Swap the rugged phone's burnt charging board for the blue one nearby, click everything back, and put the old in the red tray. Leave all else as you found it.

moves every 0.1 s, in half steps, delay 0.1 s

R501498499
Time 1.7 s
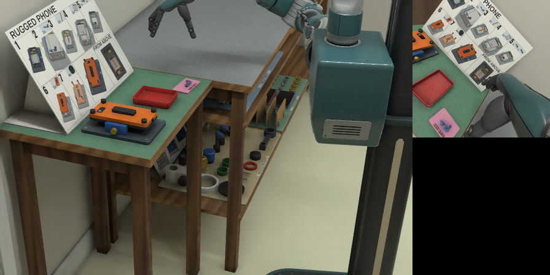C530 R482688718501600499400501510096t515488623i521606624m504606625r487607622l472604602e577677735

Rm500498500
Ri498500500m500481499r500489501l500498501
Ri496500500m500456485r500458494l502476507
Ri495500500m502446462r502437467l506446496
Rm502461457r503452448l507440467
Ri498500500m502484471l505464455
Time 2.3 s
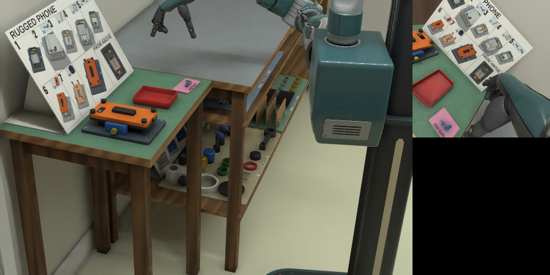C530 R482688718501600499400501510075t515488623i516605624m505551597r489548600l476560604e577677735

Rl501491467
Rm500499494l500501486
Ri500499500m500500495r500500495l500501495
R500500486t500506502i500494502l500501497
R497500469500502500500t500511501i500489501
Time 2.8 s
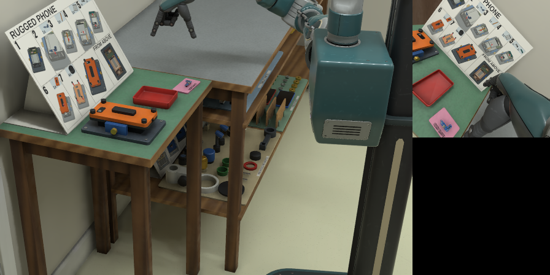C530 R482688718501600499400501510071t515488623i515604624m506543575r490540568l479539561e576677735

R493504445500506500500t500511501i500485498
R490506422501508501500t500510499i500489495
R487510405501508501500t500509495i500490488
R487510397500510500500t500511489i501489485
R486512393500510500500t501511484i501489489
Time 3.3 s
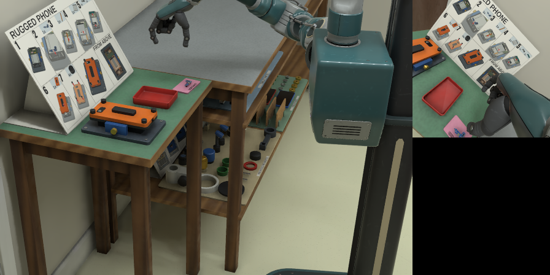C530 R479690701500600500401500515042t515506622i516582616m506543574r490540566l478539560e563685732

R487514391500510500500t501510487i501490495
R487514391500510500500t501511493i501491499e419518462
R487516391500510500500t501510497i501492499e426492469
R486518393500510500500t501511499e431476470
R487520394500510500500i500495500e432468469
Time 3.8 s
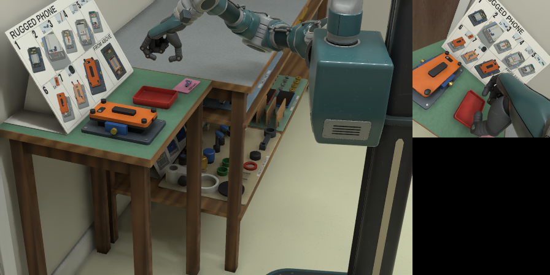C530 R475694674500600500403500524016t517524606i517567608m506543574r490540566l478539560e542687723

R487522394500508500500t500505500e432464466
R487526394500508500500t499497499i500497499e431462459
R489530404499508501500t500505497i502489495m500500498r500501498l501500498e436466453
R492534415499508501500t500501500i500499500m500500501r500501500l501500500e449472460
R494536441m500500501r500500501e467476473
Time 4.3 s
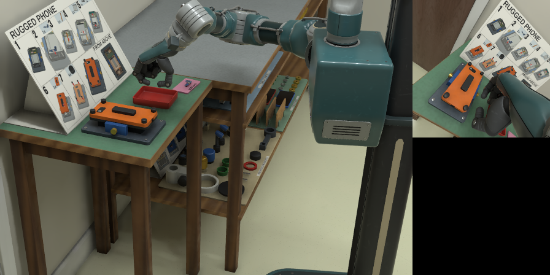C530 R471701648500600500405500532005t517531605i519558605m506543573r490540565l479539559e524678712

R496532465500504500500i499505502e482486484
R500524486t500500501e494496494
Re501506501
hold
hold
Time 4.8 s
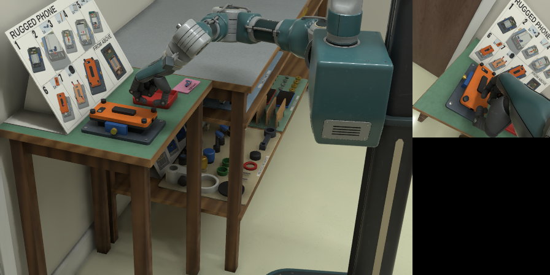C530 R470707642500600500406500534007t517531607i518563608m506543574r490540566l479539560e522677710

hold
hold
hold
R501498496
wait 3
R494500492
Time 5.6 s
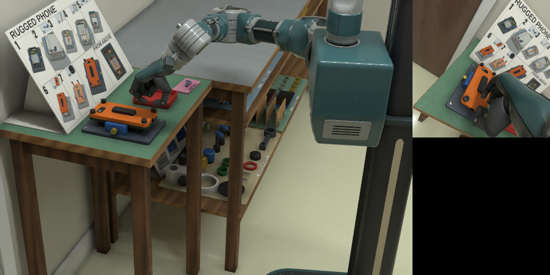C530 R470707642500600500406500534007t517531607i518563608m506543574r490540566l479539560e522677709

R486502483500498500500
R482502479
R483504480
R490514487
R497528494
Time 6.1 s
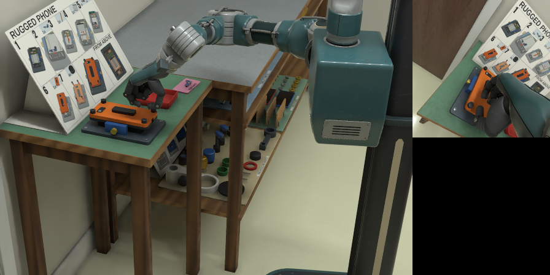C530 R466708638500600500406500533007t517531607i518563608m506543574r490540566l479539560e519678706

R501536499
R501534499
R501524499
R501516499
R503508497
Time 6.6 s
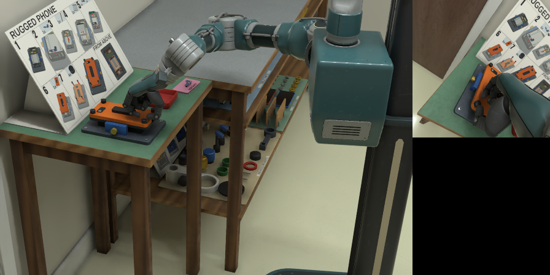C530 R466716638500600500406500534007t517531607i518563608m506543574r490540566l479539560e520681706

hold
hold
Rt500503500i500498500
Rt500505500i500495501
hold
Rt500500499i500497500
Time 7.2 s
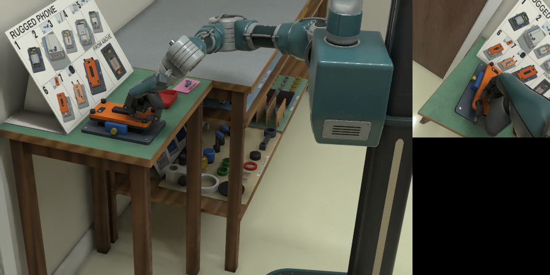C530 R466717638500600500406500533003t517534607i518560608m506543574r490540566l479539560e520682706

Rt501501498i501499498m500500499r500500499l500500499
Rt501504497i501496497m500500497r500500497l500500497
Rt501505497i501496497m500500497
Rt501506497i501496497m500500497r500500497l501500497
Rt501508497i501494497m500500497r500500497
Ri501493497m500500497r500500497l500500498
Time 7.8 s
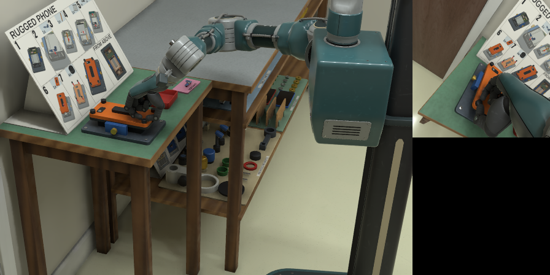C530 R466717638500600500406500533002t517534606i519558607m506543570r490540563l479539556e520682706

R500496497m500500497r500500497l500500498
Rt501508496m500500497r500500497l500500498
R501496499i501493496m500500497l500501498
R501494499t501510495i501492496m500500497r500501498l500501498
Rt502511494i502491495m500501498
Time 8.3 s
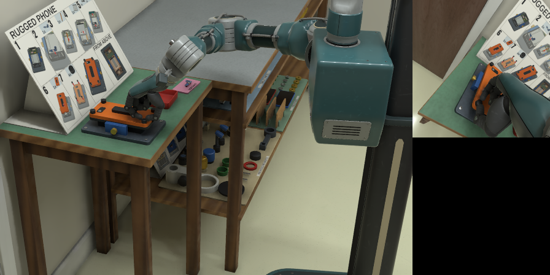C530 R466716638500600500406500533002t517534607i518558608m506543565r491540558l479540553e520682706

R501492499i502491494r499501498l500501499
Rt501513493i502489494m500501499r499501499l500501499
R501496499m500501499
R501498499r500502499
hold
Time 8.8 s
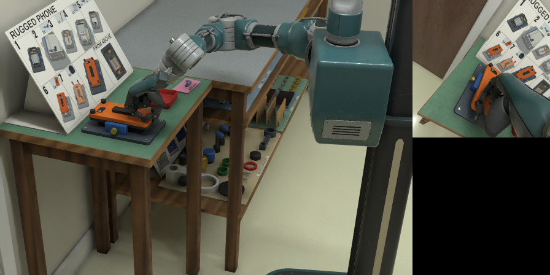C530 R466715638500600500406500534002t517534607i518558608m506545563r490541557l478541551e520682706

R503496497
R503494497
R501490496501496499500
R500490489501486499500t502511494i502489493e499486501
R499490479501474501500
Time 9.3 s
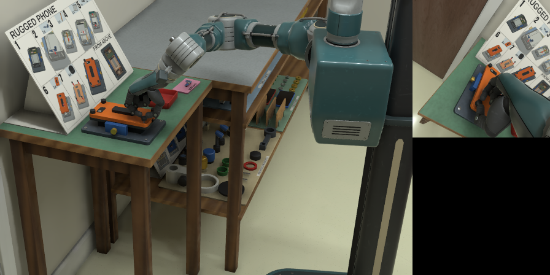C530 R466714638501600500405500533002t517534607i518558609m506545563r490543556l478541551e519681706

R499496470500466500500
R499502467500460500500
R499508467500460500500
R499512467500460500500
R499518467500460500500
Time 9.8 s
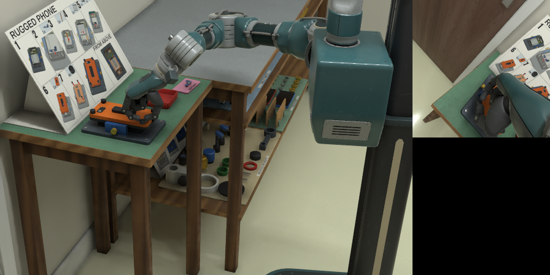C530 R465714631501600501400501501002t517534607i518558608m506545563r490543556l478541551e520680707

R499524467499460501500
R499532470499462501500
R497540472500466500500
R499542479500476500500
R501538487500486500500e506512503
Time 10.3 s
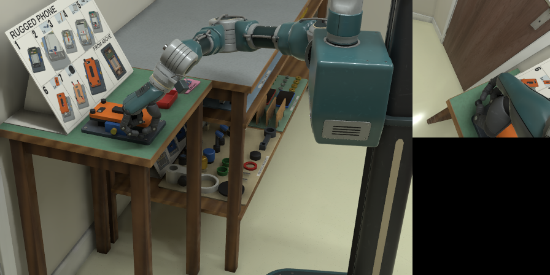C530 R464722623501600501405501468002t517534607i518558608m506545563r490543556l478541551e521685706

R501522496
R501508499
hold
hold
R503504497
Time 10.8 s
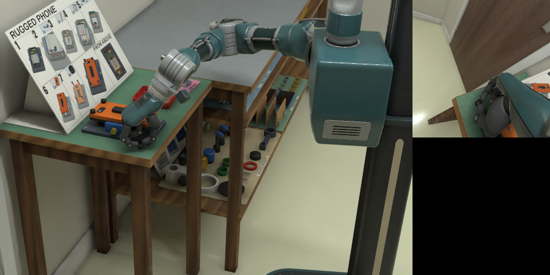C530 R464726622500600501406501465002t517534607i518558608m506545563r490543556l478541551e521685707

R503510497
R503512497
R503508497t501509496i502491495
Rt500503499i500497499
Rt500499500i500501500
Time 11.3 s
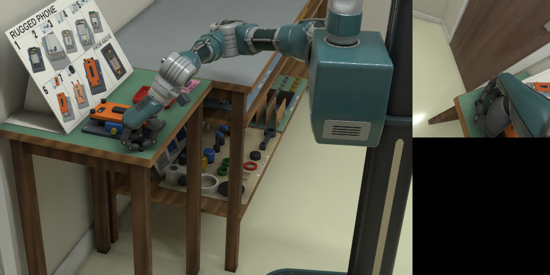C530 R465728622500600501406501465002t517534607i518558608m506545563r490543556l478541551e521686707

Ri500502500
Rt500497500i500503500
Rt500497500i499503500
Ri499504500m500499505r500498503l501498502
Rm500498507r500498507l500498505
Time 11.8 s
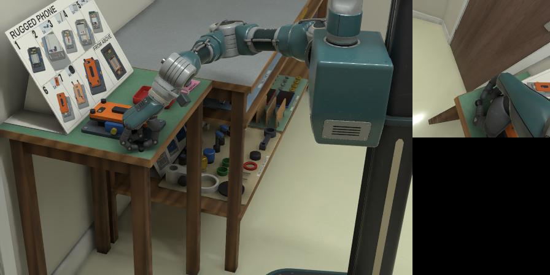C530 R465728622500600501406501465007t517531607i518561608m506545563r490543556l478541551e521686707

R500496500m500498507r500500505l500498505
R497484503500504500500m500500506r500500503l500500502
R489470508500508500500r500500502l501500502
R472460523499518501500m500500502
R455458537499528501500m500500502r500500502l501499502
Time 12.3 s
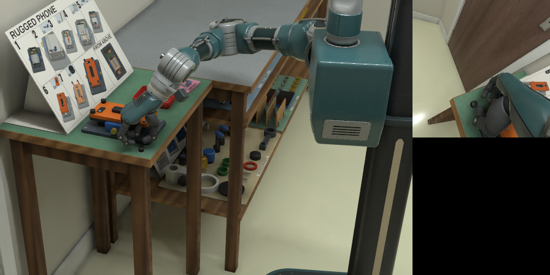C530 R462724624500600500405500470008t517531607i518564608m506543573r490541563l479539557e521684707

R445460547500534500500r500500502l500500502
R441464548500536500500
R441468548500538500500r500499501
R442470550500538500500r500499501e486478489
R442474550501538501500e486478489
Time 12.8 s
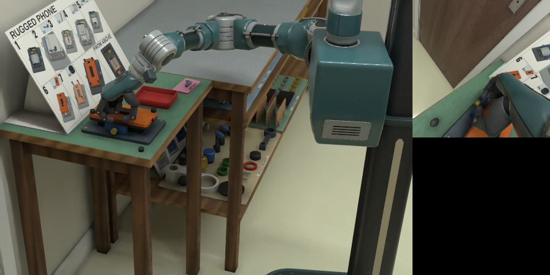C530 R448716636501600500400501499008t517531607i518564608m506543574r490540565l479539559e519681706

R439478550501538501500
R442486547501536501500
R448490541501532501500
R463504531501524501500
R479512518500514500500
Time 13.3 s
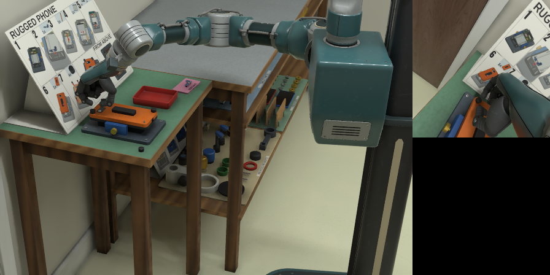C530 R434712648500600500404500529008t517531607i518564608m506543574r490540566l479539559e515677702

R492512508500506500500
hold
hold
hold
R503506497
R501512496
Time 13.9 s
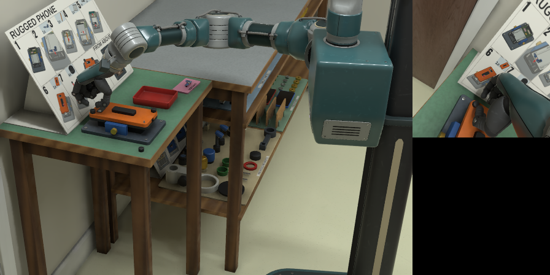C530 R432714650500600500406500533008t517531607i518564608m506543574r490540566l479539559e514678700

R500514497
R500510497
R501506499
hold
hold
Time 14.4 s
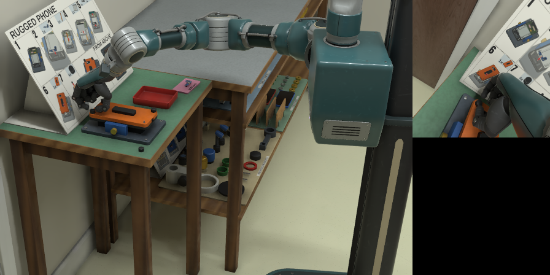C530 R432717650501600500406500533008t517531607i518564608m506543574r490540566l479539559e514679700

Rt500503500i500496500
Rt500505500i501494500
hold
Rt500500499i500498499
Rt500500498i500498498m500500499
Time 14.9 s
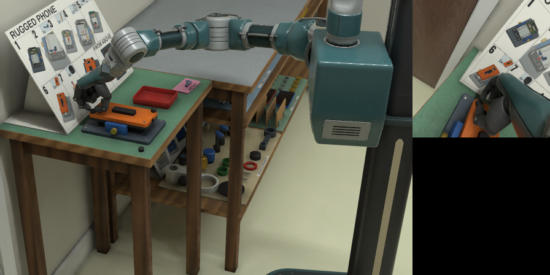C530 R432717650500600500406500533002t517533606i518558607m506543574r490540566l479539559e514679700

Rt501501498i501497498m500500498r500501498l500500498
Rt501504498i501496498m500500497r500500497
Rt501505498i501495498m500500497r500500497l501500497
Rt500505498m500500497r500500497l501501498
R501496499t501506497i501494497m500500497l501501498
Rt501507497i501493497m500500497r500501498l500501498
R501496499t501508496i501492496r500501498
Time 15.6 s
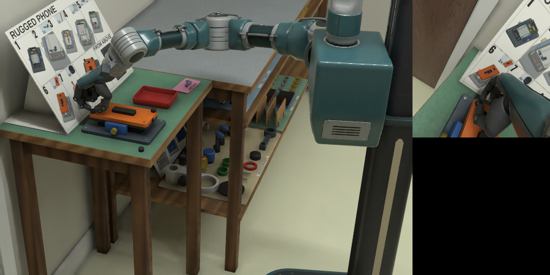C530 R432717650501600500406501533002t518534606i519558608m506543569r490541561l479540555e514679700

Rt501509496m500501498r500501498l500501498
R501494499t501510495i502491495m500501498r499501498
hold
R501492499t501511494i502489494m500501498r500501498l500500499
hold
R503492497
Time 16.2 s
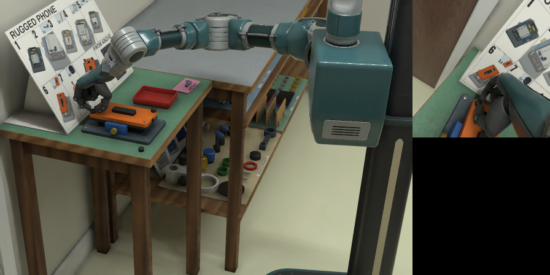C530 R432716650501600500406500533002t518534607i518557608m506544565r490542558l479541553e514679700

Rt501512494m500500498r500501498l500501499
R500496497
R501494499
R501492499t501511495
R503490500
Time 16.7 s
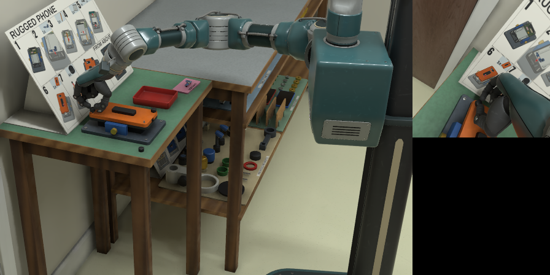C530 R432715650500600500406500533002t517534607i518557608m506545563r490543556l478542551e514678700

R507484510i502490494
R514478528t502510494
R525476557e533488544
R535482578e548490559
R540504591t501510495e561500566
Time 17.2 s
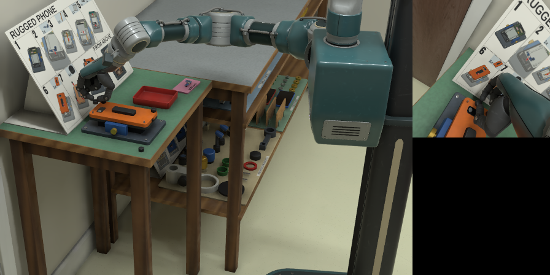C530 R435710658500600500406500533002t518534607i518557608m506545563r490543556l478542551e520676708

R540532588e564512561
R530558566e554518545
R518570541
R508564517
R504546504
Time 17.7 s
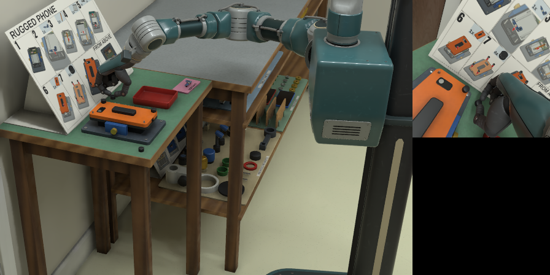C530 R443722675501600500406501533002t517534607i518557608m506545563r490543556l478542551e532680718

R501524499501502501500
hold
hold
hold
R501504499
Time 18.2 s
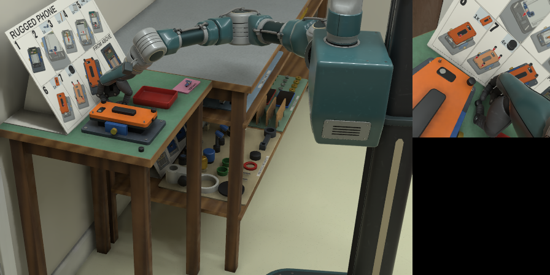C530 R443726675500600500406500534002t517534607i518557608m506545563r490543556l478542551e532682718

R500508500
R501510499
R501506499t501508496i502493496
Rt500503499i500497499
R501500499t500499500i500501500
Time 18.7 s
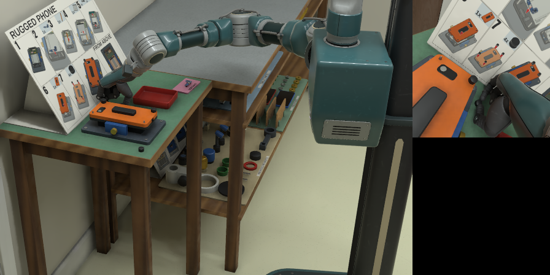C530 R443728676500600500406500534002t517534607i519557609m506545563r490543556l478542551e533683718

Rt500498500
Rt500497500i500503500
Rt500497500i499503500
Ri499505500m500499505r500498503l501498503
Rm500499506r500499503l500499503
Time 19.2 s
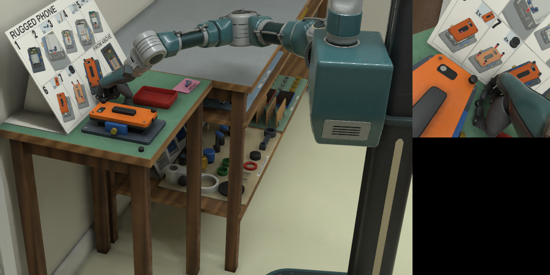C530 R443729676500600500406500534007t517530607i518561608m506544564r490543557l478541552e533683718

R501496499m500500506r500498506l500498505
R500484497i500500499m500500506r500499504l500499503
R499468493t500500499m500500505
R493448479m500500502r500500502l500500502
R486438466m500500502
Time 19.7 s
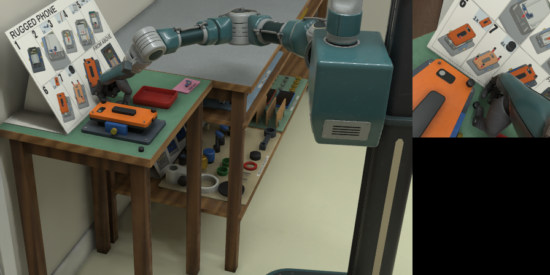C530 R442723674500600500406500534008t517530606i518563608m507544573r490541563l478540557e531681717

R482440456r500500502
R480452455r500500502l501500501
R484474465l501500501
R490492476
R497502489r500499501
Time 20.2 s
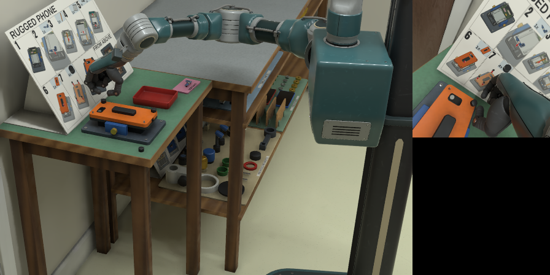C530 R437714665500600500406500534008t517530606i518563608m507544574r490541565l479539559e523678711

hold
hold
R503506497e503498503
R501512499
R501514499
R501512499
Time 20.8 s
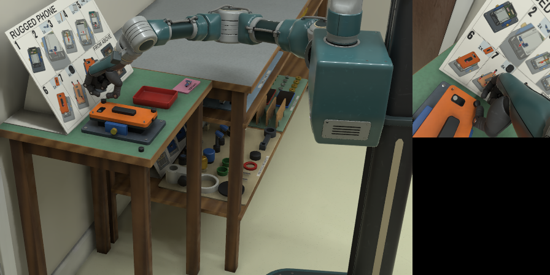C530 R437715665500600500406500534008t517530606i518563608m507544574r490540566l479540559e523678711

hold
hold
Rt500502500i500497500
R501500499t500504500i500495500
Rt500504500
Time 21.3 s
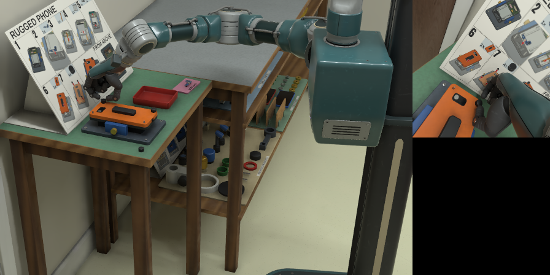C530 R437717665500600500406500534006t517531606i518561608m507544574r490540566l479540559e523679711

Rt500503500i500496500
R501498499t500499500i500499500
Rt501502498i501497498m500500498r500501498l500500499
Rt501506496i501494496m500500497r500500497l500500497
Rt501510495i502491495m500500497
Rm500500497r500500497l501500498
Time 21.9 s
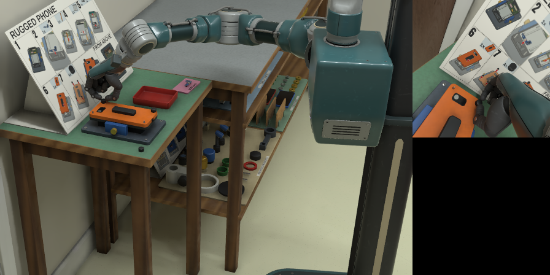C530 R437717665500600500406500534002t518534606i518558607m507544572r491540564l479540557e523679711

Rt501510495i502490495m500500497r500500497l501501498
Rm500500497l501501498
Rm500500497r500500497l500500498
R501496496t501511494m500500497l500500498
Rm500500497r499500497l500500498
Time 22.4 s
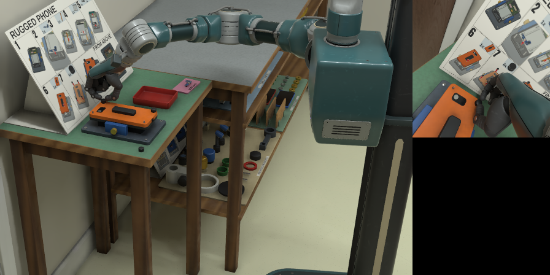C530 R437717665500600500406500534002t518534606i519557608m507544567r491540560l479540554e523679711

Rm500500497r499501498l500501498
R503494497500498500500
Rm500501498r500501499l500501499
R500492497
hold
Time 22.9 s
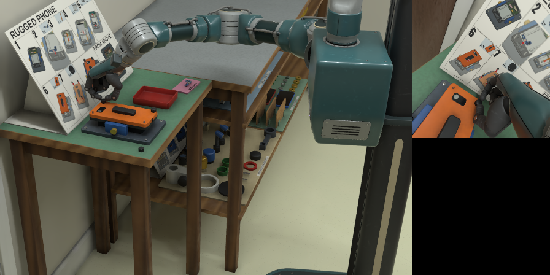C530 R437717665500600500406500533002t518534607i519558608m507544563r490541557l479541552e523679711

R503492497t501512494i502488493r500501499
R501498499
R501498499
R501496499t502510495i497490494r500502499
R501494499t502507497i496493496
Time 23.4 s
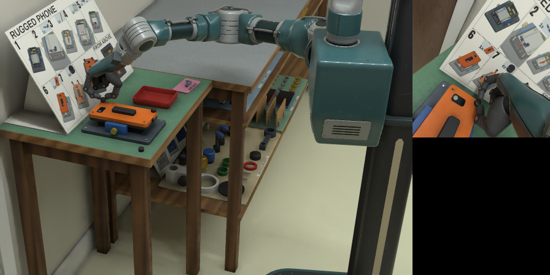C530 R437715665500600500406500533002t517534607i524557608m507545563r490542556l478542551e523678711

R503490500500502500500t502505497i497494496
R510490507500506500500i500495497
R521490516500514500500
R534498528500522500500
R542508534500528500500
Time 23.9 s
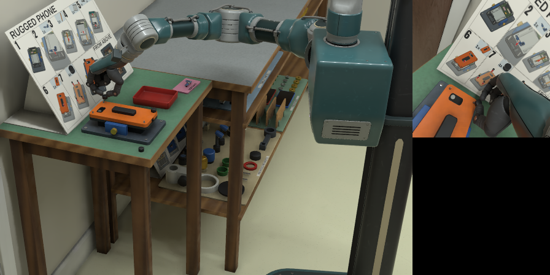C530 R439713667500600500408500539003t518534607i519557608m507545563r490543556l478542551e525678713

R548522540501532499500t501506497i501494497
R547532538501532499500t501507497
R538540533500526500500i501493496
R530544524500518500500t501508496e521510516
R518540513500510500500i501492496
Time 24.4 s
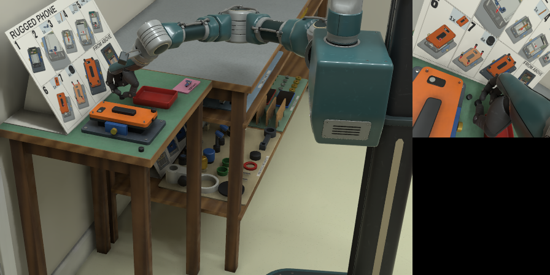C530 R450721677500600500420500561003t518534607i519557608m507545563r490543556l478542551e532681718

R508532503501506499500
R503518497
hold
hold
hold
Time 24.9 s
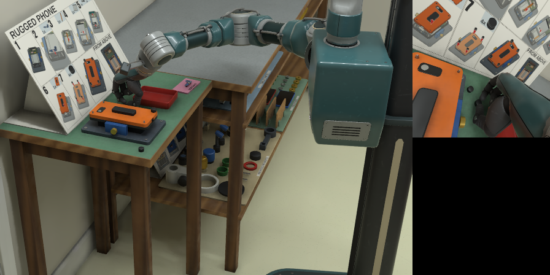C530 R452726678501600500423500564002t518534607i519557609m507545563r490543556l478542551e532682718

R501504501
R501510501i501492495
R501510501
R501506499t500507497i501494496
R501502499t500502499i501498499
Rt500499500i500501500
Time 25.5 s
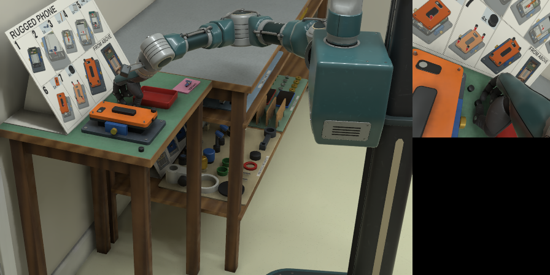C530 R452728678501600501423500564003t518533607i518557608m507545563r490543556l478542551e533683718

Ri500502501
Rt500498500i500503500
Rt500496500i500505500m500500501r500499501l500500501
Rt500497500i500505500m500499505r500499502l500499503
Rt499500500i499503500m500498507r500498506
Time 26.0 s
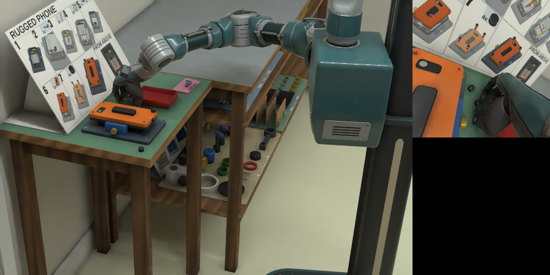C530 R452729678501600501423500564008t518530607i519561608m507545563r490543556l478542552e533683718

R503496497m500499507r500499504l501497504
R504482493501498501500m500500506r500497504l501498503
R511464486501494501500r500498504l500500502
R528450466500486500500m500500503l500500502
R547446445500478500500
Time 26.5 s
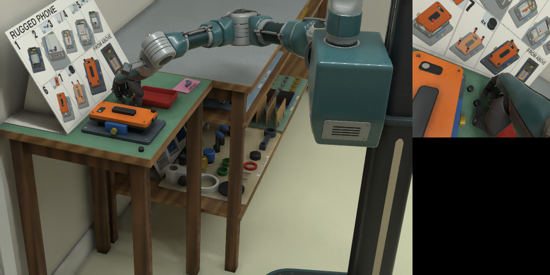C530 R453724676500600501421500562008t517531607i518563608m507543573r490539563l479539557e533681719

R559446426500472500500r500501501l500500502
R562452421500468500500r500501501
R562464424499468499500r500501501l500500502e497484500
R557476432499472499500
R542496449500482500500
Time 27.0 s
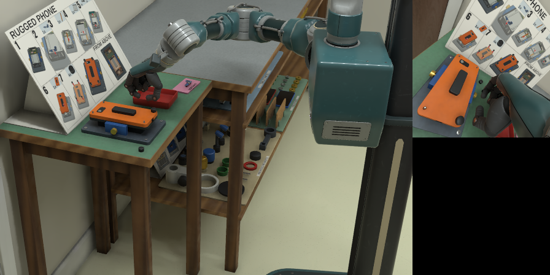C530 R466713660500600501409500542007t517531607i518563608m507543574r490540565l478539559e533678719

R524512467501488499500
R510514484
R503506494499498499500
hold
hold
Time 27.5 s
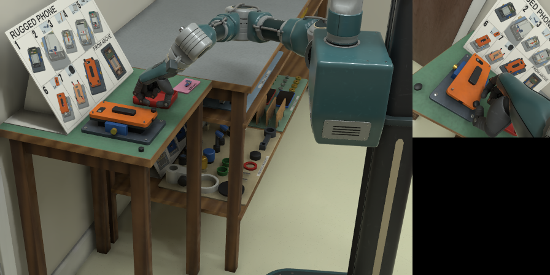C530 R472714653501600500406500533007t517531607i518563608m507543574r490540566l478539560e532679718

R501504499
R501508499
R501512499
R501510499
R501506499
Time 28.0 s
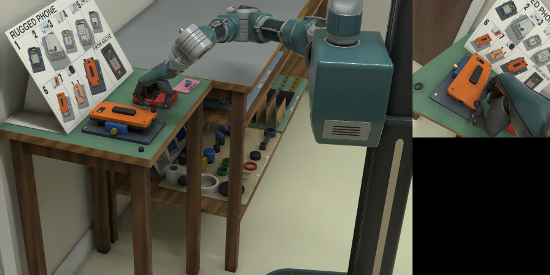C530 R472716653501600500406501533007t517531607i518563608m507543574r490540566l478539560e532680718

R501502499
hold
Rt500505500i501494500
hold
Ri500494500
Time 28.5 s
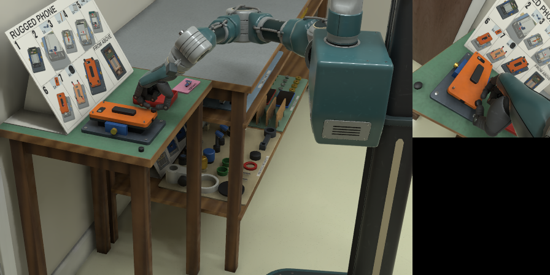C530 R472716653501600500406501533003t517533607i518559608m507543574r490540566l478539560e532680718

Rt500499499i500499499
Rt501503497i501497497m500501498r500500499l501500498
Rt501507495i501493495m500500497r500500497
Rt501510495i501492495m500500497l501500497
Ri502492495m500500497r500500497
R501498499t501511495i502490495m500500497r500500497l501500497
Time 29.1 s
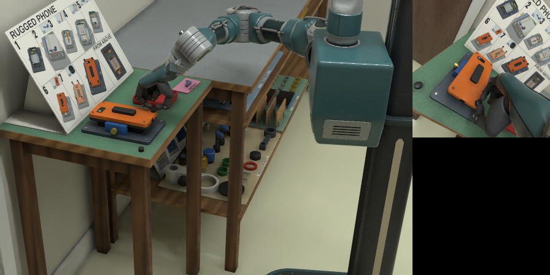C530 R472717653501600500406501533002t517534606i518557607m507543571r491540563l479539557e532680718

Rm500500497
Rt501511494m500500497r499500497l500500498
R501498499m500500497l500500498
R501496499m500500497r500501497l500500498
hold
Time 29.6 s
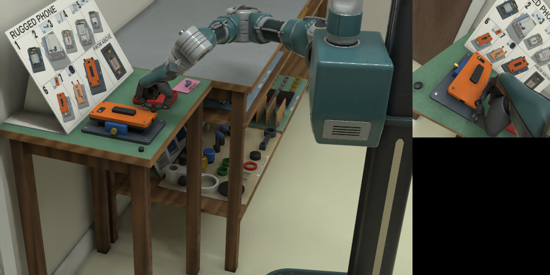C530 R472716653501600500406501533002t517534607i518557608m507544567r490540559l479539554e532680718

Rm500501498r500501498l500501499
R501494499
hold
R501492499t501512494i502489494m500501499r499501499l500501499
hold
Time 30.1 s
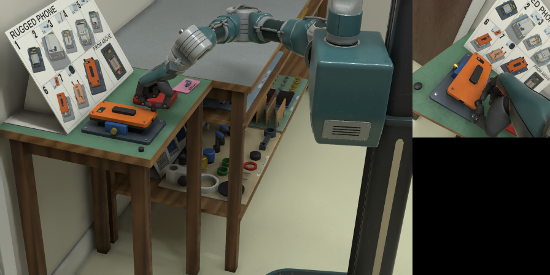C530 R472716653501600500406500533002t517534607i518557608m507545563r490541557l478540552e532680718

R501496499
hold
R503496497t501511495i502490494r500501500l500501499
R503494497
R501492499t501510495
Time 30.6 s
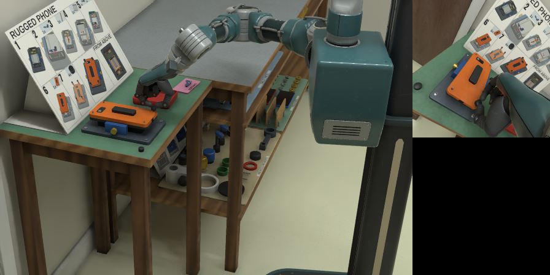C530 R472715653501600500406501533002t517534607i518557609m507545563r490542556l478542551e532679718

R499490504500498500500
R493488516500492500500i502491495
R486492531500484500500
R479502547500474500500t502509495
R473516558500470500500
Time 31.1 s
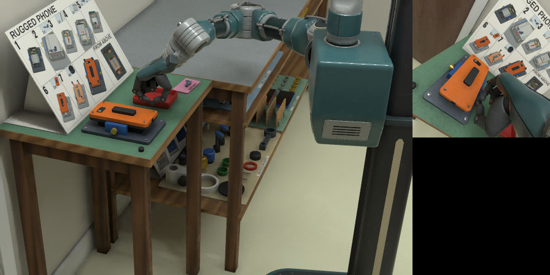C530 R469713659501600500403501523002t517534607i519557609m507545563r490543556l478542550e538678722

R470526561500468500500
R473536555501470501500
R479544544500476503500
R489546528499484501500
R496538513
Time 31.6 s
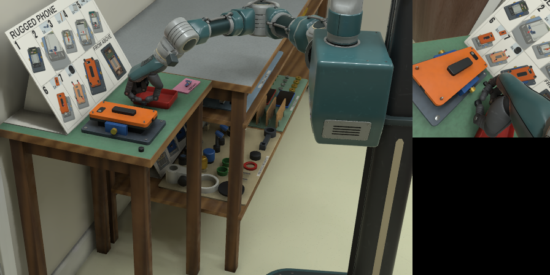C530 R463723672501600500400501500003t518534607i519557609m507545563r490543556l478542550e549679728

R500524503e504498501
R501510499501500501500e501494501
Re500496500
hold
hold
R499506499
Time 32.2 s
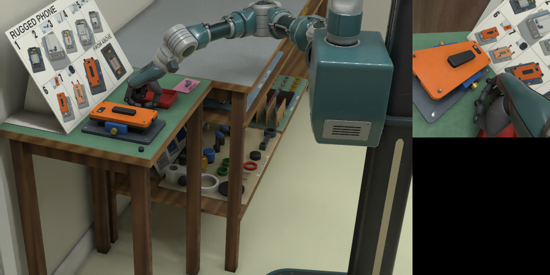C530 R463726673500600501400500499003t518534607i519557609m507545563r490543556l478542550e549679728

R499510499
R500512500
R501506499t500507497i501493496
Rt500502499i500498499
R503500497t500499500i500501500
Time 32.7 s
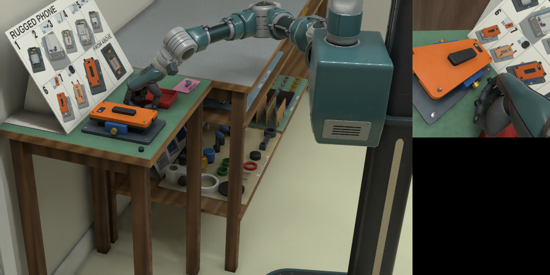C530 R462728673500600501400500499003t518534607i519557609m507545563r490543556l478542550e549680728

Rt500498500i500502500
Rt500497500i500503500
Rt500496500i499506500m500499503r500499502l501499502
Rt500499500m500498507r501497504l500499503
Ri499502499m500498507r500498506l501498506
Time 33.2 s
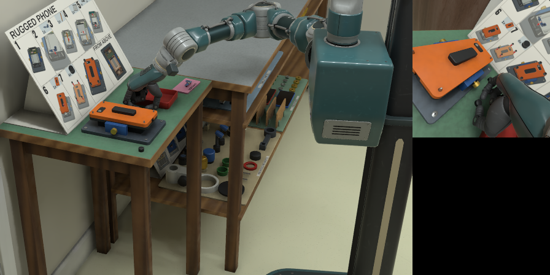C530 R462728673500600501400500499008t518530607i518562608m507545565r490542557l478541552e549680728

R501496499m499500506l500499504
R500482497500498500500m499500504l500500502
R500464494500496500500t500500499r500500502l500500502
R497448489500484500500m500500502r500500502
R494442480500474500500r500500502
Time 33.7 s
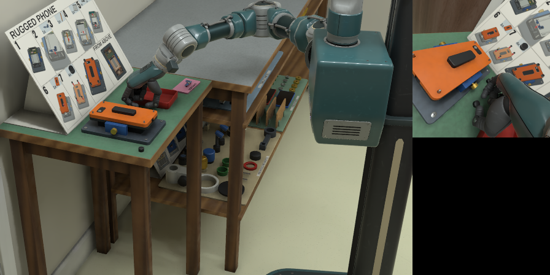C530 R462724672500600500400500497007t518531606i518563608m506543573r490540563l478540557e549678728

R492446477500466500500r500500502l501500501
R490456473500464500500l501500501
R490468476500462500500
R490474473500462500500l500499501
R492476475500462500500
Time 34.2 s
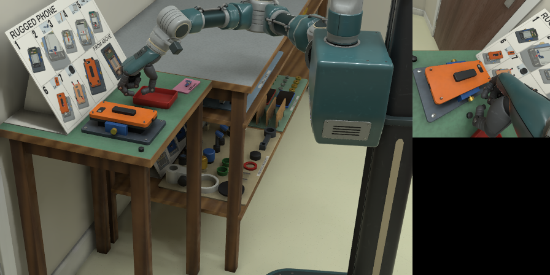C530 R459713667500600501406501467007t518531606i518563608m506543574r490540566l479540559e545675727

R490478473500464500500t500497500i500503500l500500501
R492482475500464500500t499491501i499508500
R490486473500462500500t499487502i499513500
R492488475500462500500t497486505i497516506
R492490475500462500500t497485512i498517515
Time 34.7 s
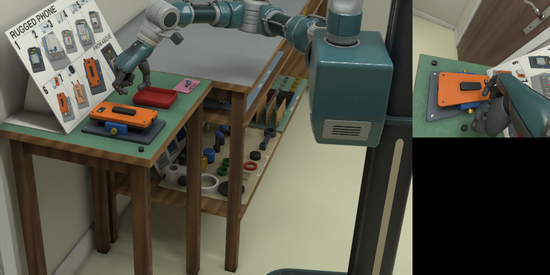C530 R456708661500600500422501438024t517520608i517574608m506543574r490540566l478539560e538676723

R492492475500464500500t499485515i499517516
R490494473500464500500t503483511i501512509e472500480
R490496473500462500500t503488505i501508502e469498477
R492500475500462500500t500494501
R492510475500464500500t498498500
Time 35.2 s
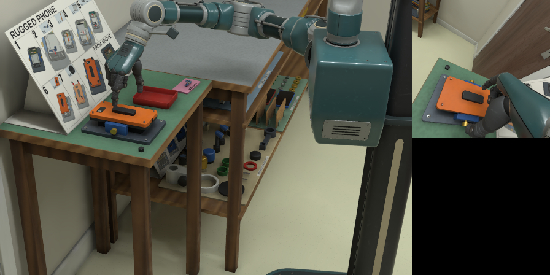C530 R453707654500600500446500416059t517497624i515597625m506543574r490540566l478539560e531676718

R492518475500466500500
R493524482500474500500
R497526489500484500500
R501518496
hold
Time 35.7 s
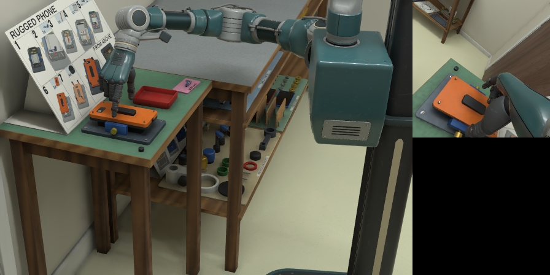C530 R452712650500600500467500406060t515496624i515598625m506543574r490540566l478539560e526679713

R501500499
hold
R501500499
R500502497
R500506497
R500510497
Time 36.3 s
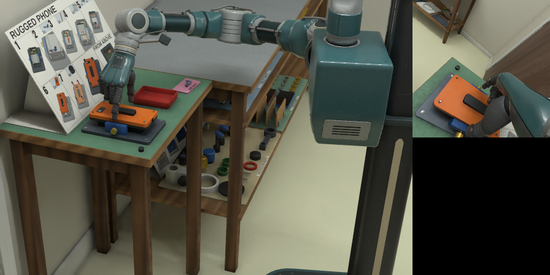C530 R451713650500600500467500406061t515495624i515598625m506543574r490540566l478539560e526679713

R500512497
R501514499
R501512499
R501508499
hold
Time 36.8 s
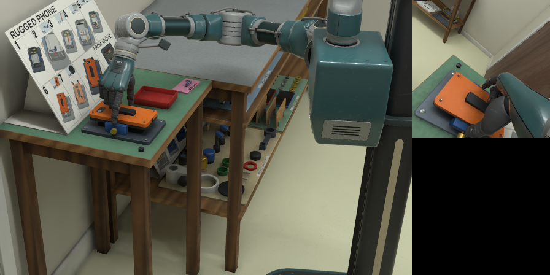C530 R451716650500600500467500406061t515495624i515598625m506543574r490540566l478539560e526681713

hold
Rt500503500i500496500
Rt500506500i500493500
Ri500494500
Rt500501500i500495498
Rt500516501i500484501m500500499r500500499l501500499
Rt501531499i501472499m500500497r500500497l501500497
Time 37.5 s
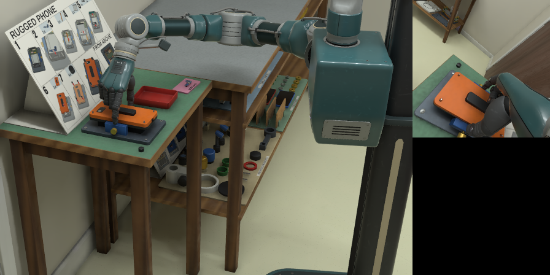C530 R451717650500600500467500406053t515499624i515591624m506543574r490540566l478539560e526681713

Rt502537498i502467498
R501498499t502536497i503466497m500500497r500500497l501500497
R501496499t502538495i503464495m500500497r500500497
Rt502540495i503462494m500500497l500500498
R503494497t502541494i503460493m500500497r500500497l500500498
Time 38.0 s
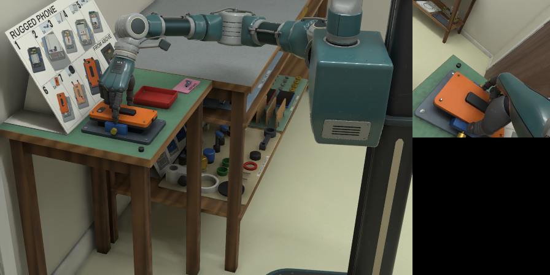C530 R451716650500600500467500406050t515502625i515590626m506543569r490540561l479539556e526681713

Rt502540495i503461494m500500497l500500498
R503492497t502539495i503462494m500500497r500501497l500501498
hold
R500490497m500501498r500501498l500501498
R500488497
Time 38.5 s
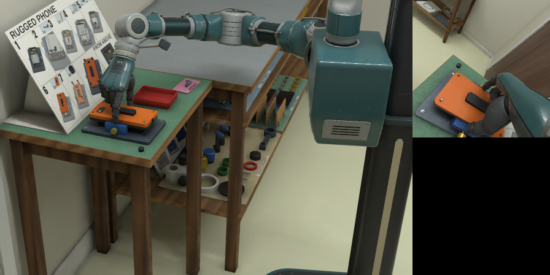C530 R451716650501600500467500406050t515502625i515590625m506544565r490541558l478540553e526681713

hold
R503492497m500501499r500501499l500501499
R501496499
R501494499
R501494499t502538495i503463494r499502500
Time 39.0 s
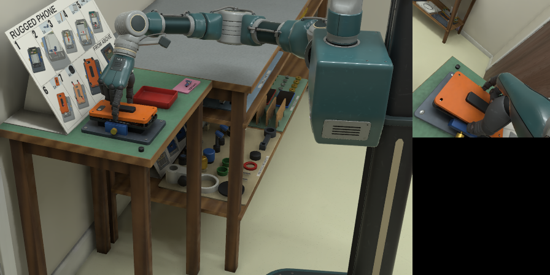C530 R451714650500600500467500406051t515502625i515590625m506545563r490542556l478541551e526680713

hold
hold
Rt502537496i503464495
Rt502535497i503466496
R503496497t501532498i502469497
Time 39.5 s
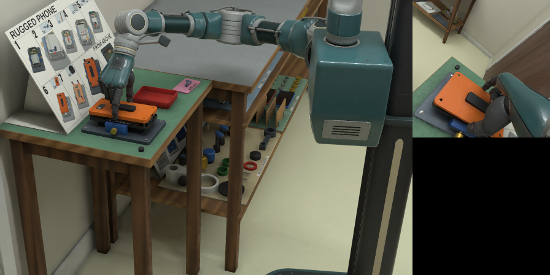C530 R451714650500600500467500406051t515501625i515590625m506545563r490543556l478542551e526680713

R503480500t501528498i501473498
R503462506500504500500t501526499i501475498
R507454530500516500500t501524499i501477499
R511458554500528500500t501523499i501478499e535476535
R516466572500534500500t501522499i501479499e550480544
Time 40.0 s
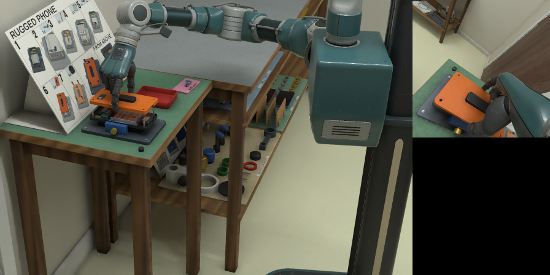C530 R452706656500600500457500410052t515501624i515590625m506545563r490543556l478542551e529676717

R514476576500536500500t501521500i501480499e554484542
R514486576500538500500
R514490576500538500500t501520500
R516494578500538500500i501481500
R514496579500538500500
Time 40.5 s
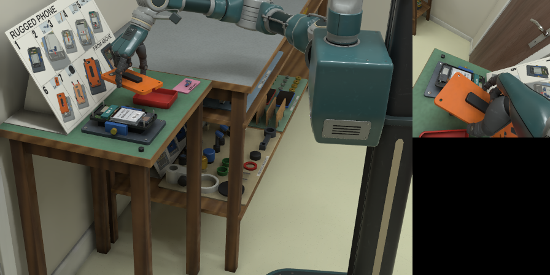C530 R456702674500600500433500426052t515501624i515590625m506545563r490543556l478542551e541673725

R514498576501540499500
R514500576503538500500
R514502576501538501500
R514506576501538501500
R514510576500538500500
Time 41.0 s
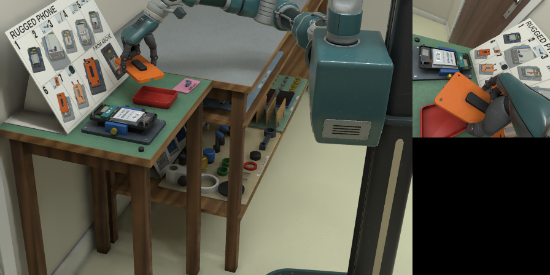C530 R459703694500600500412500453052t515501624i515590625m506545563r490543556l478542551e554672731

R514512576500538500500
R516516578500538500500
R516522578503538500500
R514530576503538500500
R513538575500538500500
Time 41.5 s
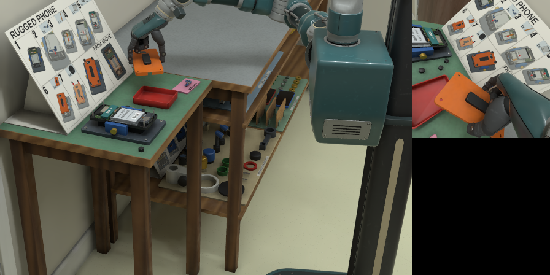C530 R463708716500600500401500488052t515501624i515590625m506545563r490543556l478542551e567671735

R511552565500532500500
R510558549501526501500
R507552527
R504538510500506500500
R501522501
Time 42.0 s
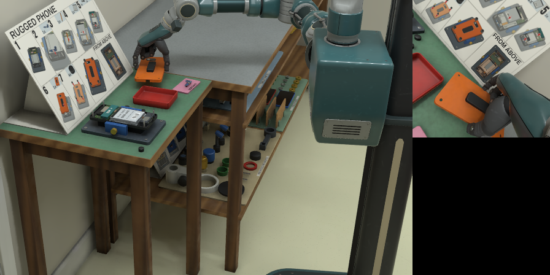C530 R465721728501600500400501507052t515501624i515590625m506545563r490543556l478542551e571672735

hold
hold
hold
hold
R501510496
R503522497
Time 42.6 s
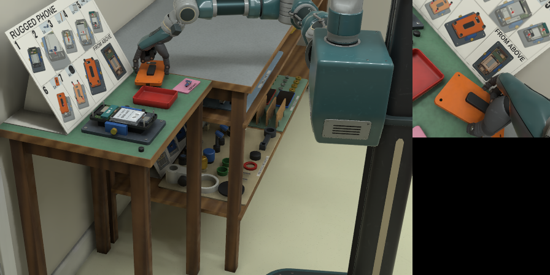C530 R465723728501600500400501507052t515501624i515590625m506545563r490543556l478542551e571672735

R503522497
R501508499t500515500i501486500
R501502499t500505500i500495500
Rt500499500i500501500e499492501
Rt500499500i500501500
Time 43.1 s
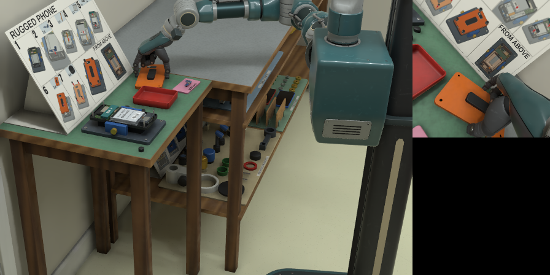C530 R465726728500600500400500507054t515499624i514591625m506545563r490543556l478542551e571672735

Rt500499500i500502500
Rt500498500i500502500
Rt500495500i500507500m500499502r500499501l500499501
Rt500493500i500511499m500499505r500500503
Rt500496500i501510498m500500506r500499504l501498505
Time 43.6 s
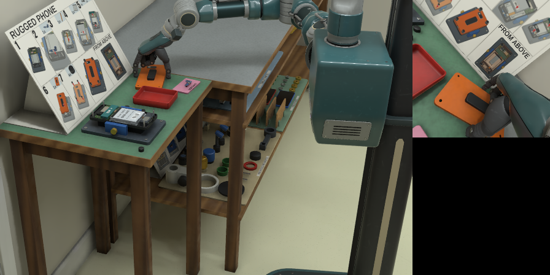C530 R465726728500600500400500507064t514493624i514599625m506544565r490543557l478541552e571671735

Ri501507498m500500506r500499503l501499504
Rt501500500i501503499m500500505r500498506
Ri500498501m500499504l500500502
Rm500499503r500498503
Ri500497501r500500502l500500502
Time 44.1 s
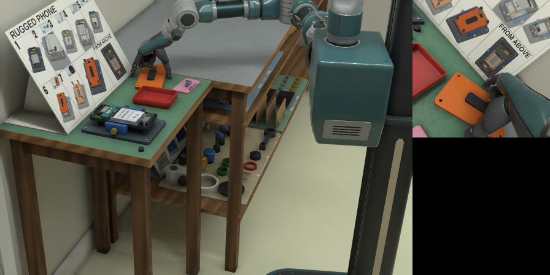C530 R465726728501600500400501507066t515492624i515603624m506544573r490540565l478539557e571671735

hold
Rr500500501l501500502
hold
hold
Rl500500501
hold
hold
hold
Rt501501500
Rt502502500
Rt502503500
Rt501503501
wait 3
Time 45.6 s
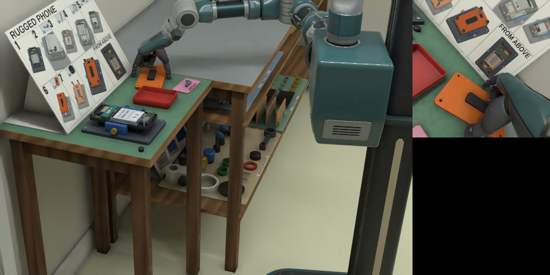C530 R465726728501600500400501507063t516495625i515602625m506543574r490540566l478539560e571671735

Rt500501500
hold
hold
Rt499501500
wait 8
Rt499502500
hold
hold
Rt499501500
hold
hold
hold
hold
hold
R501496496t500501500
R500484492
R496468482501502501500t500506502i500494501
R489458455501506501500t500508500i500488501
R480456426500508500500t501510495i500486495
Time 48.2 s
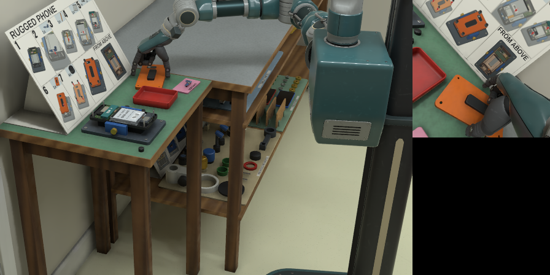C530 R465723726500600500400500508059t515498625i515600625m506543574r490540566l478539560e571671735

R473460405500510500500t500507492i500488490
R472466398501512501500t500509485i501489483
R472474395501512501500t500509486i501490488
R470478394500512500500t501511490i501490493
R470482394500512500500t501511496i501490499
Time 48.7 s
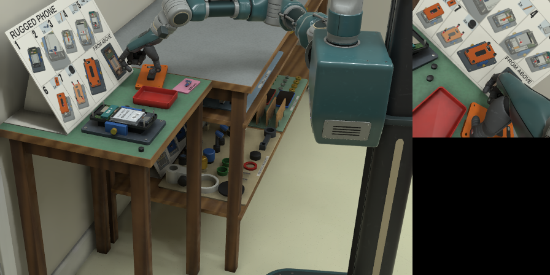C530 R458714704500600501401500517031t516514611i516577609m506543574r490540566l478539560e558673733

R470484391500512500500t501506499i501495500
R470488391500512503500t501506500i501495500e418504458
R470492391500512503500t500498500i500498499
R470498394501512501500t500501499i501494498m500500497r500500497l501500498
R472502395500510500500t500501500i500499500m500501500r501500500l501500500
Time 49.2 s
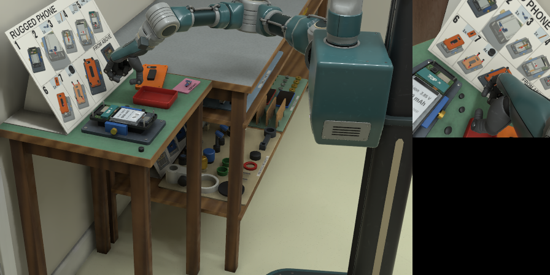C530 R448711675499600501404499529016t517524607i517567607m506543574r490540566l478539560e533675720

R475510404500510500500t501504500m500500501r500500501
R479518417500510500500t500502499i500499500r500500501
R486526443t500505498i500495498m500500498r500501498l500500498
R493526470t500501500i500501500m500500501r500501500l500499500
R499518490m500500501r500500501l500500501
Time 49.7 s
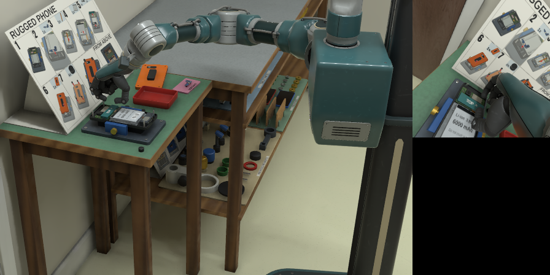C530 R442715655499600501406499535009t517529605i518563606m506543573r490541565l479539558e521679708

hold
hold
hold
R501504499
R503510500501502501500
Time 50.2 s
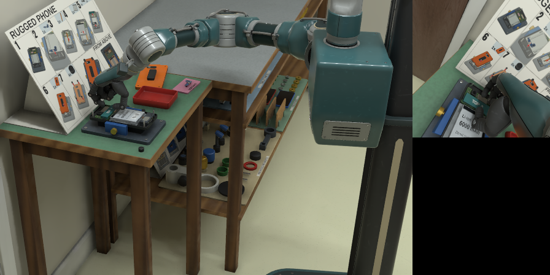C530 R442717654499600501406499535012t517528606i518566607m506543574r490540566l479539560e520680708

R503514500
R503510497
R500506497
hold
R501500499
Rt500503500i500498500
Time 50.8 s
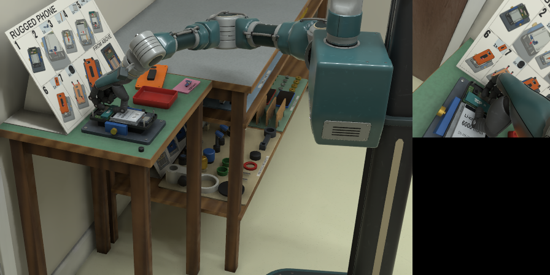C530 R442719654499600502407498536012t517528606i518566607m506543574r490540566l479539560e521681708

Rt500505500i500496500
Ri500496500
Rt500502500i500495500
Rt500498500i500499500
Rt501501499i501498499m500500499r500500499l500500499
Rt501506497i501494496m500500497r500500497l500500497
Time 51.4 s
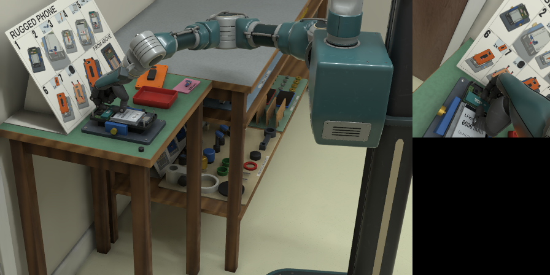C530 R442719654499600501407498536007t517530606i518562608m506543574r490540566l479539560e521681708

Rt501511496i502491495m500500497
Rm500500497r500500497l501500497
Rt501512495i502488495m500500497r500500497
R501498499m500500497r500500497l501501498
Rm500500497r500500497l500500498
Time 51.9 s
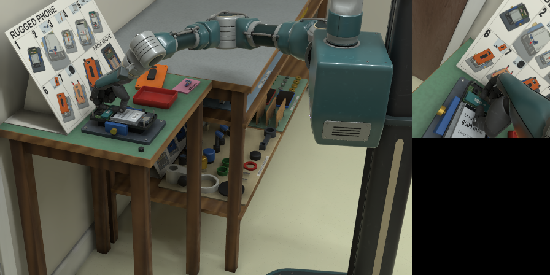C530 R442719655499600501407498536007t518531606i519562608m506543569r490540562l479539556e521681708

R501496499m500500497r500500497l500500498
Re500494500
R501496499i502489493m500500497r500501498l500501498
R501494499
hold
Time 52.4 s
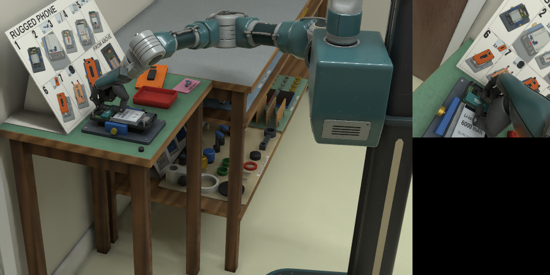C530 R442719655499600502407498536007t518531607i519561608m506543565r491540558l479540553e521680708

R500492497m500501499r499501499l500501499
R501490499
R503490497
R504492499i501489494m500501499r500501499
R517488503
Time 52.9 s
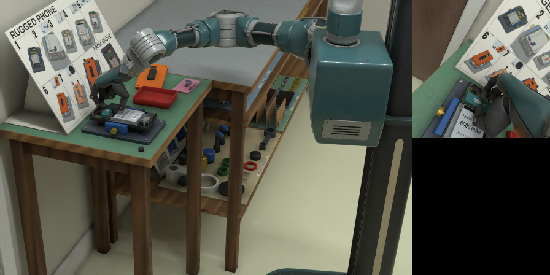C530 R442717655499600501407498536007t518531607i519561608m506544563r490542557l478541551e521679708

R535484510
R564482518
R586486524e552492552
R603492530e565490559
R607500531
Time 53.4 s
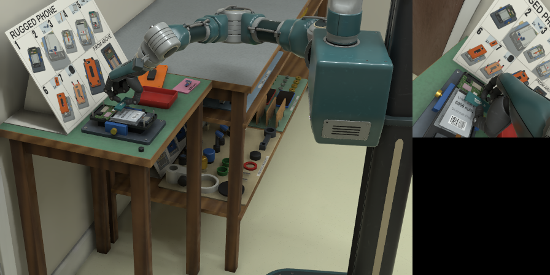C530 R456714659498600501407498536008t518531607i518561608m506545562r490542556l478542551e531678718

R609512530
R605522528
R591538525
R571552520
R541552510
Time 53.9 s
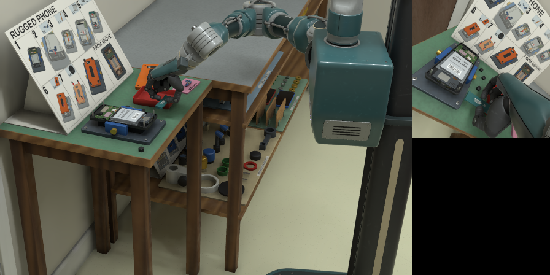C530 R481719666498600501407498536008t518531607i518561608m506545562r490542556l478542551e549679728

R518542504
R506524500
hold
hold
hold
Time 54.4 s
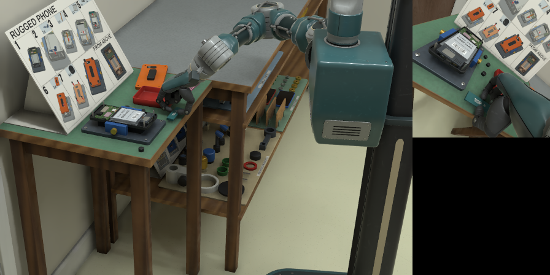C530 R485727667499600501407498536008t518531607i518561608m506545562r490542556l478542551e552680729

R500504497500496500500
R500508497500494500500
R501510499
R501506499t500510495i501492496
Rt500503498i500497499
Rt500499500i500501500
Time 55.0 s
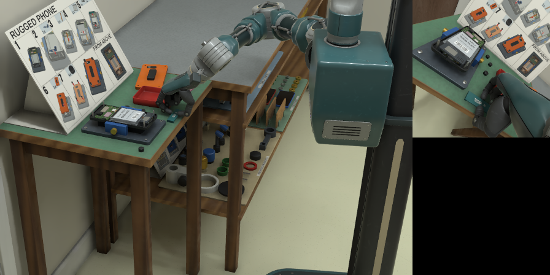C530 R485728667499600501406498534008t518531607i518561608m506545562r490542556l478542551e553681729

Rt500498500
Rt500497501i500502500
Rt500498500i500503500m500499503r500499502l500499501
Rm500498507r500499504l501497503
Rt500500499m500498507r500499503l500498505
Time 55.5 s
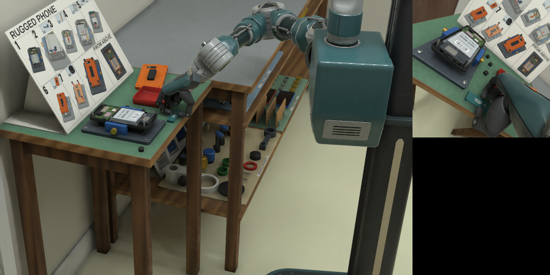C530 R485729667499600501406499534011t518528607i518564608m506544564r490542557l478541552e553681729

R500496497m500500506r500499506l500499503
R499484496m500500505l500500502
R496466493r500500504l501500502e492484500
R483448475m500500502r500500502e465484487
R469440455r500500502l500500502e436490470
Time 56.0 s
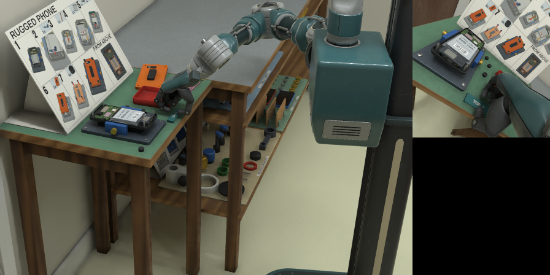C530 R484724666499600501406498534011t518528606i518565608m506543573r490540565l479539557e549679728

R452446435500502500500l500500502e414496456
R446458426i500501500
R448474425500502500500
R453488434500502500500
R469508455
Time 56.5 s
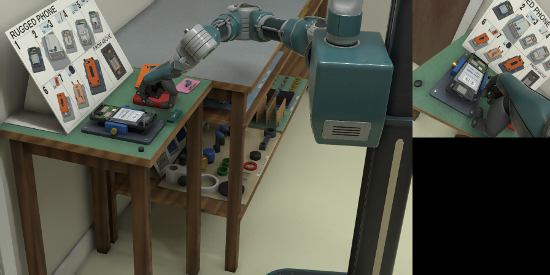C530 R471714650499600501406499535011t518528606i518566608m506543574r490540566l479539559e527679715

R483518475
R496516490
hold
hold
hold
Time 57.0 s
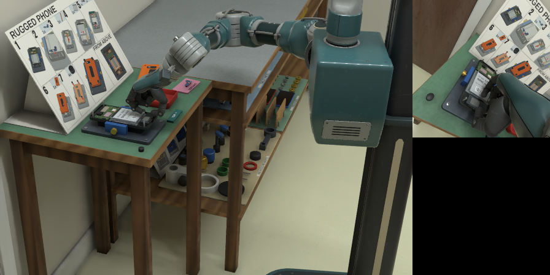C530 R468717646499600501406499535011t518528606i518566608m506543574r490540566l479539559e525681712

R503504497
R503510497
R501514499
R501512499
R501506499500502500500
hold
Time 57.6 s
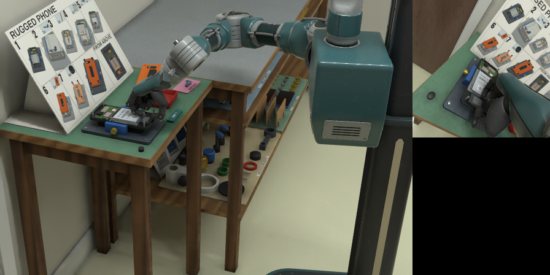C530 R468719645499600501406499535011t518528606i518566608m506543574r490540566l479539559e525682712

hold
Rt500503500i500497500
Rt500505500i500495500
Ri500495500
Rt500502500i500495500
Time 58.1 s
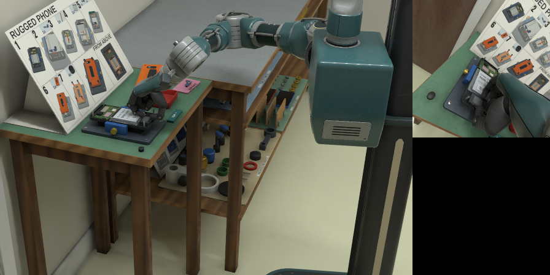C530 R468719645499600501407499536007t517531607i518562608m506543574r490540566l479539559e525682712

Rt500501498i500497498r500500499
Rt501506496i502493495m500500497r500500497l500501498
Rt501510494i502490493l501500497
Ri502490494m500500497r500500497l501501497
Rt501512495i502488494m500500497r500500497l501501498
Rm500500497r500500497l500500498
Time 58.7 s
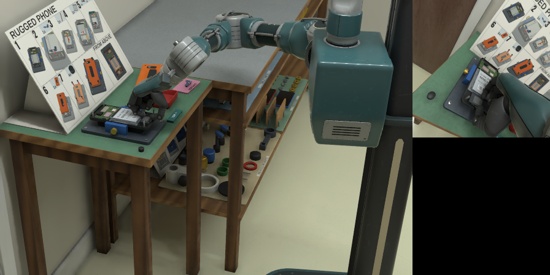C530 R468719645499600501407499536007t518531606i518562608m506543570r490540562l479540556e525682712

R501498499m500500497r500500497l500500498
R501496499
Rm500500497r500501497l500501498
R501494499
hold
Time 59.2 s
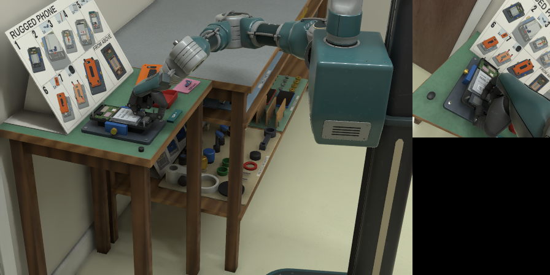C530 R468719645499600501407499536006t518531607i518562608m506543565r490541558l479541553e525682712

R501492499m500501498r499501498l500501498
hold
R500496497
R500496497
R501492499
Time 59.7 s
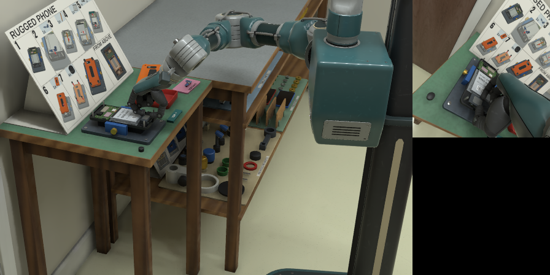C530 R468718645499600501407499536007t518531607i518562608m506544563r490542556l478542551e525681712

R501488499
R503474500500498500500
R503464506500494500500
R510464527500482500500e534472537
R514474548500470500500
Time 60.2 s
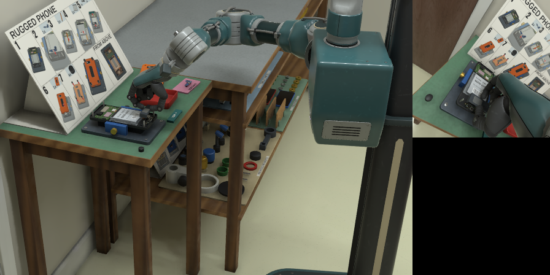C530 R468713646499600501406499533007t518531607i518562608m506544563r490542556l478542551e525680712

R517486562501462501500
R516502564500460500500
R516518561500460500500
R514530559500462500500
R514548551500468500500
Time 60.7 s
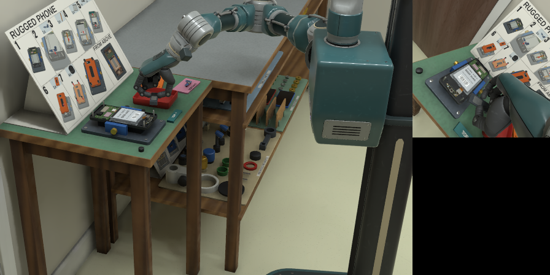C530 R472714663499600500400499497007t518531607i518562608m506544563r490542556l478542551e549676729

R510560541500474500500
R507558524500484500500
R504544510
R501522499
hold
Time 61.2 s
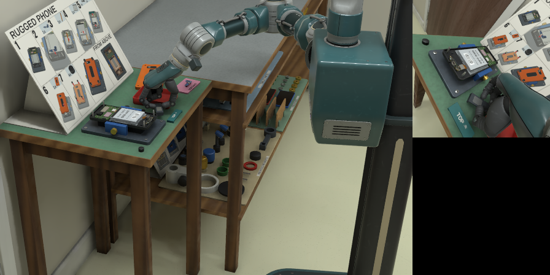C530 R474725670499600500401499485007t518531607i518562608m506544563r490542556l478542551e558677732

R501500499
hold
R501500499500498500500
R501504499500496500500
R501510499500494500500
R503510497
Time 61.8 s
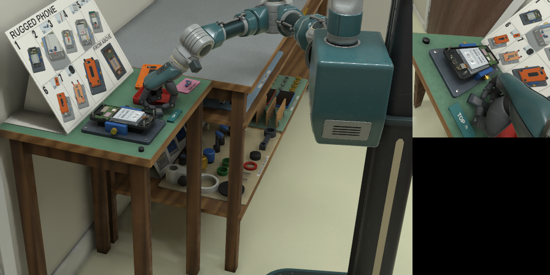C530 R474726670499600500401499483007t518531607i518562608m506544563r490542556l478542551e558678732

R503506497t500509495i502491495m500501499r500501500
R501502499t500503499i501497499m500500499
Rt500499500i500501500m500499500r500499500
R501500499t500498500m500499501r500499500
Rt500497500i499503500
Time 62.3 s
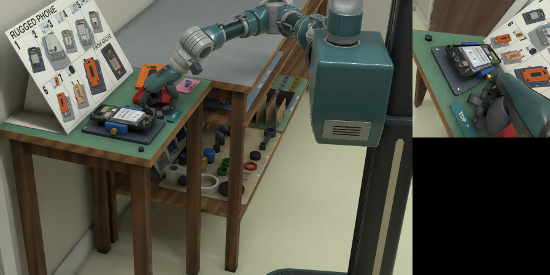C530 R474728670499600500402499482007t518531607i518562608m506544563r490542556l478542551e558678732

Rt500498500i499503500m500500504r500500503l500499501
Rm500500506r500499504l501498505
Rm500500506r500499507l500499504
R500496497m500500506l501498503
R499482496500496500500m500500505r500500504l500499504
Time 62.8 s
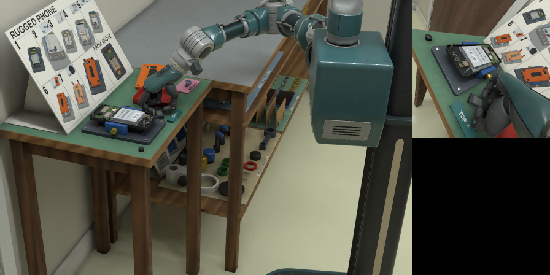C530 R474728670499600500402499482011t518529607i517565608m506544570r490540562l478540555e558678732

R496466493500492500500l501499504
R490456484501480501500r500500502l500501503
R482458476500468500500l500500501
R477464472500462500500r500500501l500500501e472486492
R477472472500462500500e469488489
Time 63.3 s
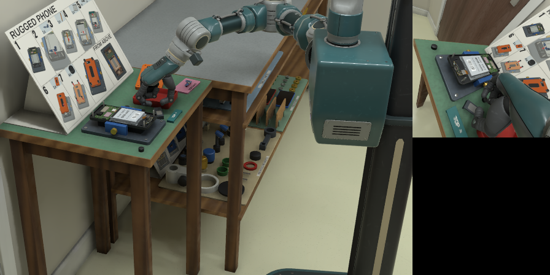C530 R471720667499600500405499469011t518528607i517565608m506544574r490540565l478539559e556676731

R479476473500462500500e472498489
R477480472500462500500e469506486
R477484472500462500500e462502482
R477486472500462500500t499498499i500502499
R479490473500460500500t499492501i499508500
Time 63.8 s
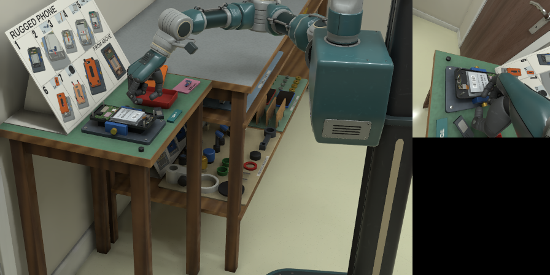C530 R464714660500600499423499437011t518528607i517565608m506544574r490540566l478539560e545675727

R477490472500460500500t497489502i498513500
R477492472501462501500t497485508i498515507
R479494470501462501500t498489507i499510508
R480498472500462500500
R479504473501464499500t499498501i500501501
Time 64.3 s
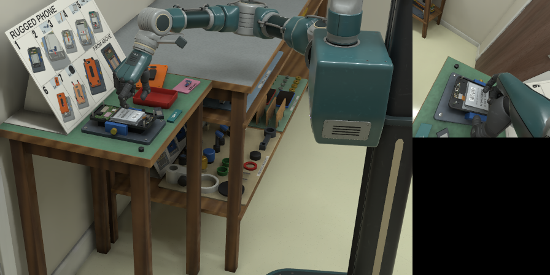C530 R458713653500600500449499414037t514511614i515583615m506544574r490540566l478539560e534677720

R482512479501470499500t500499500
R489518483500478500500t501500500
R497516492500488500500
hold
hold
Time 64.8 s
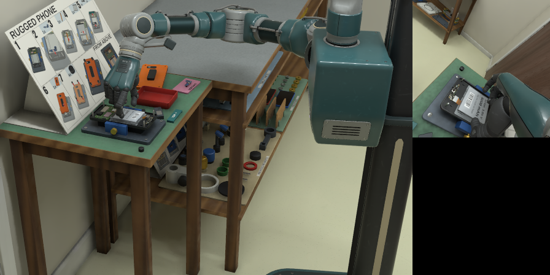C530 R455716649501600500467500406039t515510615i515584615m506544574r490540566l478539560e528679715

R500498497
hold
R501504499
R501510499
R501516499
R501516499t500502497i500498497
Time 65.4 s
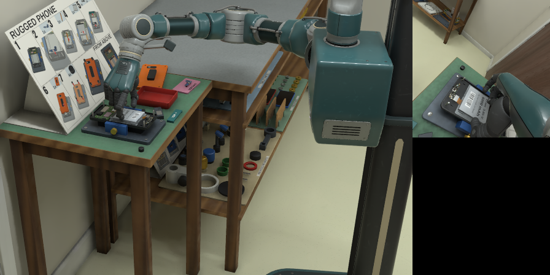C530 R455717649500600500467500406039t515510615i515584615m506544574r490540566l478539560e528680715

R501512499t500504500i500496500l501500499
R501506499t500501498i500499498l501500500
Rt500502500i500498500
Rt500506500i500494499m500500498r500500498l500501498
Rt501513499i502487498m500500497r500500497l500500497
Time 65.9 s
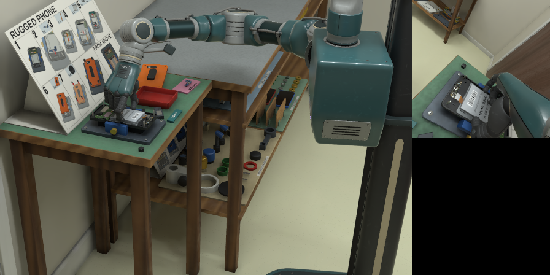C530 R454719649500600500467500406036t515512613i515582613m506544574r490540566l479539560e528681715

Rt502520497i503480495m500500497r500500497
Rt502520496i503480495m500500497r500500497l501500498
Rt501519496i502482495m500500497r500500497l501501498
R503504497t501514497i502487496m500500497r500500497l501501498
R503502497t500509499i501491498m500500497r500500497l500500498
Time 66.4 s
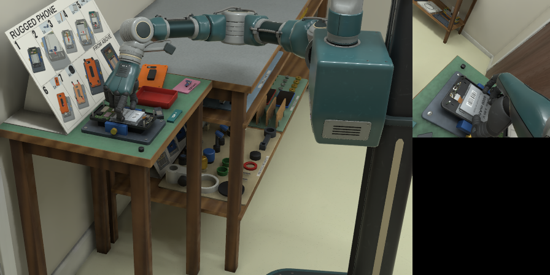C530 R454719649500600500467500406031t515515612i515579613m506544569r490540561l479540556e528681715

R501500499t500505500i500495499r500501498l500501498
R503498500t500502500i500498499m500501500r500501500l500501500
Rm500500502r500501502l500500501
R501498499t500503499l500499502
R503496497m500499502
Rr500500501
Ri500497499m500500501
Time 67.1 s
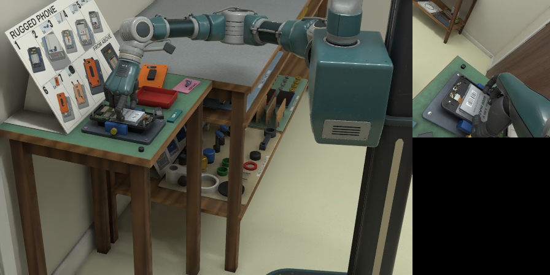C530 R455718649501600500467500406031t515515612i515579613m506543569r490541561l479540555e528681715

R501496499t501504499i501496499
Rt501505499i501495498m500500499r500500499
R501494499i501494498
Rt500506499i501493498m500500498l500501499
R503492497t500507499i501492498r499501499
R503492497t500508498r499501498l500501499
R501494496t500507498i500497499m500501499l501500499
R500494497t500494497i499507498m500500506r500498506l501497504
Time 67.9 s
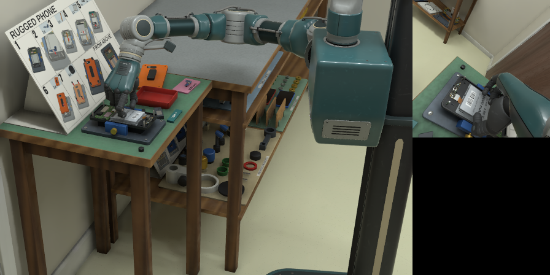C530 R455717649500600500467500406022t515521611i516572610m506544567r490542560l478541554e528680715

Rm500500506l501497504
R501496499m500500506
Rl500500501
Rt499495506i499505507l500501501
R501496499i499505507
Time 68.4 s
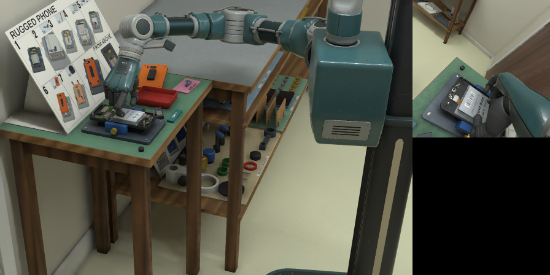C530 R454716649500600500467500406032t515515608i516579609m506544574r490540566l479538558e528680715

Rt500497504l500501501
R503496497t500498502
Rt500499501
R501498499
hold
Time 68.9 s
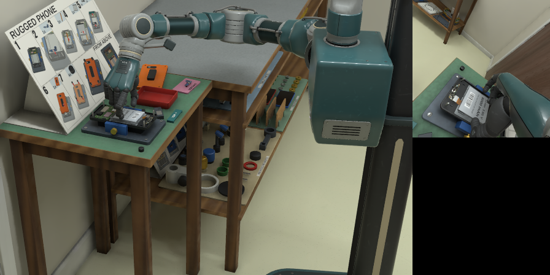C530 R455716649500600500467500406039t515510615i515584616m506544574r490540566l478539560e528680715

R501500499
R501506499
R501512499
R501516499
R503516497t500502499i500499500
R503512497t501505500i501495500m500500499l501500499
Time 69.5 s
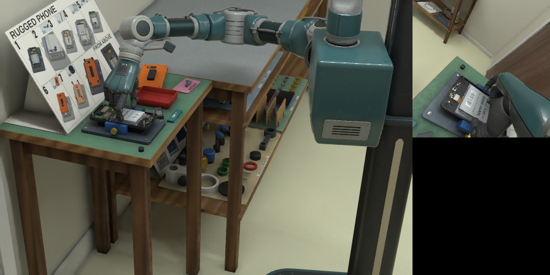C530 R454718649500600500467500406039t515510615i515584616m506544574r490540566l478539560e528681715

Rt501509499i501491499m500500497r500500497l501500497
R503506500t501511499i501489498
Rt501515498i502485497m500500497r500500497l501500497
Rt502523495i503478493m500500497r500500497l501500498
Rt503524495i504476493m500500497l501501498
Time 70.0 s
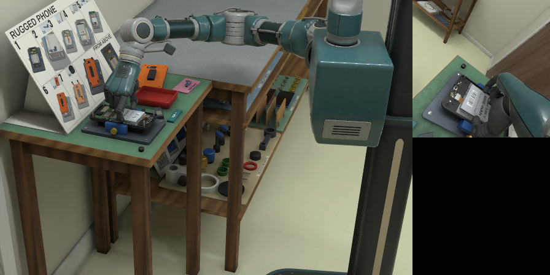C530 R455719649500600500467500406034t515514614i515580615m506544571r490540562l479539556e528681715

R501502499t503524494i504476492m500500497r500500497l500500498
R501500499t502521495i503478493m500500497l500500498
R504502499t501517497i502483496m500500497r500501497l500500498
R504500499t501518496i502482495m500500497l500501499
hold
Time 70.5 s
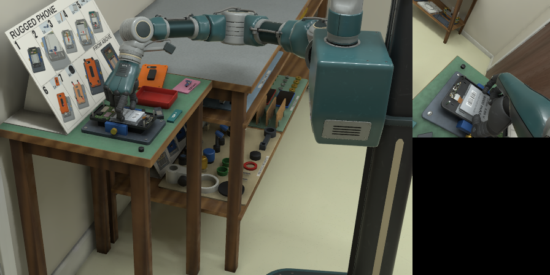C530 R454718649500600500467500406031t515515613i515579614m506544566r490540558l479540553e528681715

Rt502519495i503481494m500501498r500501499l500501499
R501498499t502520494i503480493r500501499l500501499
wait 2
R503496497r499501499l500501499
hold
R501494499
hold
R501492499
R501490499
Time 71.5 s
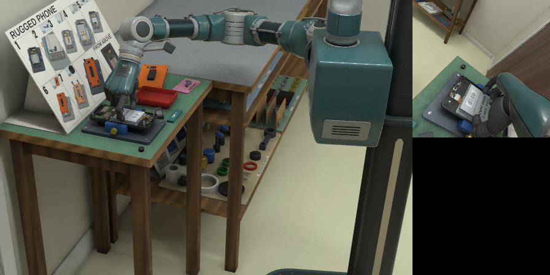C530 R455718649501600500467500406031t515516613i515579614m506545563r489542556l478542551e528681715

R503490497
R503494497
R500488500
R500478506
R497470517
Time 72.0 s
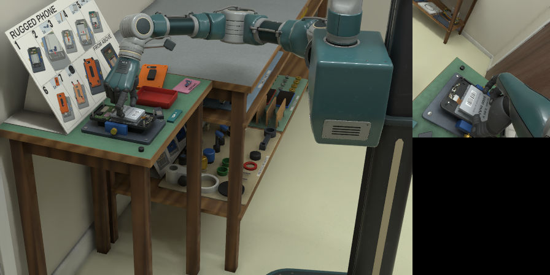C530 R454715650500600500467500406031t515515613i515579614m506545563r489542556l478542551e528680715

R492470542
R486476568
R482484586
R480492593e511488511
R479502595
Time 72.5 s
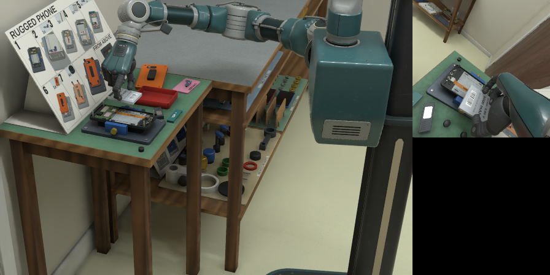C530 R451710665500600499467500406031t515515613i515579614m506545563r489542556l478542551e530678717

R477510593
R480524591
R483534582
R487544564
R490548541
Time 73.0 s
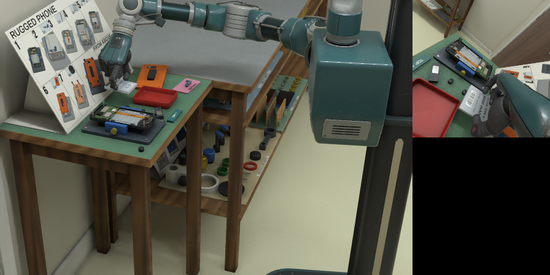C530 R446716688500600499467499406031t515515613i515579614m506545563r489542556l478542551e531677718

R496542518
R500530506t501519495m500500499r500501500
R503514500
R501502499
hold
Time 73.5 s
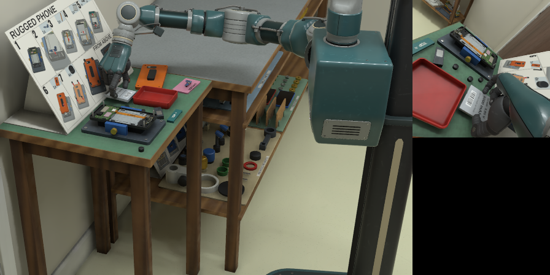C530 R445724692500600500467500406031t515515613i515579614m506545562r490543556l478542551e531681717

hold
R500508497501498501500
R499518496501496501500
R500518497
R501510499t500515497i502485496
Rt500505499i501495499
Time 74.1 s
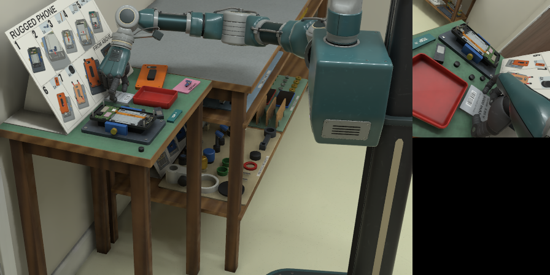C530 R444727692500600500469500405031t515515613i515579614m506545562r490543556l478542551e530682716

R503498497t500499501i500500501
R503484494500506500500t500499502i500501502e503490506
R503470489500512500500t500500498i501500499m500499512r500497510l501497509e511484511
R503466480500524503500t501511496i502490497m500499509r500498508l501497507
R501472473499534504500t501520493i503481493m500500503r500500503l501499502
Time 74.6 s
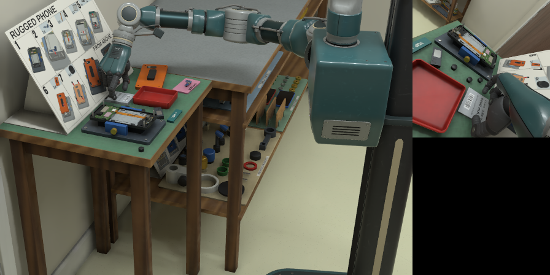C530 R445723690499600500460500408027t516518612i516576613m507543571r490540563l479539557e532680718

R503482472497538506500t500496497i499505497m500500503r500500503l500500502
R504484470497538506500t500494496i499507496
R503486469497538506500t501498498i500502498
R503486469499538504500t501506498i501493498
R503488469499540504500t501508499i501492499
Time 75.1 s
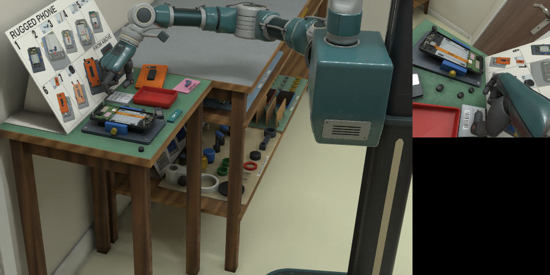C530 R445719683495600499432496427019t517524607i517571608m507543574r490540566l478539559e540679723

R503488469497540506500t501507498i501493497m500500499r500500498l501500499
R504490470497538506500t500498500i500498500m500500501r501500500l501500500
R504490470497538506500t500499501i500498501m500500501r501500500
R503490469499538504500t500500501r500500501l500500501e503492503
R503492469499540504500t500503500i500498500e497492500
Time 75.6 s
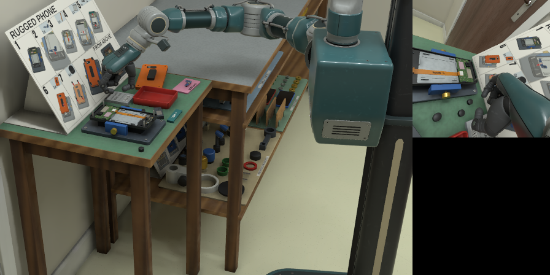C530 R445717677491600500413492451013t517527607i517565608m507543574r491540566l479539559e543678725

R503492469499540504500t501505498i501495498m500500499r499500499e496496499
R504494467497538506500t501511495i502489495m500500497r500500497l500500497
R503492469497538506500t500501500i500499500m499500500r500500499l501500500
R503496469499540504500i499505502m500500501r500500501l500500501
R503494469499540504500
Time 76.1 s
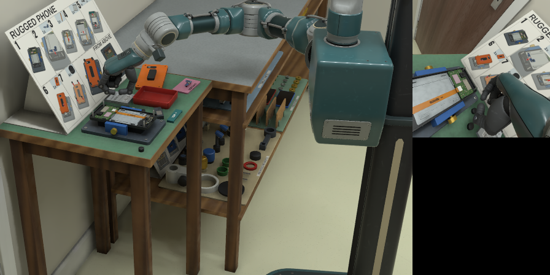C530 R445715669487599503402488486005t518533605i518561607m506543574r490540565l479539559e539678723

R501496467497538506500
R503496469497538506500
R503498469499540504500
R503500469499540504500
R503504469499538504500e460506466
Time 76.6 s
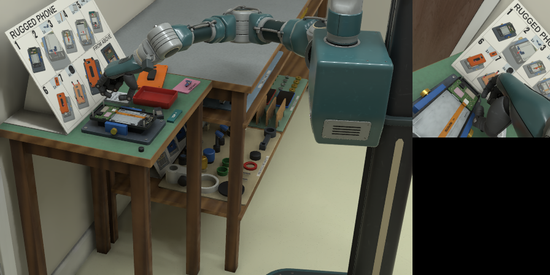C530 R445715662484599505403484517008t517531606i518564607m507543574r490540566l478539560e533681718

R501512473499532504500
R501516479500524503500
R503514489500512500500
R501504496500504500500
hold
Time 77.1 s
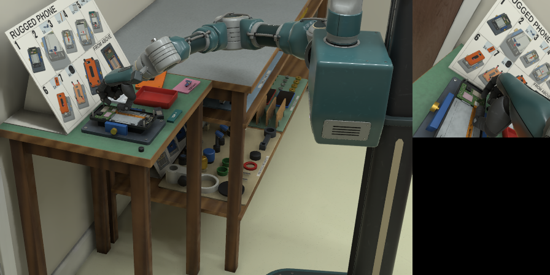C530 R445717657483598508409482538008t517531606i518564607m507543574r490540566l478539560e525683712

hold
R503508497
R503516497
R501520499
R501514499
hold
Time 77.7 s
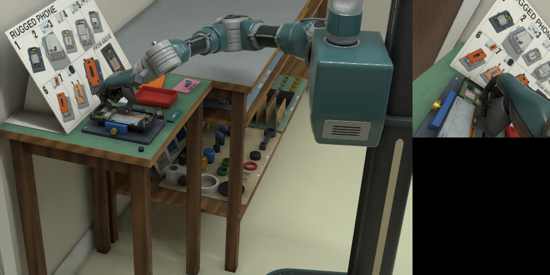C530 R445721657483598508409482537008t517531606i518564607m507543574r490540566l478539560e526685711

hold
Rt500502500i500498500
Rt500504500i500495500
hold
Rt500503500i500495500
Rt500502500i500495500
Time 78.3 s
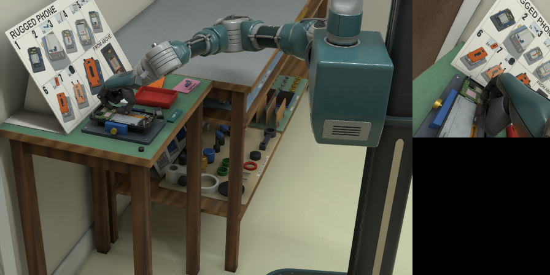C530 R445721657483598507409482537002t517534606i518559608m507543574r490540566l478539560e526685711

Rt500498500i500499500
Rt501500499i501498498m500500499r500500499l501500499
R501502499t501503498i501496497m500500497r500500497l501500497
R501500499t501505497i501495497
R501498499m500500497r500500497l501500497
R501496499t501505498i501493497m500500497r500500497
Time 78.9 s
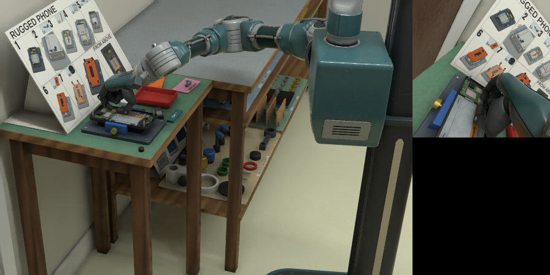C530 R445721657483598507409482537002t518534606i519558607m507543571r490540563l479539557e526685711

R501494499m500500497l500500498
R501494499m500500497r500500497l500500498
R501494499
R501492499t500506497m500500497r500501497l500501498
R501494499
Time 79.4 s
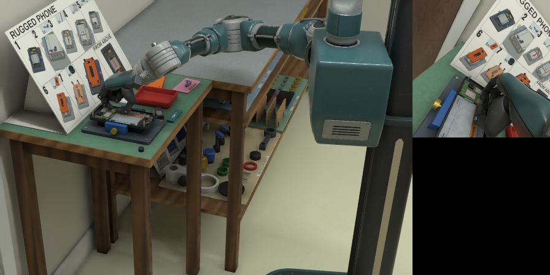C530 R445720657483598507409482537002t518533606i518558608m507543567r490540559l479539554e526684712

R501494499i501494497m500500497l500501498
R503492497m500501498r500501499
R501488496
R497480492
R490472482m500501499r499501499l500501499
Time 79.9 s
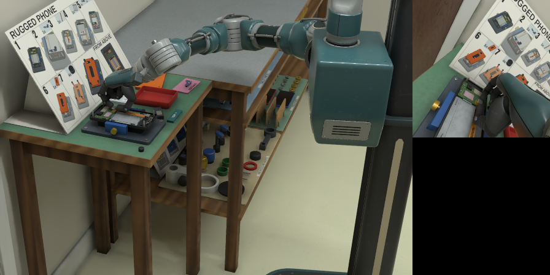C530 R445718657483598508409482537003t517533607i518558608m507544563r490541557l478541551e525683711

R475476455
R460488429
R452508412e441502424
R452522412e446504421
R456536425
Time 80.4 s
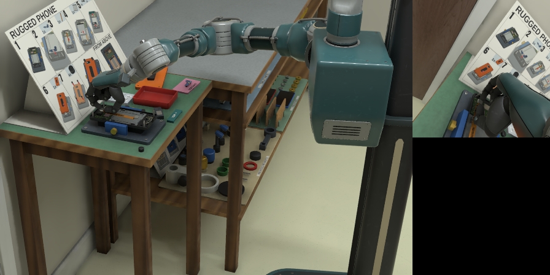C530 R437715645484598507409482537003t517533607i518558608m507545562r490542556l478542551e515683700

R467546442500500500500
R482546465
R492536483
R500520494
hold
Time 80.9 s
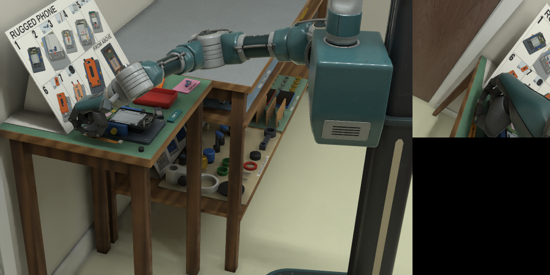C530 R429725632484598508409482538003t517533607i518558608m507545562r490542556l478542551e509687688

hold
R501500499
R501502499
R501508499
R501516499
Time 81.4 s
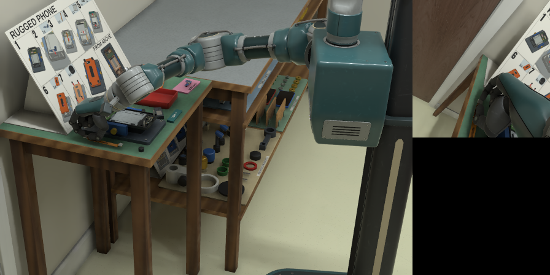C530 R429727632484598508409482537003t517533607i518558608m507545562r490542556l478542551e509688687

R501514499
Rt501505498i501496498r500501500
R501500499t500502499i500498499
Rt500499500i500501500r500499500
Rt500498500r500499500
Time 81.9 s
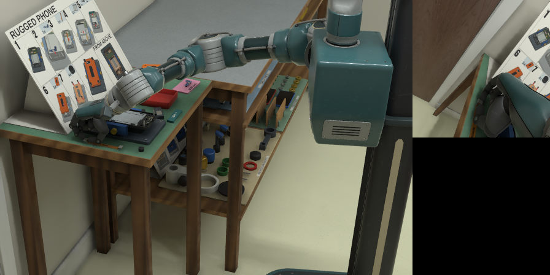C530 R430729632484598508409482537003t517533607i518558608m507545562r490543556l478542551e509689687

Rt500497500i500502500
Rt500499500i499504500m500499504r500500503l500499503
R501496499m500498507r500499504
R503480500500498500500i500502500m500498507r500497504l501498506
R510462501t500503500i500497500m499500508r500499507l501498507
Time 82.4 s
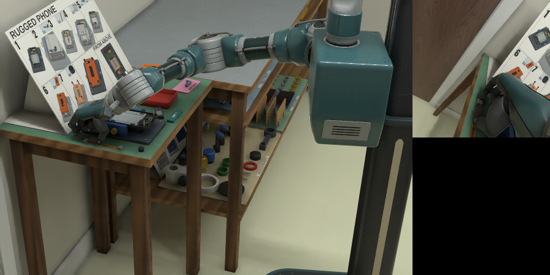C530 R430728632484598508409482537006t517531606i518562608m507543569r490540560l478540554e509689688

R537446508500498500500t500501499i500498499l501499505e507474530
R566440518499496499500t501504498i501496498m500501502r500501502l500500501
R588444528500494497500t500503500i500497500m500500501r500500501l500500501
R600456533500492497500t500501500i500498500l501500500
R606472533499492496500t500499501i500499501r500500501l500500501e547488569
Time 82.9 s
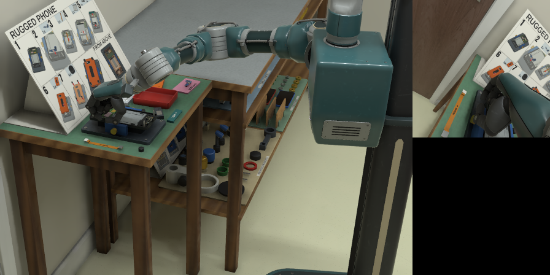C530 R446715638484599506407483533000t518535606i518558608m506543574r490540566l479539559e515684700

R607482534499492496500i500499500
R600500530500494494500t500502499i500497499m500500499r500500499l500500499
R588516525500494494500t500501500i500499500m500501500r500500501l501500500
R558528516t500503499i500497499m500500499r500500499l501500499
R530530507t500501501i500501501m500500501r500500501l500500501
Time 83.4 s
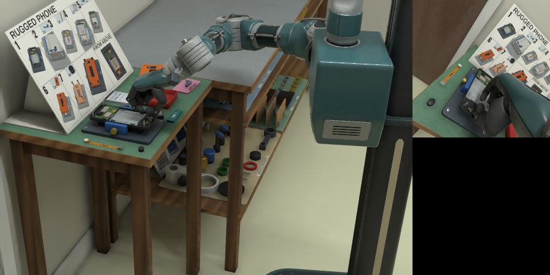C530 R468716645486599504405486528000t518536606i519556608m506544573r490540566l479539559e527684713

R510522501t500500501
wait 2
Rl500500499
hold
R501504496
R501510496500498500500
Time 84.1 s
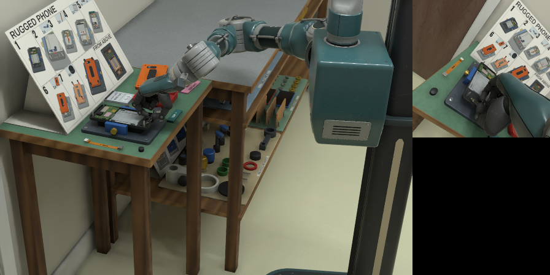C530 R470719645487599504405486528000t518536607i519558608m506543574r490540566l478539559e528686713

R501514499
R501510499
R501506499
hold
hold
Rt500502500i500497500
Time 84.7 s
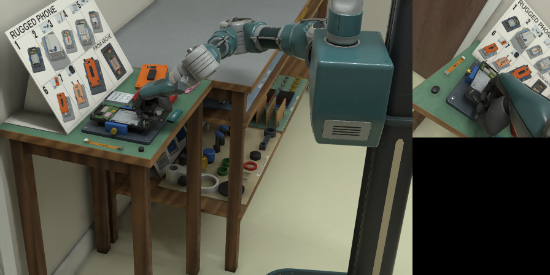C530 R469721645487599504405486528000t518536607i519557608m506543574r490540566l478539559e529687713

Rt500505500i500495500
Ri499500500
Rt500501499i500500499r500500499
Rt501502497i501497498m500500498r500501498l501500499
Rm500500497r500500497l501501497
Rt500503498m500500497r500500497
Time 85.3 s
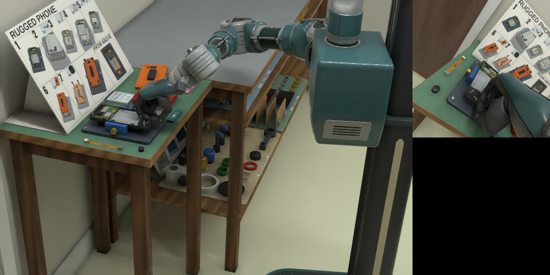C530 R470721645487599504405486528000t518538606i519555607m506543573r490540565l479539559e529687713

R503498497m500500497r500500497l500500498
R503496497m500500497l500500498
R503494497r500501498
hold
R501492499
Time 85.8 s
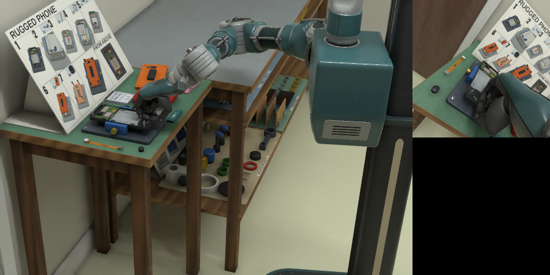C530 R470721645487599504405487528000t518538606i519555607m506543569r490540561l479540555e529687713

R501494499
R501492499t500505498i500496498m500501498r500501499l500501499
R501490499
R501480504t501506497i501495497m500500497r500501498l500501498
R501472516i501494497m500500497r500501497e510478516
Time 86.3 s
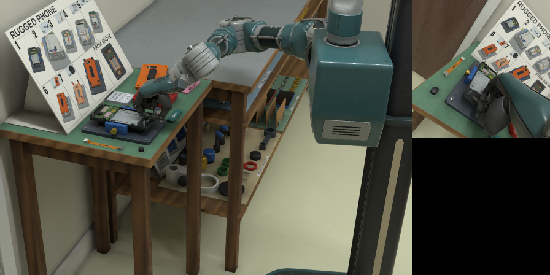C530 R470719645487599504405487528000t518540605i519555608m506544567r490542560l478541554e528686714

R501466541i501493496l500501498
R501470564m500501498r499501498
R503478585500498500500
R501490595
R500498599500498500500
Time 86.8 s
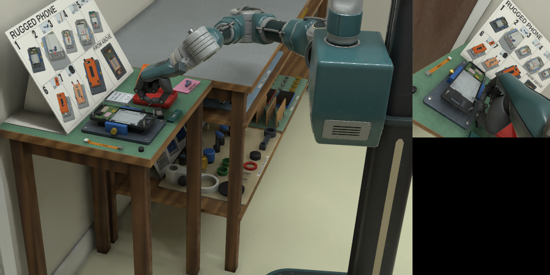C530 R470712660487599504405487527000t518540605i519554608m506545563r490543557l478542552e542680725

R501506598501498501500
R503516596
R501522592501498501500e583476533
R500530579500498500500
R501534561
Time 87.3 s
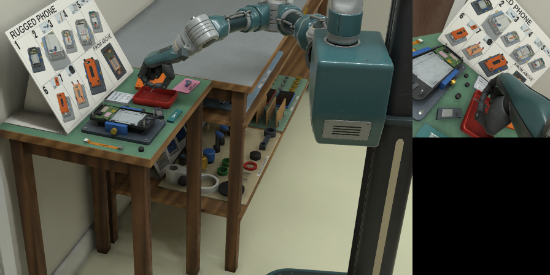C530 R470716684487599504404486525000t518540605i519554608m506545563r489543557l478542552e563675734

R501536535
R501530516
R501518501
R501506499
Rt500504499r500500499l500500499
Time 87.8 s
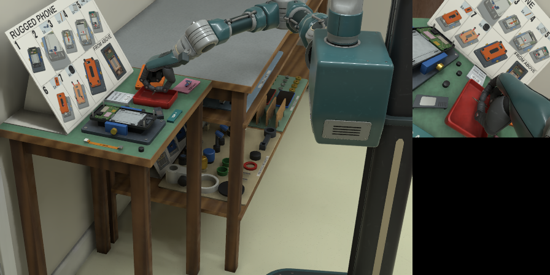C530 R470723691487599504404486525000t518540605i519554608m506545563r489543557l478542552e567675734

hold
R501500499
R501508499500508500500
R501518499500516500500i502493495
R501524496500520500500
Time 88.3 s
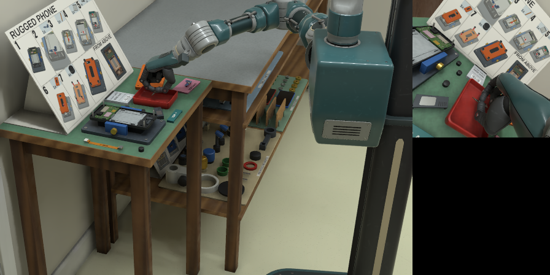C530 R470723692487599504405486527000t518540606i519554608m506545563r490543556l478542551e566675734

R500524497500520500500
R500516497
R501508499t500503499i500495496
Rt500502499i500499499
Rt500500499i500501501
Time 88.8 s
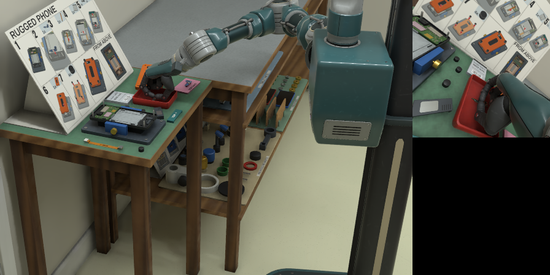C530 R470728691488599505409487538000t518539606i520554607m506545563r490543556l478542551e563678733

Rt500499500i500502501
Rt500498500i500502501
Rt500498500i500503500
Rt500498500i499503500m500499504r500499504l501499503
Rt500498500m500500506
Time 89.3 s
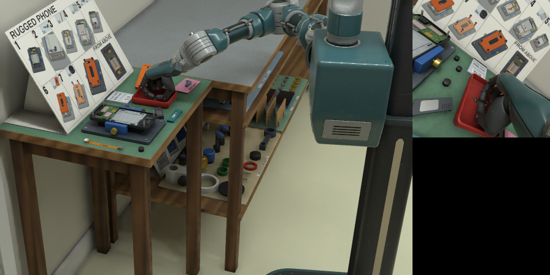C530 R470729691488599505408487538000t518537606i520557608m506545563r490543556l478542551e563678733

R501496499m500500506r501497504l501498506
R503480500i499501500m500500506r500499505l500500503
R510462507t500501500i499499500m500499505r500499506l501499505
R530452527m500499504r500500502l500500502
R555454549500498500500r500500502
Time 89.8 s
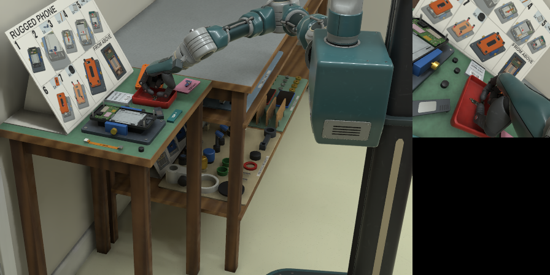C530 R471725692488599505408487538001t518535606i518559608m506544572r490540564l478540557e564677733

R574468568l500499501
R579486574501496499500l500500501
R574506571501496499500l501500501
R564516561500496500500
R545526540
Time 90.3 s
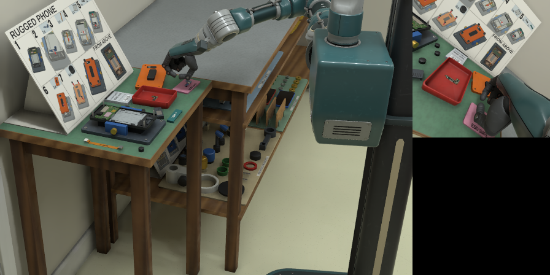C530 R487719708488599506408487536000t518536606i518558608m506543574r490540566l478539559e589664736

R527526521
R510520507
hold
hold
hold
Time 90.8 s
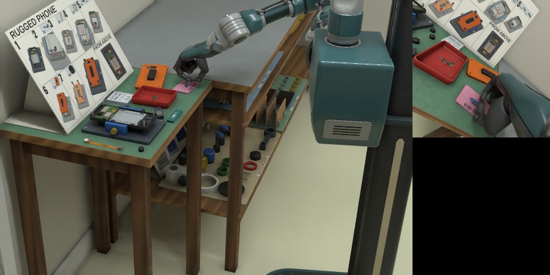C530 R494724714488599505407487535000t518537606i518558608m506543574r490540566l479540560e597660735

R501504496
R501508496
R503512497
R501510499
R501506499
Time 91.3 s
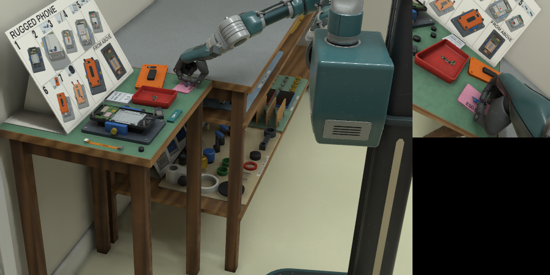C530 R494726714488599505407487535000t518537606i518558608m506543574r490540566l479540560e597660735

hold
R501500499
Rt500501500i501497500
Rt500503500i501495500
Ri501495499
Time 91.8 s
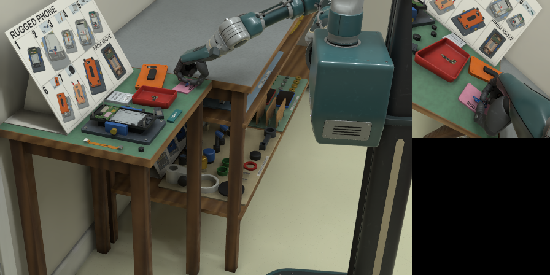C530 R494727714488599505407487535000t518537606i519556609m506543574r490540566l479540560e597660735

Rt500500499i500498499
Rt500503498i500496497m500500498r500500499l500500499
Rt500504497i500495496m500500497r500500497l500500497
Rm500500497
R501496499t500505498i501495497m500500497r500500497l501500497
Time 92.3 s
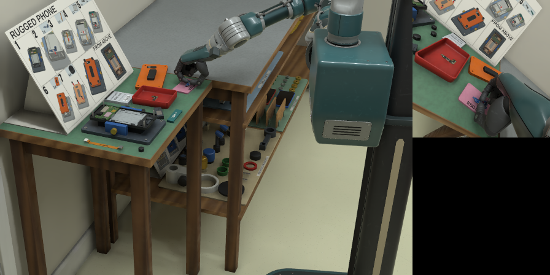C530 R494727714488599505407487535000t518536606i519556608m507543572r490540563l479540557e597660735

R501494499m500500497r500500497
R501490499m500500497l501501498
R500488494m500500497r500500497l500500498
R496486482i501496498m500500497l500500498
R492484466t501504498m500500497r500501497l500500498
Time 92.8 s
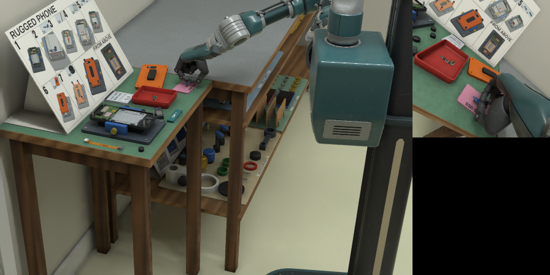C530 R494725713488599505407487535000t517538606i519554607m507544567r490540559l479540554e596660735

R483480443500498500500m500500497l500501498
R476476425500496500500
R470472411t500505497m500501498r500501499l500501499
R470470405500496500500
R469472401500494500500e407540494
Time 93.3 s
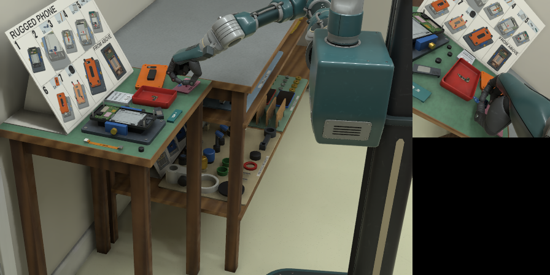C530 R488720697488599505407487533000t518538606i519554607m507544563r490541557l478541552e586666736

R469474401r499501499e397534487
R469476401501496501500
R469478401501494501500
R469480401500494500500
R470484400500496500500
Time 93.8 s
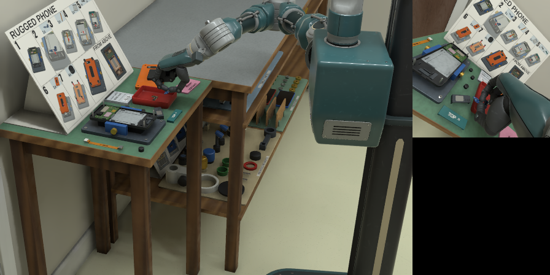C530 R478713670487599504405486528000t518538606i519554607m507545563r490542556l478541551e553677730

R469490398500496500500
R469498401500496500500
R473510414500496500500e422518442
R480524429500496500500e445516453
R489530458
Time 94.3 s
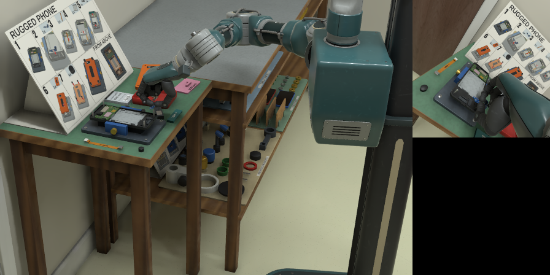C530 R471713649487599504404487525000t518538606i519554607m507545563r490542556l478541551e533682718

R496532479
R500518494
hold
R501500499
hold
hold
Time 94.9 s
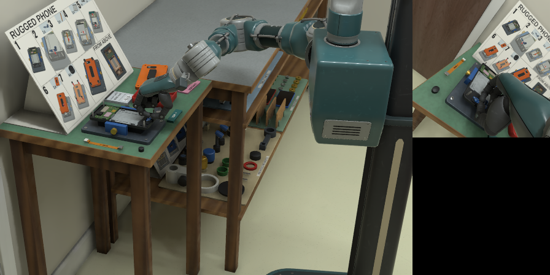C530 R470719645487599504404487524000t518538606i519554607m507545563r490542556l478541551e529685714

R501502499500504500500
R500504497500506500500
R500506497
R500504497
R501504499
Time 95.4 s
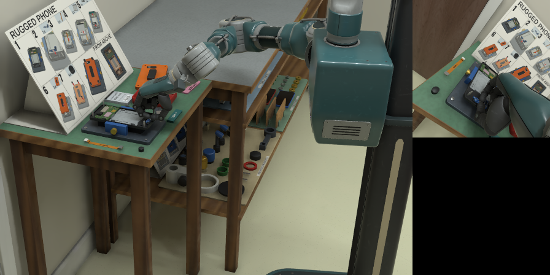C530 R470720645487599504405487527000t518538606i519554607m507545563r490542556l478541551e528686713

Rt501504498i500497499
R501502499t500501500i500499500
Rt500499500i500500499
Rt500498500i500501499
Rt500497500i500502499
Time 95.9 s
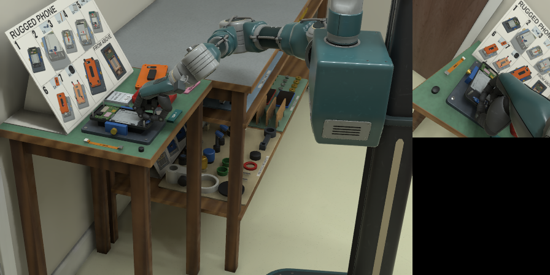C530 R469720645487599504405487527000t518538606i519554607m507545563r490542556l478541551e528686713

Rt500497500i500504500m500500501r500500501
Rm500499505r500498503l500499504
Ri499502501m500498507r500498506l500499503
R503498497500502500500i499501501m500499507r500499504l501497504
R506494497500504497500t500500501m500500506r500500502l501498503
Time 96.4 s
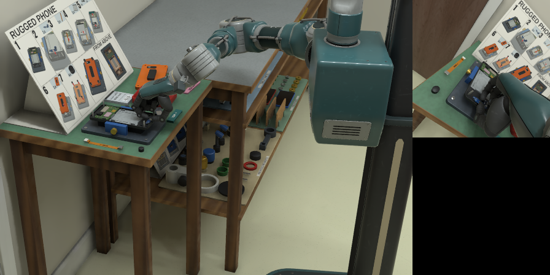C530 R469720645487599504405487527001t517535606i518558608m507543569r490540561l478540554e528686713

R510490499499506493500m500500502r500500502l501499503
R513492499497506489500m500500502r500499503
R514498500496508487500m499501502r500500502l500500502
R510506499r500500502
R504512499
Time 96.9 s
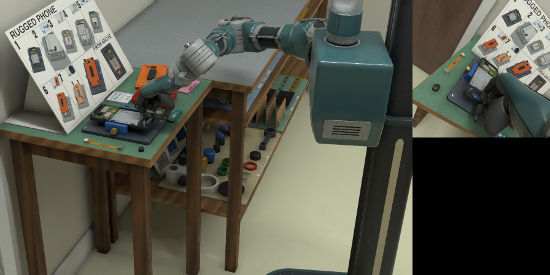C530 R472719645495600502406495533002t518535607i518559608m506543574r490540564l479538558e527686712

R503516497l500501501
R503518497r500500501
Ri500501501
Ri500501502
hold
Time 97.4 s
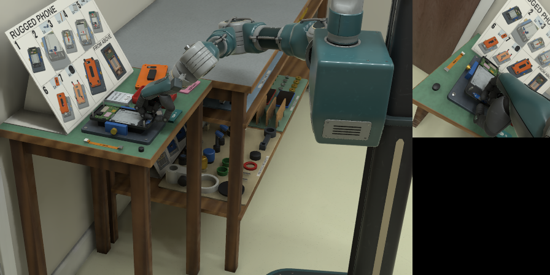C530 R472721645494600502406494533002t518535607i519559606m506544574r490540566l478539560e528687712

hold
R506502497i499501504
R503490497
R496478496i499501504
R482470493501500501500i499501502
R453470482501502504500i500500499e469482475
R424480472503504506500i500499498e458486460
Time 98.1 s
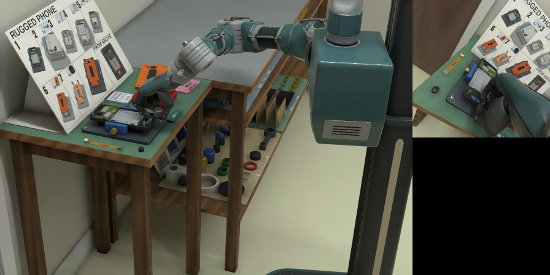C530 R469716644494600502406494533002t518535607i518560610m506544574r490540566l478539560e524685710

R404494466503504508500e453494448
R400508465504504510500i500499499e458504446
R400520467504504510500e460508443
R401526469504502510500t500497499i500503499e463510441
R411532470503502508500t500496500i500504500e469512443
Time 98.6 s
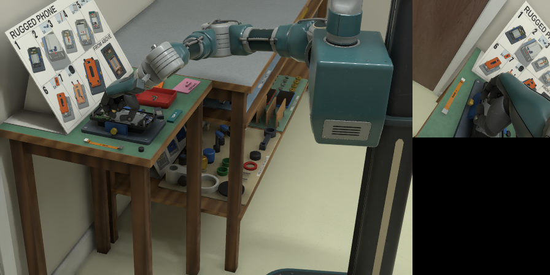C530 R444717637489599506408487536002t518535607i518559608m506544574r490540566l478539560e513685696

R424534475501502510500t500496500e476512451
R449536483501502507500
R473532490
R492520494500500503500
hold
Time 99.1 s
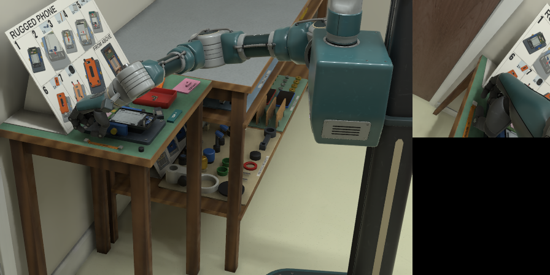C530 R430725632485599508409483537008t517530606i518563608m506544574r490540566l478539560e509687688

hold
hold
R501508499501502501500
R501516499
R501518499500502500500
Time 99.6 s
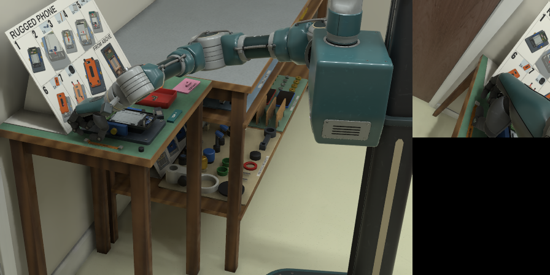C530 R430728632484598508409482538008t517530606i518563608m506544574r490540566l478539560e509688687

R501514499
hold
hold
Rt500502500i500497499
Rt500505500i500495499
Ri500495500
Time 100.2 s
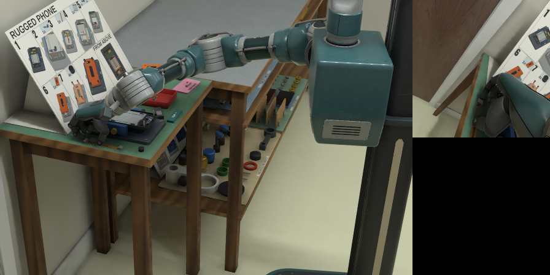C530 R430729632484598508409482538007t517531606i518563608m506544574r490540566l478539560e509689687

Ri500495500
Ri500501500
Rt500498500i500498499
Rt501501499i501496498m500500498r500501498l501500498
Rt501501499i501495498m500500497r500500497
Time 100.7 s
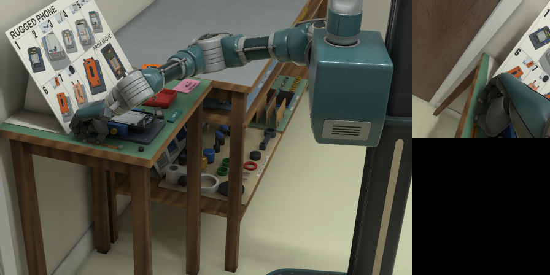C530 R430729632484598508409482538002t517534606i518559608m506544574r490540566l478539560e509689687

Rt501503498i501495498m500500497r500500497l501500497
Rm500500497r500500497
R501496499m500500497r500500497l501500498
R501492499m500500497r500500497l500500498
R501484499
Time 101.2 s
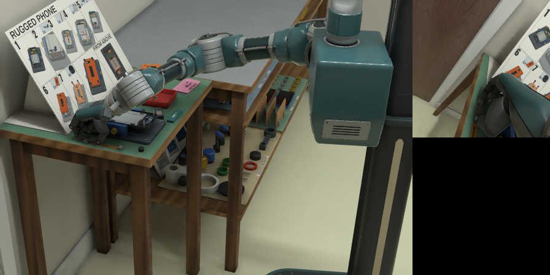C530 R430729632484598508409482538002t518534606i519558608m506544570r490540562l479539556e509689687

R503474503m500500497r500501497l500500498
R507462510
R521450530t500504498m501500497l500501498
R534444551e521472555
R544448572m500501498r500501499e535474572
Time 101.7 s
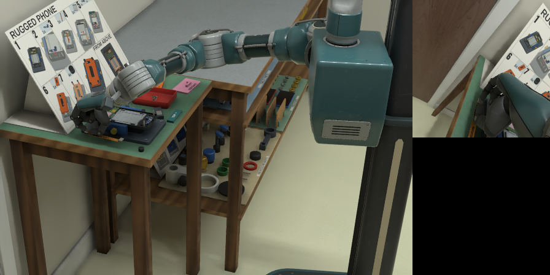C530 R431722635484598508409482538002t518534606i519558608m506544565r490541558l479540553e510686690

R551460579500498500500e548480579
R550476578r500501499l500501499e554490574
R544492569e552494564
R530510547
R518518524
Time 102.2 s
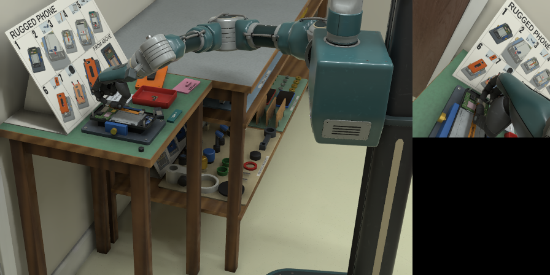C530 R444714655483598507409482537003t518534606i519558608m506545563r490542557l478541552e524682711

R507514507
hold
hold
hold
R503502497500498500500
R503506497500496500500
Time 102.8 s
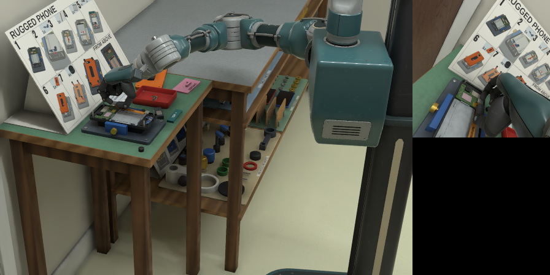C530 R445716657483598507409482537003t518534606i519558608m506545563r490542557l478541552e525683712

R501510499
R501512499
R501514499
R501512499
R501508499
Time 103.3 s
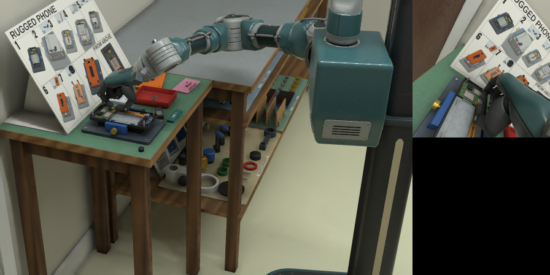C530 R445719657483598507408482536003t518534606i519558608m506545563r490542557l478541552e526684712

Rt500503499i501497499r500501500
Rt500501500i500499500r500501500
Rt500499500i500501500r500499500
Rt500498500r500499500
Rt500497500i500503500
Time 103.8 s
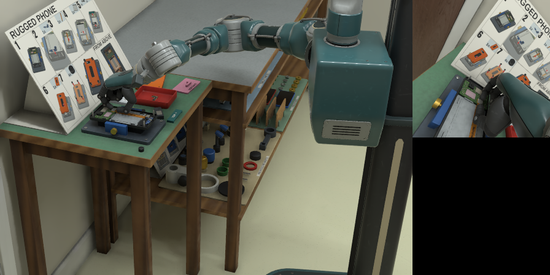C530 R445720657483598507408482536003t518533606i519558608m506545563r490542557l478541552e526685712

Rt500499500i499503500m500499505r500499502l500499501
R501500499501500501500m500500506r500499506l501498505
R501504499503502506500m500500506
R503508497504504510500m500500505
R503510497m500499504r500500502l500500502
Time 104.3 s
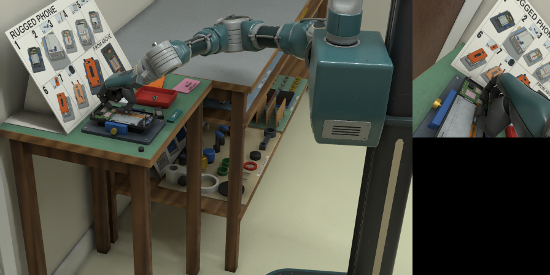C530 R445720657481598508409479536006t518532606i518562608m506544570r491540562l479539556e526685712

R503516497r500500502
R501518499l500500502
Rm500500501r500500502
Rt501498502
hold
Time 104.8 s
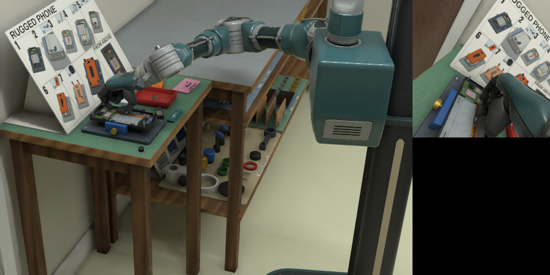C530 R445721657479597509410478537005t517533606i518562608m506543573r491540565l479539559e526686712

R501514499
R501504499
R501494499t501498501
R503480503503494503500
R503468506501488501500
R503472517501476499500l500500501
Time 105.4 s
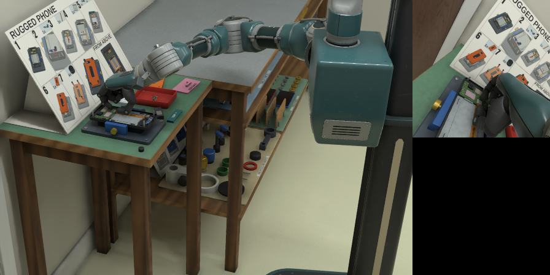C530 R445719658479597509409477534007t518531607i518562608m506543573r491540566l479539559e527684713

R501484524503468494500t500501500e537474540
R501492530503462494500
R500494528503462494500t500501499
R500498528503462494500
R500498528503462494500
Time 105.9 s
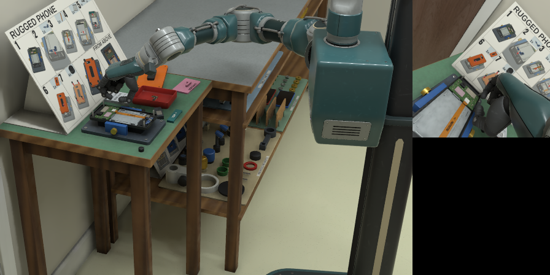C530 R445716664482598505402482506006t518532607i518562608m506543573r491540566l478539560e536679721

R500498528501462496500
R501500527501462496500
R501502527503462494500
R500502528503462494500
R500502528503460494500
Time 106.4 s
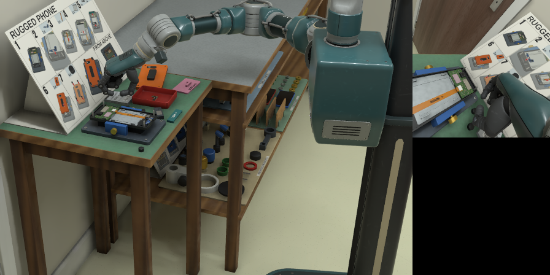C530 R445716671486599502405487473006t518532606i518562608m506543573r491540566l478539560e543677726

R500502528503460494500
R500504525503462494500
R499504527503462494500
R501506527503462494500
R501506527503460494500t500497500i500503500e487500493
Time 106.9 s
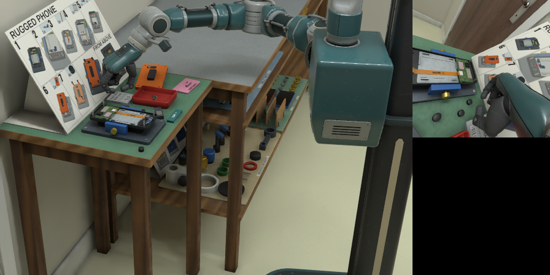C530 R445717679491600499419492442006t518532606i518562608m506543573r491540566l478539560e543676726

R501506527503460494500t499492501i499508500
R499506527503462494500t498487502i498513500
R500508525503462494500t497484505i497516504m500500501
R500512525503462494500t497487506i498513507
R501512527503460494500t498492505i499508506
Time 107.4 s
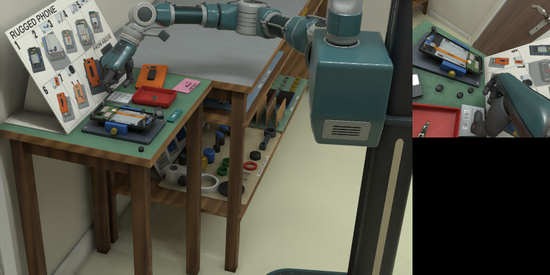C530 R445719686496600499442497418030t516516610i515579611m506543574r491540566l478539560e537677722

R500516525503462494500t499496503
R500520520503470497500
R501522513503478497500t501499501
R504516507
R501506501501496499500
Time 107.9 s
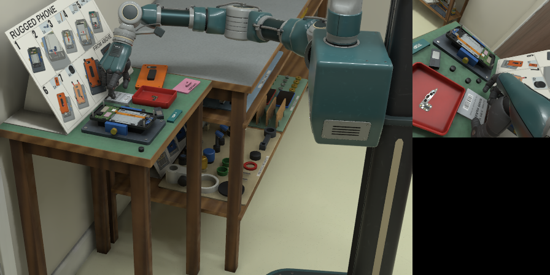C530 R445724692500600500466500406039t515510615i515584616m506543575r491540566l478539560e531679717

hold
hold
R501504499
R500510497500498500500
R501516496
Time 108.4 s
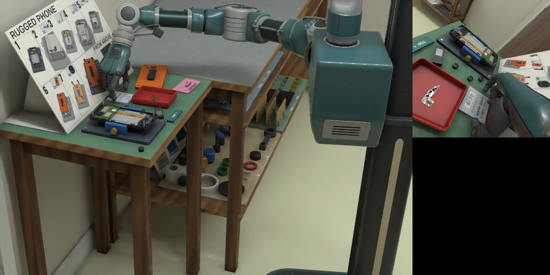C530 R445725692500600500467500406039t515510615i515584616m506543575r491540566l478539560e530679717

R501518496t500502497i500498497
R503514500t500504500i501496500m500500499l501500499
R503508500t500502498i500499498m500501500l501500500
Rt500501499
Rt500501500i500499500
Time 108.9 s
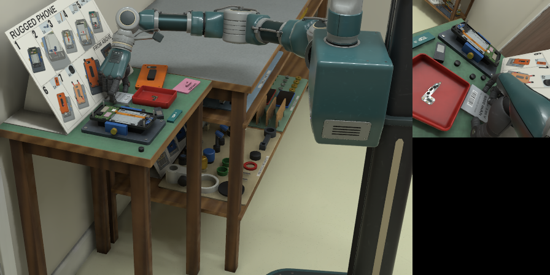C530 R445728692500600500467500405037t515511613i515582614m506544574r491540566l479539559e530681717

Rt500503501i500496501m500500498r499500499l500500499
Rt500505501i501494501m500500497r499500497l500500497
R501502499m500500497r500500497
R501498499t500506499i501495499m500500497r500500497l501500497
R503494497m500500497r500500497
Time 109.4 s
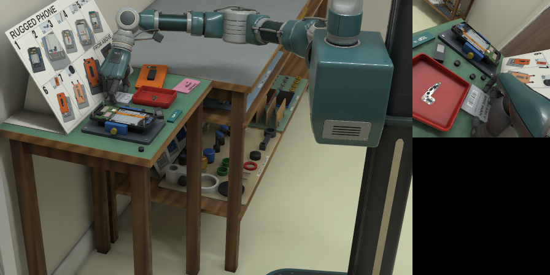C530 R445728692500600500467500405036t515512613i515581614m506544571r490540563l479539557e530681716

R503486497m500500497l500500498
R503474497m500500497r500500497l500500498e499486501
R503462494e499482501
R507448479m500500497r500501498l500501498e501478504
R513440456
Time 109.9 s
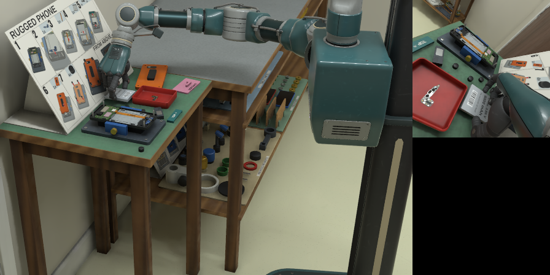C530 R445723691500600500467500406035t515513613i515581614m506544567r490540559l479540554e530677717

R520444432
R523458415t501504500m500501498r500501499l500501499
R524472405
R525482401
R525490401t500505499r499501499e496498496
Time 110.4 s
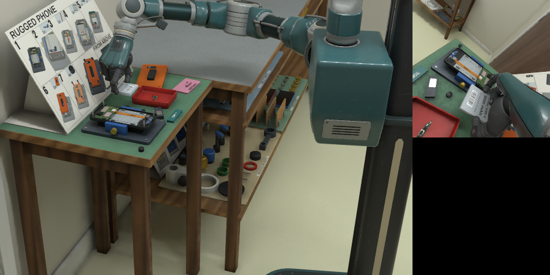C530 R449712672500600500467500405036t515512613i515581614m506545563r490542557l478541552e531675718

R527496402e489496492
R523500412500502500500
R520510426
R513518453
R507522476
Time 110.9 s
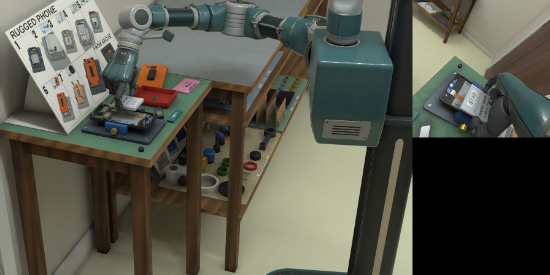C530 R454713651500600501466501406036t515512613i515581614m506545563r490542557l478541552e528676716

R503516492
hold
hold
hold
R501500499
R501504499
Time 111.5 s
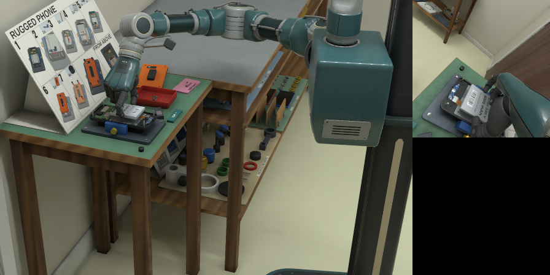C530 R455716649500600500467500406036t515512613i515581614m506545563r490542557l478541552e528677716

R501512499499502501500
R501516499
R501512499500500500500
R501506499t500504499i500496499
Rt500501500i500499500
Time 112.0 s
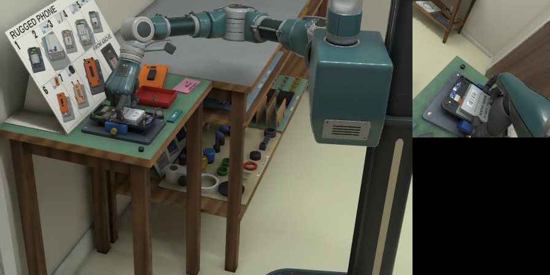C530 R454719649500600500466500406036t515512613i515581614m506545563r490542557l478541552e529678716

R501498499t500500501i500500501
R501490499500506500500t500499503i500501503
R501482499500512500500t500501499i500499499m500498511r501498509l501498508
R501484499501522501500t500505498i500496498m500498509r501498508l501498507
R501492499501530501500t500506498i500494498m500500503r500500502l500500502
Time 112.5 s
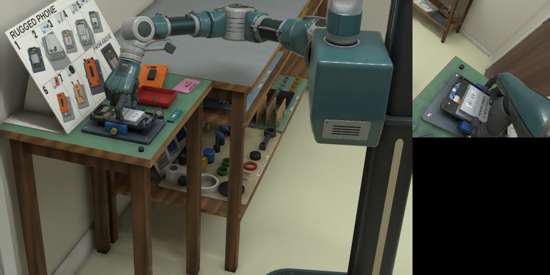C530 R454717649500600500462500407036t515512614i515582615m506544566r490541559l478540554e529678716

R501498499500534500500t500500497i500500497m500501503r500500503l500500502
R500498497500536500500t501501495i501499494m500500503
R500498497500536500500e510488510
R501500499500536500500t501502497i501497497
R501506499500532500500t500501499i500501500
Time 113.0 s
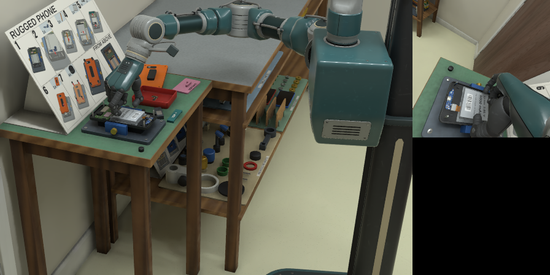C530 R454716649500600500435500424029t516516607i516577608m506543574r490540566l479539560e532675719

R501514499500526500500t500504499i500497499m500500499r500500498l500500499
R501518499500514500500t500502500i500498500m499500500r499500500l500499500
R501518499501506501500t500502500m500500499r499500500l501500500
R501516499t501500500m500500501r500500501l500500501
R503518500t500502500i500498500m501500500r500500499l500500499
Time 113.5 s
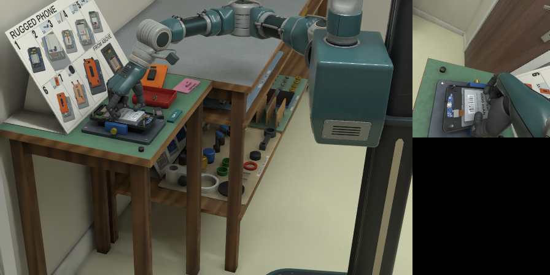C530 R454719649500600500424500435025t516519606i516574607m506543574r490540566l479539560e533676720

R503520500t501504500i501496500m500500497r500500497l500500497
R503522500
Rm500500497r500500497l501501497
R501520499m500500497r500500497
Rt500501501i499500501m500500497l500501498
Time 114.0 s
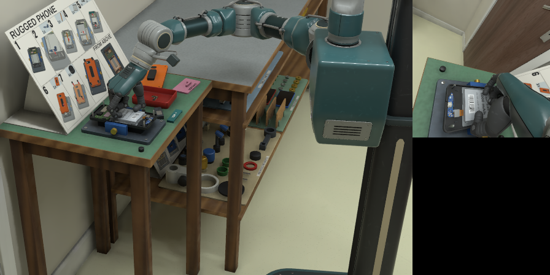C530 R454720650500600500424500435022t516521605i517571606m506544569r490540561l479540555e533676720

Ri499501501r500501498
R501518499t500500501r500501499
R501506499t500499501i499502501m500500501r500501501l501500501
R503492500t499497501i499504501m500500504r500500502l500500502
R507482504500504500500t498496501i499505501m500500506l500500503
R516474513499510501500t501503500i500498501r500499505l500499504
R528478525499520501500t502504500
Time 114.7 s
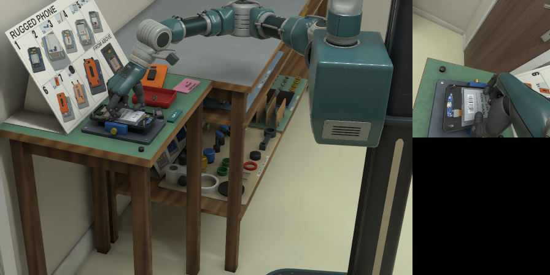C530 R454719650500600500423500436025t515519606i516575607m506543572r490541562l478540557e534676720

R540488537500530500500t502507500
R545500542500534500500t501502500i501495500
R544508544499536501500
R544514544499536501500t500501500i500497500
R542518542500534500500t500502500
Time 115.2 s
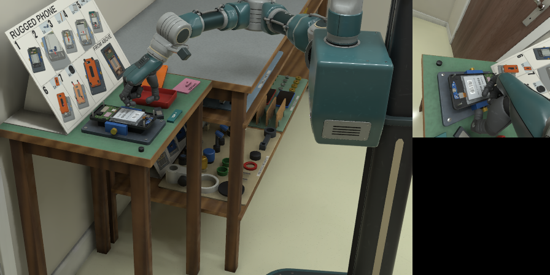C530 R464717660499600499408499460016t517524606i518567607m506543574r490540566l478539560e548674729

R542524540501532501500t500503500e548492520
R538528535501530501500t500501500i500498500r500500499
R527530524500522500500t500501500i500499500r500501500
R516528513i500498500
R504518504501504499500t500501500i500501500
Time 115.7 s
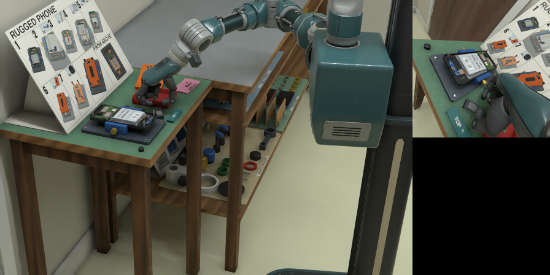C530 R473723669498600499401498483013t517527606i517566608m506543574r490540566l478539560e557674732

R503506500
Ri500501500
Rr500499500
hold
R501504499500496500500
R501510499
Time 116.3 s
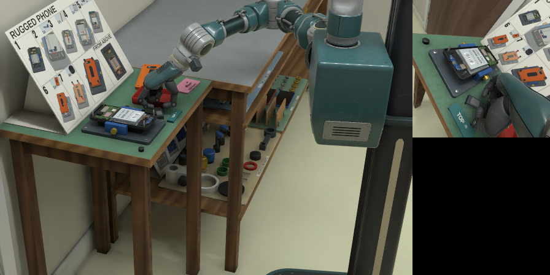C530 R474725670499600500401499484012t517528606i517567608m506543574r490540566l478539560e558674732

R501514499500496500500
R501512499
hold
hold
hold
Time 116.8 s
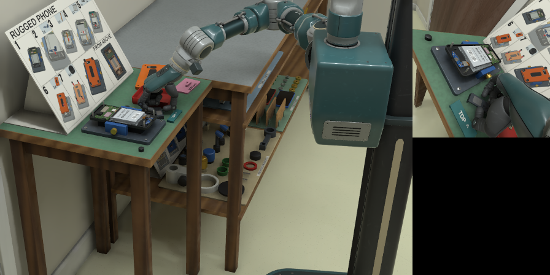C530 R474728670499600500402499482012t517528606i517567608m506543574r490540566l478539560e558674732

Rt500505500i500495500
hold
Ri500495500
Ri501495500
Rt500499499i500498499
Rt501502498i501496497m500500498r500500498l501500498
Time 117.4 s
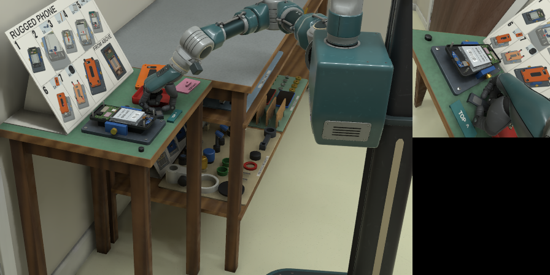C530 R474728670499600500402499482007t517531607i518562609m506543574r490540566l478539560e558674732

Rt501505497i501495497m500500497r500500497
Rm500500497r500500497l501500497
Rt500506497i501493497m500500497r500500497
R501498496m500500497r500500497l500500498
R501494496m500500497r500500497l500500498
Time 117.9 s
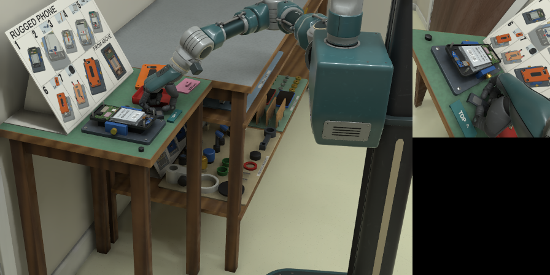C530 R474728670499600500402499482007t518531606i518562608m506543570r490540563l479539556e558674732

R501488499
R500480497m500500497r500500497l500501498
R501468493501504501500
R497454480500512500500m500500497r500501498l500501498
R493442465500522500500
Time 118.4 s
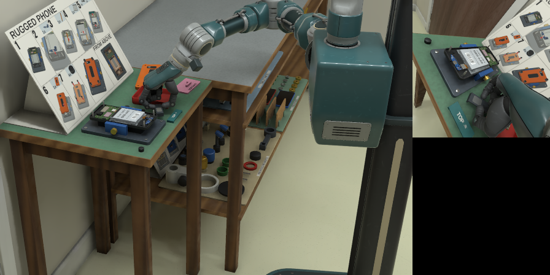C530 R474723669498600500401499484007t518531606i518562608m506544565r490540558l479540553e556673732

R490440451500530500500
R490446442501536501500m500501499r499501499l500501499
R489456441500538500500
R487466439500538500500
R489480441500538500500m500501499r500501499l500500499
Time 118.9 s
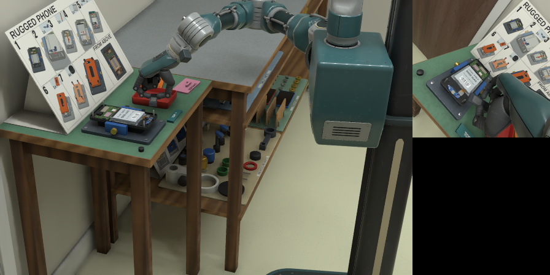C530 R470710656499600500401499512007t518531606i518562608m506544563r490541557l478542552e537672723

R490496442500536500500
R493512453501528501500e442502448
R494524472501516499500r500502499
R500524489501506499500
R501516496500502500500
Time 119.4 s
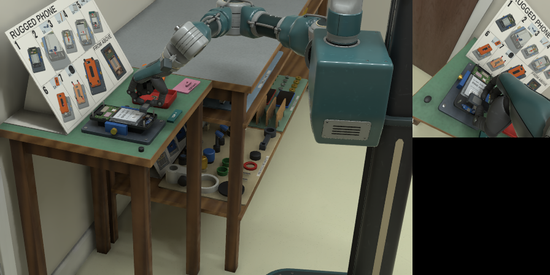C530 R468712646499600501406499535008t518531606i518562608m506545562r490543556l478542551e524673713

hold
hold
R501498499
R501500499
R503502500500498500500
R503508500
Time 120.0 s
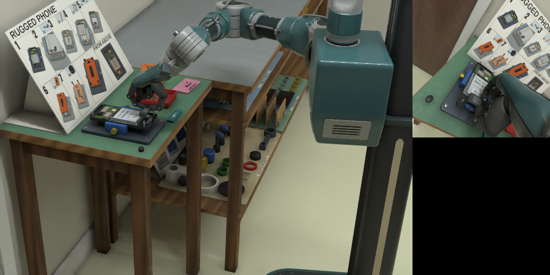C530 R468713646499600501407498535008t518531606i518562608m506545562r490543555l478542551e524674713

R503512500
R501514499
R501514499
R501514499
R503516497
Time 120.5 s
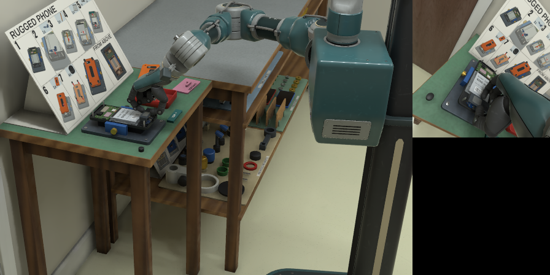C530 R468717646499600501406499535008t518531606i518562608m506545562r490543555l478542551e525676713

R503514497
R501510499
Rt500503499i501496499
Rt500499500i500499500
Ri500501500
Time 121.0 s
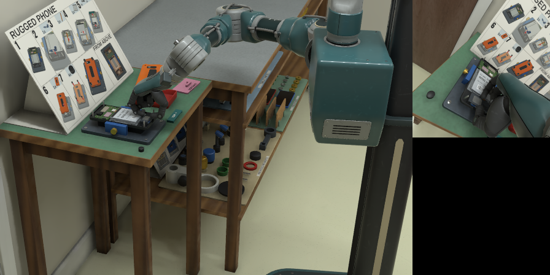C530 R468719646499600501406499535008t518531606i518562608m506545562r490543555l478542551e525677713

Rt500498500i500502500
Rt500498500i500503500m500500501
Rm500499505r500499502l500499501
R504494496m500499506r500498506l501498505
R511486494500498497500m500500506r500498504l501499504
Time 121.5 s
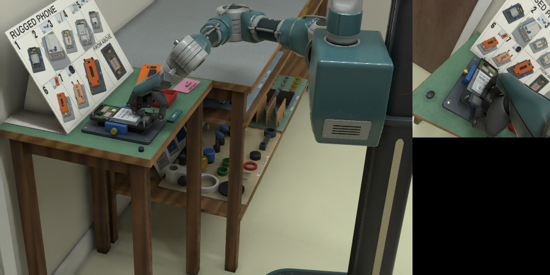C530 R468719646499600501406499535011t518529606i518565608m506544567r490542558l478540553e525677713

R518486490499498493500m500500506r500498506l501499506
R523494492499498493500m500499505r500499505
R520506492497498494500r500499505l500499504
R510514496m500500502r500500502
R503516497m500500501r500500501
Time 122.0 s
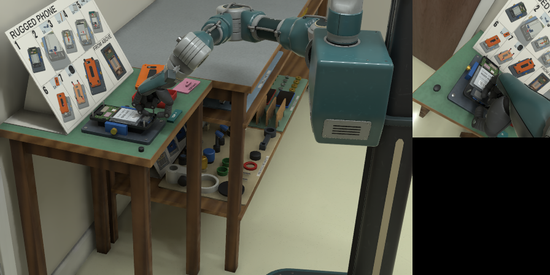C530 R472718644503600499406503533011t518529606i518565608m506543573r490540566l479539559e525676713

R501514499501500499500
R503516497i499501501
R503516497
R504516499i499502502
Ri499502503
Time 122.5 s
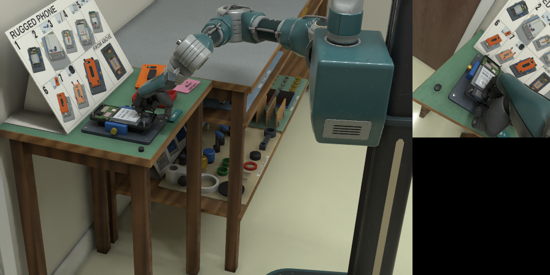C530 R472719644502600499406503533010t518529606i518564606m506544574r490540566l478539560e526678713

Ri499503503
Ri499503504
hold
R504508499i499504505
R504496499
R506484500e501486507
R506474506i499504503e503482506
R516472524501502501500i500501500e520484520
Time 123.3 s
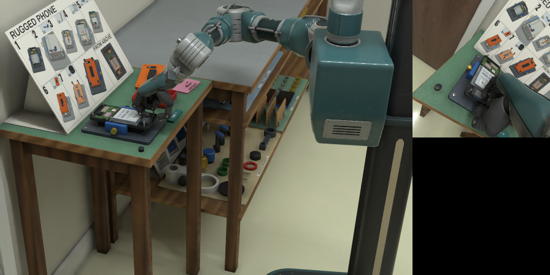C530 R472717644504600499406504533012t518529606i517567610m506544574r490540566l478539560e526675714

R530480547501502504500i500498498e547488541
R541500569501502504500e575496561
R544520578501502504500i501498498e591500565
R542538574501502504500t499499500i500500499
R535544561501502504500t500499500
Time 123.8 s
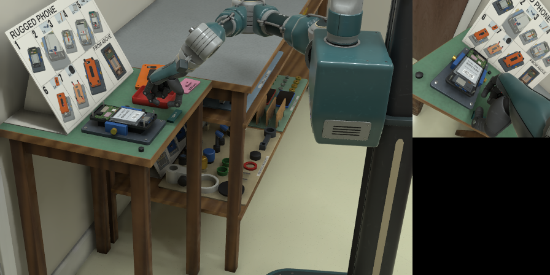C530 R481717659500600500406500535011t518528606i518566608m506543574r490540566l478539560e543674726

R524542541
R514538523
R507526507
R504512501
hold
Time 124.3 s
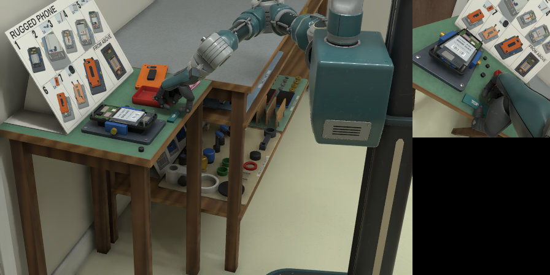C530 R485726667499600500406499535012t518528606i517566608m506543574r490540566l478539560e552676730

hold
hold
R500504497501502501500
R500510497
R501514499
R501512499
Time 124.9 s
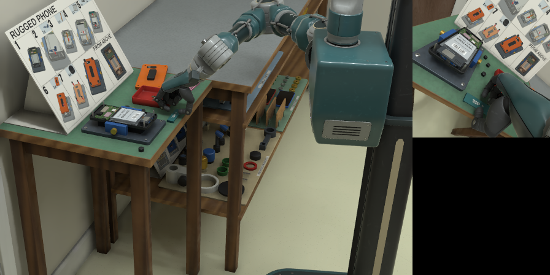C530 R485727667499600501407498536012t518528606i517566608m506543574r490540566l478539560e551677730

R501508499
hold
hold
Rt500503500i500497500
Rt500505500i501495500
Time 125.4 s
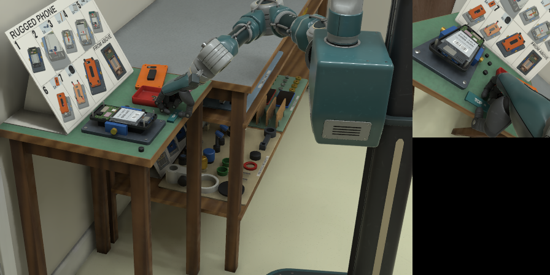C530 R485729667499600501407498536012t518528606i517566608m506543574r490540566l478539560e552678730

Ri501495500
Ri501495500
Rt500498499i500499499
Rt500501499i500497498m500500499r500500499l501501499
Rt500503498i500496497m500500497r500500497l501500497
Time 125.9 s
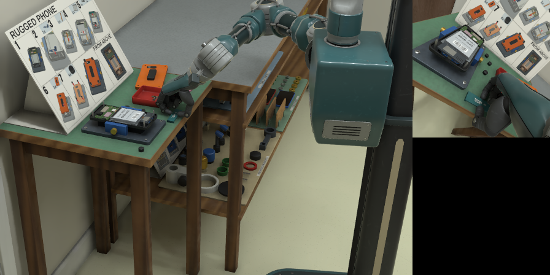C530 R485729667499600501407498536008t518530606i518561608m506543574r490540566l479539559e552678730

R501498499l501500497
R501494499t500505498i501495498m500500497r500500497l501500497
R501490499t500504498m500500497r500500497l501500497
R501486499m500500497r500500497
R499476496m500500497r500500497l500500498
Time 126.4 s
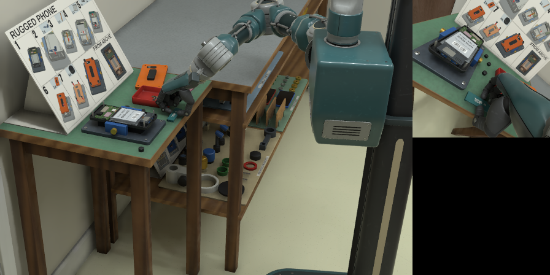C530 R485727667499600501407498536007t518531607i518562608m506544569r490540561l480539555e552677730

R493464493
R475450489m500500497r500501497l500501498
R455440483e460476486
R435444477m500500497e445478476
R419452473m500501498r499501499l500501499
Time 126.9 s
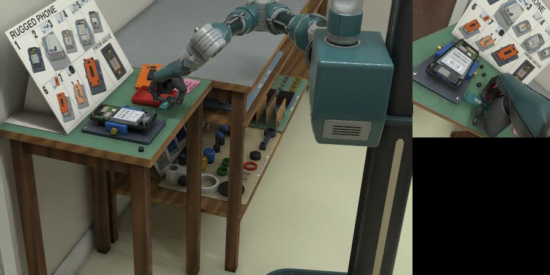C530 R476715665498600501407498536007t518531607i518562608m507544565r491541557l479540552e543673726

R411464470
R407472469
R405486467m500501499r500502499l500501499
R407496469
R418510472
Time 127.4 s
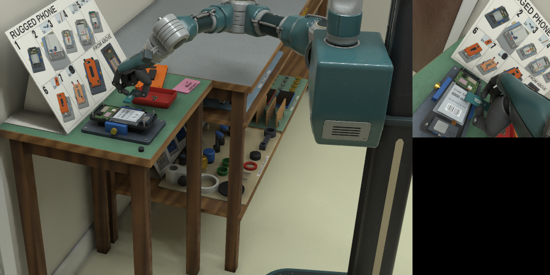C530 R452710657499600501407499536008t518531607i518562608m506545563r490543556l478542551e526672714

R435522477e465504465
R460532486e480508477
R482528493
R497520497
hold
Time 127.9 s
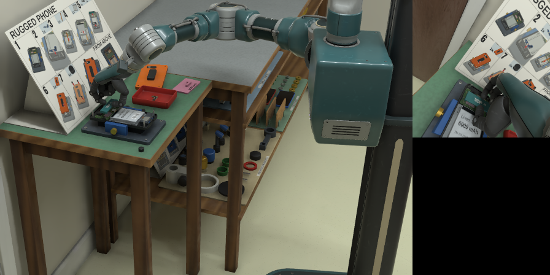C530 R442716654499600501407498536008t518531607i518562608m506545562r490543556l478542551e520674709

hold
hold
R503502497
R503506497500502500500
R503510497
R503510497
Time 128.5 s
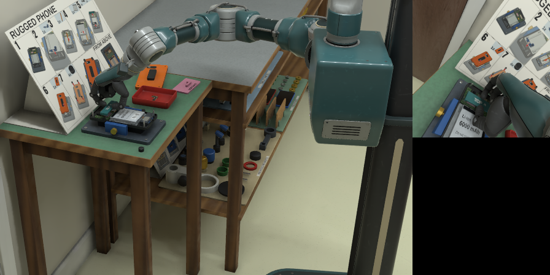C530 R442717654499600501407498537008t518531607i518562608m506545562r490543556l478542551e520675709

R501508499
R501506499t500503498i500496498
Rt500501499i500499499
Rt500499500i500501500
Rt500498500i500501500
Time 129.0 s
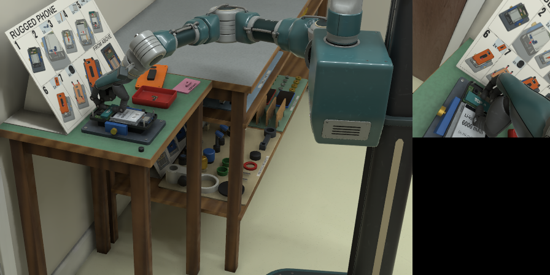C530 R442719654499600501407498537008t518531606i518562608m506545562r490543556l478542551e521676709

Rt500497500i500502500
Rt500498500i500503500m500499504r500499504l500499503
R503498497m500498507
R508490497500498497500m500498507r500497504l501498506
R517484494500496494500m500500506r500499505
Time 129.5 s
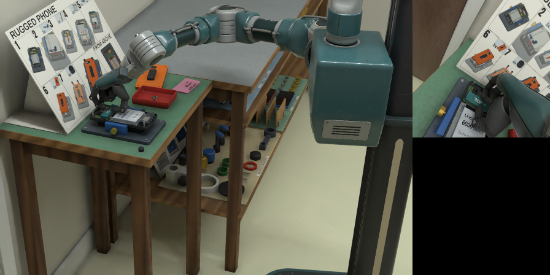C530 R443719654499600501407498537011t518528606i518565608m506544568r490542559l478541554e521676709

R523488494499494493500m500500505r500499505l500500503
R525500494499494493500r500500504l500500502
R517510497497496494500l500500502
R507516496
R501516496r500500501
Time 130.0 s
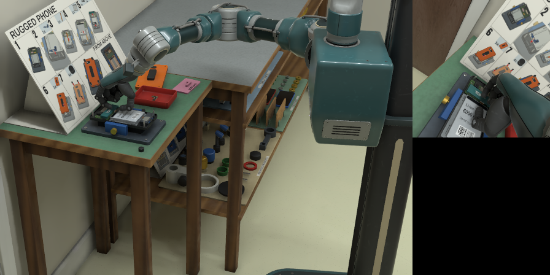C530 R447719654504600499406504533011t518528606i518565608m506543574r490540565l478540559e522676710

R503516497l500499501
R503518497
R503518497i499501502
Ri499501503
hold
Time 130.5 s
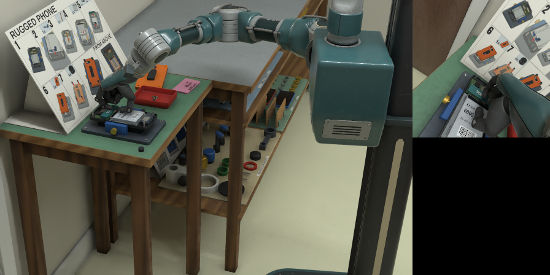C530 R447719654502600499406503533010t518528606i518564606m506543574r490540566l478539560e522676710

Ri499502504
hold
Ri499503504
R504504496i499503504
R506492497i499504505
R507484507i499504504
R508480525501498499500
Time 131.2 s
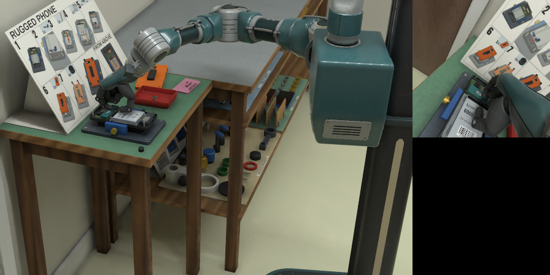C530 R447719654503600499406503533011t518528606i517565609m506543574r490540566l478539560e522676710

R514478554501494501500i500500499
R520482576500492503500i501498497e557484554
R524488592499490501500
R524492598500490500500t500498500i500501498
R524494600500490500500t499493500i499507499
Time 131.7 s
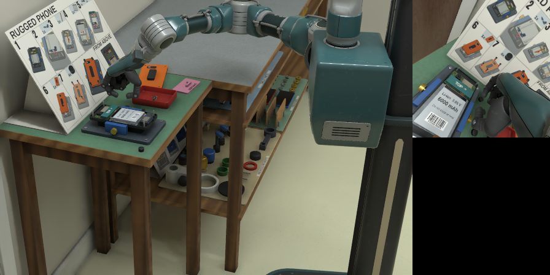C530 R451714671503600499404503527012t518528606i518566608m506543574r490540566l478539560e537673723

R525498602501490501500t497489502i498513500
R525500602501490501500t497485509i498516509
R525502602501490501500t498485514i498517517e576488534
R524502600501490501500t500482514i500515514
R524504600500490503500t503484509i500511507
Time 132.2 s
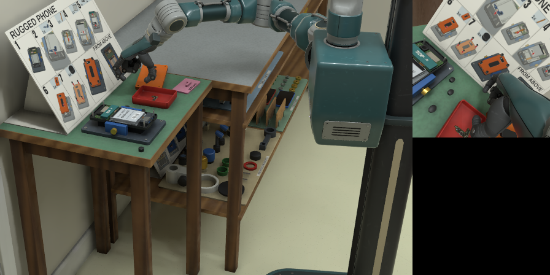C530 R457714697502600500402502518043t515509619i515589622m506543574r490540566l478539560e556671732

R524508600499490501500t501491503i500507502
R524510600500490500500t499496500
R523512591501490501500
R520516576501492501500t499499500
R514518551
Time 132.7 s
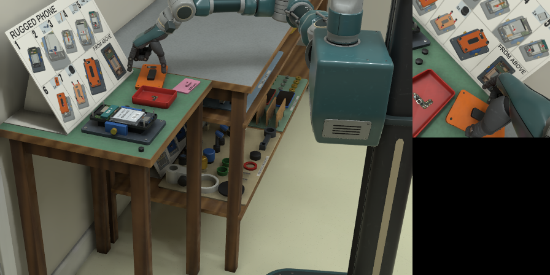C530 R463717720501600500401501510060t515496624i515598626m506543574r490540566l478539560e568670735

R508520528500498500500
hold
R501504501
hold
hold
R503508497
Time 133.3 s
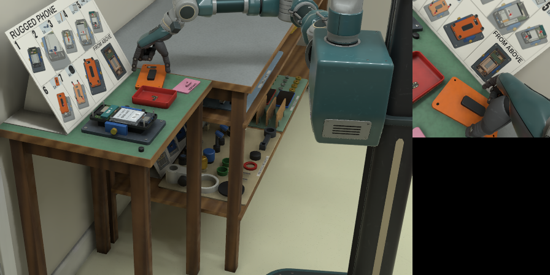C530 R465721728501600500400501508061t515495624i515598626m506543574r490540566l478539560e571670735

R504516499
R504518499
R501514499
R501512499
R501512499
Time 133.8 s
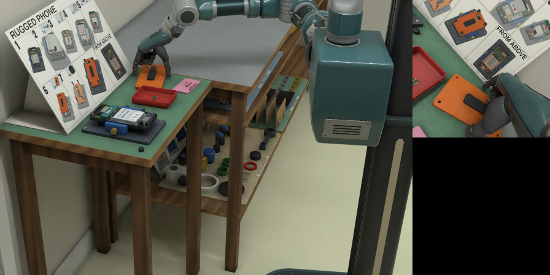C530 R465724728501600500400501508061t515495624i515598626m506543574r490540566l478539560e571670735

R503508497
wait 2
Rt500503500i500498500
Rt500505500i500496500
Rt500505500i500496500
Rt500505500i500496500
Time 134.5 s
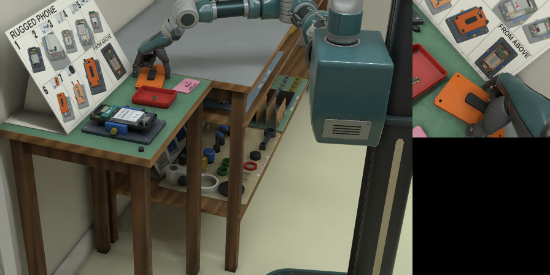C530 R465726728501600500400501508056t515499624i515596625m506543574r490540566l478539560e571671735

Rt500505498i500495500
Rt500504497i500498500
Rt501506501i501494501r500500499l501500499
Rt500512502i501486501m500500497r500500497l501500497
Rt500517502i501480501
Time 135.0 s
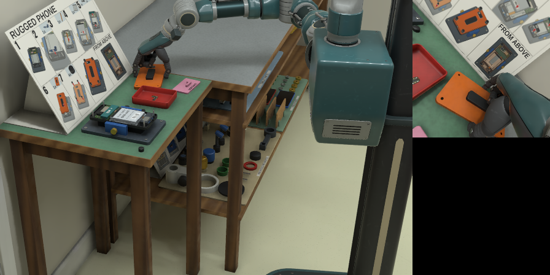C530 R465726728501600500400501508051t515503623i515595625m506543574r490540566l478539560e571671735

R501498499m500500497r500500497l501500497
R501496499t501519499i501480500m500500497r500500497l501501497
R501492499i501481500m500500497r500500497
R500484497501498501500m500500497r500500497l500500498
R501470493m500500497r500500497l500500498
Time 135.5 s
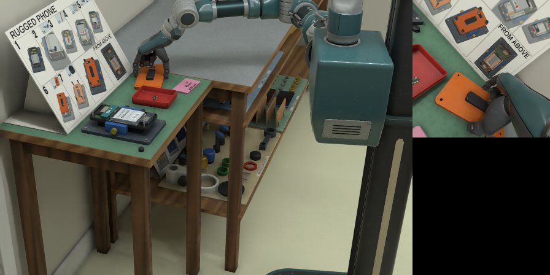C530 R465725728501600500400501508050t515503624i515592625m507543569r490540561l479540555e571670735

R500458486500494500500
R496442465500484500500m500500497r500501498l500501498
R493436442500472500500
R489444424500464500500
R489456418500462500500m500501499r499501499l500501499e470492496
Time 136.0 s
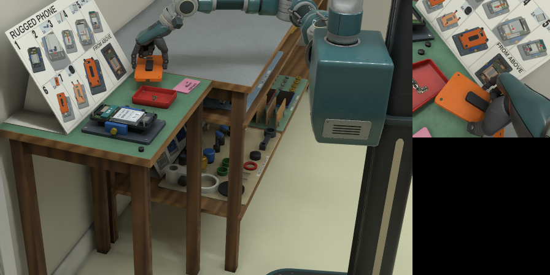C530 R464713720500600501400500494050t515503624i515592625m507543564r491541558l479540552e568669735

R489470415500460500500
R489476415500460500500
R487482414499460499500m500501499r500501499
R487484414500460500500
R489490415500460500500
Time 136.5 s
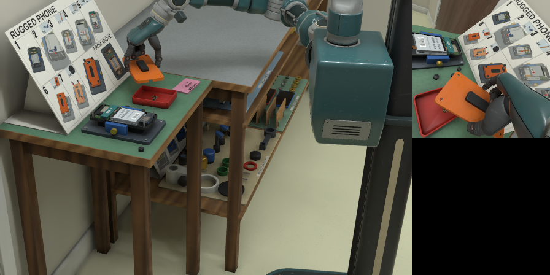C530 R460706698501600501408501460051t515503624i515592625m506545563r490542556l478541551e557669732

R489492415500460500500
R489496415499460501500
R489498415499460501500
R489500415500460500500
R489500415500460500500e443506469
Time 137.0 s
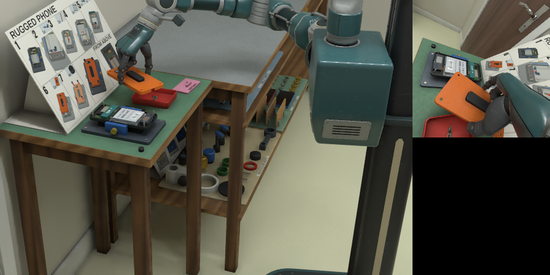C530 R456705679500600500426500433051t515503624i515592625m506545563r490542556l478541551e547671728

R489504415499460499500e443502466
R490506417500460500500
R489512418500462500500
R489516424500464500500
R493520442500474500500
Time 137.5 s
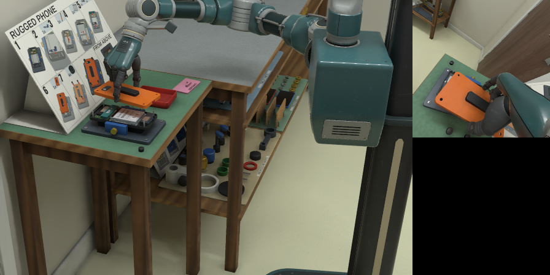C530 R453707656500600500457500410051t515503624i515592625m506545563r490542556l478541551e529673717

R497520463499484501500
R501514484499492501500
hold
hold
R500498497
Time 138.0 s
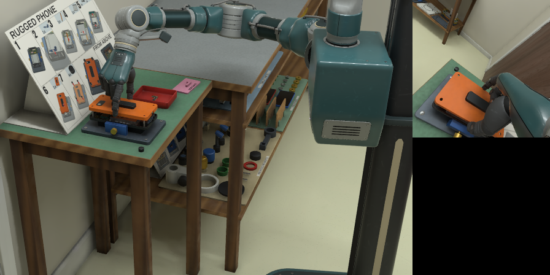C530 R452711650500600500467499406051t515503624i515592625m506545563r490542556l478541551e526675714

hold
R501502501
R501506504501502499500
R503510503
R501514499
R501518499
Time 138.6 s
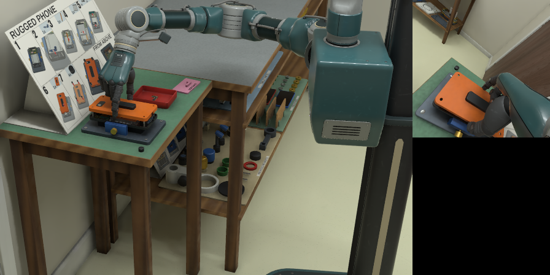C530 R451712651501600500466500406051t515503624i515592625m506545563r490542556l478541551e526676714

R501516499
R501512499
R501508499t500515500i501486501r500501500
Rt500505500i500495500
Rt500499500i500501500r500499500
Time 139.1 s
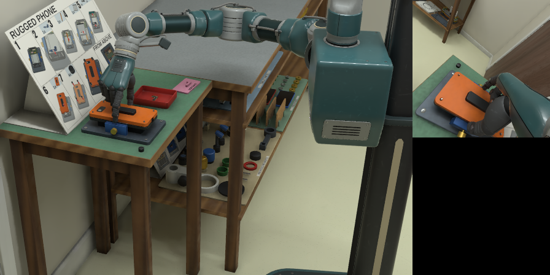C530 R451716651501600500466500406051t515503624i515593625m506545563r490542556l478541551e527677714

Rt500499500i500501500r500499500
Rt500498500i500501500
Rt500498500i500502500
Rt500494500i500505500m500499502r500500501l500499501
Rt500492500i500507500m500499505r500498503l501498503
Ri500504500m500500506r500499506l500499505
Rt500497500m500500506l500499504
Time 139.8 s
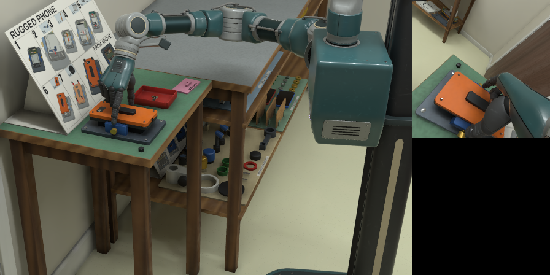C530 R451716651501600500466500406065t515493624i515602625m506544566r490540559l479540553e527678714

Rm500500506r500500503
Rm500499505r500500502l500500502
R503496497r500500502l501500502
R503488497501510501500r500500502
R501478499501520501500t500504500i500498500r500500502l501500502
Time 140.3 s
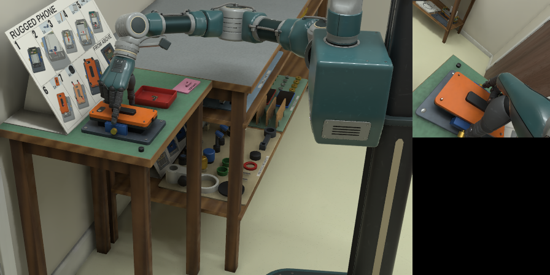C530 R451716651501600500466500406066t515492624i515602625m506543574r490540564l479539558e527677714

R501478499500530500500t500509500i500492500r500500502
R501484499499536501500t500511499i500488498l500500501e516486516
R503490497500538500500t500511494i500488493e516482516
R504494499500540500500t500512487i500488486
R503496497500540500500t500511484i501489485
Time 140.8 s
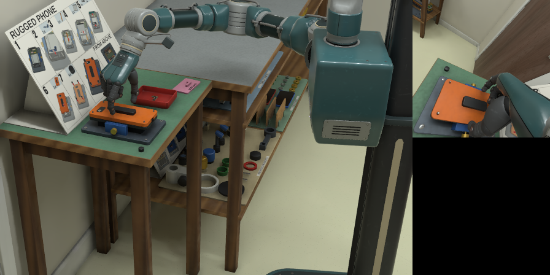C530 R452712651501600500437501422039t515509618i515583617m506543574r490540566l479539559e530673718

R501498499500540500500t501509488i502490490
R501498499500540500500t501511494i501490496
R503500497501540501500t501510498i501490499
R503500497501538501500t501511500i501493500
R501500499500538500500t501507500i501495500
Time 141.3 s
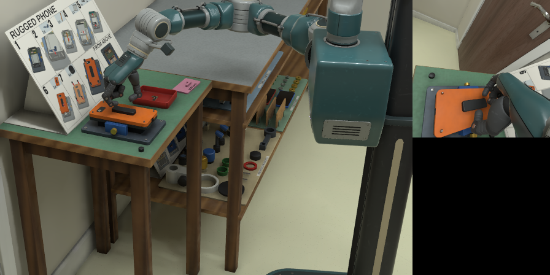C530 R452712651500600501414500448015t517526606i517567608m506543574r490540566l479539559e532672719

R503502500500540500500i501496500
R504502499500540500500t500496500i500499500
R503504497501540501500t499498499i500496499m500500499r500500499l500500499
R501506499501538501500t500501500i500499500m500500501r499500500l500500501
R503512497500536500500t500504500m500500501l500500501e490498493
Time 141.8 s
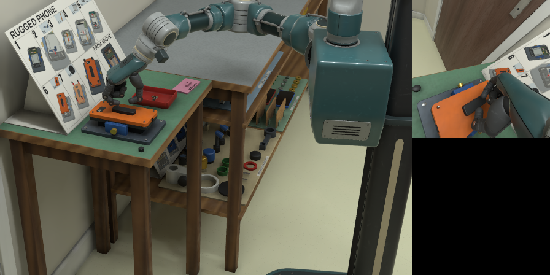C530 R452713651500600501403500477011t517527606i518563607m507543573r490540566l479539559e531672719

R501514499500532500500t500501500i500498500m499500500l501500500
R503518497500520500500t501504498i501495498m500500497r500500498l500500498
R503520497t500501500i500499500m500501500r501500500l500500499
R501520499i499503501m500500501l500500501
R501520499r500500501
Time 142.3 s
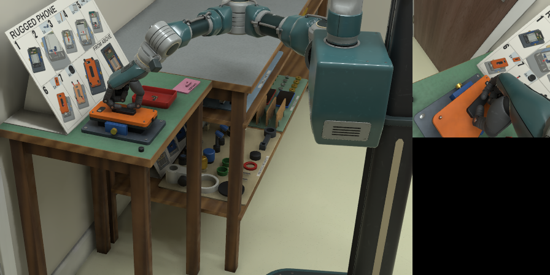C530 R452716651500600500400500496005t517532605i518560606m506544574r490540566l478539559e529673717

R501524499
R501526499t500498502i499505503
Rt500498503i499506504
hold
Ri498507504
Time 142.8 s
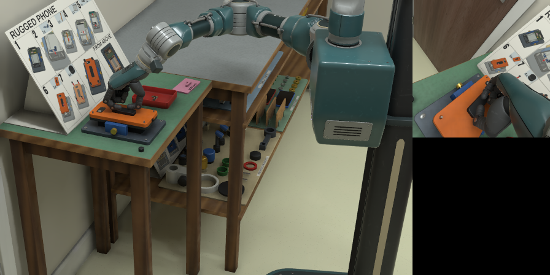C530 R452717651499600500400499496005t517532604i518560606m506543574r490540566l479539560e529673717

Rt500497504i498507505
R500520500t500495504i498510505
R500508500t501494504i498511505
R501492501t501494504i498512505
R504484507t501494504
R511480517501500499500t500500501i500500501
R523488537t500505497i501493497r500500499l500500499
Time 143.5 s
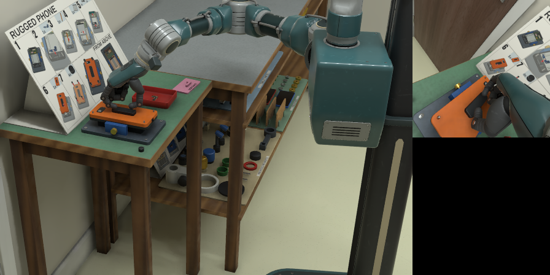C530 R452715652500600500400500496016t518526609i516572611m506543574r490540566l479539560e529673717

R530502555500502500500t500510494i502488494m500500497r500500497l501500497
R535522569500504500500t500502499i501496499m500500501r500500501l501500500
R534534571500504500500t499498500i500499500m500500501r500500501
R530540561t500501500i500497499m500500499r500501499l500500499e557500531
R523540545500502500500t500499500i500501500m500501500r500500501l500500501e545502523
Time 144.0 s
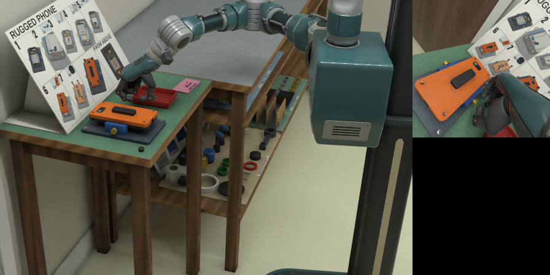C530 R460719667500600500400500498007t517531606i518562607m506543574r490540566l479539559e542673726

R514534525t500499501r500500501l500500501
R508528511l500500501
R503516503m500500501
hold
hold
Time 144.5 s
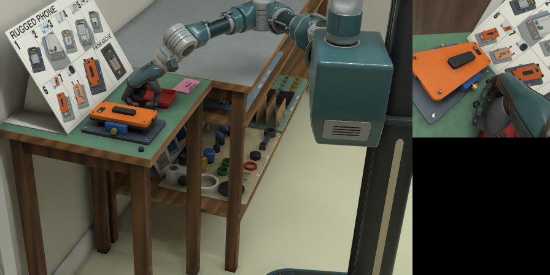C530 R462726672501600500400501499008t517531607i518564607m506544574r490540566l479539560e549674729

hold
R501504499
R501510499
R501514499
R501512499
hold
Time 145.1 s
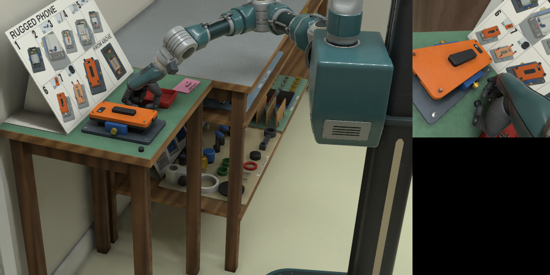C530 R462728673501600500400501499008t517531607i518564607m506544574r490540566l479539560e549675729

hold
hold
Rt500505500i500496501
hold
Ri500495500
Ri501494500
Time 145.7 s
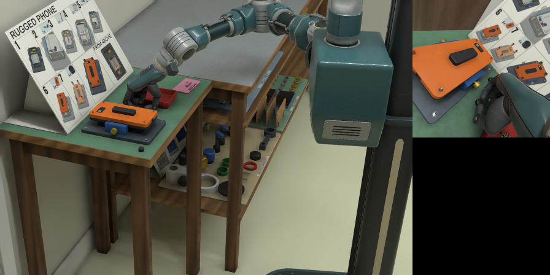C530 R462728673500600500400500499002t518535607i518560608m506544574r490540566l479539560e549675729

Rt500498500i500499500
Rt500500498i500497498m500500499r500500499l500500499
Rt501504496i501495496m500500497r500500497l501500497
Rt501508496i502492496
Rm500500497r500500497l501501497
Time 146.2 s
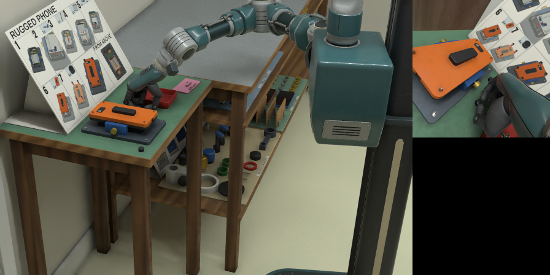C530 R462728673501600500400501499002t518534606i519558608m506544572r490540564l479539557e549675729

R501496499m500500497r500500497
R501494499m500500497r500500497l500500498
R500490497m500500497r500500497l500500498
R503482494500502500500
R504472490500504500500m500500497r500501497l500501498
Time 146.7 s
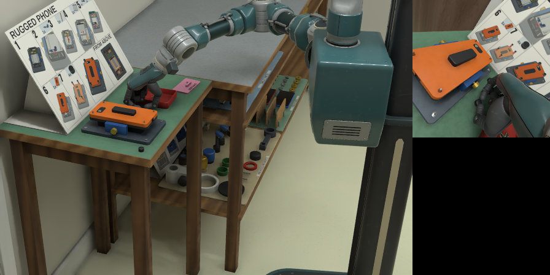C530 R462727672501600500400501499002t518534606i519558608m506544567r490540559l479540554e549675729

R511462480501510501500
R518454465501518501500m500500497l500501498
R524448448500524500500m500501498r500501498
R528448438500530500500
R531458435501532499500
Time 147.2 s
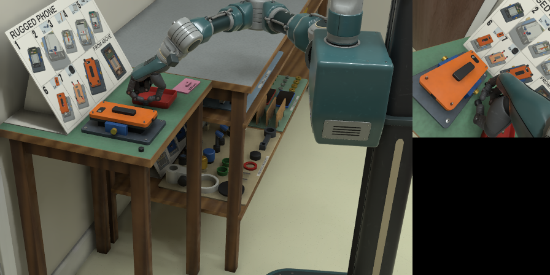C530 R467715663500600500401500516002t517534606i519558608m506545563r490542556l478541551e542673726

R530470439501530499500m500501499r499502499l500501499e443488466
R524486453501524499500
R516504470500514500500
R510514484500506500500
hold
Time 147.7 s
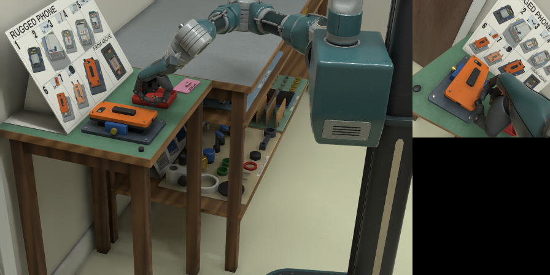C530 R471713653500600501406500533003t517534606i519558608m506546563r490543555l478542551e532672719

hold
R500500497
hold
R501502499
R503504500
R503506500
R503510500
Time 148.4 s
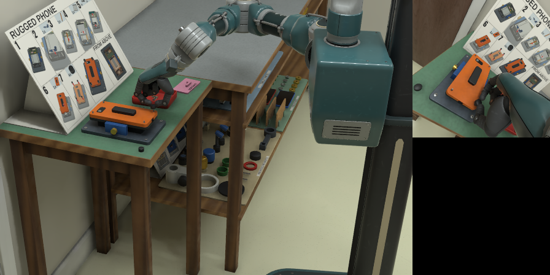C530 R471714653500600501406500533003t517534606i519558608m506546563r490543555l478542551e532673719

R504514499500502500500
R503516497
R501516499
R501518499
R501520499
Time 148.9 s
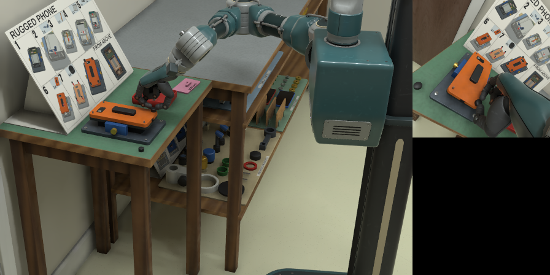C530 R472716653500600500406500534003t517534606i519558608m506546563r490543555l478542551e532674719

R501522499
hold
R501520499
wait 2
R501508499
R501498499t501506498i500493498
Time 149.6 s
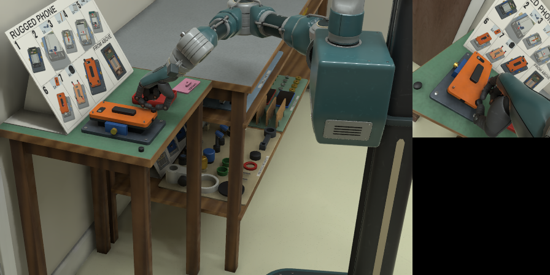C530 R472717653499600500406499534003t517534605i519558607m506546563r490543555l478542551e532674719

R501496499t500502499i500498499
Rt500500499i500501499
Rt500498499i500502499
Rt500497501i500503500
Rt500498500i500503501m500500501r500499501l500500501
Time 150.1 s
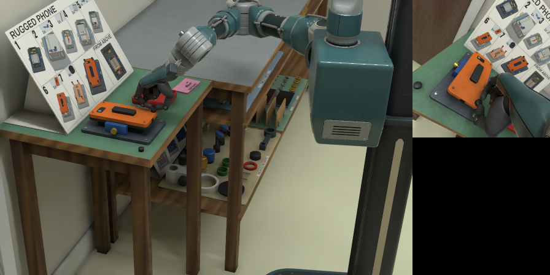C530 R472717653500600501406500534006t517532606i519560607m506546563r490543555l478542551e532674719

R501496499i499503501m500499505r500498504l500498504
R496486504500502500500m500499506l501497504
R487478516500506500500t500500501m500500506r500499506l501499503
R467486538500516500500i500501500m500500506l501498503
R451502561500526500500m500500502r500500502l501498503e506494503
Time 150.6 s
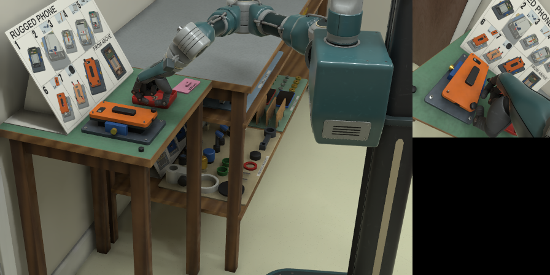C530 R470714656500600500407500536008t517531606i518563608m506545569r490541561l478540555e532673719

R438520574500532500500m500500502r500500502l501499503e506498506
R436530575500532500500m500500502r500500502
R443536568501528501500m500499503r500500502
R453536555501524501500m500499501r500500502l500501501
R472538537501516501500m500499501
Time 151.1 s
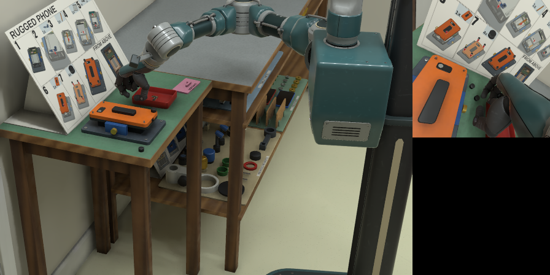C530 R454721675501600500420501560007t517531607i518563608m506544574r490541565l479539559e532674719

R484532518501508501500r500499501
R496518504501504501500
hold
R501500499
hold
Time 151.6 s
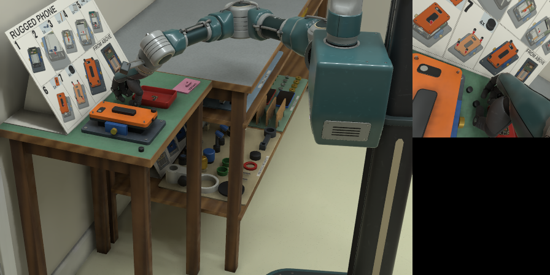C530 R452726678501600501423500564007t517531607i518563608m506543574r490540566l479539559e532676719

R501500499
R501504499
R501508499
R501512499
R500510497
R500506497
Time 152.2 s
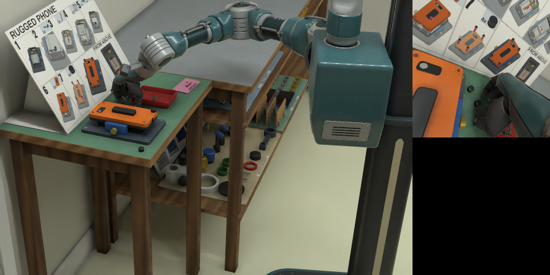C530 R452728678501600501423500564007t517531607i518563608m506543574r490540566l479539559e532677719

R501502499
hold
Rt500505500i500495501
hold
Ri500495500
Ri501494500
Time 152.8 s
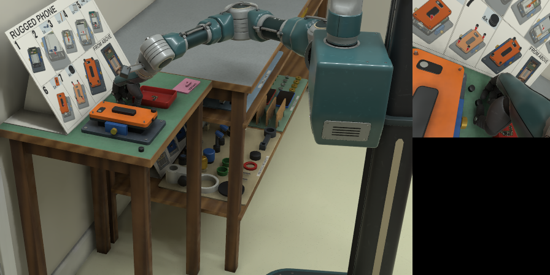C530 R452729678501600501423500564001t517535607i518559609m506543574r490540566l479539559e532678719

Rt501499498i501497498m500500499
Rt501501497i501496497m500500498r500501498l500500498
Rm500500497r500500497
R501496499t500506498i500496498m500500497r500500497l501500497
R501492499i501494498m500500497r500500497
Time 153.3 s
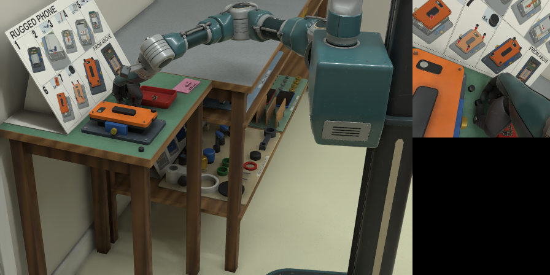C530 R452729678501600501423500564002t518534606i519558608m506543572r490540564l478539557e532677719

R501488499t500506498m500500497r500500497l501501498
R496482493500496500500t501507497i501493497m500500497r500500497l500501498
R487474484500490500500
R475460472500480500500t501509496i502492496m500500497r500501497l500500498
R460446460500472500500
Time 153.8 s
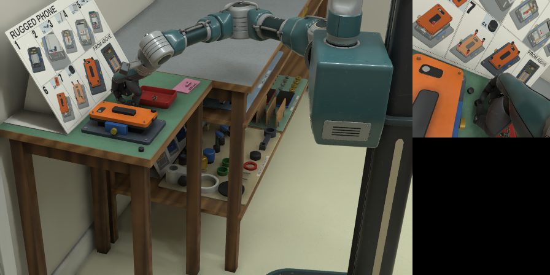C530 R450725677501600501421500562001t517534607i518557609m507543568r490540560l479540554e531676718

R453440453500466500500i502491495m500500497r500501498l500501498e469470477
R452444452500464500500e470472476
R460462460500470500500m500501498r500501498
R472488472499480501500
R486506483500488503500
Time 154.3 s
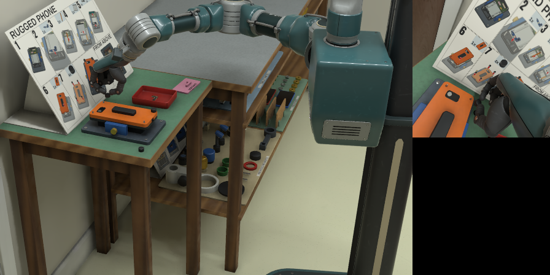C530 R438713666501600501407501536002t517534607i520557609m507544563r490542557l478541552e523671712

hold
hold
R501498499m500501499r499501499l500501499
hold
R501500499
R504504501
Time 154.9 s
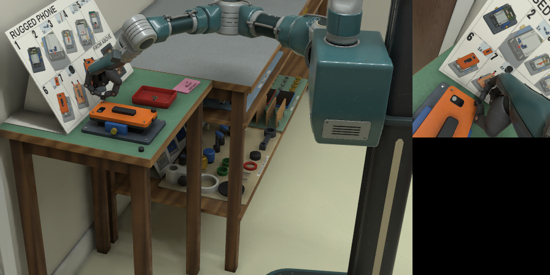C530 R437714665500600501406500533002t517534607i520557609m506545562r490543556l478542551e523671712

R503506503
R503510503
R501512499
R503516497
R501516499
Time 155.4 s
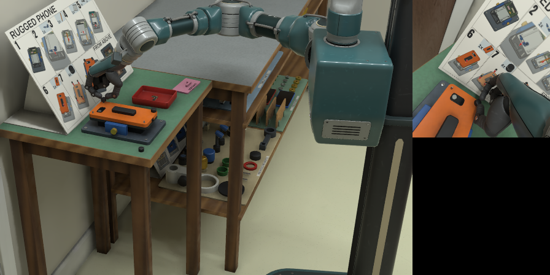C530 R437716666500600501406500533002t517534607i520557609m506545562r490543555l478542551e524672712

R501518499
R501522499
R501522499500500497500
R501522499
hold
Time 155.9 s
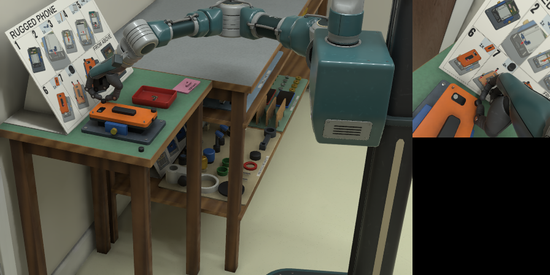C530 R437717666499600500406499533003t517534606i520557608m506545562r490543555l478542551e524673712

hold
R503510500
R503498500t501507497i500493497
Rt500502499i500498499
R503498497t500499500i500501500
Ri500502500
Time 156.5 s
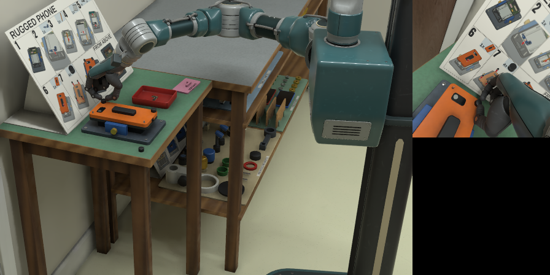C530 R437717665500600500406500533003t517533607i519557608m506545562r490543555l478542551e524673712

Rt500497500i500503500
Rt500497500i500505500m500499503r500499502l500499501
Rt500499500i499504500m500499506r500498506l501497503
Rt501500500r500499504l501498506
R503496500m500500506r500500503l501498505
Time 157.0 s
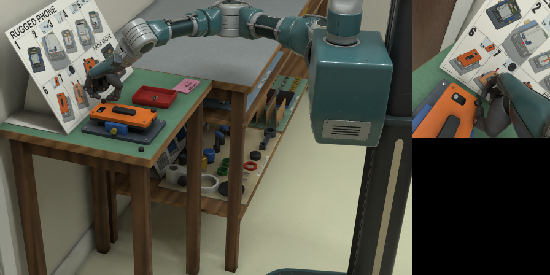C530 R437717665501600501406500533008t517530607i519562608m506544567r490541559l478540553e524673712

R506490506m500500506r500499505
R508488514l500500502
R517502528m500500503
R523524540r500500502l501500502
R524540541
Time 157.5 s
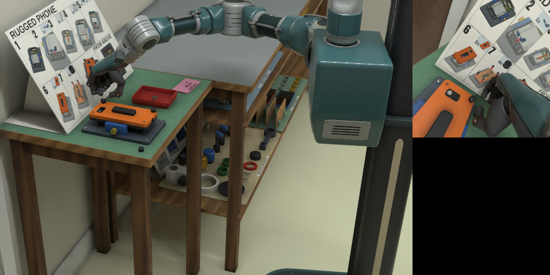C530 R439716670500600500406500533008t518531607i518563608m507544574r490540565l478539558e526673714

R518542533
R511536517e517510511
R506528506e508506506
R503516500e501502501
R501506499
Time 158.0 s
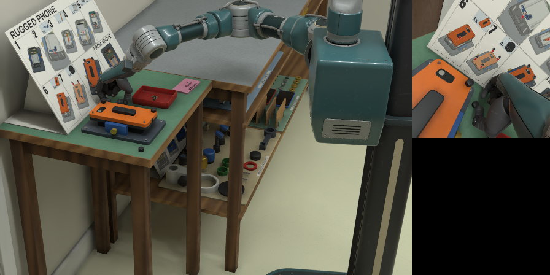C530 R443726676501600500406500533008t518531607i518563608m507544574r490540566l479539559e532676719

hold
hold
R501504499
R501510499
R501512499
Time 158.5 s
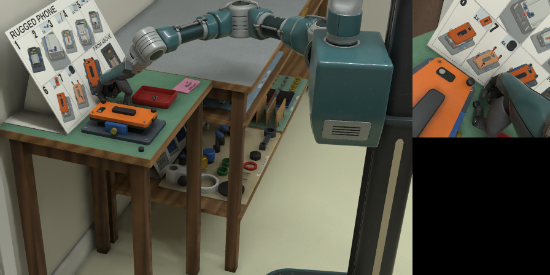C530 R443727676501600500406500533008t518531607i518563608m507544574r490540566l479539559e532676719

R501510499
R503506497
hold
hold
Rt500503500i500497500
Rt500505500i500495500
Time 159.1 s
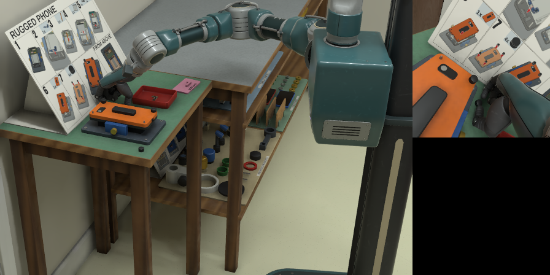C530 R443729676501600500406500533008t518531607i518563608m507544574r490540566l479539559e532677719

hold
Rt500503500i501495500
Rt500499500i500499500
Rt500500498i500497498m500500499r500500499
Rt501504497i501495497m500500497r500500497l500500498
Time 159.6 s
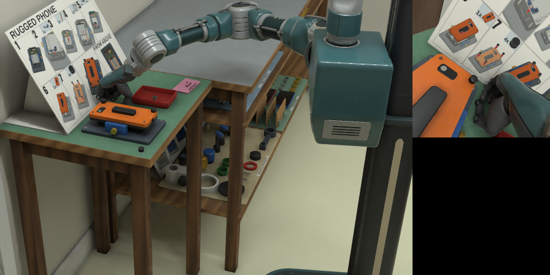C530 R443728676501600500406500533002t518534607i518558608m507544574r490540566l479539559e532677719

Rt501506496i501494496l501500497
Rm500500497r500500497
Rt500508496i501492496m500500497r500500497l501501497
R500496497m500500497r500500497
R500490497m500500497r500500497l500500498
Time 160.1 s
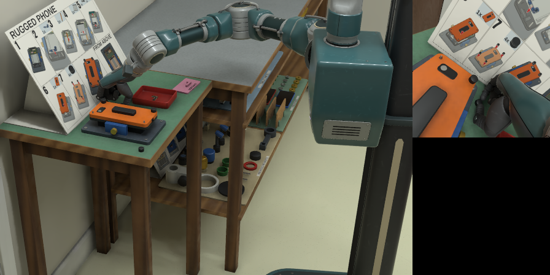C530 R443729676501600500406500533002t518534606i518558608m507544569r490540562l479539555e532677719

R501484499m500500497r500501497l500500498
R501476499
R501464496m500500497r500501498l500501498
R496446487
R492432475
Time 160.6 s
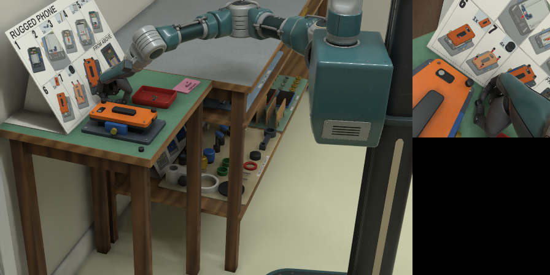C530 R442723675500600500406500533002t517534606i518558608m507544565r490541558l479540552e531674719

R484428456m500501498r500501499l500501499
R477436438e452470460
R472458421
R467480417t501508497r499501499
R470504422
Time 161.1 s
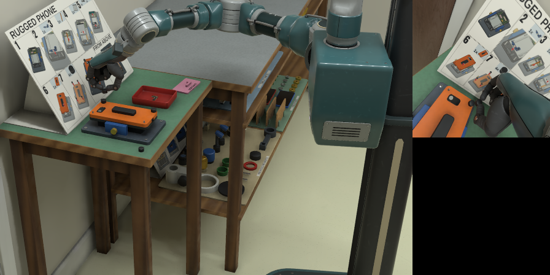C530 R437709664500600501406500533002t517534606i518558608m507545562r490542557l478541551e522669711

R476518436
R486526460
R494524480
R500516492
hold
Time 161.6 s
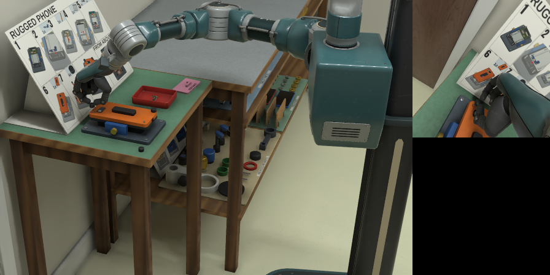C530 R432713650501600501406501533002t517534607i518557608m507545562r489542556l478541551e514671701

hold
hold
R503502500
R504504501
R503508500
R501512499
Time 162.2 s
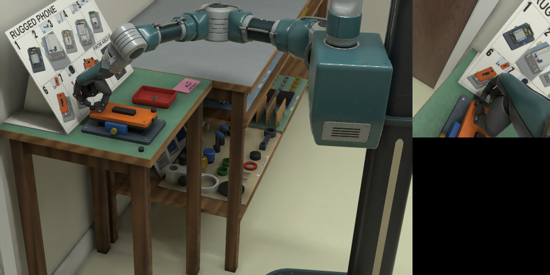C530 R432714650500600501406500533002t517534607i518557608m507545562r489542556l478541551e514672701

R501516499
R503516497
R503514497
R501520499
R501522499
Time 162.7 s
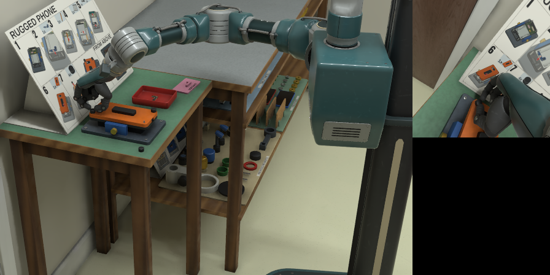C530 R432717650500600500406500533003t517534606i518558607m507545562r489542556l478541551e514674701

R501522499
R501522499
hold
hold
R501508499
R501498499t501506498i501494498
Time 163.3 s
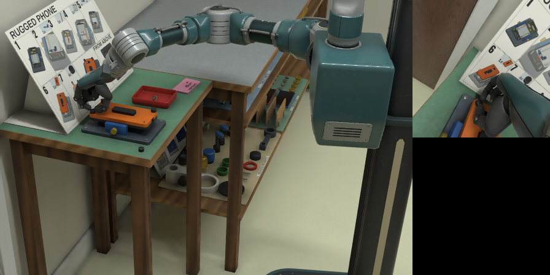C530 R432717650499600500406499533003t517534606i518558607m507545562r489542556l478541551e514674701

R501496499t500502499i500498499
Rt500500499i500501500
Rt500498500i500502500
Rt500497501i500503500
Rt500497500i499503500m500500501r500500501
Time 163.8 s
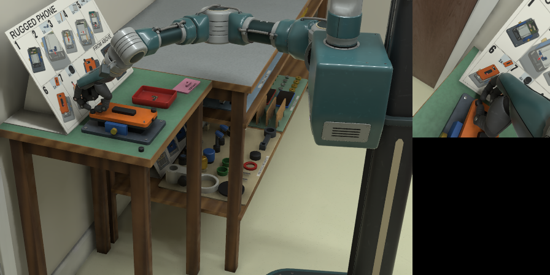C530 R432717650501600500406500533004t517533606i518558607m507545562r489542556l478541551e514674701

Rt500499500i499503500m500499505r500498503l501498503
Rm500498507r500498506l501498505
R503496497i500502500m500498507r500499504
R508488492500496500500m500500506
R518478484500490500500r500500502l500500502
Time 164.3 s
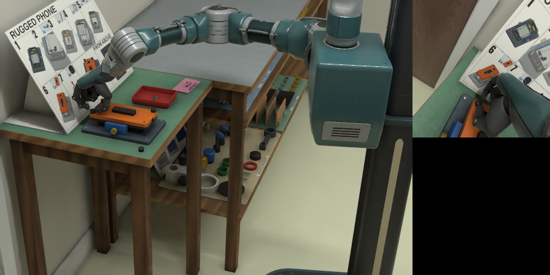C530 R432716650501600501406500533007t517531606i518563607m507543570r490540562l479539556e514673701

R535482470500480500500m499501503
R552492456500470500500r500500502l500500502
R561504450500464500500m500500501r500500502e514502517
R561508448500464500500r500500502l500500502e513502516
R562514446500464500500r500500502e513506516
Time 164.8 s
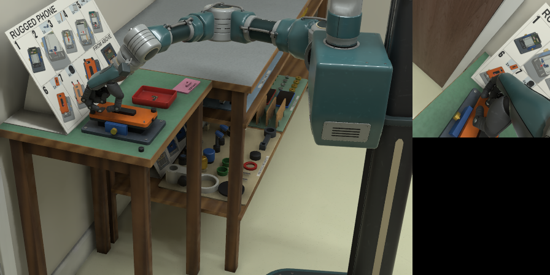C530 R441714642500600501401500514008t517531606i518563607m506544574r490540564l478539558e517673705

R562520446499462499500l501500501
R562520449499462499500
R562524449500462500500
R558528450500466500500
R551532455501470499500
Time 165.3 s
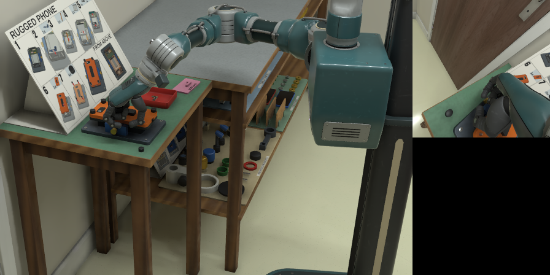C530 R458719628500600501402500478008t517531606i518563607m506544574r490540566l479539560e520677708

R535532467501478499500
R521528482500486500500
R510518493
hold
hold
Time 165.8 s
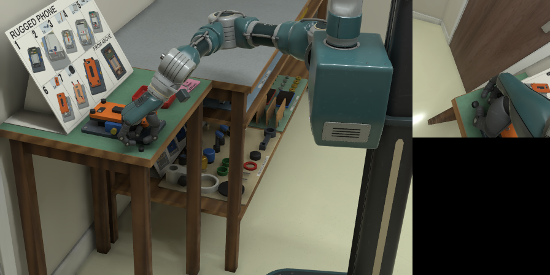C530 R464726622500600501406501465008t517531606i518563607m506544574r490540566l479539560e520680708

R501504496
R503510497
R501514499
R501512499
hold
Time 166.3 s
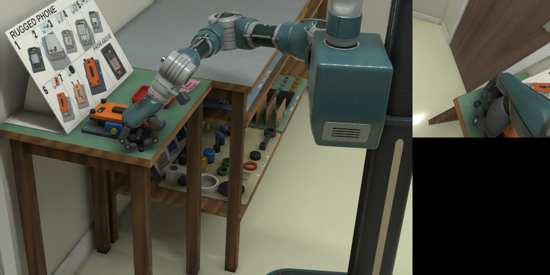C530 R464728622500600501406501465008t517531606i518563607m506544574r490540566l479539560e520681707

hold
hold
Rt500505500i500496501
hold
Ri500495500
Ri501494500
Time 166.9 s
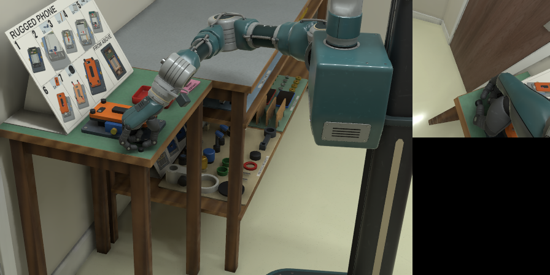C530 R465728622500600501406501465002t517535606i518560608m506544574r490540566l479539560e520681707

Rt500497499i500499499
Rt501500498i501497498m500500499r500500499l500500499
Rt501505497i501496497m500500497r500500497l500500497
R501500499t501508497i501492496
Rm500500497r500500497l501501497
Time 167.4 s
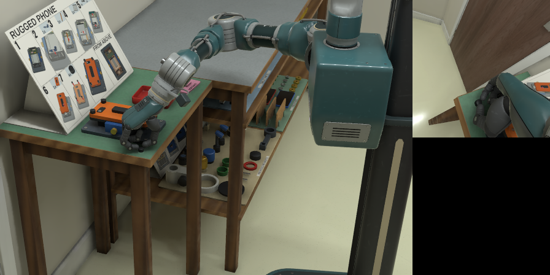C530 R464728622500600501406501465002t518534606i519558608m507544572r490540564l479539558e520681707

R501498499m500500497r500500497
R501494499m500500497l501501498
R501490499m500500497r500500497l500500498e500488503
R503482503500506500500m500500497l500500498
R503472511500514500500m500500497r500501497l500500498
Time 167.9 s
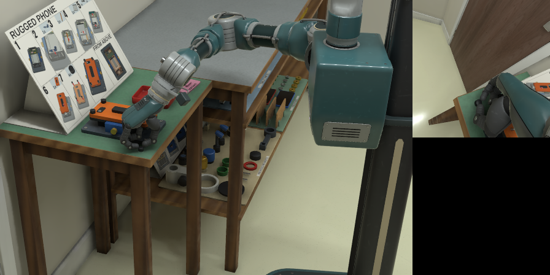C530 R464727622500600501406501465002t518534606i518557608m507544567r490540560l479540554e520680707

R503464517500524500500
R504462524500532500500m500500497r500501498l500501498
R504464527500538500500
R504464530500538500500
R503466528500538500500m500501499r500501499l500501499
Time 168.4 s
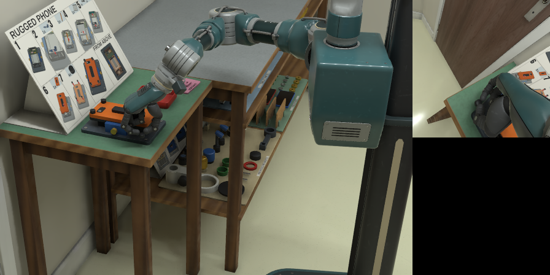C530 R465718628500600500400500490002t518534607i518557608m507544563r490541557l478541551e520676708

R504470527501538499500
R504474527503538500500
R506478528503538500500e496486499
R504490524501534501500e496490496
R504504518500528500500e497496497
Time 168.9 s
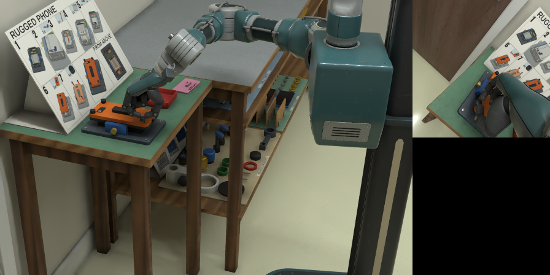C530 R466712635501600500402500520002t518534607i518557608m507545562r490542556l478542551e519673708

R503512511500518500500e500504500
hold
hold
hold
R503502497
R501506499501500499500
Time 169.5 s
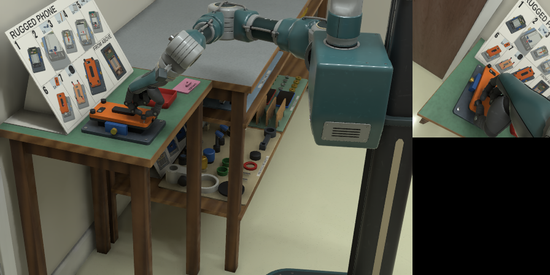C530 R466713638500600500406500534002t518534607i518557608m507545562r490542556l478542551e519673707

R501510499
R501512499
R503514497
R504516499
R501516499
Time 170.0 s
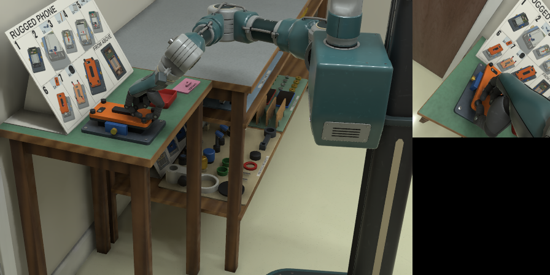C530 R466716638501600501406501534002t517534606i518557608m507545562r490542556l478542551e519675707

R501520499
R501520499
R501522499
hold
hold
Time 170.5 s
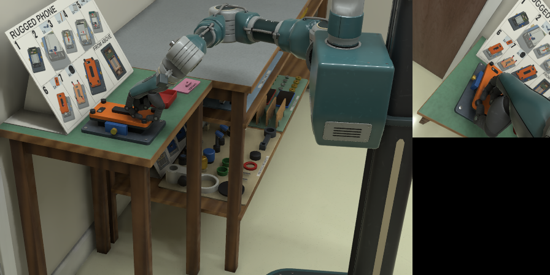C530 R466717638500600500406500534003t517534605i518558607m507545562r490542556l478542551e519676707

R500508497
R500498497t501506498i501494498r500501500
R500496497t500502499i500498499r500501500
Rt500500499i500501499r500499500
Rt500498500i500502500r500499500
Rt500497501i499503500
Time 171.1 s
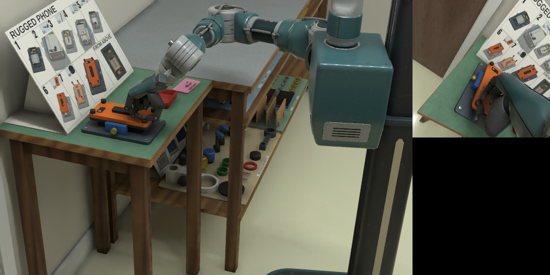C530 R466717638501600501406501534003t517533606i519558607m507545562r490542556l478542551e519675707

R501496499t500498500
Ri499503500m500499505r500499502l500499501
Rm500498507r500499506l501498505
R503496497m500498507l500498504
R503484497i500501501m500500506l501499505
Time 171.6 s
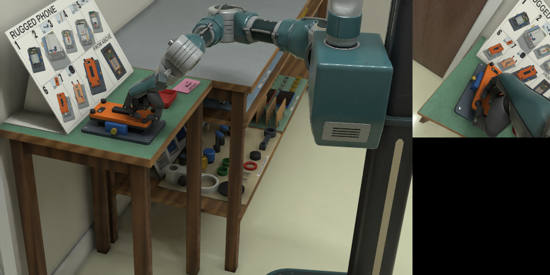C530 R466716638501600501406501534007t517531606i518562607m507543568r490541560l478540554e519675707

R506466497t500497501i499503501m500501505r500500502l500499504
R517442497t500491501i499509500r500500502l501499504
R531426494t499487502i498513500r500500502l500500502e500464506
R542424494t498487505i498516506r500500502e501452507
R547436493t497487508i499511507l500500501e507440510
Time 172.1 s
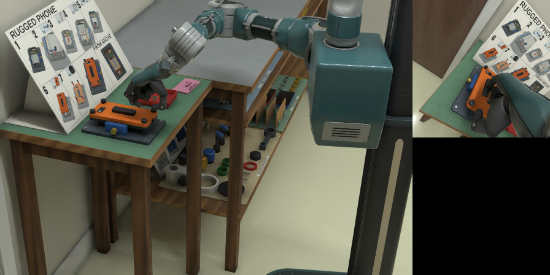C530 R470704638501600500406500534024t517520608i516574608m507544574r490541564l479539559e519668707

R540454494i499507506r500500502e510438510
R530470496e510448507
R517484497e507472504
Rt501500500e504490504
R503500497
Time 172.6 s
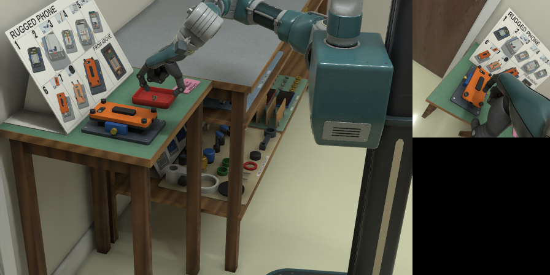C530 R478695637501600501406501534040t514509615i515584616m507544574r490541566l479539560e520657708

Rt501500500
hold
hold
hold
hold
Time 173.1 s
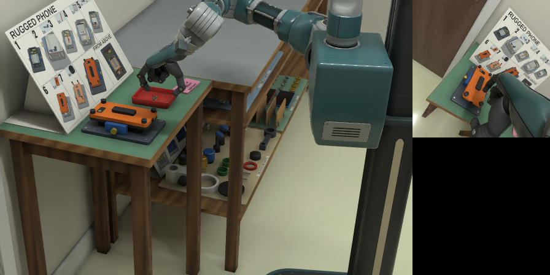C530 R478695637501600501406501534039t515510615i515584616m507544574r490541566l479539560e520657708

hold
hold
hold
hold
hold
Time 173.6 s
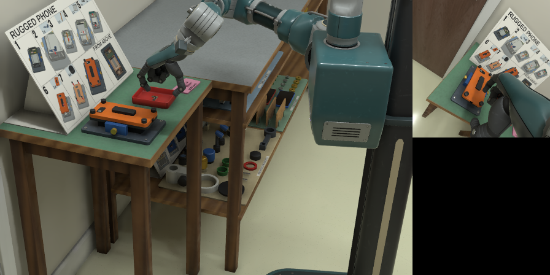C530 R478695637501600501406501534039t515509615i515584616m507544574r490541566l479539560e520657708

done
